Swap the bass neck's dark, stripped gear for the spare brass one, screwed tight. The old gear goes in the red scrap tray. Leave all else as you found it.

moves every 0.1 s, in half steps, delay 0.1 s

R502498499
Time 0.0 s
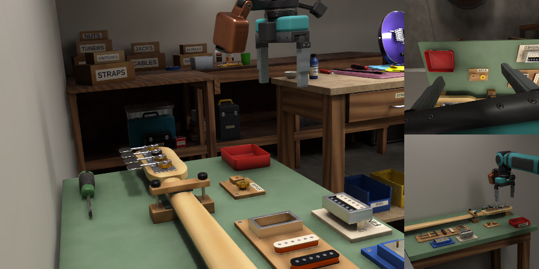C514 R539529465500600500549500413110

R471500502500486500500
R424504506500466500500
R374508509500444500500
R343510512500432500500
R331510514500426500500
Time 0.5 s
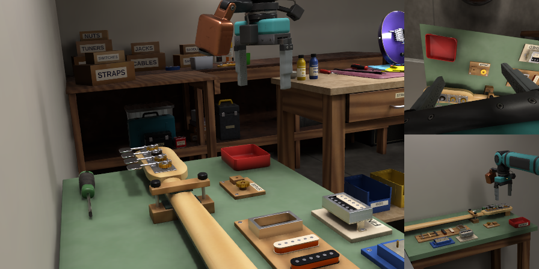C514 R526530466500600500565500424110

R326510514500424500500
R326512514500422500500
R326512514501422502500
R326512514501424502500
R326510514499424503500
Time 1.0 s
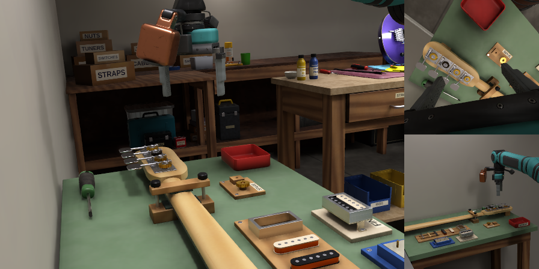C514 R490532469501600500595499469110

R331510514500426500500
R340510511500428500500
R363508509500438500500
R392506507501452502500
R432502505501468502500
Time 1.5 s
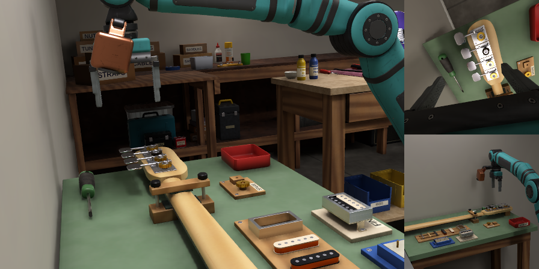C514 R456535472501600500598499519110

hold
hold
hold
R501498497
hold
R495506498496500499460
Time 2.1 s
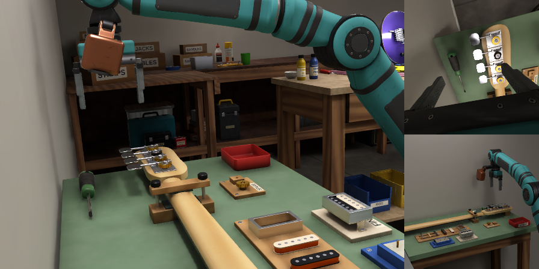C514 R450535472500600500596500529110

R474540499477498500460
R448580497457498498460
R425614499439498496465
R420622497435498496500
R431604497441498496500
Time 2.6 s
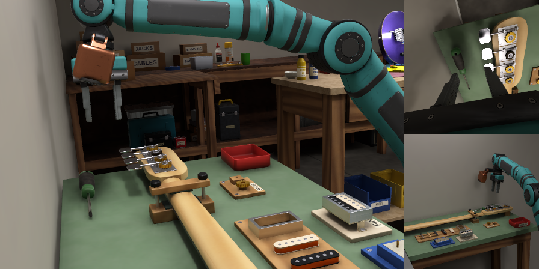C514 R443546472501598482595504530043

R451574499455500499500
R473540497472500499500
hold
hold
hold
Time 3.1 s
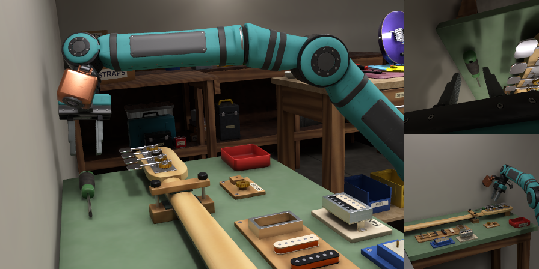C514 R433561471503588454595511528044

hold
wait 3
R504494499
hold
hold
hold
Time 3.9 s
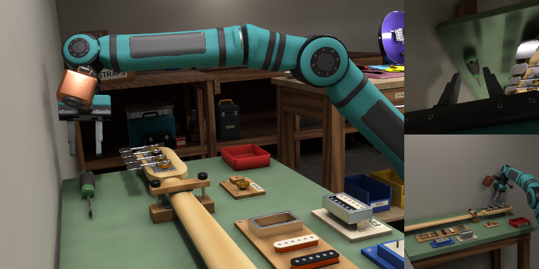C514 R433561471503588453595511528044

hold
R508518493
R512540485501498502500
R511558477
R505560473
R500552477
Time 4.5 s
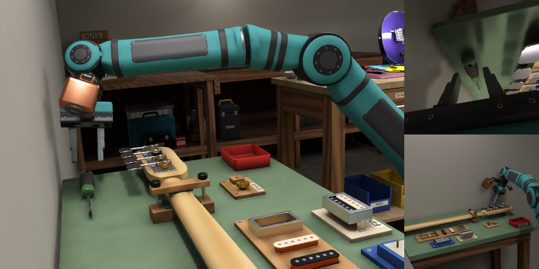C514 R434565470503588453595512528044

R500540481
R500526487
R500518489
hold
hold
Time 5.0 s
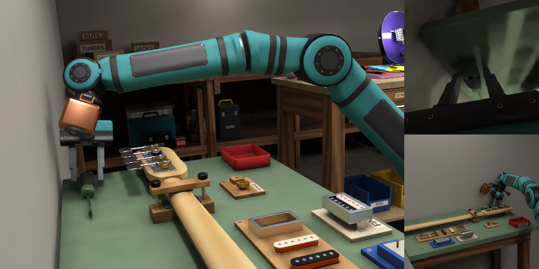C514 R433575466503588453595512529044

R502498499
hold
hold
R502496499500500500494
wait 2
R504496499501500502494
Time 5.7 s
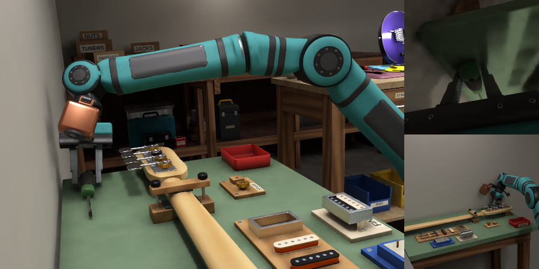C514 R433576465503588453595512529038

hold
R504498499500500500494
R502498499500500500500
hold
R504488499505500502500
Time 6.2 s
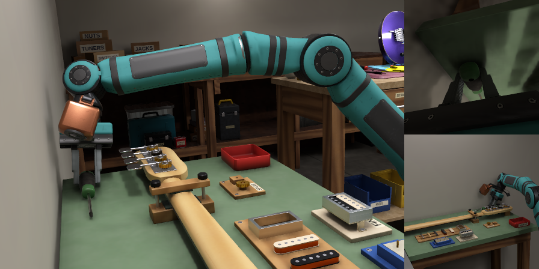C514 R433576465503588453595512529032

R508470497514502503500
R513442495528502507500
R518412491543500512500
R521386488557500516500
R519366487571500521500
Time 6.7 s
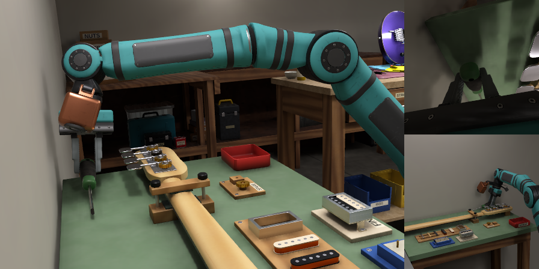C514 R434569465500594465595511530032

R516360486581500524500
R511364483589500528500
R507380485591500529500
R507398485591500529500
R506420487592498531500
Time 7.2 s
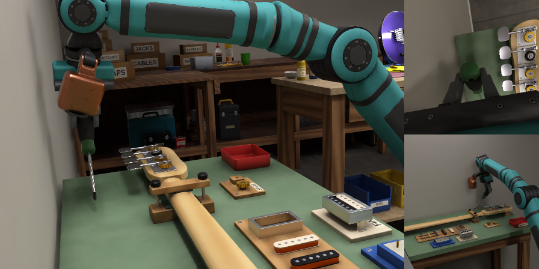C514 R437541462482595526593508536032

R505442490590496531500
R505464490587496530500
R504484492580494528500
R502498493568494524500
R502504495553494517500
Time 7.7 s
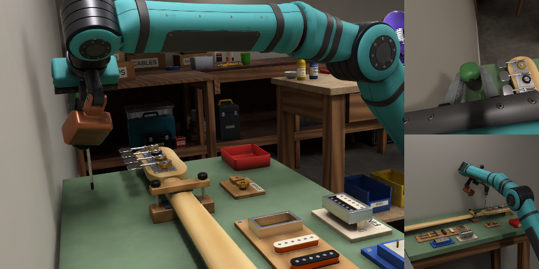C514 R437533460465558573591503541032

R503504497536496511500
R503504497519498506500
hold
hold
hold
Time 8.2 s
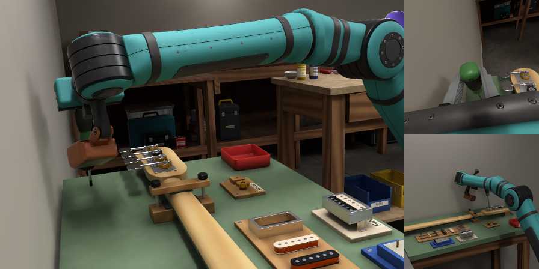C514 R437534459460539583590500544032

hold
hold
R501498502
R501498504
hold
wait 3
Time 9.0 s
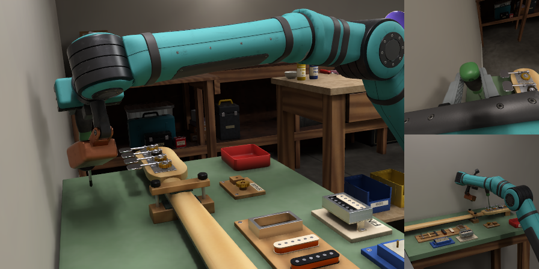C514 R437534460460540583590500544032

hold
R503500501
R503504501
R503506501
R502506499
R502506499
R502506499
R503496501
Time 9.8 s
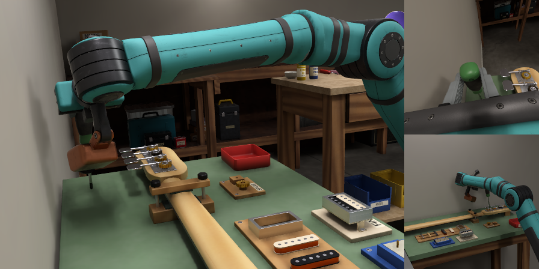C514 R437535460460539583590500544032

hold
hold
hold
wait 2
R507500491497500499500
R512504481492500496500
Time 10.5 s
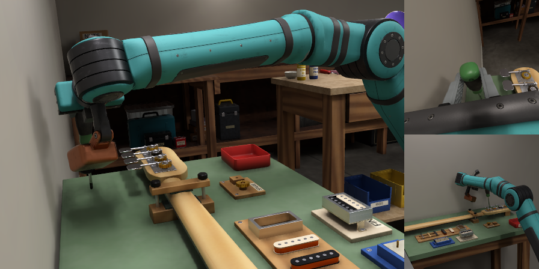C514 R437535460460540583590500544032

R515506471487500494500
R517508470481500490500
R514510474476500485500
R513510476471500485500
R510510481464500483500
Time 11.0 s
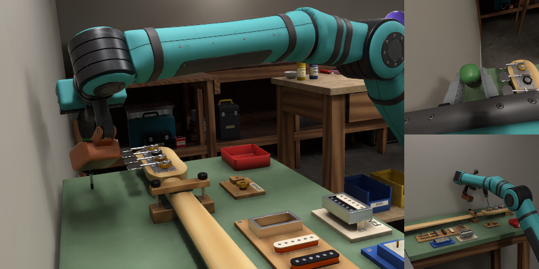C514 R440536455462548579590500544032

R508510487460500483500
R505508492456500480500
R503506497456500480500
R501506497454500478500
R500506500451500477500
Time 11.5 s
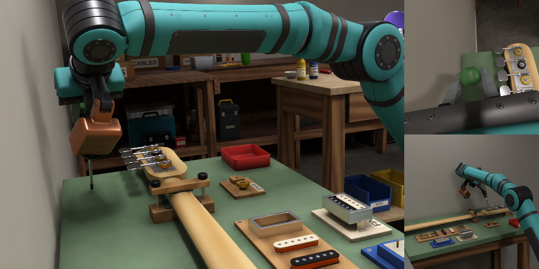C514 R441538452470572563590500544032

R501506502451500477500
R501506502454500478500
R501506502457500481500
R500506500464500483500
R500506500474500488500
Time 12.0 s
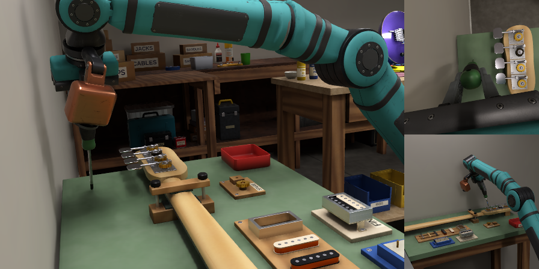C514 R441538452482591537590500544032

R500506500
hold
hold
hold
R507470521486500503490
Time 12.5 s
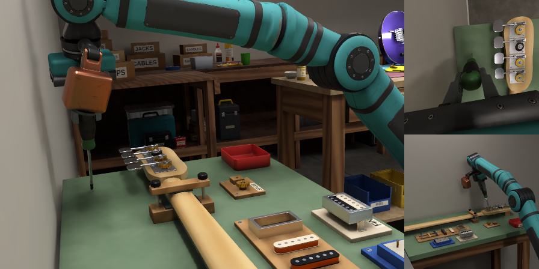C514 R441538451487595527590500544032

R514432540475500507500
R533390562462502512500
R552370573456508514500
R565386568458540509500
R568416558462578501500
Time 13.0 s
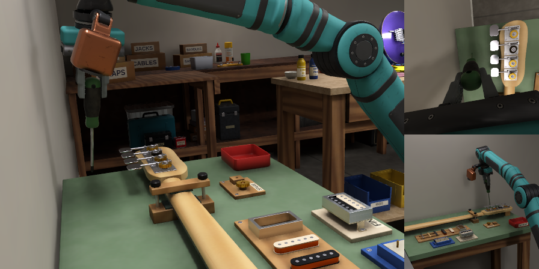C514 R445525460483598510590511542031

R559452540470610494500
R546476526475628490500
R536488517481636490500
R531494514483640489500
R529496515485642488500
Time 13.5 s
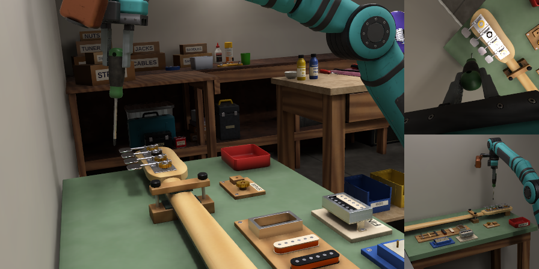C514 R455515468487599499597513479031

R529496515486642490500
R529496515488644490500
R531496514488644491500
R530496513490644491500
R530496513490644491500
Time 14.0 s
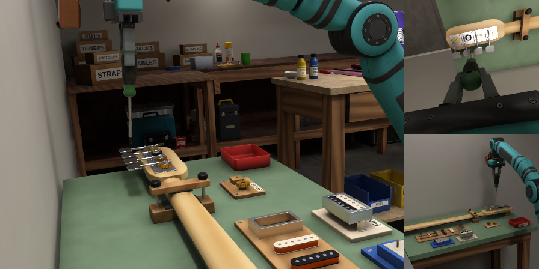C514 R461515471494600498523499403031

R526496512492646490500
R524498513495646491500
R526498512497646491500
R527498511497646491500
R529494511497646492500
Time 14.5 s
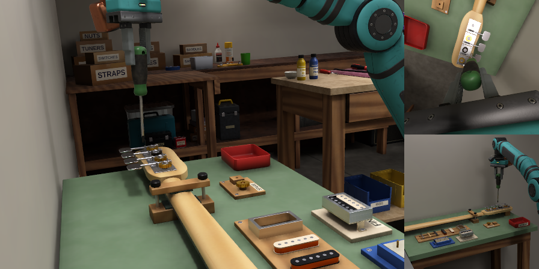C514 R466515474498600496428496431031

R529496511497642492500
R527498509498632494500
R525498506499618496500
R514502503501600497500
R504508499501582497500
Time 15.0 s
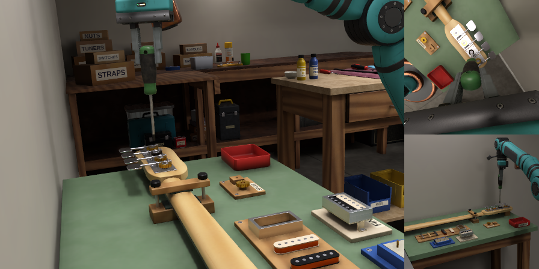C514 R471515476498600496402499521031

R497520497499556498500
R497528497
R501522497500512500500
R502512499500504500500
hold
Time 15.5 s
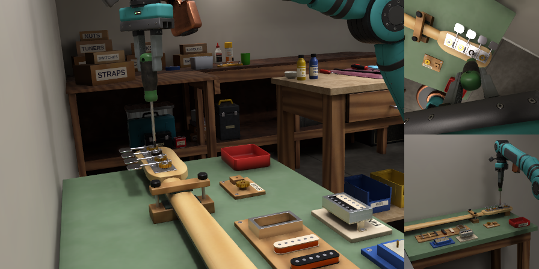C514 R471519476498600496418501557031

hold
hold
R504496499
hold
hold
R505494496
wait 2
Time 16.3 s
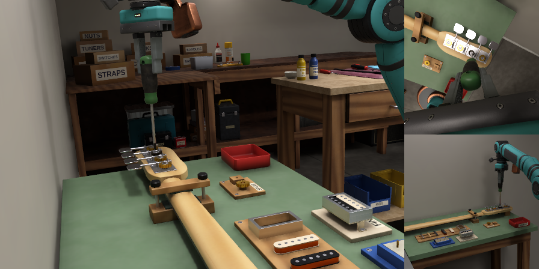C514 R471520476498600496418501558031

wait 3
R504498499500502500500
R503502497
R503508497
R504510499
R502512499500496500500
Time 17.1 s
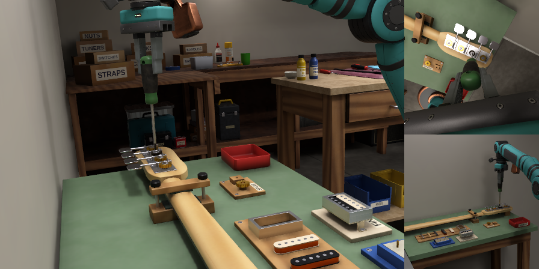C514 R471520475498600496419501558031

R500512500500478500500
R500512500502452499500
R499512498502420499500
R499512498500396500500
R497512499500376500500
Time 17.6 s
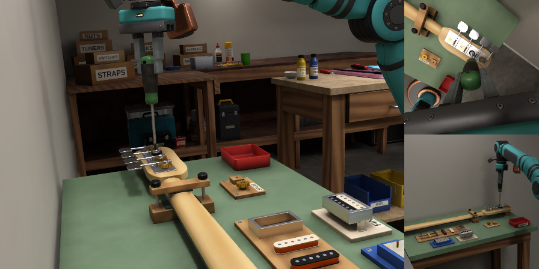C514 R471520476498600496408500539031

R497512499500366500500
R497512499500360500500
R499512496500358500500
R501512496500358500500
R501512496500358500500
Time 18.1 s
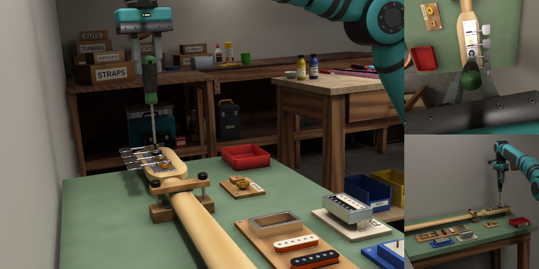C514 R470520476501600496409499459031

R501512496500358500500
R501512496500358500500
R502512495500358500500
R502512495500358500500
R503512497500358500500
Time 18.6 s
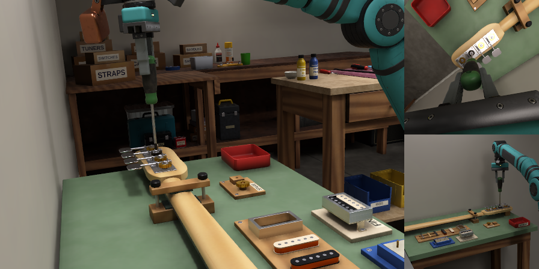C514 R470520475502600499485499401031

R503512497500358500500
R503512497500358500500
R505512496500356500500
R505512496500356500500
R506512498500358500500
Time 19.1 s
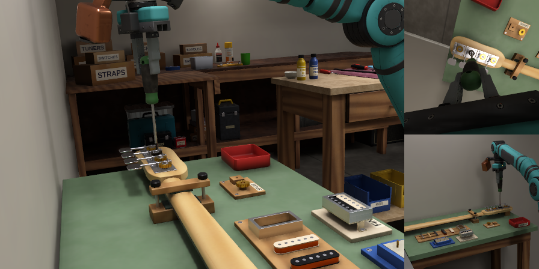C514 R470520474501600502582500443031

R504512499500358500500
R504512499500358500500
R504512499500358500500
R504512501500358500500
R503512501500358500500
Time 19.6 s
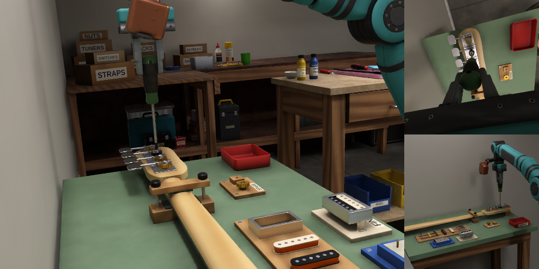C514 R471520474498600502592501539031

R503512501500360500500
R503512501500374500500
R502512499500396500500
R502512499500434500500
R502508499502466499500
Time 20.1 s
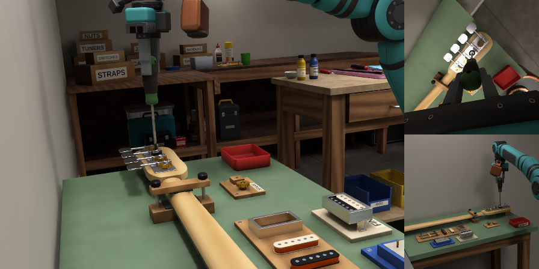C514 R471520475497600500524501597032

R502508499
hold
hold
hold
R501486497500504500506
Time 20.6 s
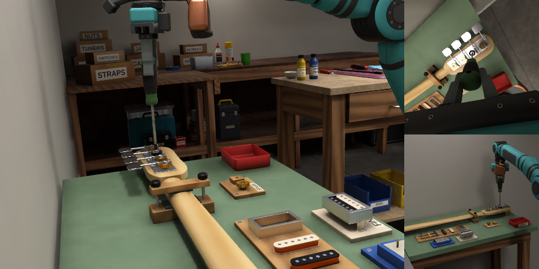C514 R471520475497600499510501600031

R497466492499514498500
R486460478498550494500
R473464461495588491500
R463484450490618489500
R459494445483630489500
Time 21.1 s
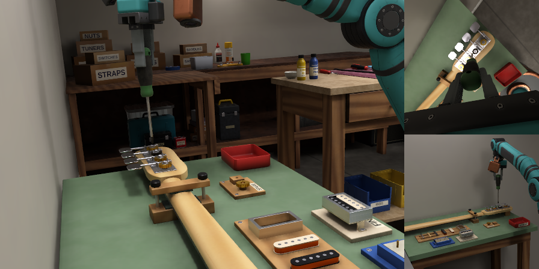C514 R468515471500600498540502592032

R453500440467618486500
R444502433450596486500
R427514422433568486500
R416528415425544487500
R417566424436526483500
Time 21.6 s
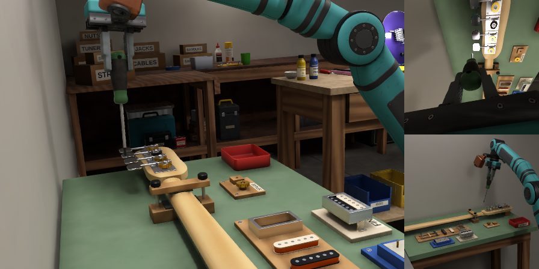C514 R456517457501595469591512541032

R428604441453516476500
R448628461475508477500
R468630482489504483500
R479612514499502492500
R481596543504500499500
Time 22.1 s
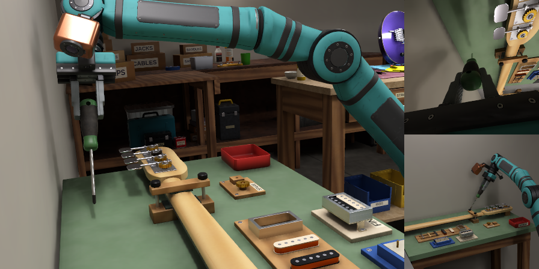C514 R443539448509583445596508528032

R474602569509500501500
R467618580512500504506
R470622570514502503500
R477610553512502504500
R486586531510500503500
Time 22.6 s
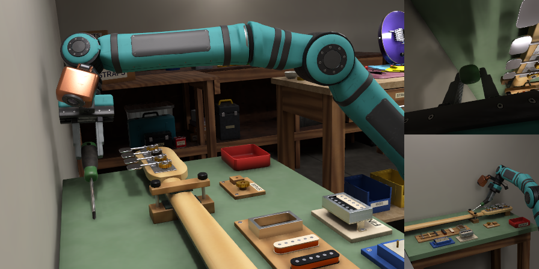C514 R437562461508586450596507528032

R492566518
R497548510505500502500
R499532504
R501516502
hold
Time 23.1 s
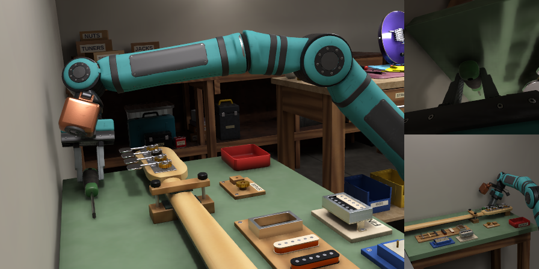C514 R436575464507588453596507528032

hold
R503498501
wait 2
R502498499502500499510
R502496499
hold
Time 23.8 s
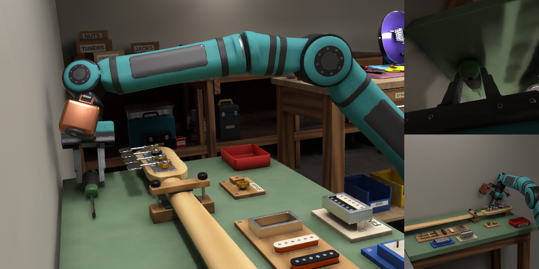C514 R435575464507588453596507528042

hold
hold
hold
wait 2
R505474509
R509450520501504502500
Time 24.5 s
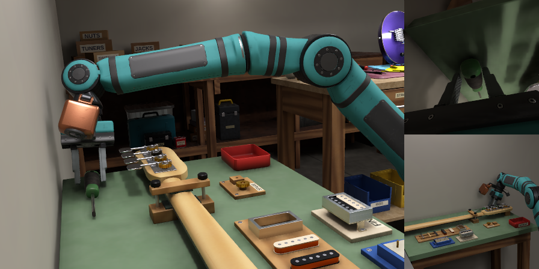C514 R435575464507588454596507528042

R517418536504522501500
R524402544509548501500
R531416538516582498500
R533442526520608497500
R533470514523624492500
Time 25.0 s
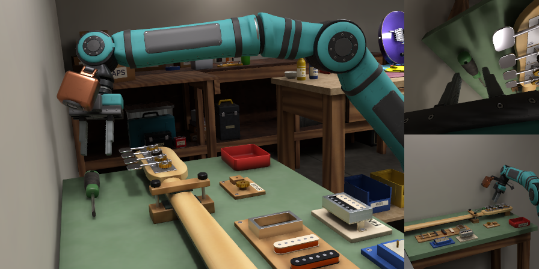C514 R439560471495591459600505499042

R531482510522628490500
R529484511519626487500
R529484509515624484500
R529482509512626481500
R529484504509628478500
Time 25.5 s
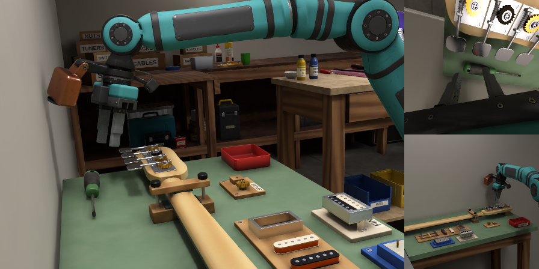C514 R445557474479597485563502422042

R533482503506630476500
R535484502503634478500
R537488502500638481500
R537492502497640486500
R538496499497642491500
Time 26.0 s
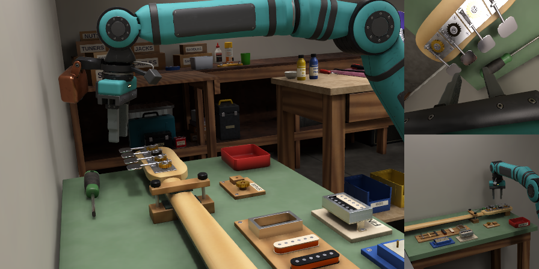C514 R451554475490599503474500404042

R540498498495642493500
R542498498496644495500
R544498499494644496500
R544498499495644498500
R544498499496642499500
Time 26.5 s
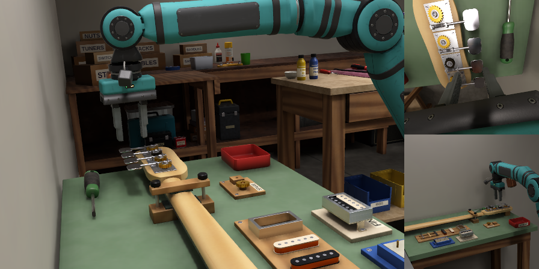C514 R459554475499600504404500472042

R544500499496642499500
R542500498494642500500
R540500498494640502500
R536504500496626501500
R530516500498606501500
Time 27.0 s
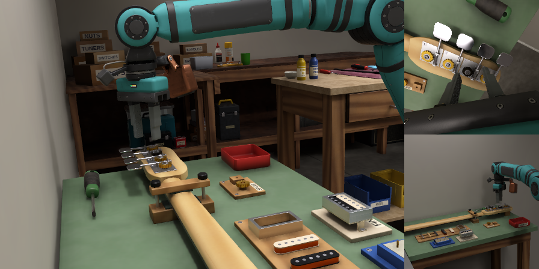C514 R467555474501600501419500559042

R523526500498576501500
R513534500498544501500
R508534499
R504528499500506500500
R502518499
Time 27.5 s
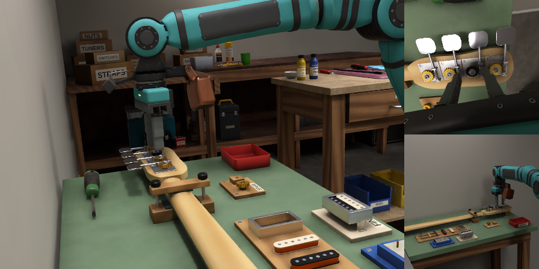C514 R470560475500600499460501591042

hold
hold
R502500499500496500460
R503500501500478500500
R504500501501452502500
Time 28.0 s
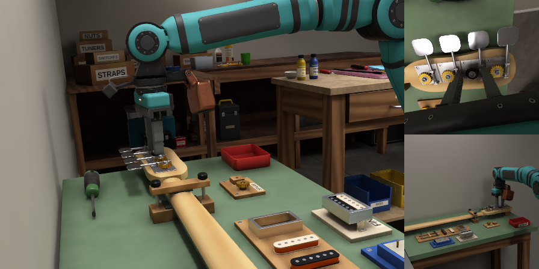C514 R470563475500600499459501591026

R504498499501416502500
R504498499501386502500
R501498497500364500500
R504498499500356500500
R504498499500354500500
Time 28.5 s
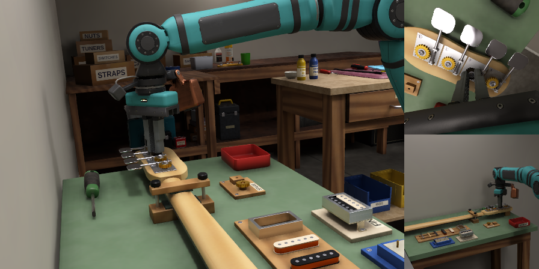C514 R470563475500600499411500545012

R504498499501356502500
R504496499501356502500
R504496499501356502500
R502496499501356502500
R502496499498356501500
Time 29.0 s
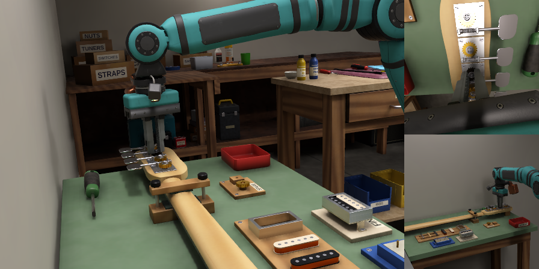C514 R471563475500600500410500456012

R502496499498356501500
R502496499498356501500
R502496499499354503500
R504496499499354503500
R504496499499356503500
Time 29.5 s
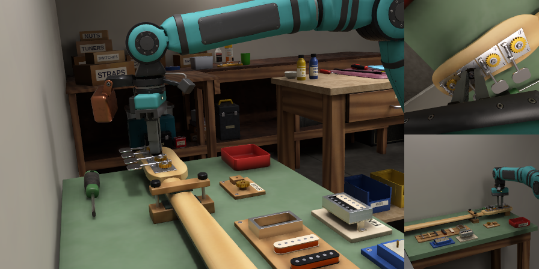C514 R470563475500600500502500400012

R504496499500356500500
R502498499500356500500
R502498499500356500500
R504498499500356500500
R504496499500356500500
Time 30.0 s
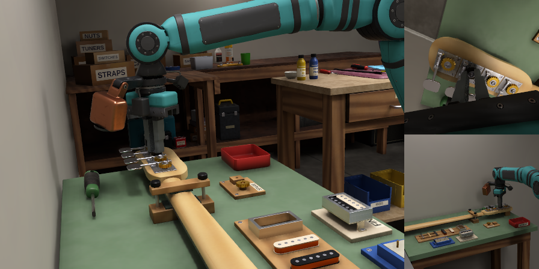C514 R470563475500600500587500450012

R504496499500354500500
R504496499499354498500
R504496499499354498500
R502496499500356500500
R502496499500356500500
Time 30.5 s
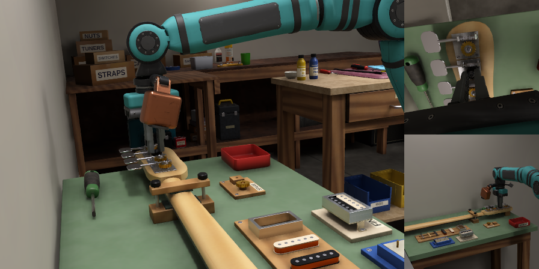C514 R471563475500600499587500550012

R502496499500356500500
R502498499500356500500
R502500499503388501500
R502500499503434501500
hold
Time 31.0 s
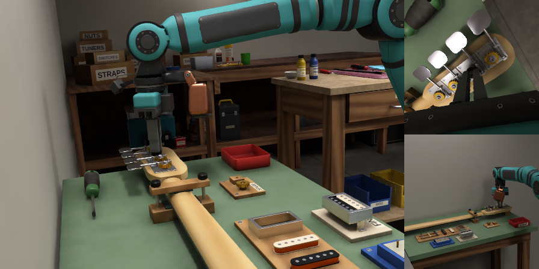C514 R471562475500600499510501599008

R502500499500492500500
R502500499500498500500
hold
hold
R502498499500546500510
R502498499500592500507
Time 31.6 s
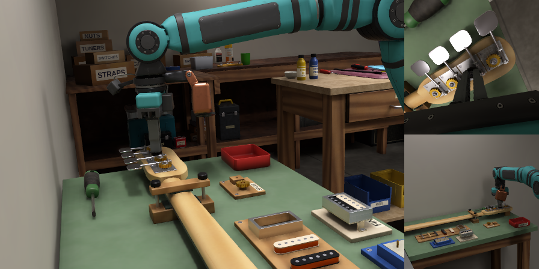C514 R471562475500600500503500600008

R502498499500630500500
R504496499500640500500
R504496499500642500500
R504496499500642500500
R502496499500644500500
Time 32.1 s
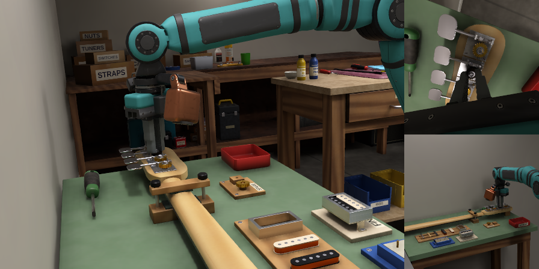C514 R471562475500600500566500575015

R502498499500644500500
R502498499500644500500
R502498499500642500500
R504496499501642502500
R504496499501642502500
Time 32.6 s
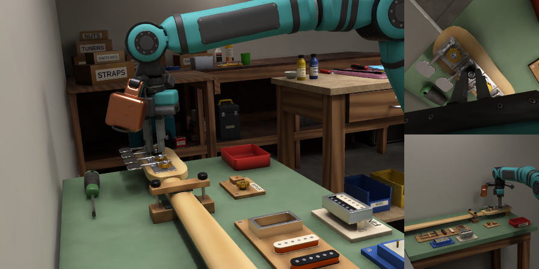C514 R470563475501600500596499472015

R504496499501642502500
R502498499500642500500
R502498499500642500500
R502498499500644500500
R502496499500644500500
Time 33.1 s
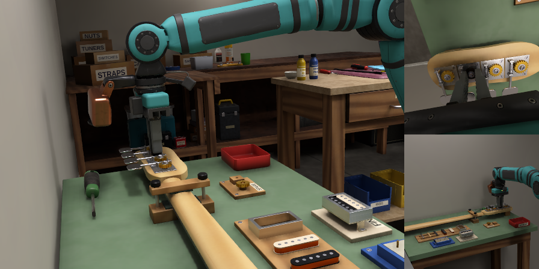C514 R471562475500600500537500407015

R504496501500644500500
R504498499500642500500
R504498499502642499500
R502498499502642499500
R502498499500642500500
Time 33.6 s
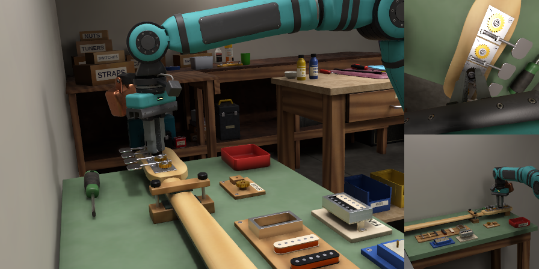C514 R471563475500600499432499427015

R502498499500642500500
R502496499500642500500
R502496499499644498500
R502496499499644498500
R503498501499644498500
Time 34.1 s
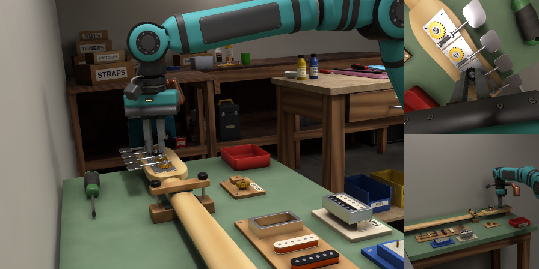C514 R471563475500600500402500519015

R502498499500642500500
R502498499500622500500
R504496499500578500500
R504496501499538498500
hold
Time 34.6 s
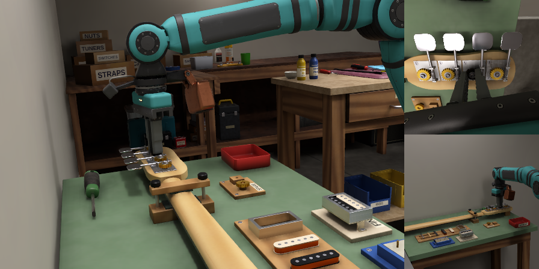C514 R470563474499600500455500589015

R502498499
hold
hold
hold
R502496499501454502485
R502494499501410502500
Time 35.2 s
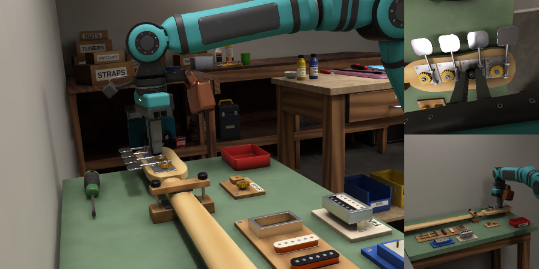C514 R471563475500600499460501592015

R504494499501372502500
R502494499501360502500
R504498499501358502500
R504498499501358502500
R504498499501358502500
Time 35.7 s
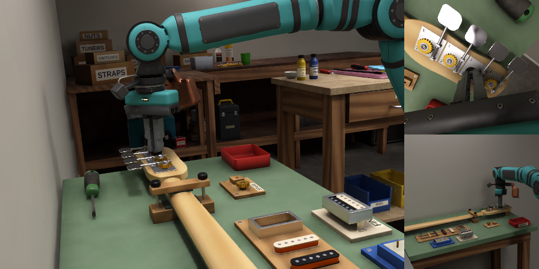C514 R471562475500600499407500536008

R504498499501356502500
R504498499500356500500
R504498499500356500500
R504498499500358500500
R504498499501358502500
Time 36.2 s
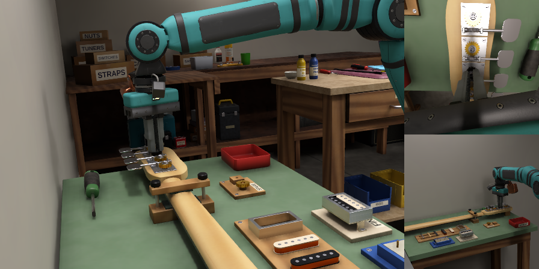C514 R470562475500600500421500439008

R504498499501358502500
R504498499500356500500
R504498499500356500500
R504498499500358500500
R504498499500358500500
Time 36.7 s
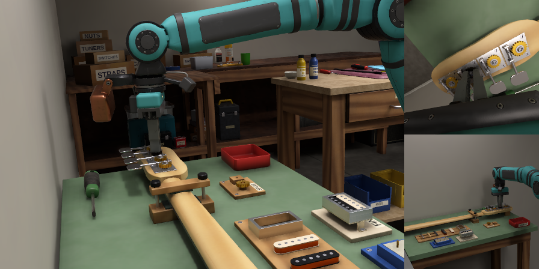C514 R470562475500600500510500401008

R504498499500358500500
R504498499500356500500
R504498499499356498500
R504498499499358498500
R504498499499358498500
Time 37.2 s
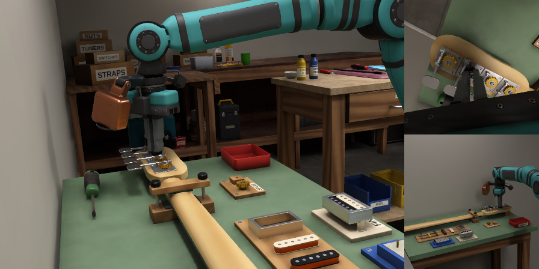C514 R470562475499600500590501457008

R504498499500358500500
R504498499500358500500
R504498499500358500500
R504498499502356499500
R502498499502356499500
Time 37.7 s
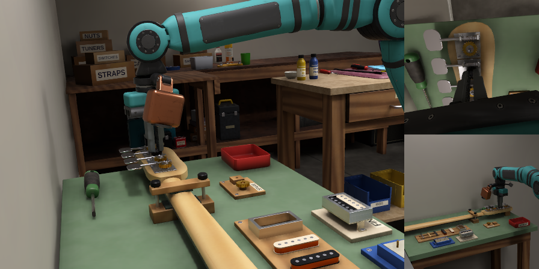C514 R471562475499600500584501554008

R502498499502356499500
R502498499500378500500
R502498499500420500500
hold
hold
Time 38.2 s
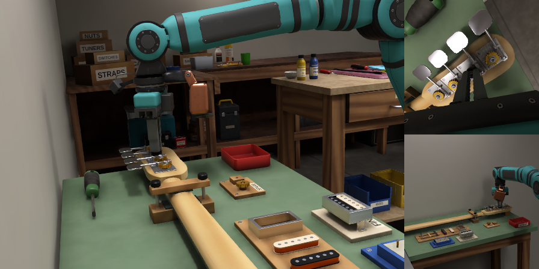C514 R471562475500600499509501600008

hold
hold
R504496499500546500510
R504496499500590500507
R504496499500628500500
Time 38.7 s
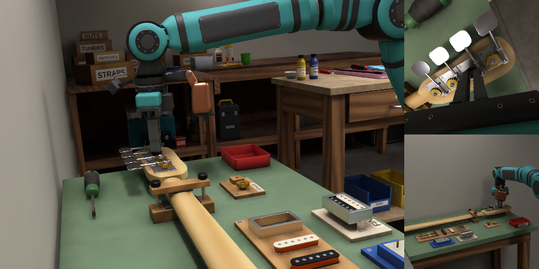C514 R471562475500600500508500600017

R502496499500640500500
R502496499500642500500
R502496499500642500500
R502496499500642500500
R504496499500642500500
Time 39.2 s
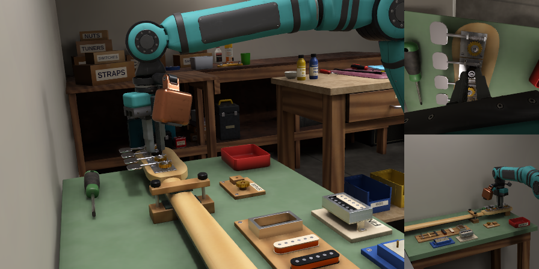C514 R470562475500600500580500560015

R502498499501644502500
R504498501501644502500
R502498499501644502500
R504496499498642501500
R502496499498642501500
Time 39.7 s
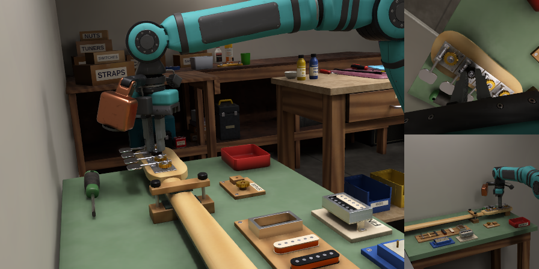C514 R471562475500600500588500453015

R502498499500642500500
R503498501500642500500
R502498499502642499500
R504496499500642500500
R504496499502644499500
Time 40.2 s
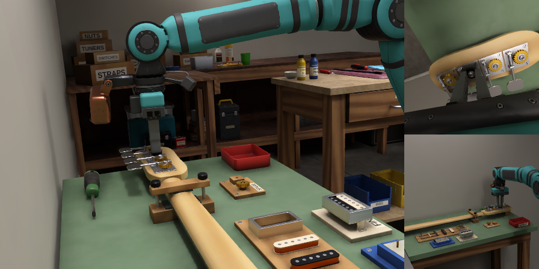C514 R470562475500600499507499400015

R504498499500644500500
R502498499502644499500
R502498499500642500500
R502496499502642499500
R502496499500642500500
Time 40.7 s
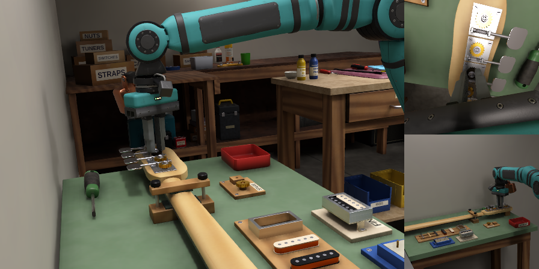C514 R471562475500600499419500442015

R502496499500642500500
R502498499500642500500
R504498499500642500500
R504498499500644500500
R504498499500644500500
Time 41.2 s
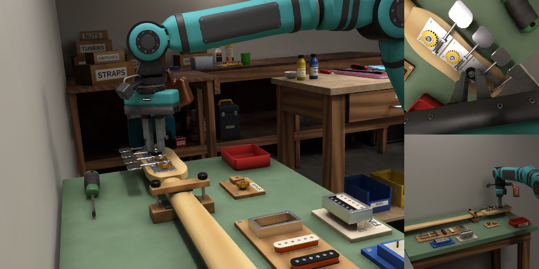C514 R471562475500600500404500529015

R502496499499622498500
R502496499499580498500
hold
hold
hold
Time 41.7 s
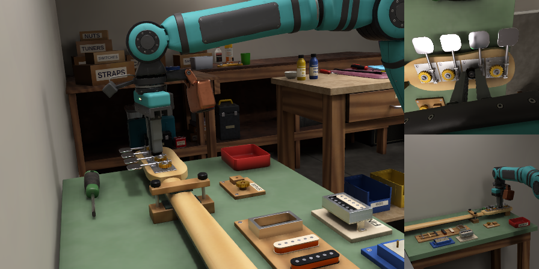C514 R471562475500600500459500591015

hold
R502498499500454500485
R502498499501408502500
R504498499501372502500
R502498499501360502500
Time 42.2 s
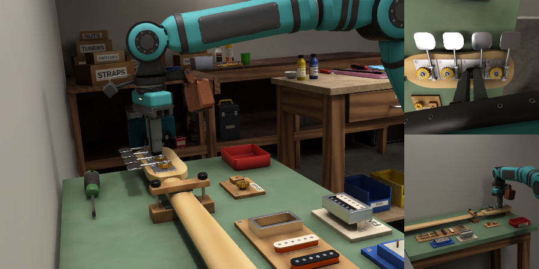C514 R470562475500600500443500582008

R504498499500358500500
R504498499500356500500
R504498499500358500500
R504498499501358502500
R504498499501358502500
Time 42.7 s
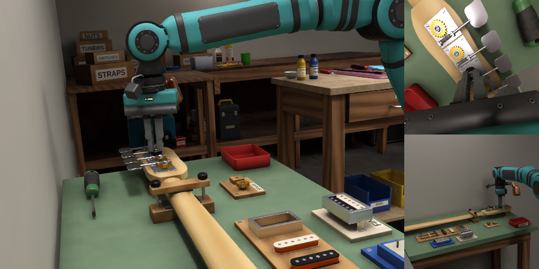C514 R470562475500600500400500496008

R504498499501356502500
R504498499500356500500
R504498499500358500500
R504498499500358500500
R504498499500358500500
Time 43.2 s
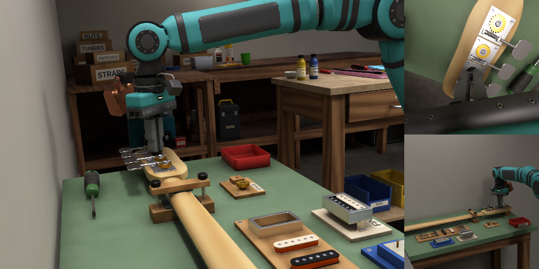C514 R470562475500600500451500413008

R504498499500356500500
R504498499500356500500
R504498499500358500500
R504498499499358498500
R504498499499358498500
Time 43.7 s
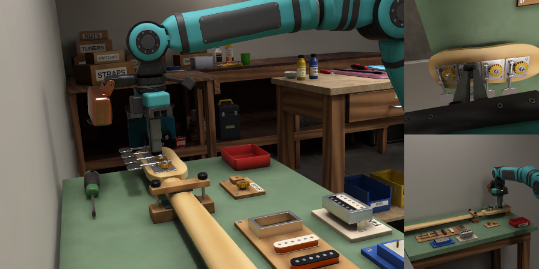C514 R470562475499600501540501408008

R504498499499356498500
R504498499499356498500
R504498499499358498500
R504498499500358500500
R504498499500358500500
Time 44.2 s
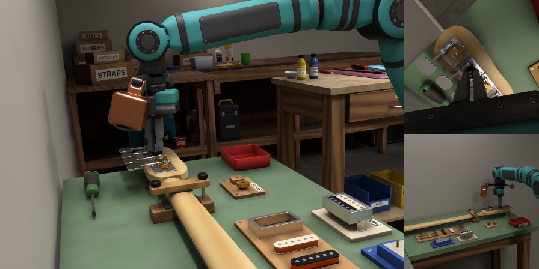C514 R470562475500600500599501486008

R504498499500356500500
R504496499499358498500
R504496499501358497500
R504496499502358499500
R504496499500378500500
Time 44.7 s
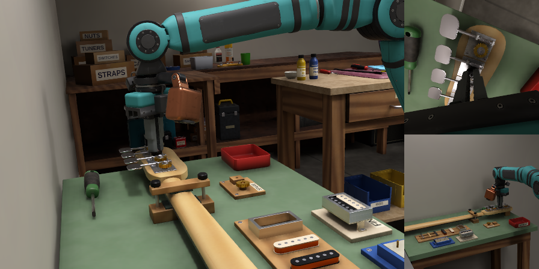C514 R470562475500600500556501583008

R504496499500420500500
hold
hold
hold
R504498499500500500500
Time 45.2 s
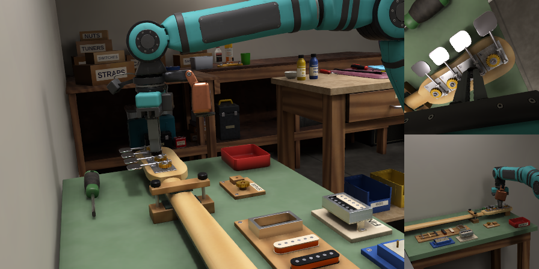C514 R470562475500600500504500600008

R504498499500504500510
R504496499500540500507
R502496499500586500500
R502496499500622500500
R502498499500638500500
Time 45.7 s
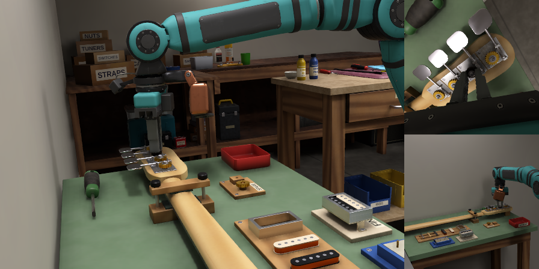C514 R471562475500600500521500598015

R502496499500642500500
R502496499500642500500
R502496499498642501500
R503498501498642501500
R503498501500644500500
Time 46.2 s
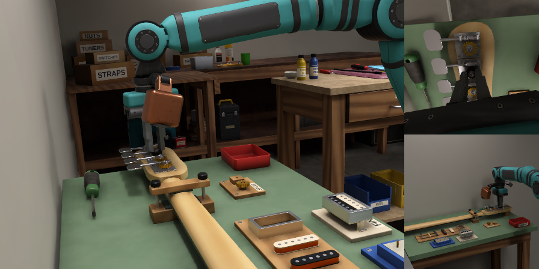C514 R470562475500600500594500535015

R504496501500644500500
R504496499500644500500
R504496499501642502500
R502496499501642502500
R502498499501642502500
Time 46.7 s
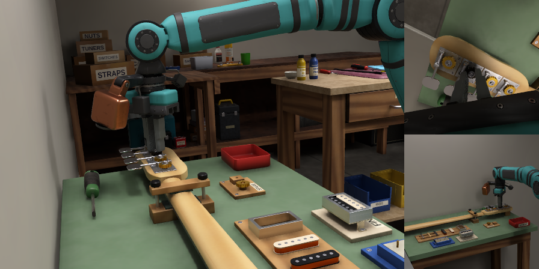C514 R471562475500600500579499438015

R502498499500642500500
R504498499500642500500
R502496499500642500500
R502496499500644500500
R502496499500644500500
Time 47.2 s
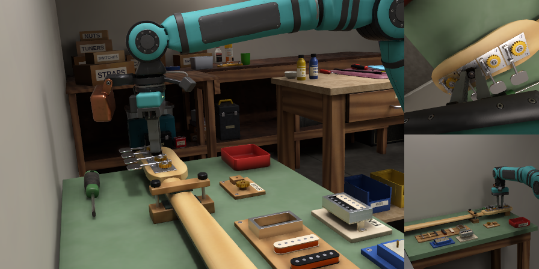C514 R471562475500600500499500400015

R504498499500644500500
R504498499500642500500
R504496499502642499500
R502496499500642500500
R502496499500642500500
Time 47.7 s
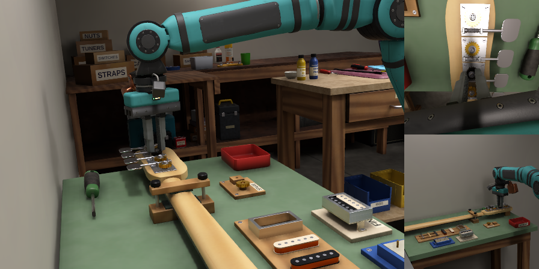C514 R471562475500600499410499457015

R502498499500642500500
R502496499499642498500
R502498499499644498500
R502496499500644500500
R502498499500626500500
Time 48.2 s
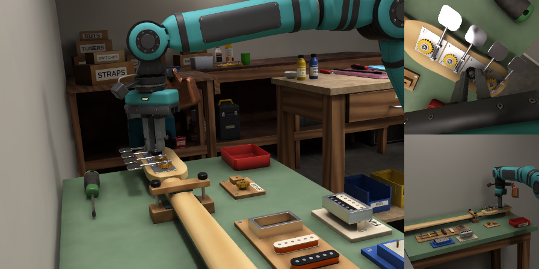C514 R471562475500600500416500555015

R504496499500584500500
hold
hold
hold
hold
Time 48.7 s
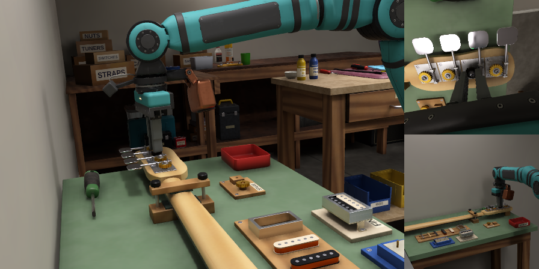C514 R471562475500600500460500591015

R502498499500454500485
R502498499500410500500
R502498499500372500500
R502498499500362500500
R502498499500358500500
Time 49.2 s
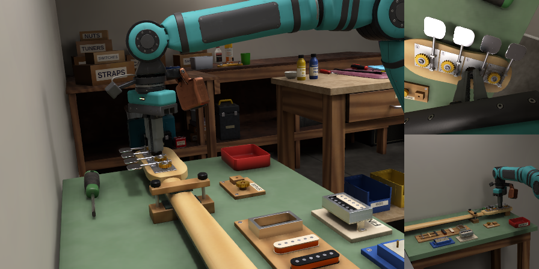C514 R471562475500600500428500570008

R502498499501358502500
R502498499501356502500
R502498499501358502500
R502498499501358502500
R504498499500358500500
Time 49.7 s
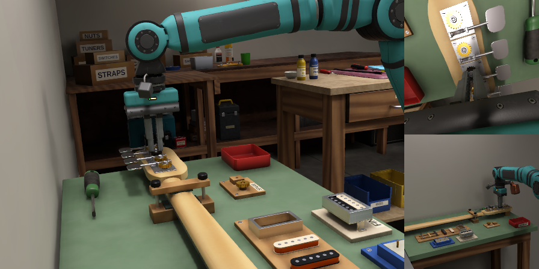C514 R470562475500600500406500466008

R504498499500356500500
R504498499500356500500
R504498499498356501500
R504498499498358501500
R504498499498358501500
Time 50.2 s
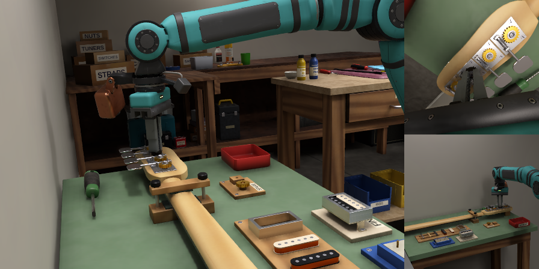C514 R470562475500600500480500402008

R504498499500358500500
R504498499500358500500
R504498499500358500500
R504498499500356500500
R502498499499356498500
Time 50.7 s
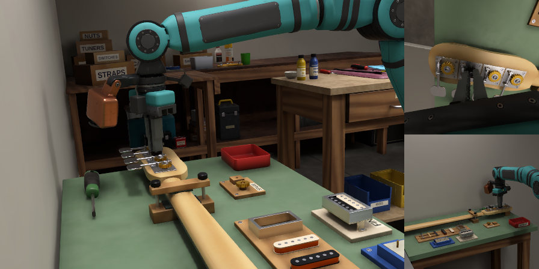C514 R470562475499600500573501431008

R502498499499356498500
R502498499499358498500
R502498499500358500500
R502498499500358500500
R502498499500358500500
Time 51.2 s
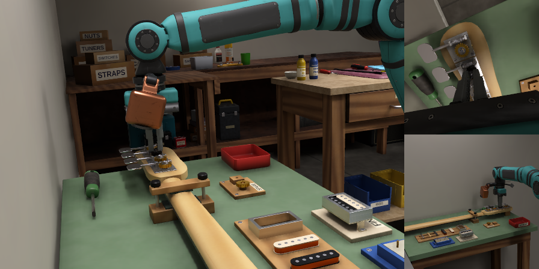C514 R470562475500600500597500526008

R503498501500358500500
R503496501500358500500
R502496499500356500500
R502494499501378502500
R502492499501420502500
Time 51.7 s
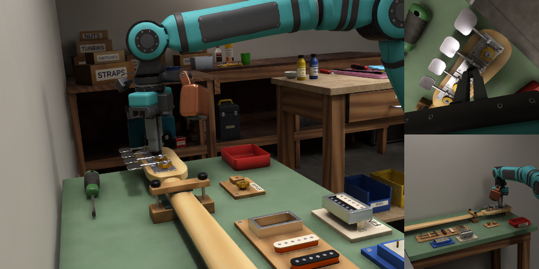C514 R470562475500600499529501596008

R502490499
hold
hold
hold
R504482499
R511470496500506500500
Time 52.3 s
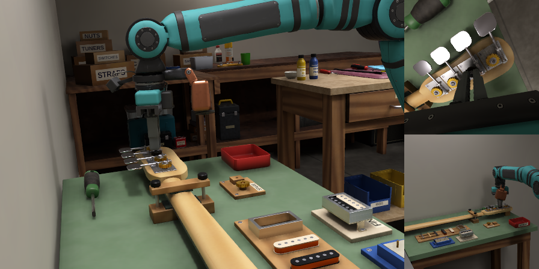C514 R470561475500600500504500600008

R541468483500530500500
R576474468500558500500
R614484450500590500500
R638490440500610500500
R650496433500622500500
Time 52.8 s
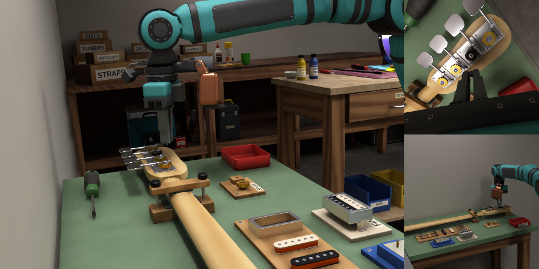C514 R477557472500600500523500597008

R652500432499624498500
R636518440497610499500
R612544451497592499500
R576560468498562501500
R543564483500534500500
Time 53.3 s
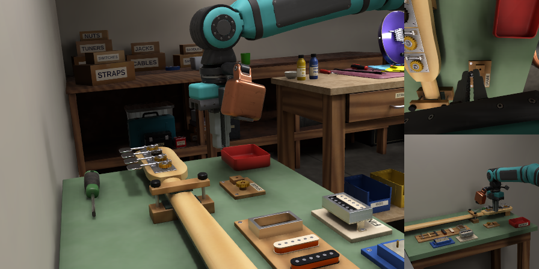C514 R508559458499600500590500544008

R517544494500514500500
R506524498
hold
hold
hold
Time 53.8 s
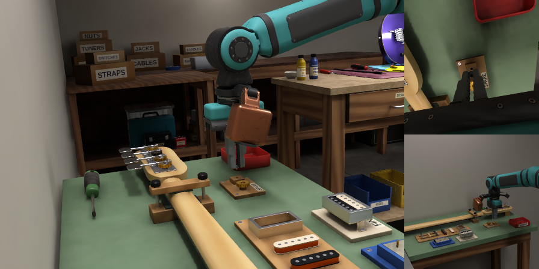C514 R513568456500600500596500530008

hold
hold
R501498502
hold
hold
R501498502
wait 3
R502508499
R503516501
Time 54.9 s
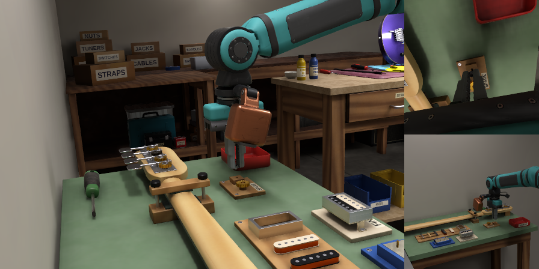C514 R513568456500600500596500530008

R503522501
R501518502
R500514500
R502510499
R502508499
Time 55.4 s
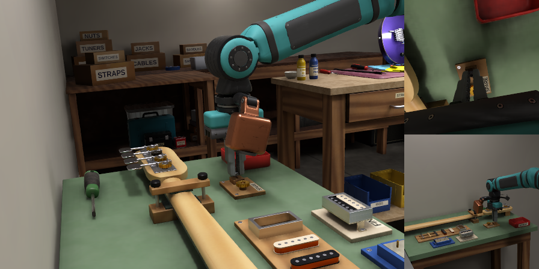C514 R513572456500600500596500530008

R503508501
hold
R503510501
hold
hold
R502506499
R502504499
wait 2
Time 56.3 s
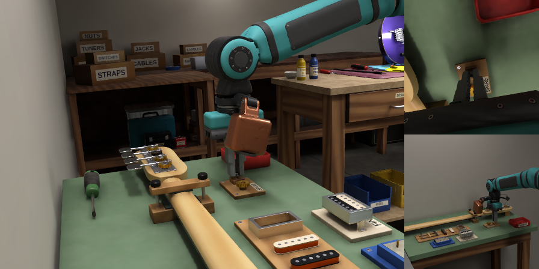C514 R513572456500600500596500530008

R504504499
hold
hold
R504504501
hold
hold
R503504503
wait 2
R501504502
hold
R500504500
hold
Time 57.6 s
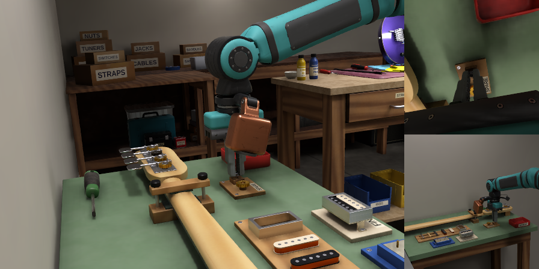C514 R513572456500600500595500530008

R499504498500500500500
R501504497
hold
R503504497
R504504499
R506504498
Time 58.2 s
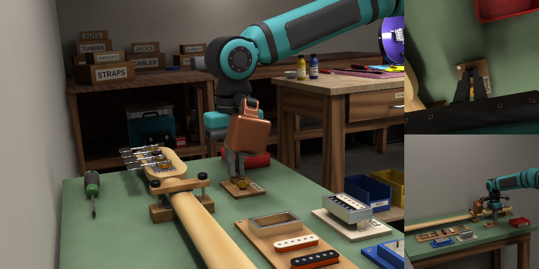C514 R513572456500600500596500530008

R506504500
R505504502
hold
R501498504
hold
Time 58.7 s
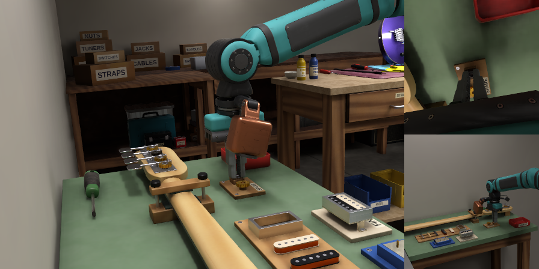C514 R513573456500600500595500530008

R499494504
R497496503
hold
R496496501
R500496500
hold
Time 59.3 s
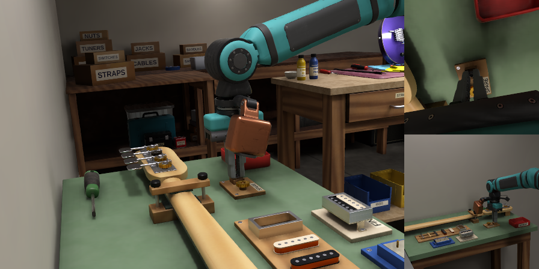C514 R513573456500600499596500530008

R503496501
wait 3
R501498502
R501500502
R501502502
hold
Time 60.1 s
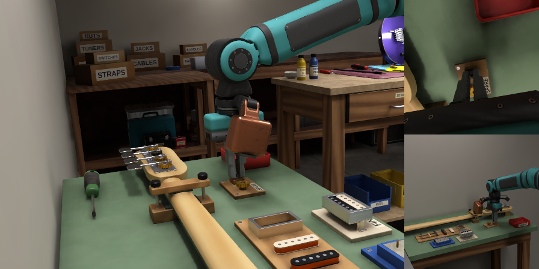C514 R513573456500600500596500530008

hold
hold
R503500501500500500528
hold
hold
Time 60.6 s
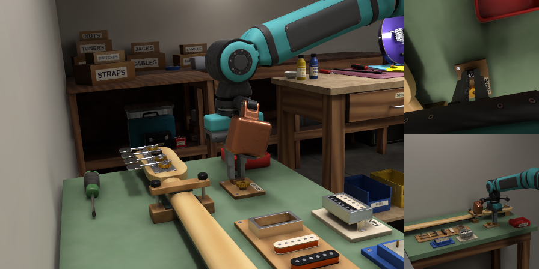C514 R513573456500600500596500530011

hold
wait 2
R500474500
R496450501
R480418509
R459404521
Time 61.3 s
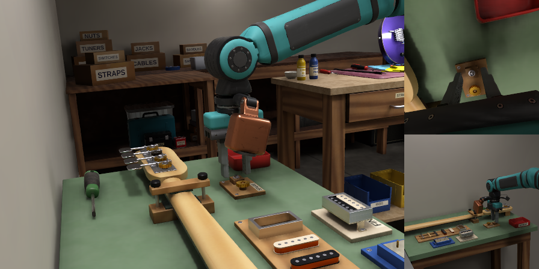C514 R512571456500600500596500530036

R418416538
R385444552
R361472563
R354490565
R365496561
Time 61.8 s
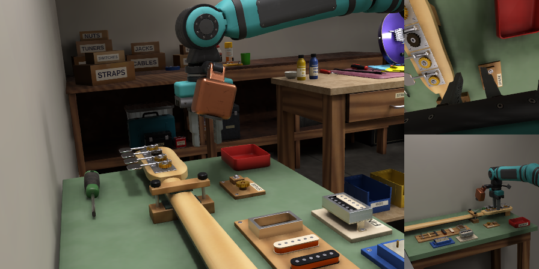C514 R499557462500600499595500530036

R382502555
R411514543
R436526529
R466534517
R485534505
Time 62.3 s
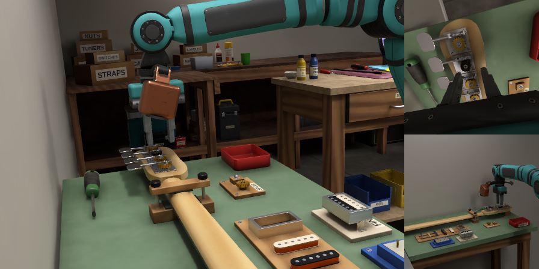C514 R474558473501600499596500530036

R496528501
R502522499
hold
hold
R502500499
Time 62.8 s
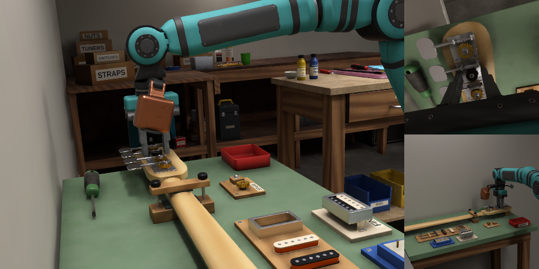C514 R470564475500600500596500530036

R502498499
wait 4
R504496499
hold
hold
R504496499500500500464
hold
hold
hold
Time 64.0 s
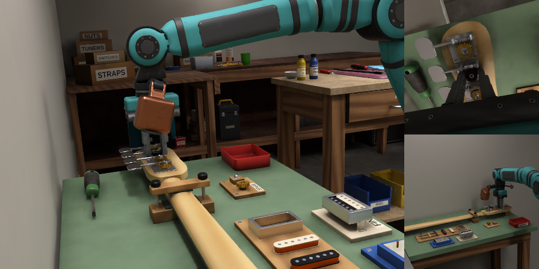C514 R471565475500600500596500530025

R502498499
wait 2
R502484499
R506470500
R524458506
R548456515
R586466531
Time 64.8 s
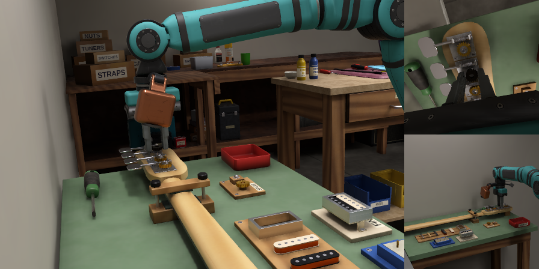C514 R472561475500600500596500530025

R618478545
R643490555
R657494558
R661496559
R658500556
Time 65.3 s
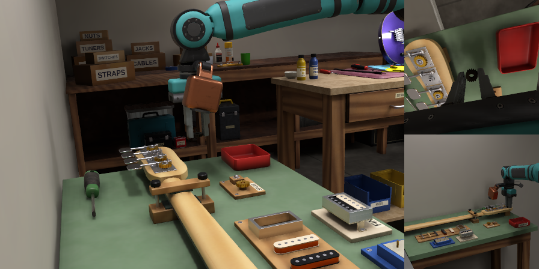C514 R497558485500600499595500530025

R639512550
R615528542
R573542527
R539548514
R515538505
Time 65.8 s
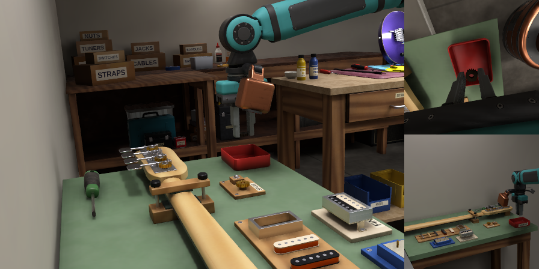C514 R520561493500600499596500530025

hold
R504504501
hold
hold
hold
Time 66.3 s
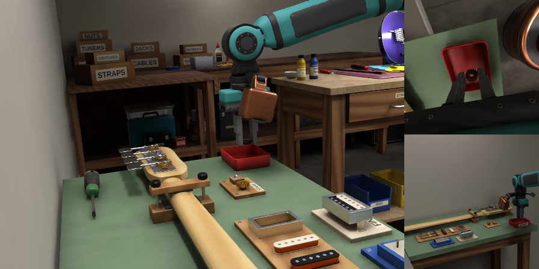C514 R522566494500600500596500530025

R499520496
R496540495501500502500
R494554496
R497548497
R501536497
R502524499
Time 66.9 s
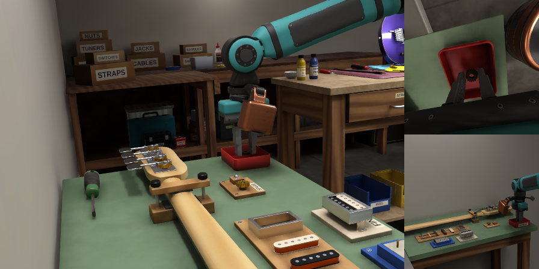C514 R521574493500600500596500530025

R502512499
R502506499
hold
hold
hold
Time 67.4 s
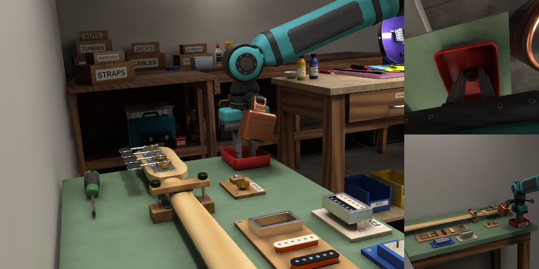C514 R521577493500600500596500530025

R502498499500500500512
hold
hold
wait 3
R503476501
R502454495
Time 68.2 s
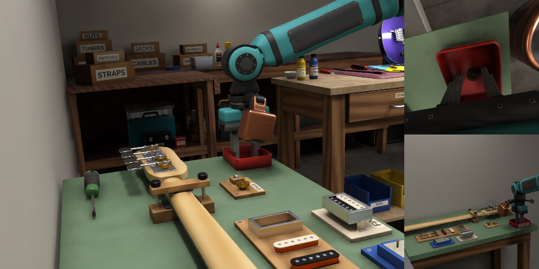C514 R521577493500600500596500530037

R500430470
R494426436
R489444391
R484470361
R483490340
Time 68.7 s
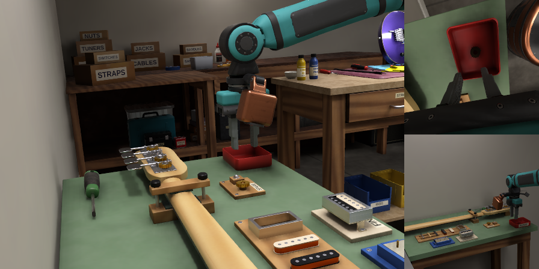C514 R520566482500600500596500530037

R484496338
R486498348
R487502369
R491518403
R494534436
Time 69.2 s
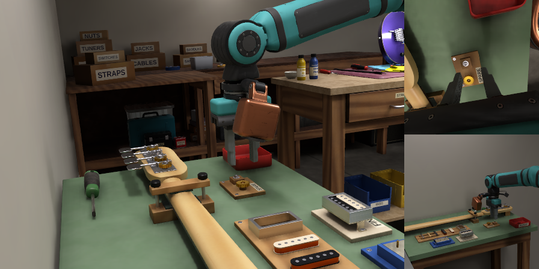C514 R516565454500600501596500530037

R499542467
R500540487
R501530496
R500520500
R502512499
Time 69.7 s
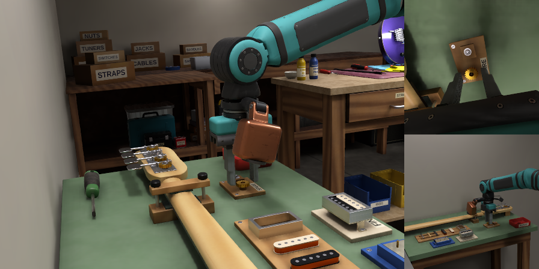C514 R515573445500600500596500530037

hold
R503500501
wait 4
R501498502
hold
hold
hold
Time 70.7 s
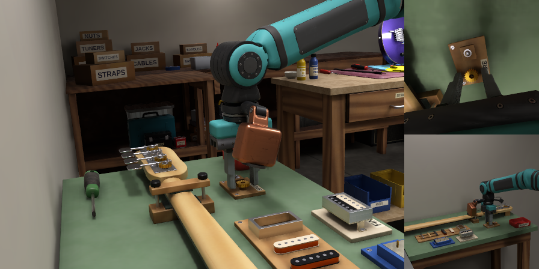C514 R515574446500600500596500530037

R502498499500500500463
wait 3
R501498502
hold
hold
R503486501
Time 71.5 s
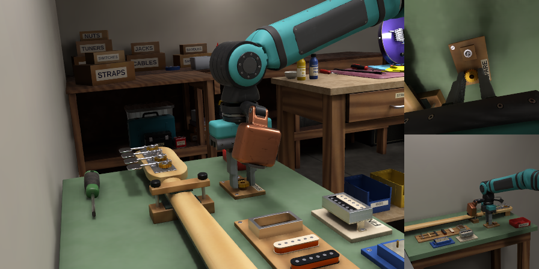C514 R515574446500600500596500530025

R503470501
R497446503
R488426509
R459414528
R428414547
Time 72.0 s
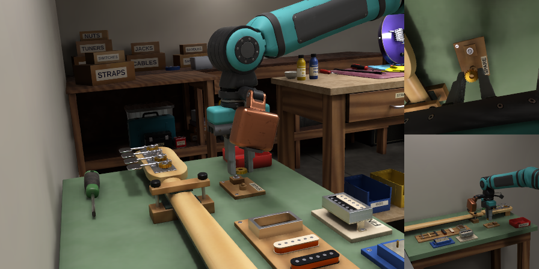C514 R514566446500600500596500530025

R397438567
R378466580
R367486586
R368494588
R380496579
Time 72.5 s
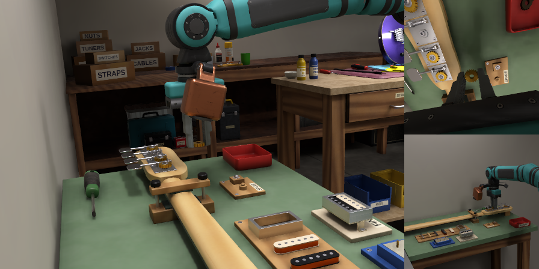C514 R492556460500600499596500530025

R395498570
R418500555
R436504542
R463512526
R481520513
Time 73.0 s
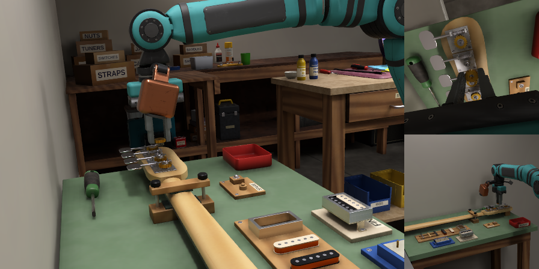C514 R472557473500600500596500530025

R495518504
hold
hold
hold
hold
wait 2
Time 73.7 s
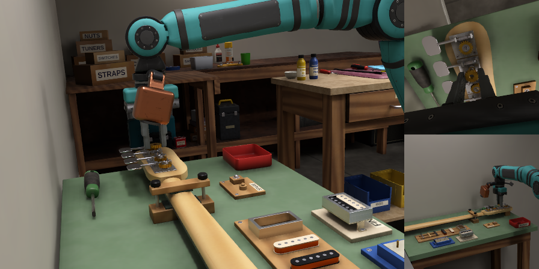C514 R470560474500600500596500530025

R503498497
hold
hold
R504496499
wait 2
R503502501512500504500
R503508501524500508500
R503512501529500511500
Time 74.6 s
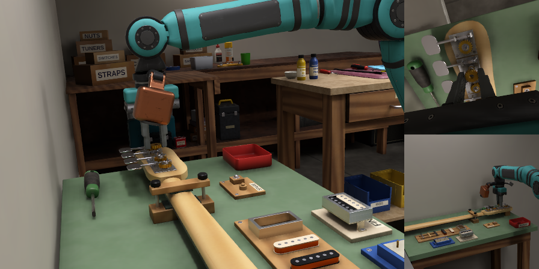C514 R471560474500600501596500530025

R503510501526500508500
R503508501517500505500
R503506501
R503504501
R503502503
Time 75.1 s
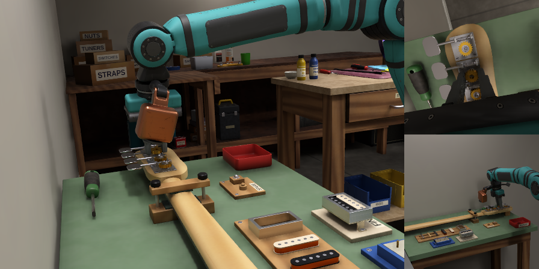C514 R471563474495598517596500530025

hold
R501498504
R501500504
R501500504497500499500
R501500504490500497500
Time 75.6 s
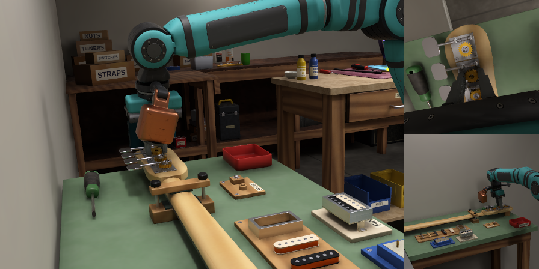C514 R471563475495598517595500530025

R503500501481500494500
R503500501476500492500
R504498499474500492500
R504498499481500494500
R502500499
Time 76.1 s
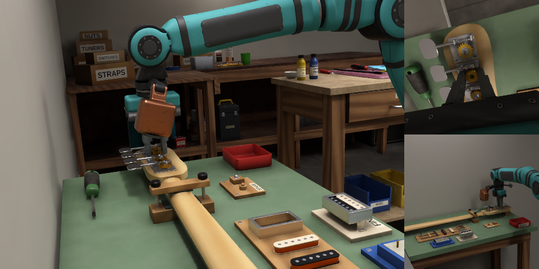C514 R470564475498600507595500530025

R504502499
hold
R504502499
hold
R502498499
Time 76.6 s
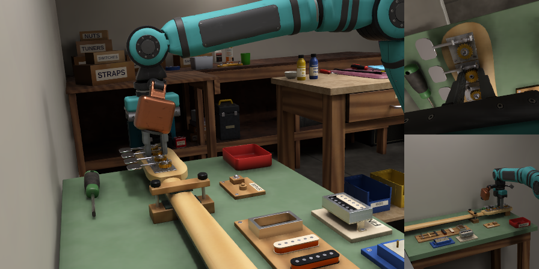C514 R471565475500600500595500530025

hold
hold
R502498499500500500510
hold
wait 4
R504476499
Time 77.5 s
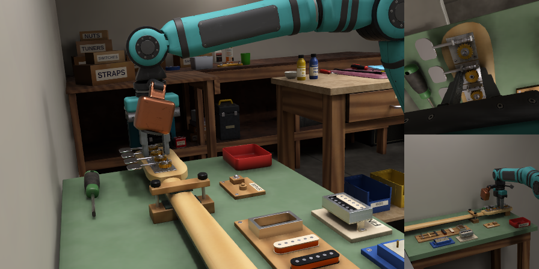C514 R470565475500600500595500530035

R509458497
R538448482
R573456467
R611472449
R636484440
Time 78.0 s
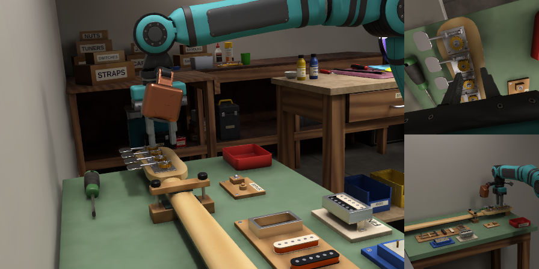C514 R477558472500600500595500530035

R649494436
R651502435
R636524440
R612548451
R576564468
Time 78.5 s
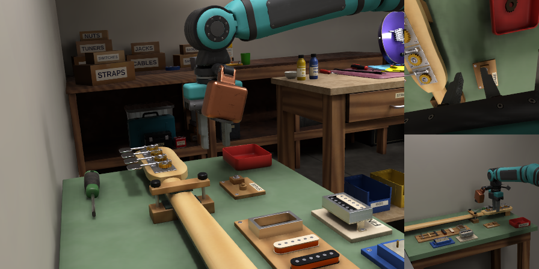C514 R506559459500600501595500530035

R544566482
R519554493
R508542497
R504530499
R502520499
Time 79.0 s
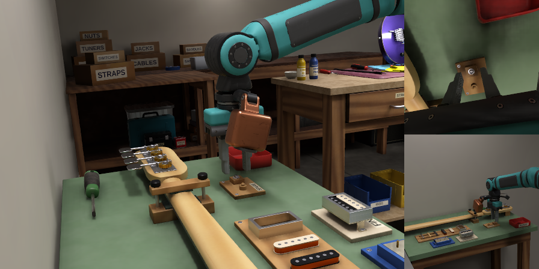C514 R513571456500600500595500530035

R503512501
hold
hold
hold
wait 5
R501496502500500500465
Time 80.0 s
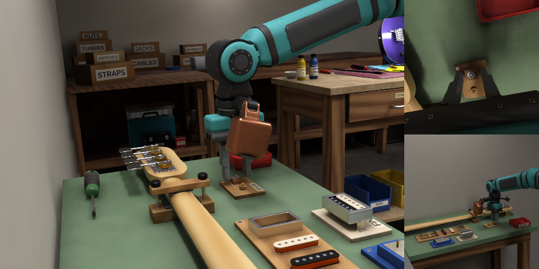C514 R513573456500600500595500530035

hold
hold
R502498499
hold
hold
hold
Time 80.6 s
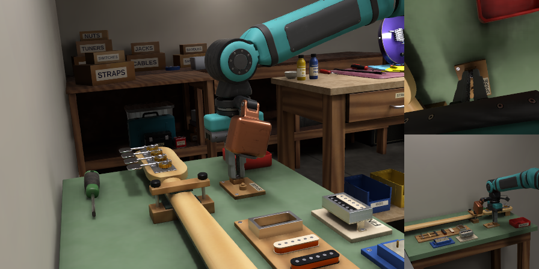C514 R513573456500600500595500530008

hold
R503486501
R501470502
R495442504500494500500
R484422508500484500500
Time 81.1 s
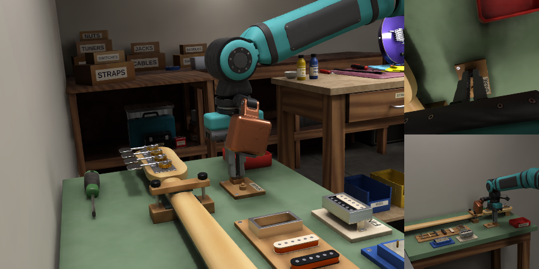C514 R513572456500600500595500530008

R451414522500456500500
R414420537500428500500
R379444554500402500500
R361470563500386500500
R356488567501380502500
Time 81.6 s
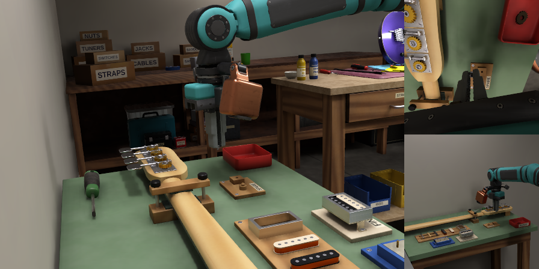C514 R501557461500600500580500560008

R359496563501382502500
R379498554501398502500
R405502543503420501500
R442512527503450501500
R473522514
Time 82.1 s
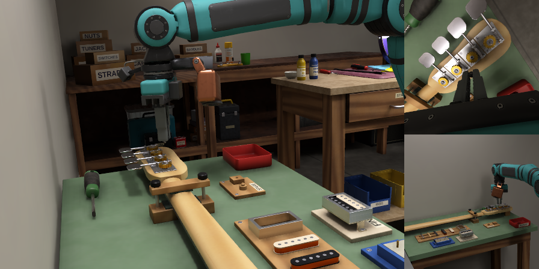C514 R474556473500600499515501599008

R493520505
hold
R502502499
hold
hold
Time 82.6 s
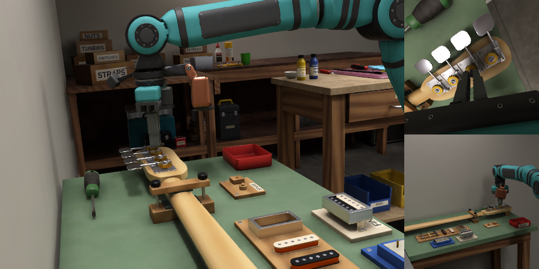C514 R470559475500600500504500600008

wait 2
R502504499498498501500
R502508499
R502512499
R504510499
R504508499
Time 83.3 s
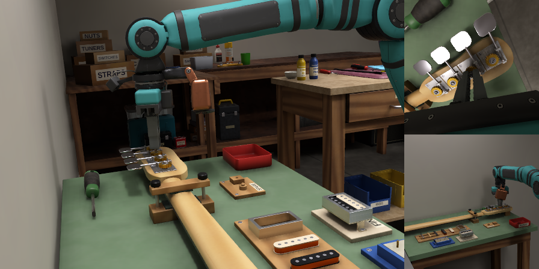C514 R470561475500600500504500600008

R504504499500508500500
R504502499502546499500
R504502499500590500500
R504502499500624500500
R504502499500638500500
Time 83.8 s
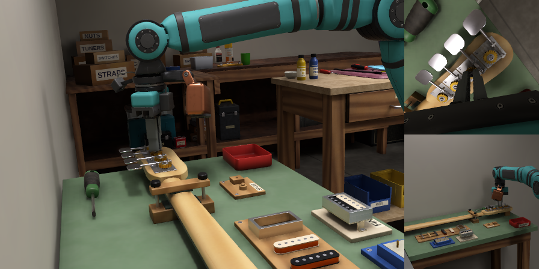C514 R470562475499600500532500595008

R504502499499642498500
R504502499498644501500
R504502499498644501500
R504502499498644501500
R504502499500644500500
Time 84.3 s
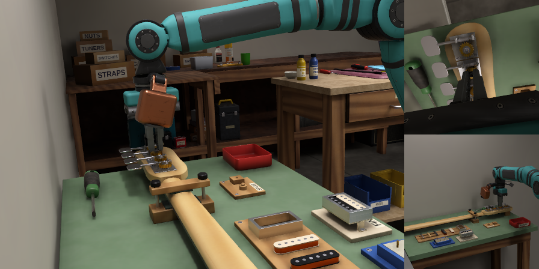C514 R470562475500600500597500524008

R504502499500644500500
R504502499500644500500
R504502499500644500500
R504502499500644500500
R502502499500644500500
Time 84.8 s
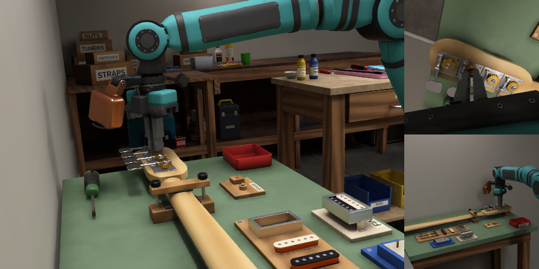C514 R471562475500600500571500430008

R502502499500644500500
R502502499500644500500
R502502499500644500500
R502502499500644500500
R502502499502644499500
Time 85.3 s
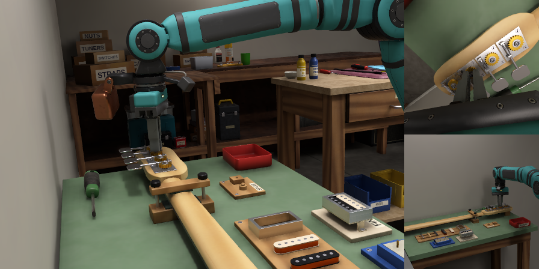C514 R471562475500600499478499403008

R502502499502644499500
R502500499502644499500
R502500499500644500500
R502500499500644500500
R502500499500644500500
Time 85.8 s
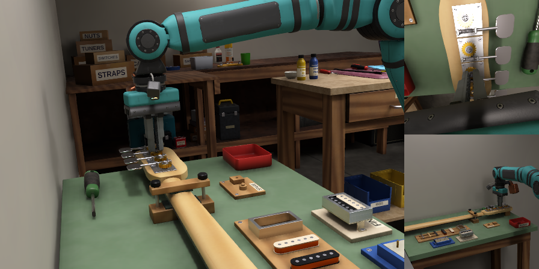C514 R471562475500600500409499458008

R502500499499644498500
R502500499499644498500
R502500499499644498500
R503498501500644500500
R503496501500624500500
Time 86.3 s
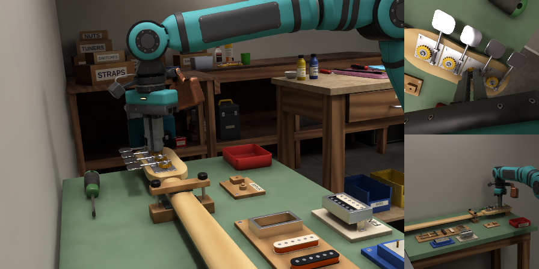C514 R470562475500600500417500556008

R502494499500582500500
R504492499
hold
hold
hold
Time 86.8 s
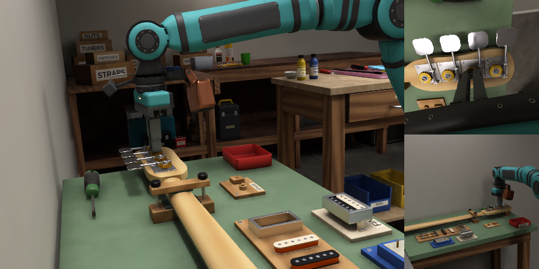C514 R470562475500600500459500591008

R504494501500456500510
R504496501500410500507
R504500501500372500500
R502502499500360500500
R502500499500358500500
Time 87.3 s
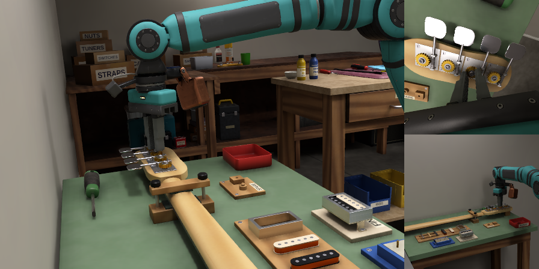C514 R471562475500600500421500562015

R502498499500358500500
R502498499501358502500
R502498499501358502500
R502498499501356502500
R504496499501356502500
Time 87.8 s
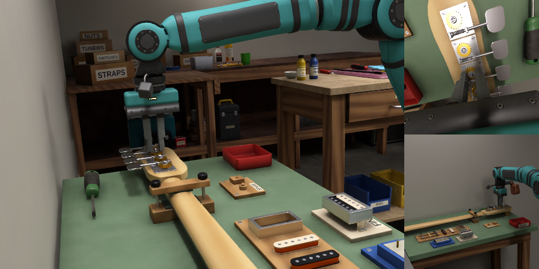C514 R470562475500600499406500466015

R504498499501356502500
R504496499501358502500
R502496499500358500500
R502496499500358500500
R502498499500358500500
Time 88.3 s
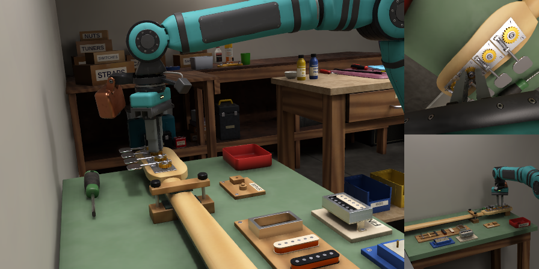C514 R471562475500600500480500402015

R503498501500358500500
R504498501500358500500
R502498499500358500500
R502498499498356501500
R502496499498356501500
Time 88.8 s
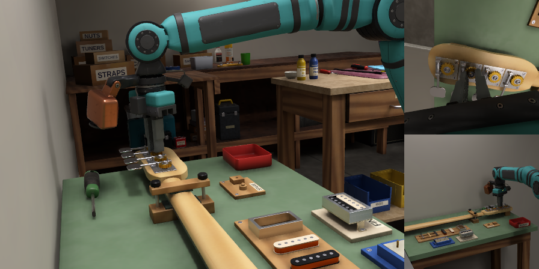C514 R471562475500600500573500431015

R502496499500356500500
R504496499500358500500
R504498499500358500500
R502498499500358500500
R502498499500358500500
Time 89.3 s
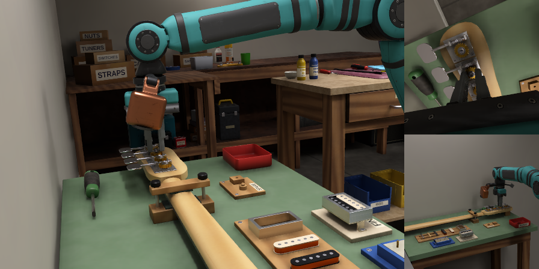C514 R471562475500600500599500516015

R502496499500358500500
R502498499500358500500
R502496499500356500500
R502498499500378500500
R502496499500420500500
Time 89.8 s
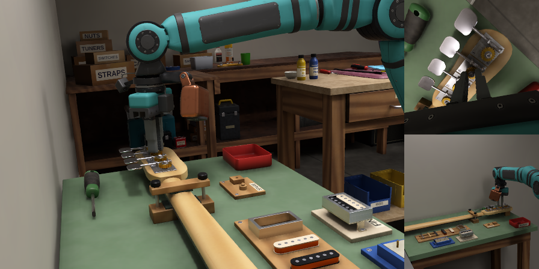C514 R470562475500600499528501596015

hold
hold
hold
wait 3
R504498501500544500485
R504498501502590499500
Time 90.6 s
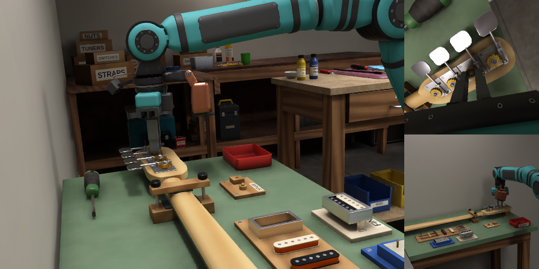C514 R470562475500600499504501600015

R504498501502628499500
R504498499500640500500
R504500499501642502500
R504500499501644502500
R504500499500644500500
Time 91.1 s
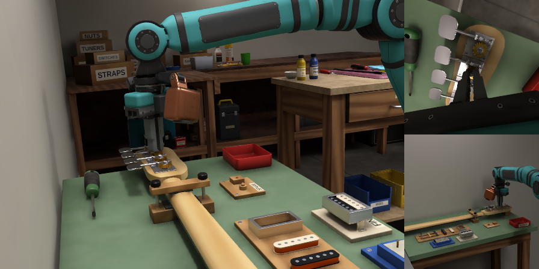C514 R471562475500600500573500568008

R504500499498644501500
R504500501498642501500
R504500501500642500500
R504500501500644500500
R504500501500644500500
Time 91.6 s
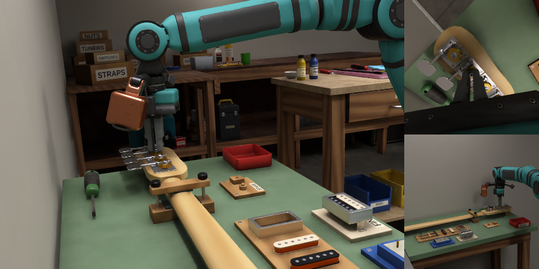C514 R470562475500600500596500473008

R504500501500644500500
R504500499500644500500
R504500499500644500500
R504500499500642500500
R504500499500642500500
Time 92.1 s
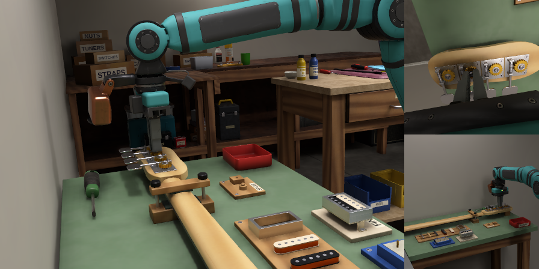C514 R470562475500600500527500404008

R504500501500642500500
R504500501500644500500
R504500499499644498500
R504500499499644498500
R504500499499644498500
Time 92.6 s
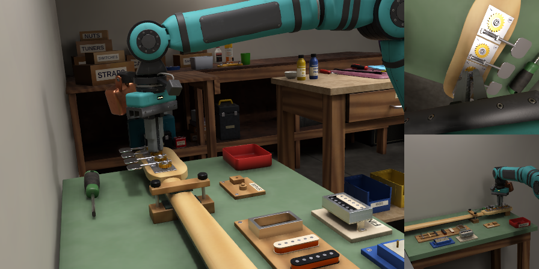C514 R470562475499600500433499426008

R504500499499644498500
R504500499499644498500
R504500499499642498500
R504500499499642498500
R504500499499642498500
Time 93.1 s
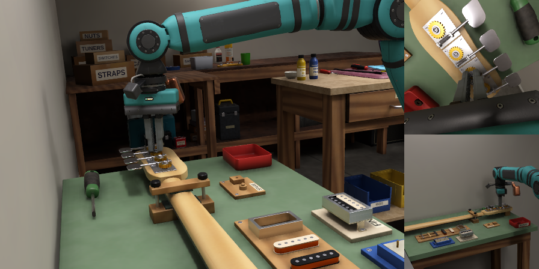C514 R470562475499600500402499519008

R504500499499644498500
R504500499500624500500
R504500499500580500500
R504500499500538500500
hold
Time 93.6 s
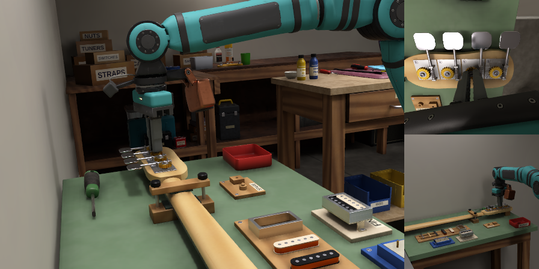C514 R471562475499600500455499589008

hold
hold
R502496499
hold
hold
hold
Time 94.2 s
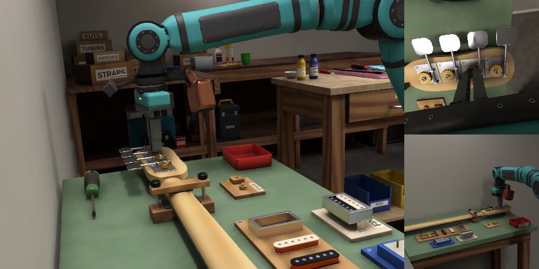C514 R471562475500600500460500591008

R504498499500454500510
R504498499500410500507
R504500499500372500500
R502498499500362500500
R502498499500358500500
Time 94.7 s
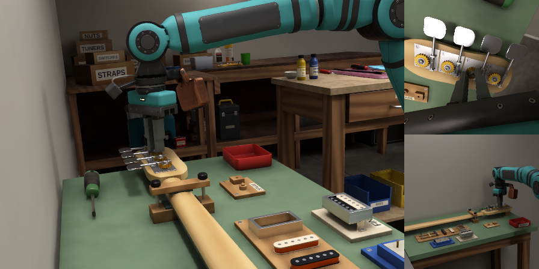C514 R471562475500600500421500562015

R502498499500358500500
R504498499500356500500
R504496499501356502500
R504496499501358502500
R502496499501358502500
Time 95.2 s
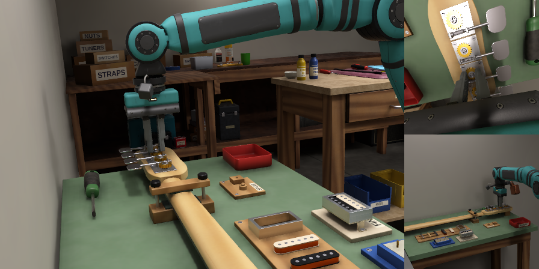C514 R471562475500600500406500465015

R503498501500358500500
R503498501500356500500
R504498501500358500500
R504496499500358500500
R504496499500358500500
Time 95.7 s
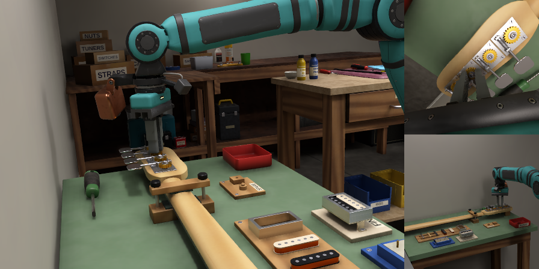C514 R471562475500600500480500402015

R502496499500356500500
R502498499500356500500
R502498499498358501500
R502498499498358501500
R502496499500358500500
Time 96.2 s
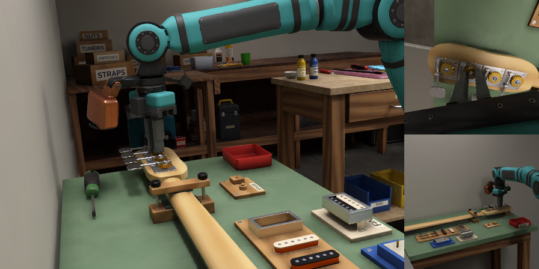C514 R471562475500600500573500432015

R502496499500358500500
R502498499500358500500
R502498499500356500500
R504498499500356500500
R504496499500356500500
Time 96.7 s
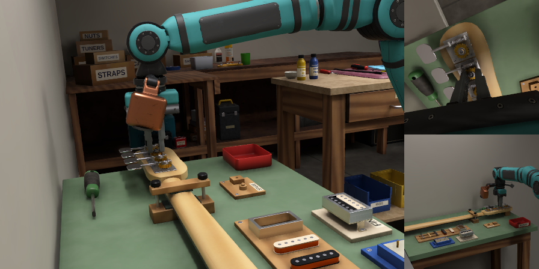C514 R471562475500600500599500516015

R504496499502358499500
R502498499502358499500
R502498499502358499500
R502498499500378500500
R502496499500420500500
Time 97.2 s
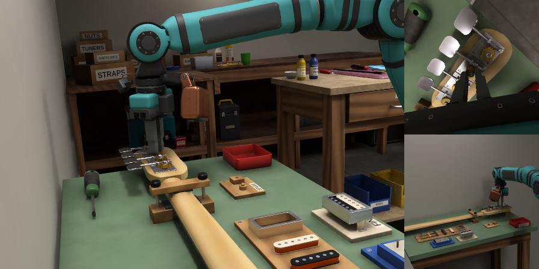C514 R471563475499600500538500593015

hold
hold
hold
hold
R503496501500546500485
R503496501500592500500
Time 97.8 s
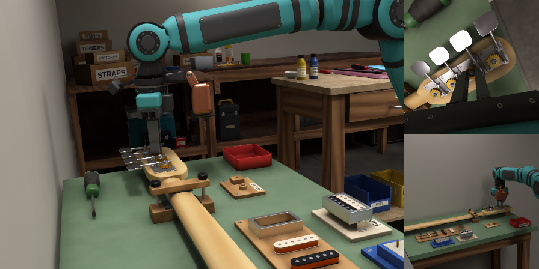C514 R471562475500600500504500600015

R503496501500628500500
R504496499500640500500
R504498499500642500500
R504498499500642500500
R503498501498642501500
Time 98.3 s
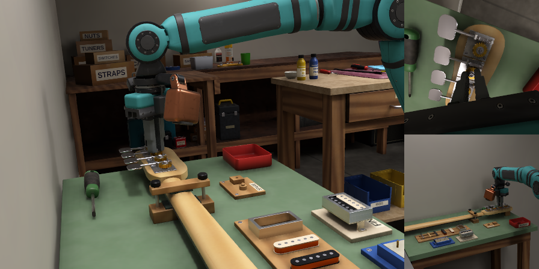C514 R471562475500600501567500574012

R503496501498642501500
R504496501501642502500
R504496499500642500500
R504498499500642500500
R504498499500644500500
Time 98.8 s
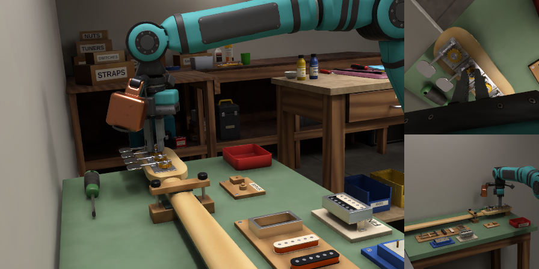C514 R471562475500600500596500473012

R504498499501644502500
R502496499501644502500
R502496499501642502500
R502496499500642500500
R502498499502642499500
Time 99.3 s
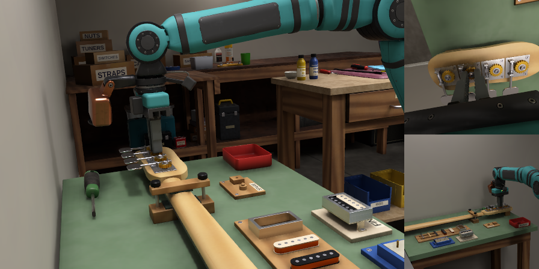C514 R471562475500600500527500404009

R502500499502642499500
R502500499502642499500
R502500499501642502500
R503500501500644500500
R503500501500644500500
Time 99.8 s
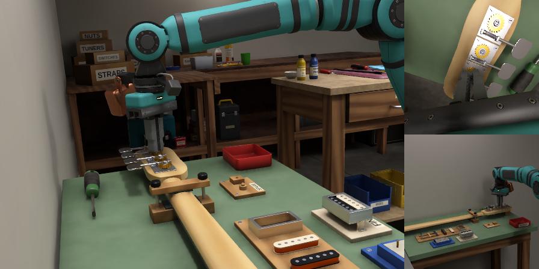C514 R471562475500600500440500420008

R503500501502644499500
R504500501502642499500
R504500501502642499500
R504500501500642500500
R504500501499642498500
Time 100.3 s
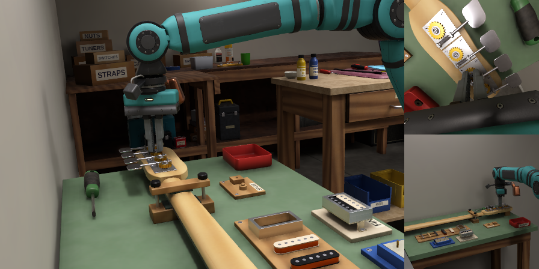C514 R470562475499600500402499519008

R504500501499642498500
R504500501499622498500
R504500501499580498500
hold
hold
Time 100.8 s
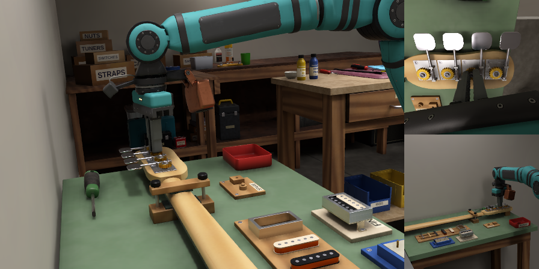C514 R470562475499600500455500589008

hold
hold
R502496499500500500500
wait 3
R504498501502454499510
R504498501502410499507
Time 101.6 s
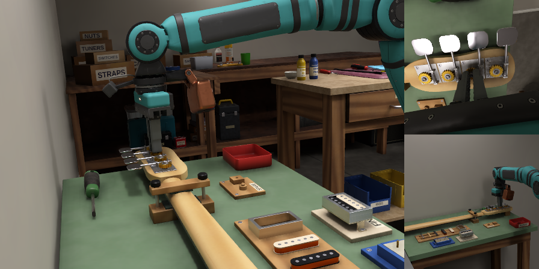C514 R470562475500600500460500592008

R504498501500372500500
R504498499500360500500
R504498499500358500500
R504498499501358502500
R502496499500358500500
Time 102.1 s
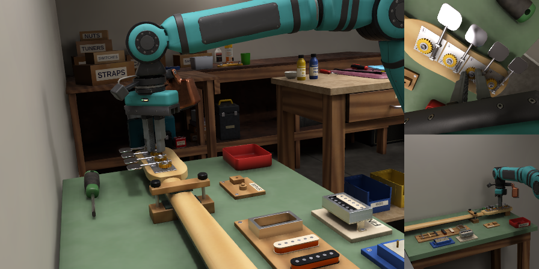C514 R471562475500600500407500536015

R502496499500356500500
R502496499500356500500
R504498499501358502500
R504498499501358502500
R504498499500358500500
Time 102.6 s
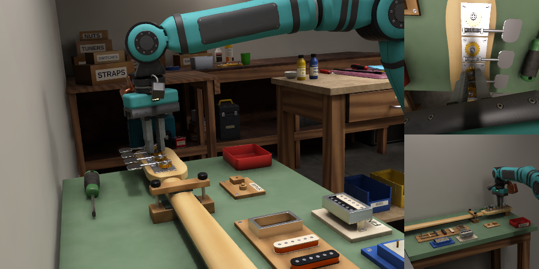C514 R471562475501600500421501439015

R502498499500356500500
R503496501500358500500
R503496501498358501500
R503496501498358501500
R502498499500356500500
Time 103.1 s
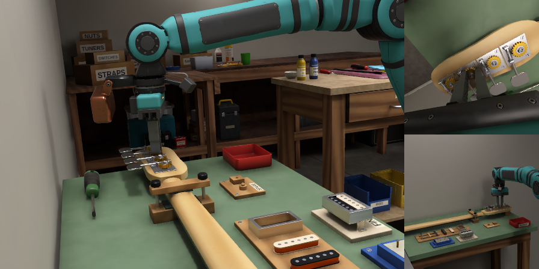C514 R471562475500600501510501401015

R502498499500356500500
R504496499500358500500
R502496499500358500500
R502496499500358500500
R502498499500356500500
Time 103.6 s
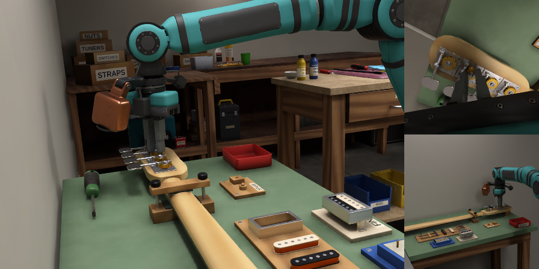C514 R471562475500600500590500456015

R502498499499358498500
R504498499499358498500
R502498499499358498500
R504498499500356500500
R502496499500356500500
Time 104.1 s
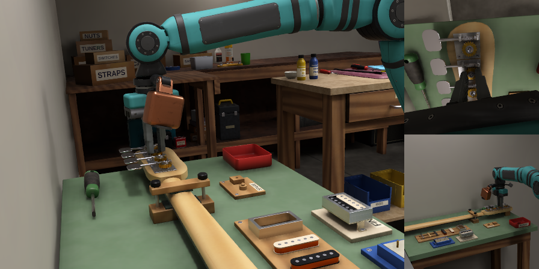C514 R471563475500600500584500554015

R499498503500356500500
R497498503500378500500
R502498499500420500500
hold
hold
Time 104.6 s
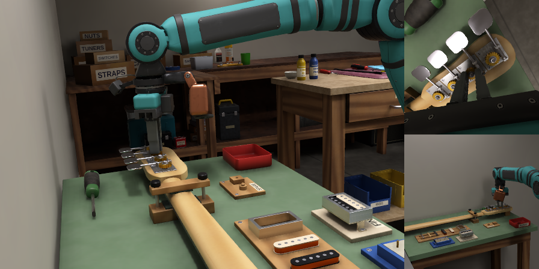C514 R471563475500600499509501600015

hold
hold
R503496501503546501485
R503496501503590501500
R503494501501628502500
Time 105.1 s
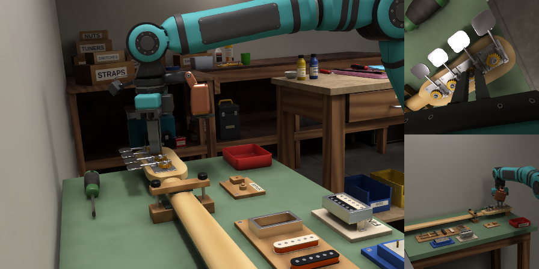C514 R471563475500600500515500599012

R503494501500640500500
R503496501500642500500
R503496501500642500500
R504496501501642502500
R504496499501644502500
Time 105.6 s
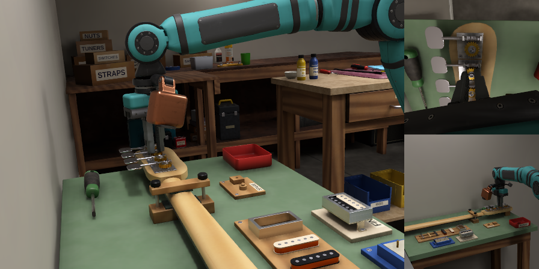C514 R470563475500600500591499542012

R504496499501644502500
R504498499500644500500
R504498499501642502500
R502498499501642502500
R502498499501642502500
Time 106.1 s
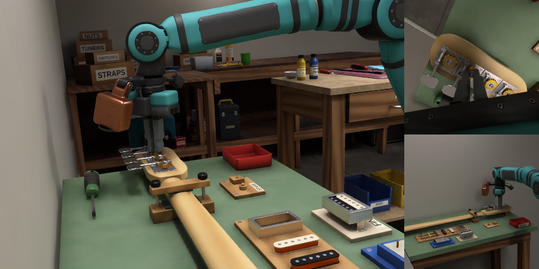C514 R471562475500600501583500445008

R502498499499642503500
R502498499501642502500
R502498499501642502500
R502498499501644502500
R502498499501644502500
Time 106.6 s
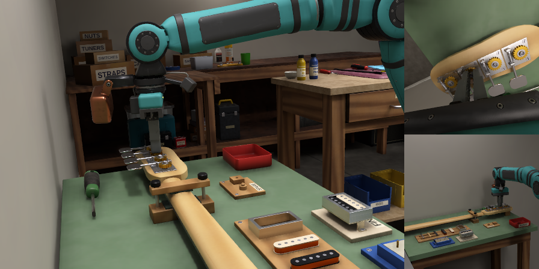C514 R471562475500600500497500400008

R503498501501644502500
R503498501500642500500
R503498501500642500500
R503498501500642500500
R503498501502642499500
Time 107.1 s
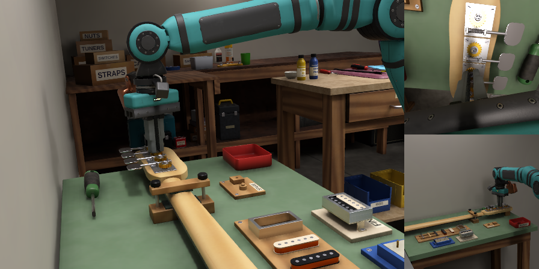C514 R471562475500600500413499450008

R503498501502644499500
R503498501502644499500
R503498501500644500500
R504498501500642500500
R504498501500642500500
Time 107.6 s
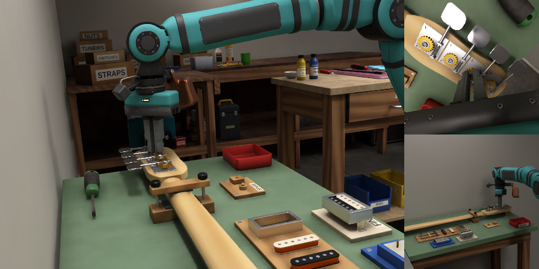C514 R470563475499600500412499548008

R504498501500622500500
R504498501499580498500
hold
hold
hold
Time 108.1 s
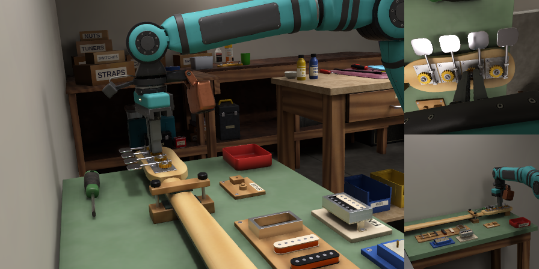C514 R470563475500600500460500591008

hold
R502496499500500500500
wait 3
R502496499500500500535
hold
hold
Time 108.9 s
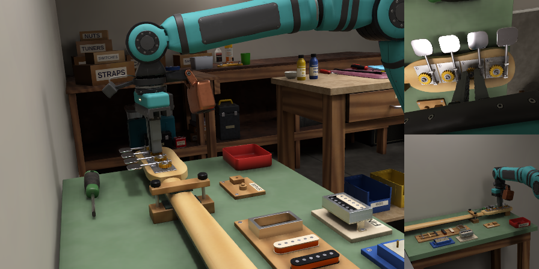C514 R470562475500600500460500592022

R504498499
hold
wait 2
R503484501
R503470501500496500500
R501452502500478500500
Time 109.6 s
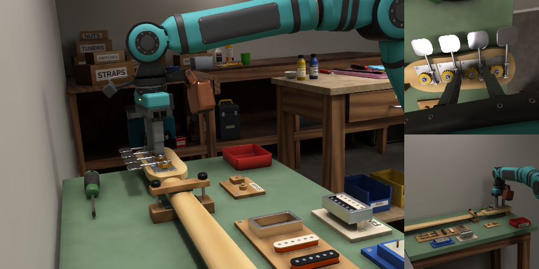C514 R470562475500600500460500592043

R498444501502452499500
R491456499502416499500
R487472498500386500500
R482488498500366500500
R483492500500358500500
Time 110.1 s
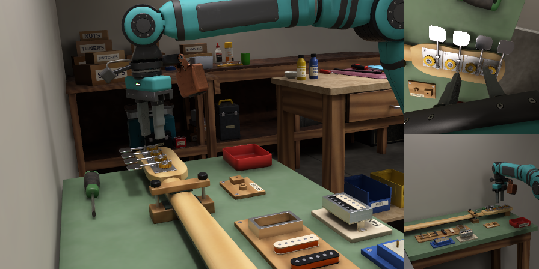C514 R469554475500600500428500569043

R483492500501356502500
R483492500501356502500
R483494500500356500500
R483496500500356500500
R482494498500356500500
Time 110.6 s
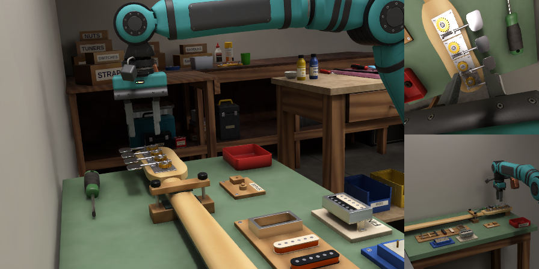C514 R465553475500600500403500475043

R483492500500354500500
R483492500500354500500
R483494500500354500500
R483494500498356501500
R483494500498356501500
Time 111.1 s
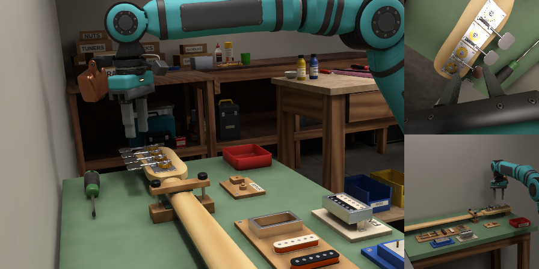C514 R461552475500600501472501404043

R483492500498356501500
R482494498500356500500
R482494498500356500500
R480494499500356500500
R478496499498356501500
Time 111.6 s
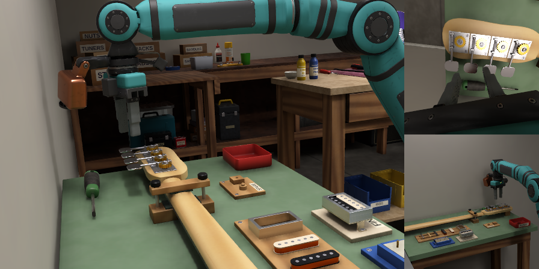C514 R457552475500600500568500427043

R474498499494358502500
R457512494480372503500
R439526490462392501500
R421542486446428498500
R414548484437462495500
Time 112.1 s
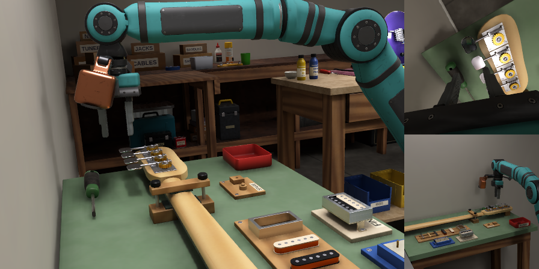C514 R449553474501600491599500513043

R425542487442486491500
R443530489454498491500
R468516493473500495500
hold
hold
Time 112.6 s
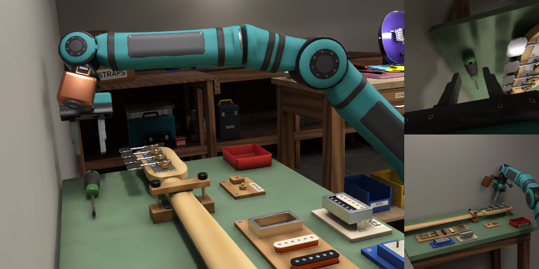C514 R435562472509590458596504529043

hold
hold
R510520492500504500500
R518540485
R520556478499506498500
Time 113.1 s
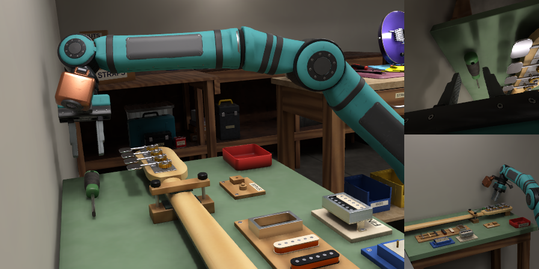C514 R434562471509589456596505528043

R513558476
R505552477
R500542481
R499528485
R501518491
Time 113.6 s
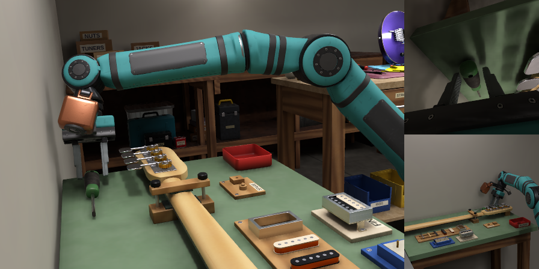C514 R436574467509589455596504526043

hold
R501502497
hold
hold
R502498499501500502494
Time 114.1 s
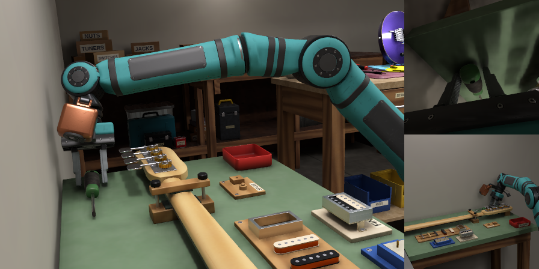C514 R436577466509589455597504526043

hold
R504496499500500500494
R504496499500500500500
R502496499500500500494
hold
R504486499505500502500
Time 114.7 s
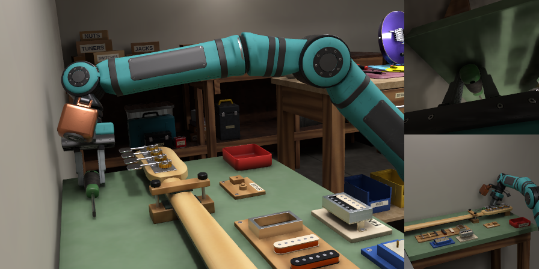C514 R436577466508589455596504526033

R508470497514500503500
R512442493526498508500
R518414491542498510500
R519388489557498516500
R517368488571496521500
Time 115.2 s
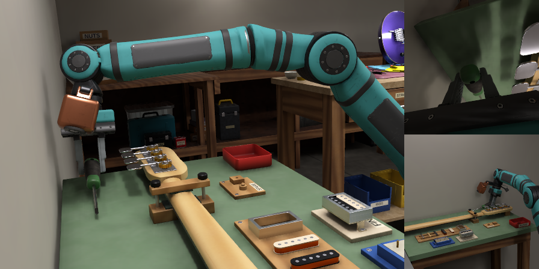C514 R437570465506594467596504527033

R512360487581496524500
R508364487589496528500
R506378487591496529500
R506396487591496529500
R507418489592496531500
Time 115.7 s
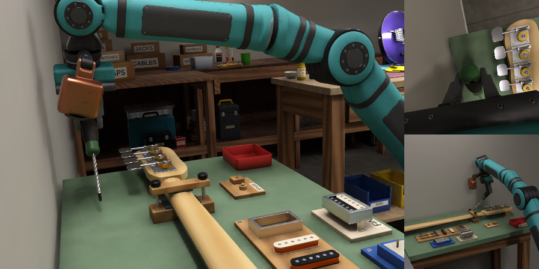C514 R439542463488595528595503532033

R505440490592494531500
R503462490587494530500
R502480493580494528500
R502496495568494524500
R502504495554494519500
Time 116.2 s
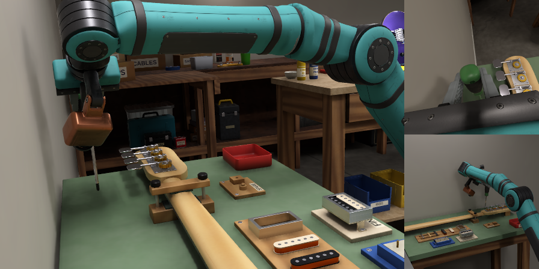C514 R439533461470558576593501536033

R503506497536496512500
hold
hold
hold
hold
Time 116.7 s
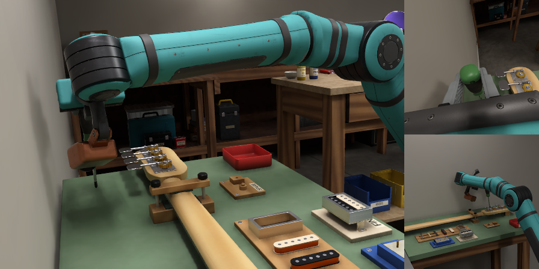C514 R439534461465539585592500538033

hold
hold
hold
R503498503
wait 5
R502500499
R502504499
R502506499
R503506501
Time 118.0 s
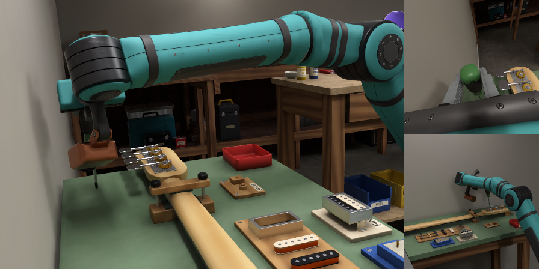C514 R439535461465540585592500538033

R503496501
R501496502
hold
hold
hold
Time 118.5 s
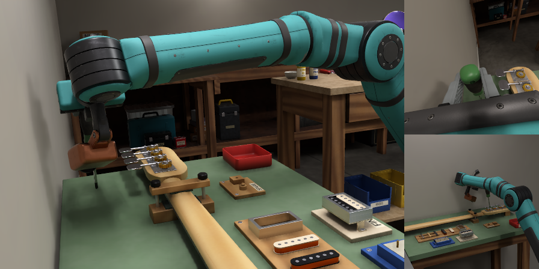C514 R439535461465540585592500538033

hold
R507500491497500499500
R510504481493500498500
R513508472485500495500
R515510471480500490500
R513510472474500488500
R513510476469500486500
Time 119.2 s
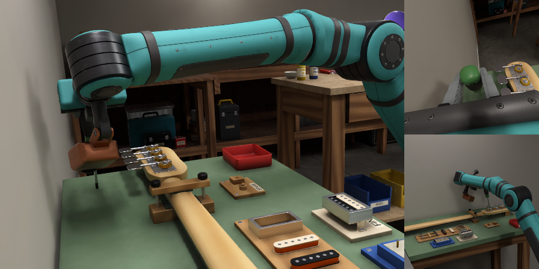C514 R441536457465545582592501539033

R510510481465500485500
R508508487462500482500
R505508492457500481500
R504508494455500480500
R503506497453500481500
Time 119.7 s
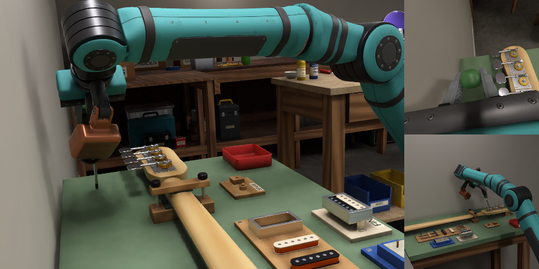C514 R442537453471564571592500539032

R501506497450500480504
R502504499452500479500
R502504499453500481500
R502504499458500483500
R502504499463500486500
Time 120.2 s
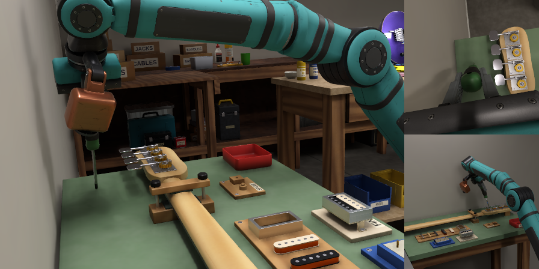C514 R443539452483589543592499539032

R502502499475500490500
hold
hold
hold
hold
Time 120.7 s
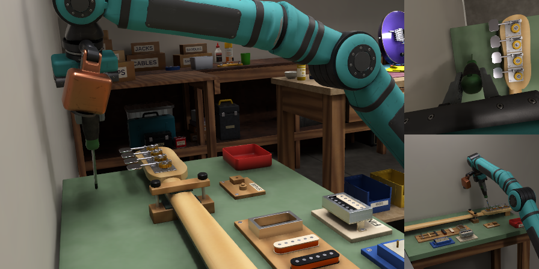C514 R443539452489595528592499539032

R506468517486500503490
R510434533475500507500
R522394556462498514500
R538376565459494515500
R562388573466484506500
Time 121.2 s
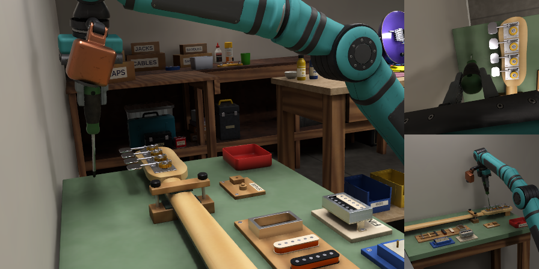C514 R444531456486598517592506539031

R586412573476470494500
R600450566493444479500
R603478556504422471500
R591500541510412475500
R575510532508418482500
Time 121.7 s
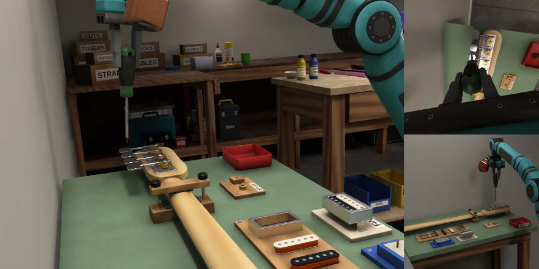C514 R462515472492600499575507566031

R554518519505438492500
R536522512503462497500
R518520504502482499500
hold
hold
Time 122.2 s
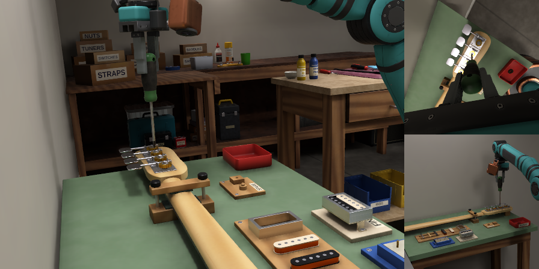C514 R470520475498600500548501588031

hold
R504496499500500500500
hold
hold
hold
R503494497
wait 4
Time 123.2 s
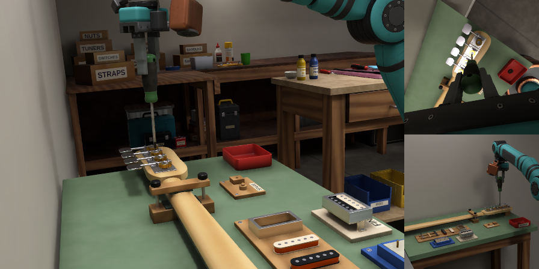C514 R470520475498600500548501588031

R502500499500506500500
R502502499500512500500
R502506499500518500500
R504508499500522500500
R504508499500528500500
R504508499501536502500
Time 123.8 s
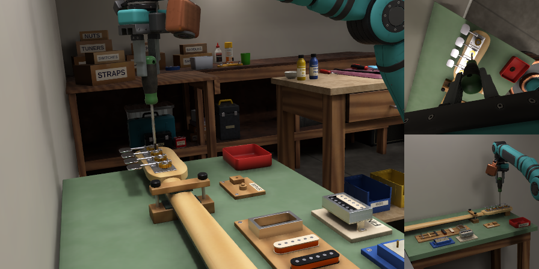C514 R470521475499600500555500583031

R502508499498548501500
R502508499500558500500
R500508500500568500500
R502508499500576500500
R502508499500580500500
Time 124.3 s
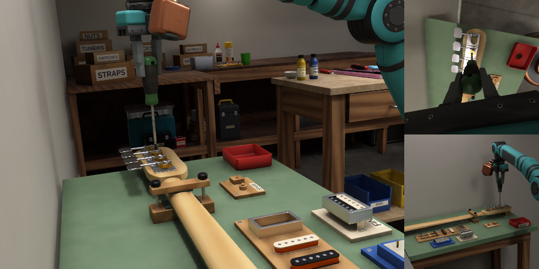C514 R471521475499600501577501564031

R502508499500582500500
R502508499500582500500
R502508499500584500500
R502508499500584500500
R502508499500584500500
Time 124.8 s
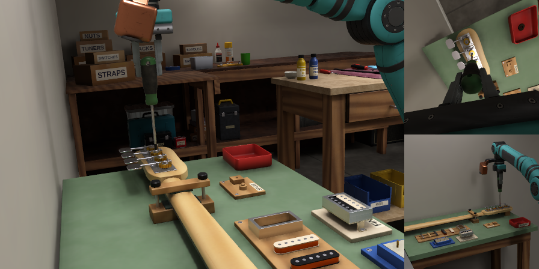C514 R471521475499600501600500507031

R504508499500582500500
R504508499500582500500
R504508499500582500500
R504508499499584498500
R502508499499584498500
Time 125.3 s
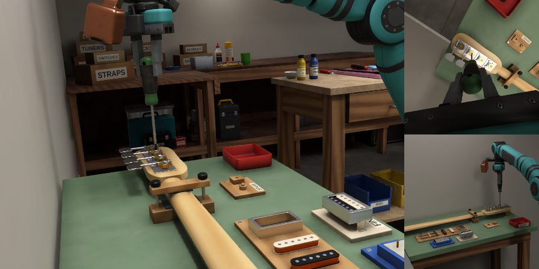C514 R471521475500600501587501450031

R504508499499584498500
R504508499499584498500
R504508499499584498500
R504508499499584498500
R503508497499582498500
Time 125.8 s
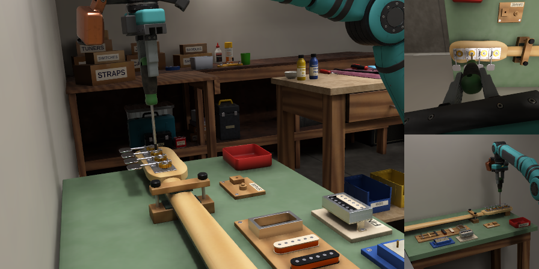C514 R471521475501600500544500410031

R503508497499582498500
R503508497499582498500
R503508497499584498500
R503508497499584498500
R503508497497584499500
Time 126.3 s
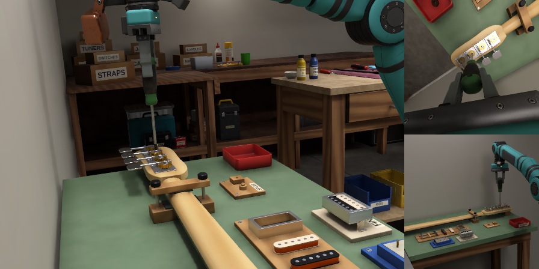C514 R471521475501600500487500401031

R503508497497582497500
R501508497497582497500
R501508497497584497500
R501508497497584499500
R503508497497584499500
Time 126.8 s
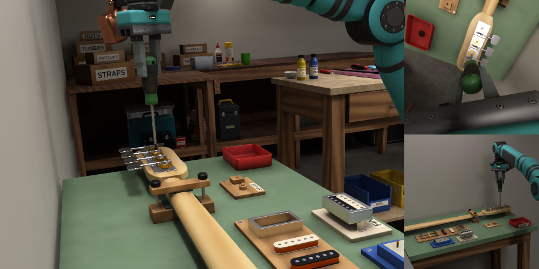C514 R471521475501600499434500425031

R503508497497582499500
R503506497497582499500
R501506497497584499500
R501506497497584499500
R501506497497584499500
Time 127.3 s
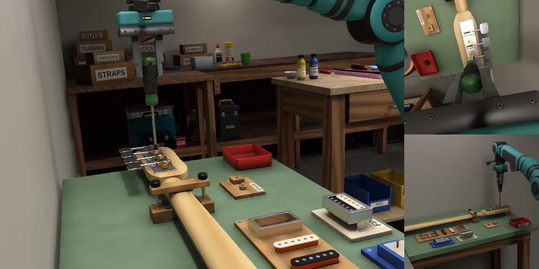C514 R471521475500600498405499469031

R501506497497582499500
R504496499500500500500
hold
hold
hold
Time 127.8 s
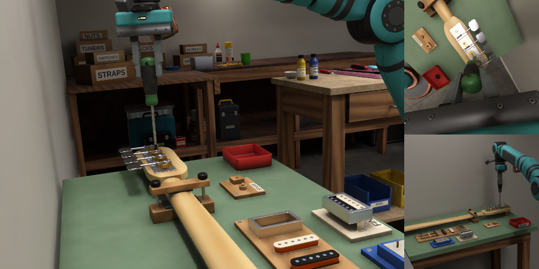C514 R471521474500600499400500502031

hold
hold
R502500499500506500500
R502504499499518498500
R500504500497540499500
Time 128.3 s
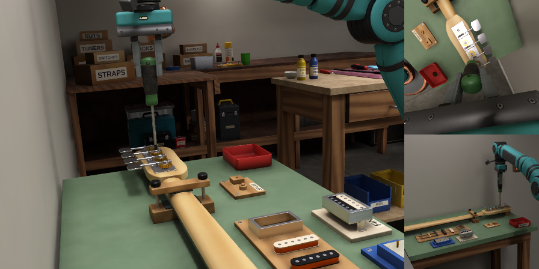C514 R471521475499600498400499500031

R500504500499560498500
R500504500499572498500
R502504499499572498500
R502504499500554500500
R502504499500532500500
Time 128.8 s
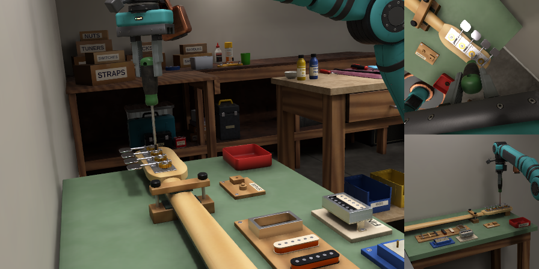C514 R471521475499600498406500535031

hold
hold
hold
R502482499500492500506
R501464497500472500500
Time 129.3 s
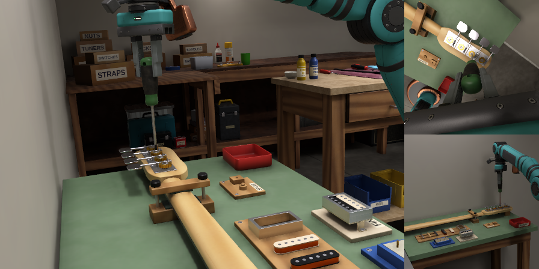C514 R470521475499600498411500545031

R500456489502434499500
R500464481502398499500
R496482472504372501500
R497492469504360501500
R502496470505356502500
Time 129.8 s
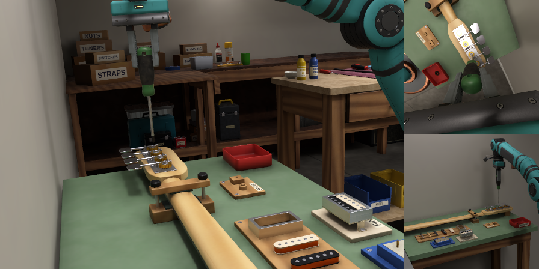C514 R469516472500600500401500489032

R503496473505354502500
R505496477504352505500
R505496479504352505500
R505496483502354506500
R503496486502356506500
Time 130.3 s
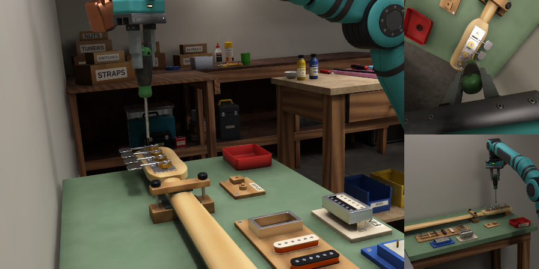C514 R469516467497600502460501408032

R501498491500358506500
R498498494498358507500
R495496498498360507500
R489496498496360506500
R481498490492360507500
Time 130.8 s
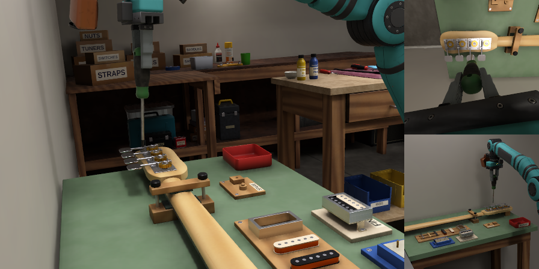C514 R469516465493600497557501418032

R470500481483362512500
R456504465470376517500
R437510450454392521500
R419522435441408519500
R405534426436418517500
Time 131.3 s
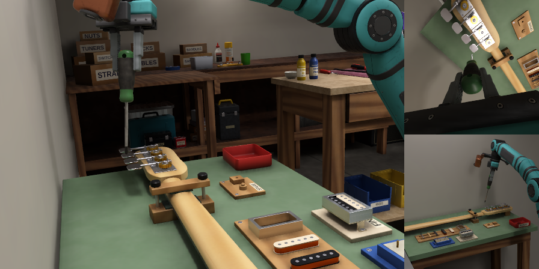C514 R460517459494596473600504493032

R409566435445436507500
R424604449463456496500
R451626469480476490500
R474626486
R484608514501496496500
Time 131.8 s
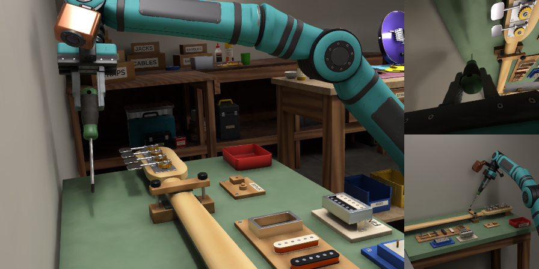C514 R444535448508583445596508528032

R484592544506500500500
R474596569509500501500
R470614581511502502506
R471618572514502503500
R477608553514502503500
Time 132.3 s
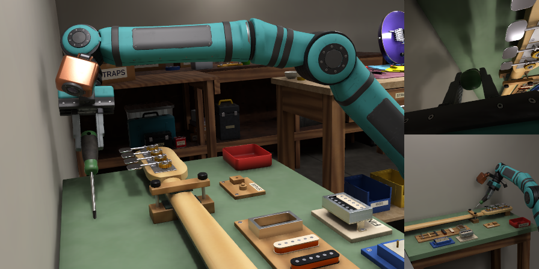C514 R439557459509585448596507528032

R486586533512500504500
R490566520
R496548512505500502500
R498532507
R501520502504502501500
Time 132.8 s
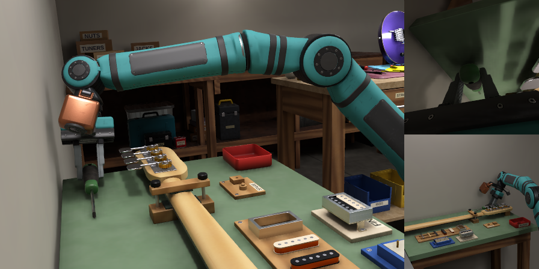C514 R435574465507588453596507528032

hold
R502500499503500501500
hold
hold
R503496501500500500510
hold
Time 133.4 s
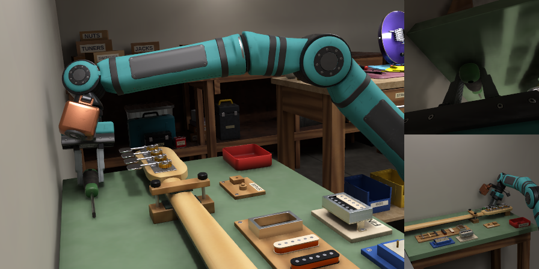C514 R435576465507589454596507528032

R503494501
hold
hold
hold
hold
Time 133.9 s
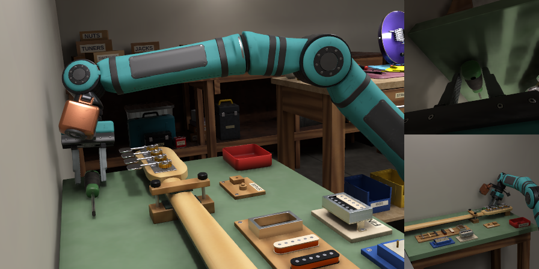C514 R435576465507589454596507528042

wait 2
R505480507
R507462514
R507432525503500501500
R508410533507500502500
R518392538523500505500
R535382538539500507500
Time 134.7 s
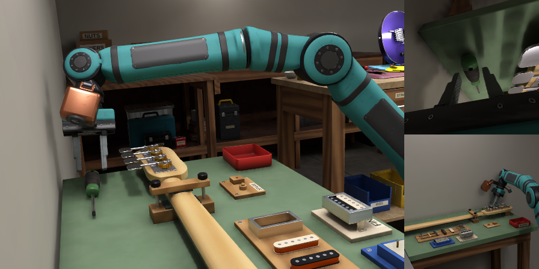C514 R436567469507589455596507528042

R554378538554500508500
R562380537561500510500
R559398534556500508500
R547418525547500506500
R531450516529500504500
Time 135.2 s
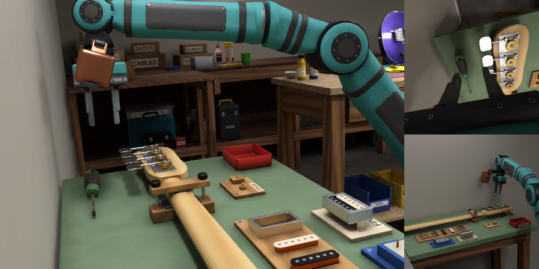C514 R444546476502599483595503530042

hold
hold
hold
hold
hold
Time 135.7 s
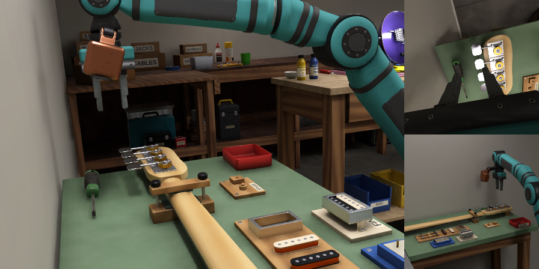C514 R448538479500600500595500530042

hold
hold
hold
hold
hold
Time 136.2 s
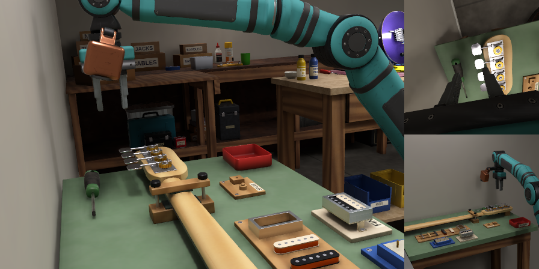C514 R448538479500600500595500530042

hold
hold
hold
hold
hold
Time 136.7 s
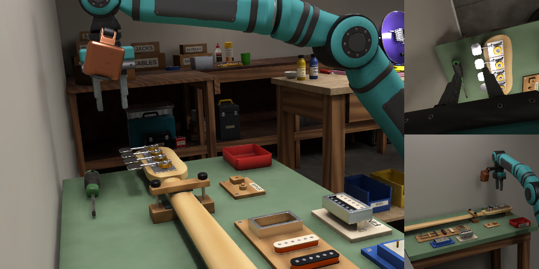C514 R448538479500600500595500530042

done
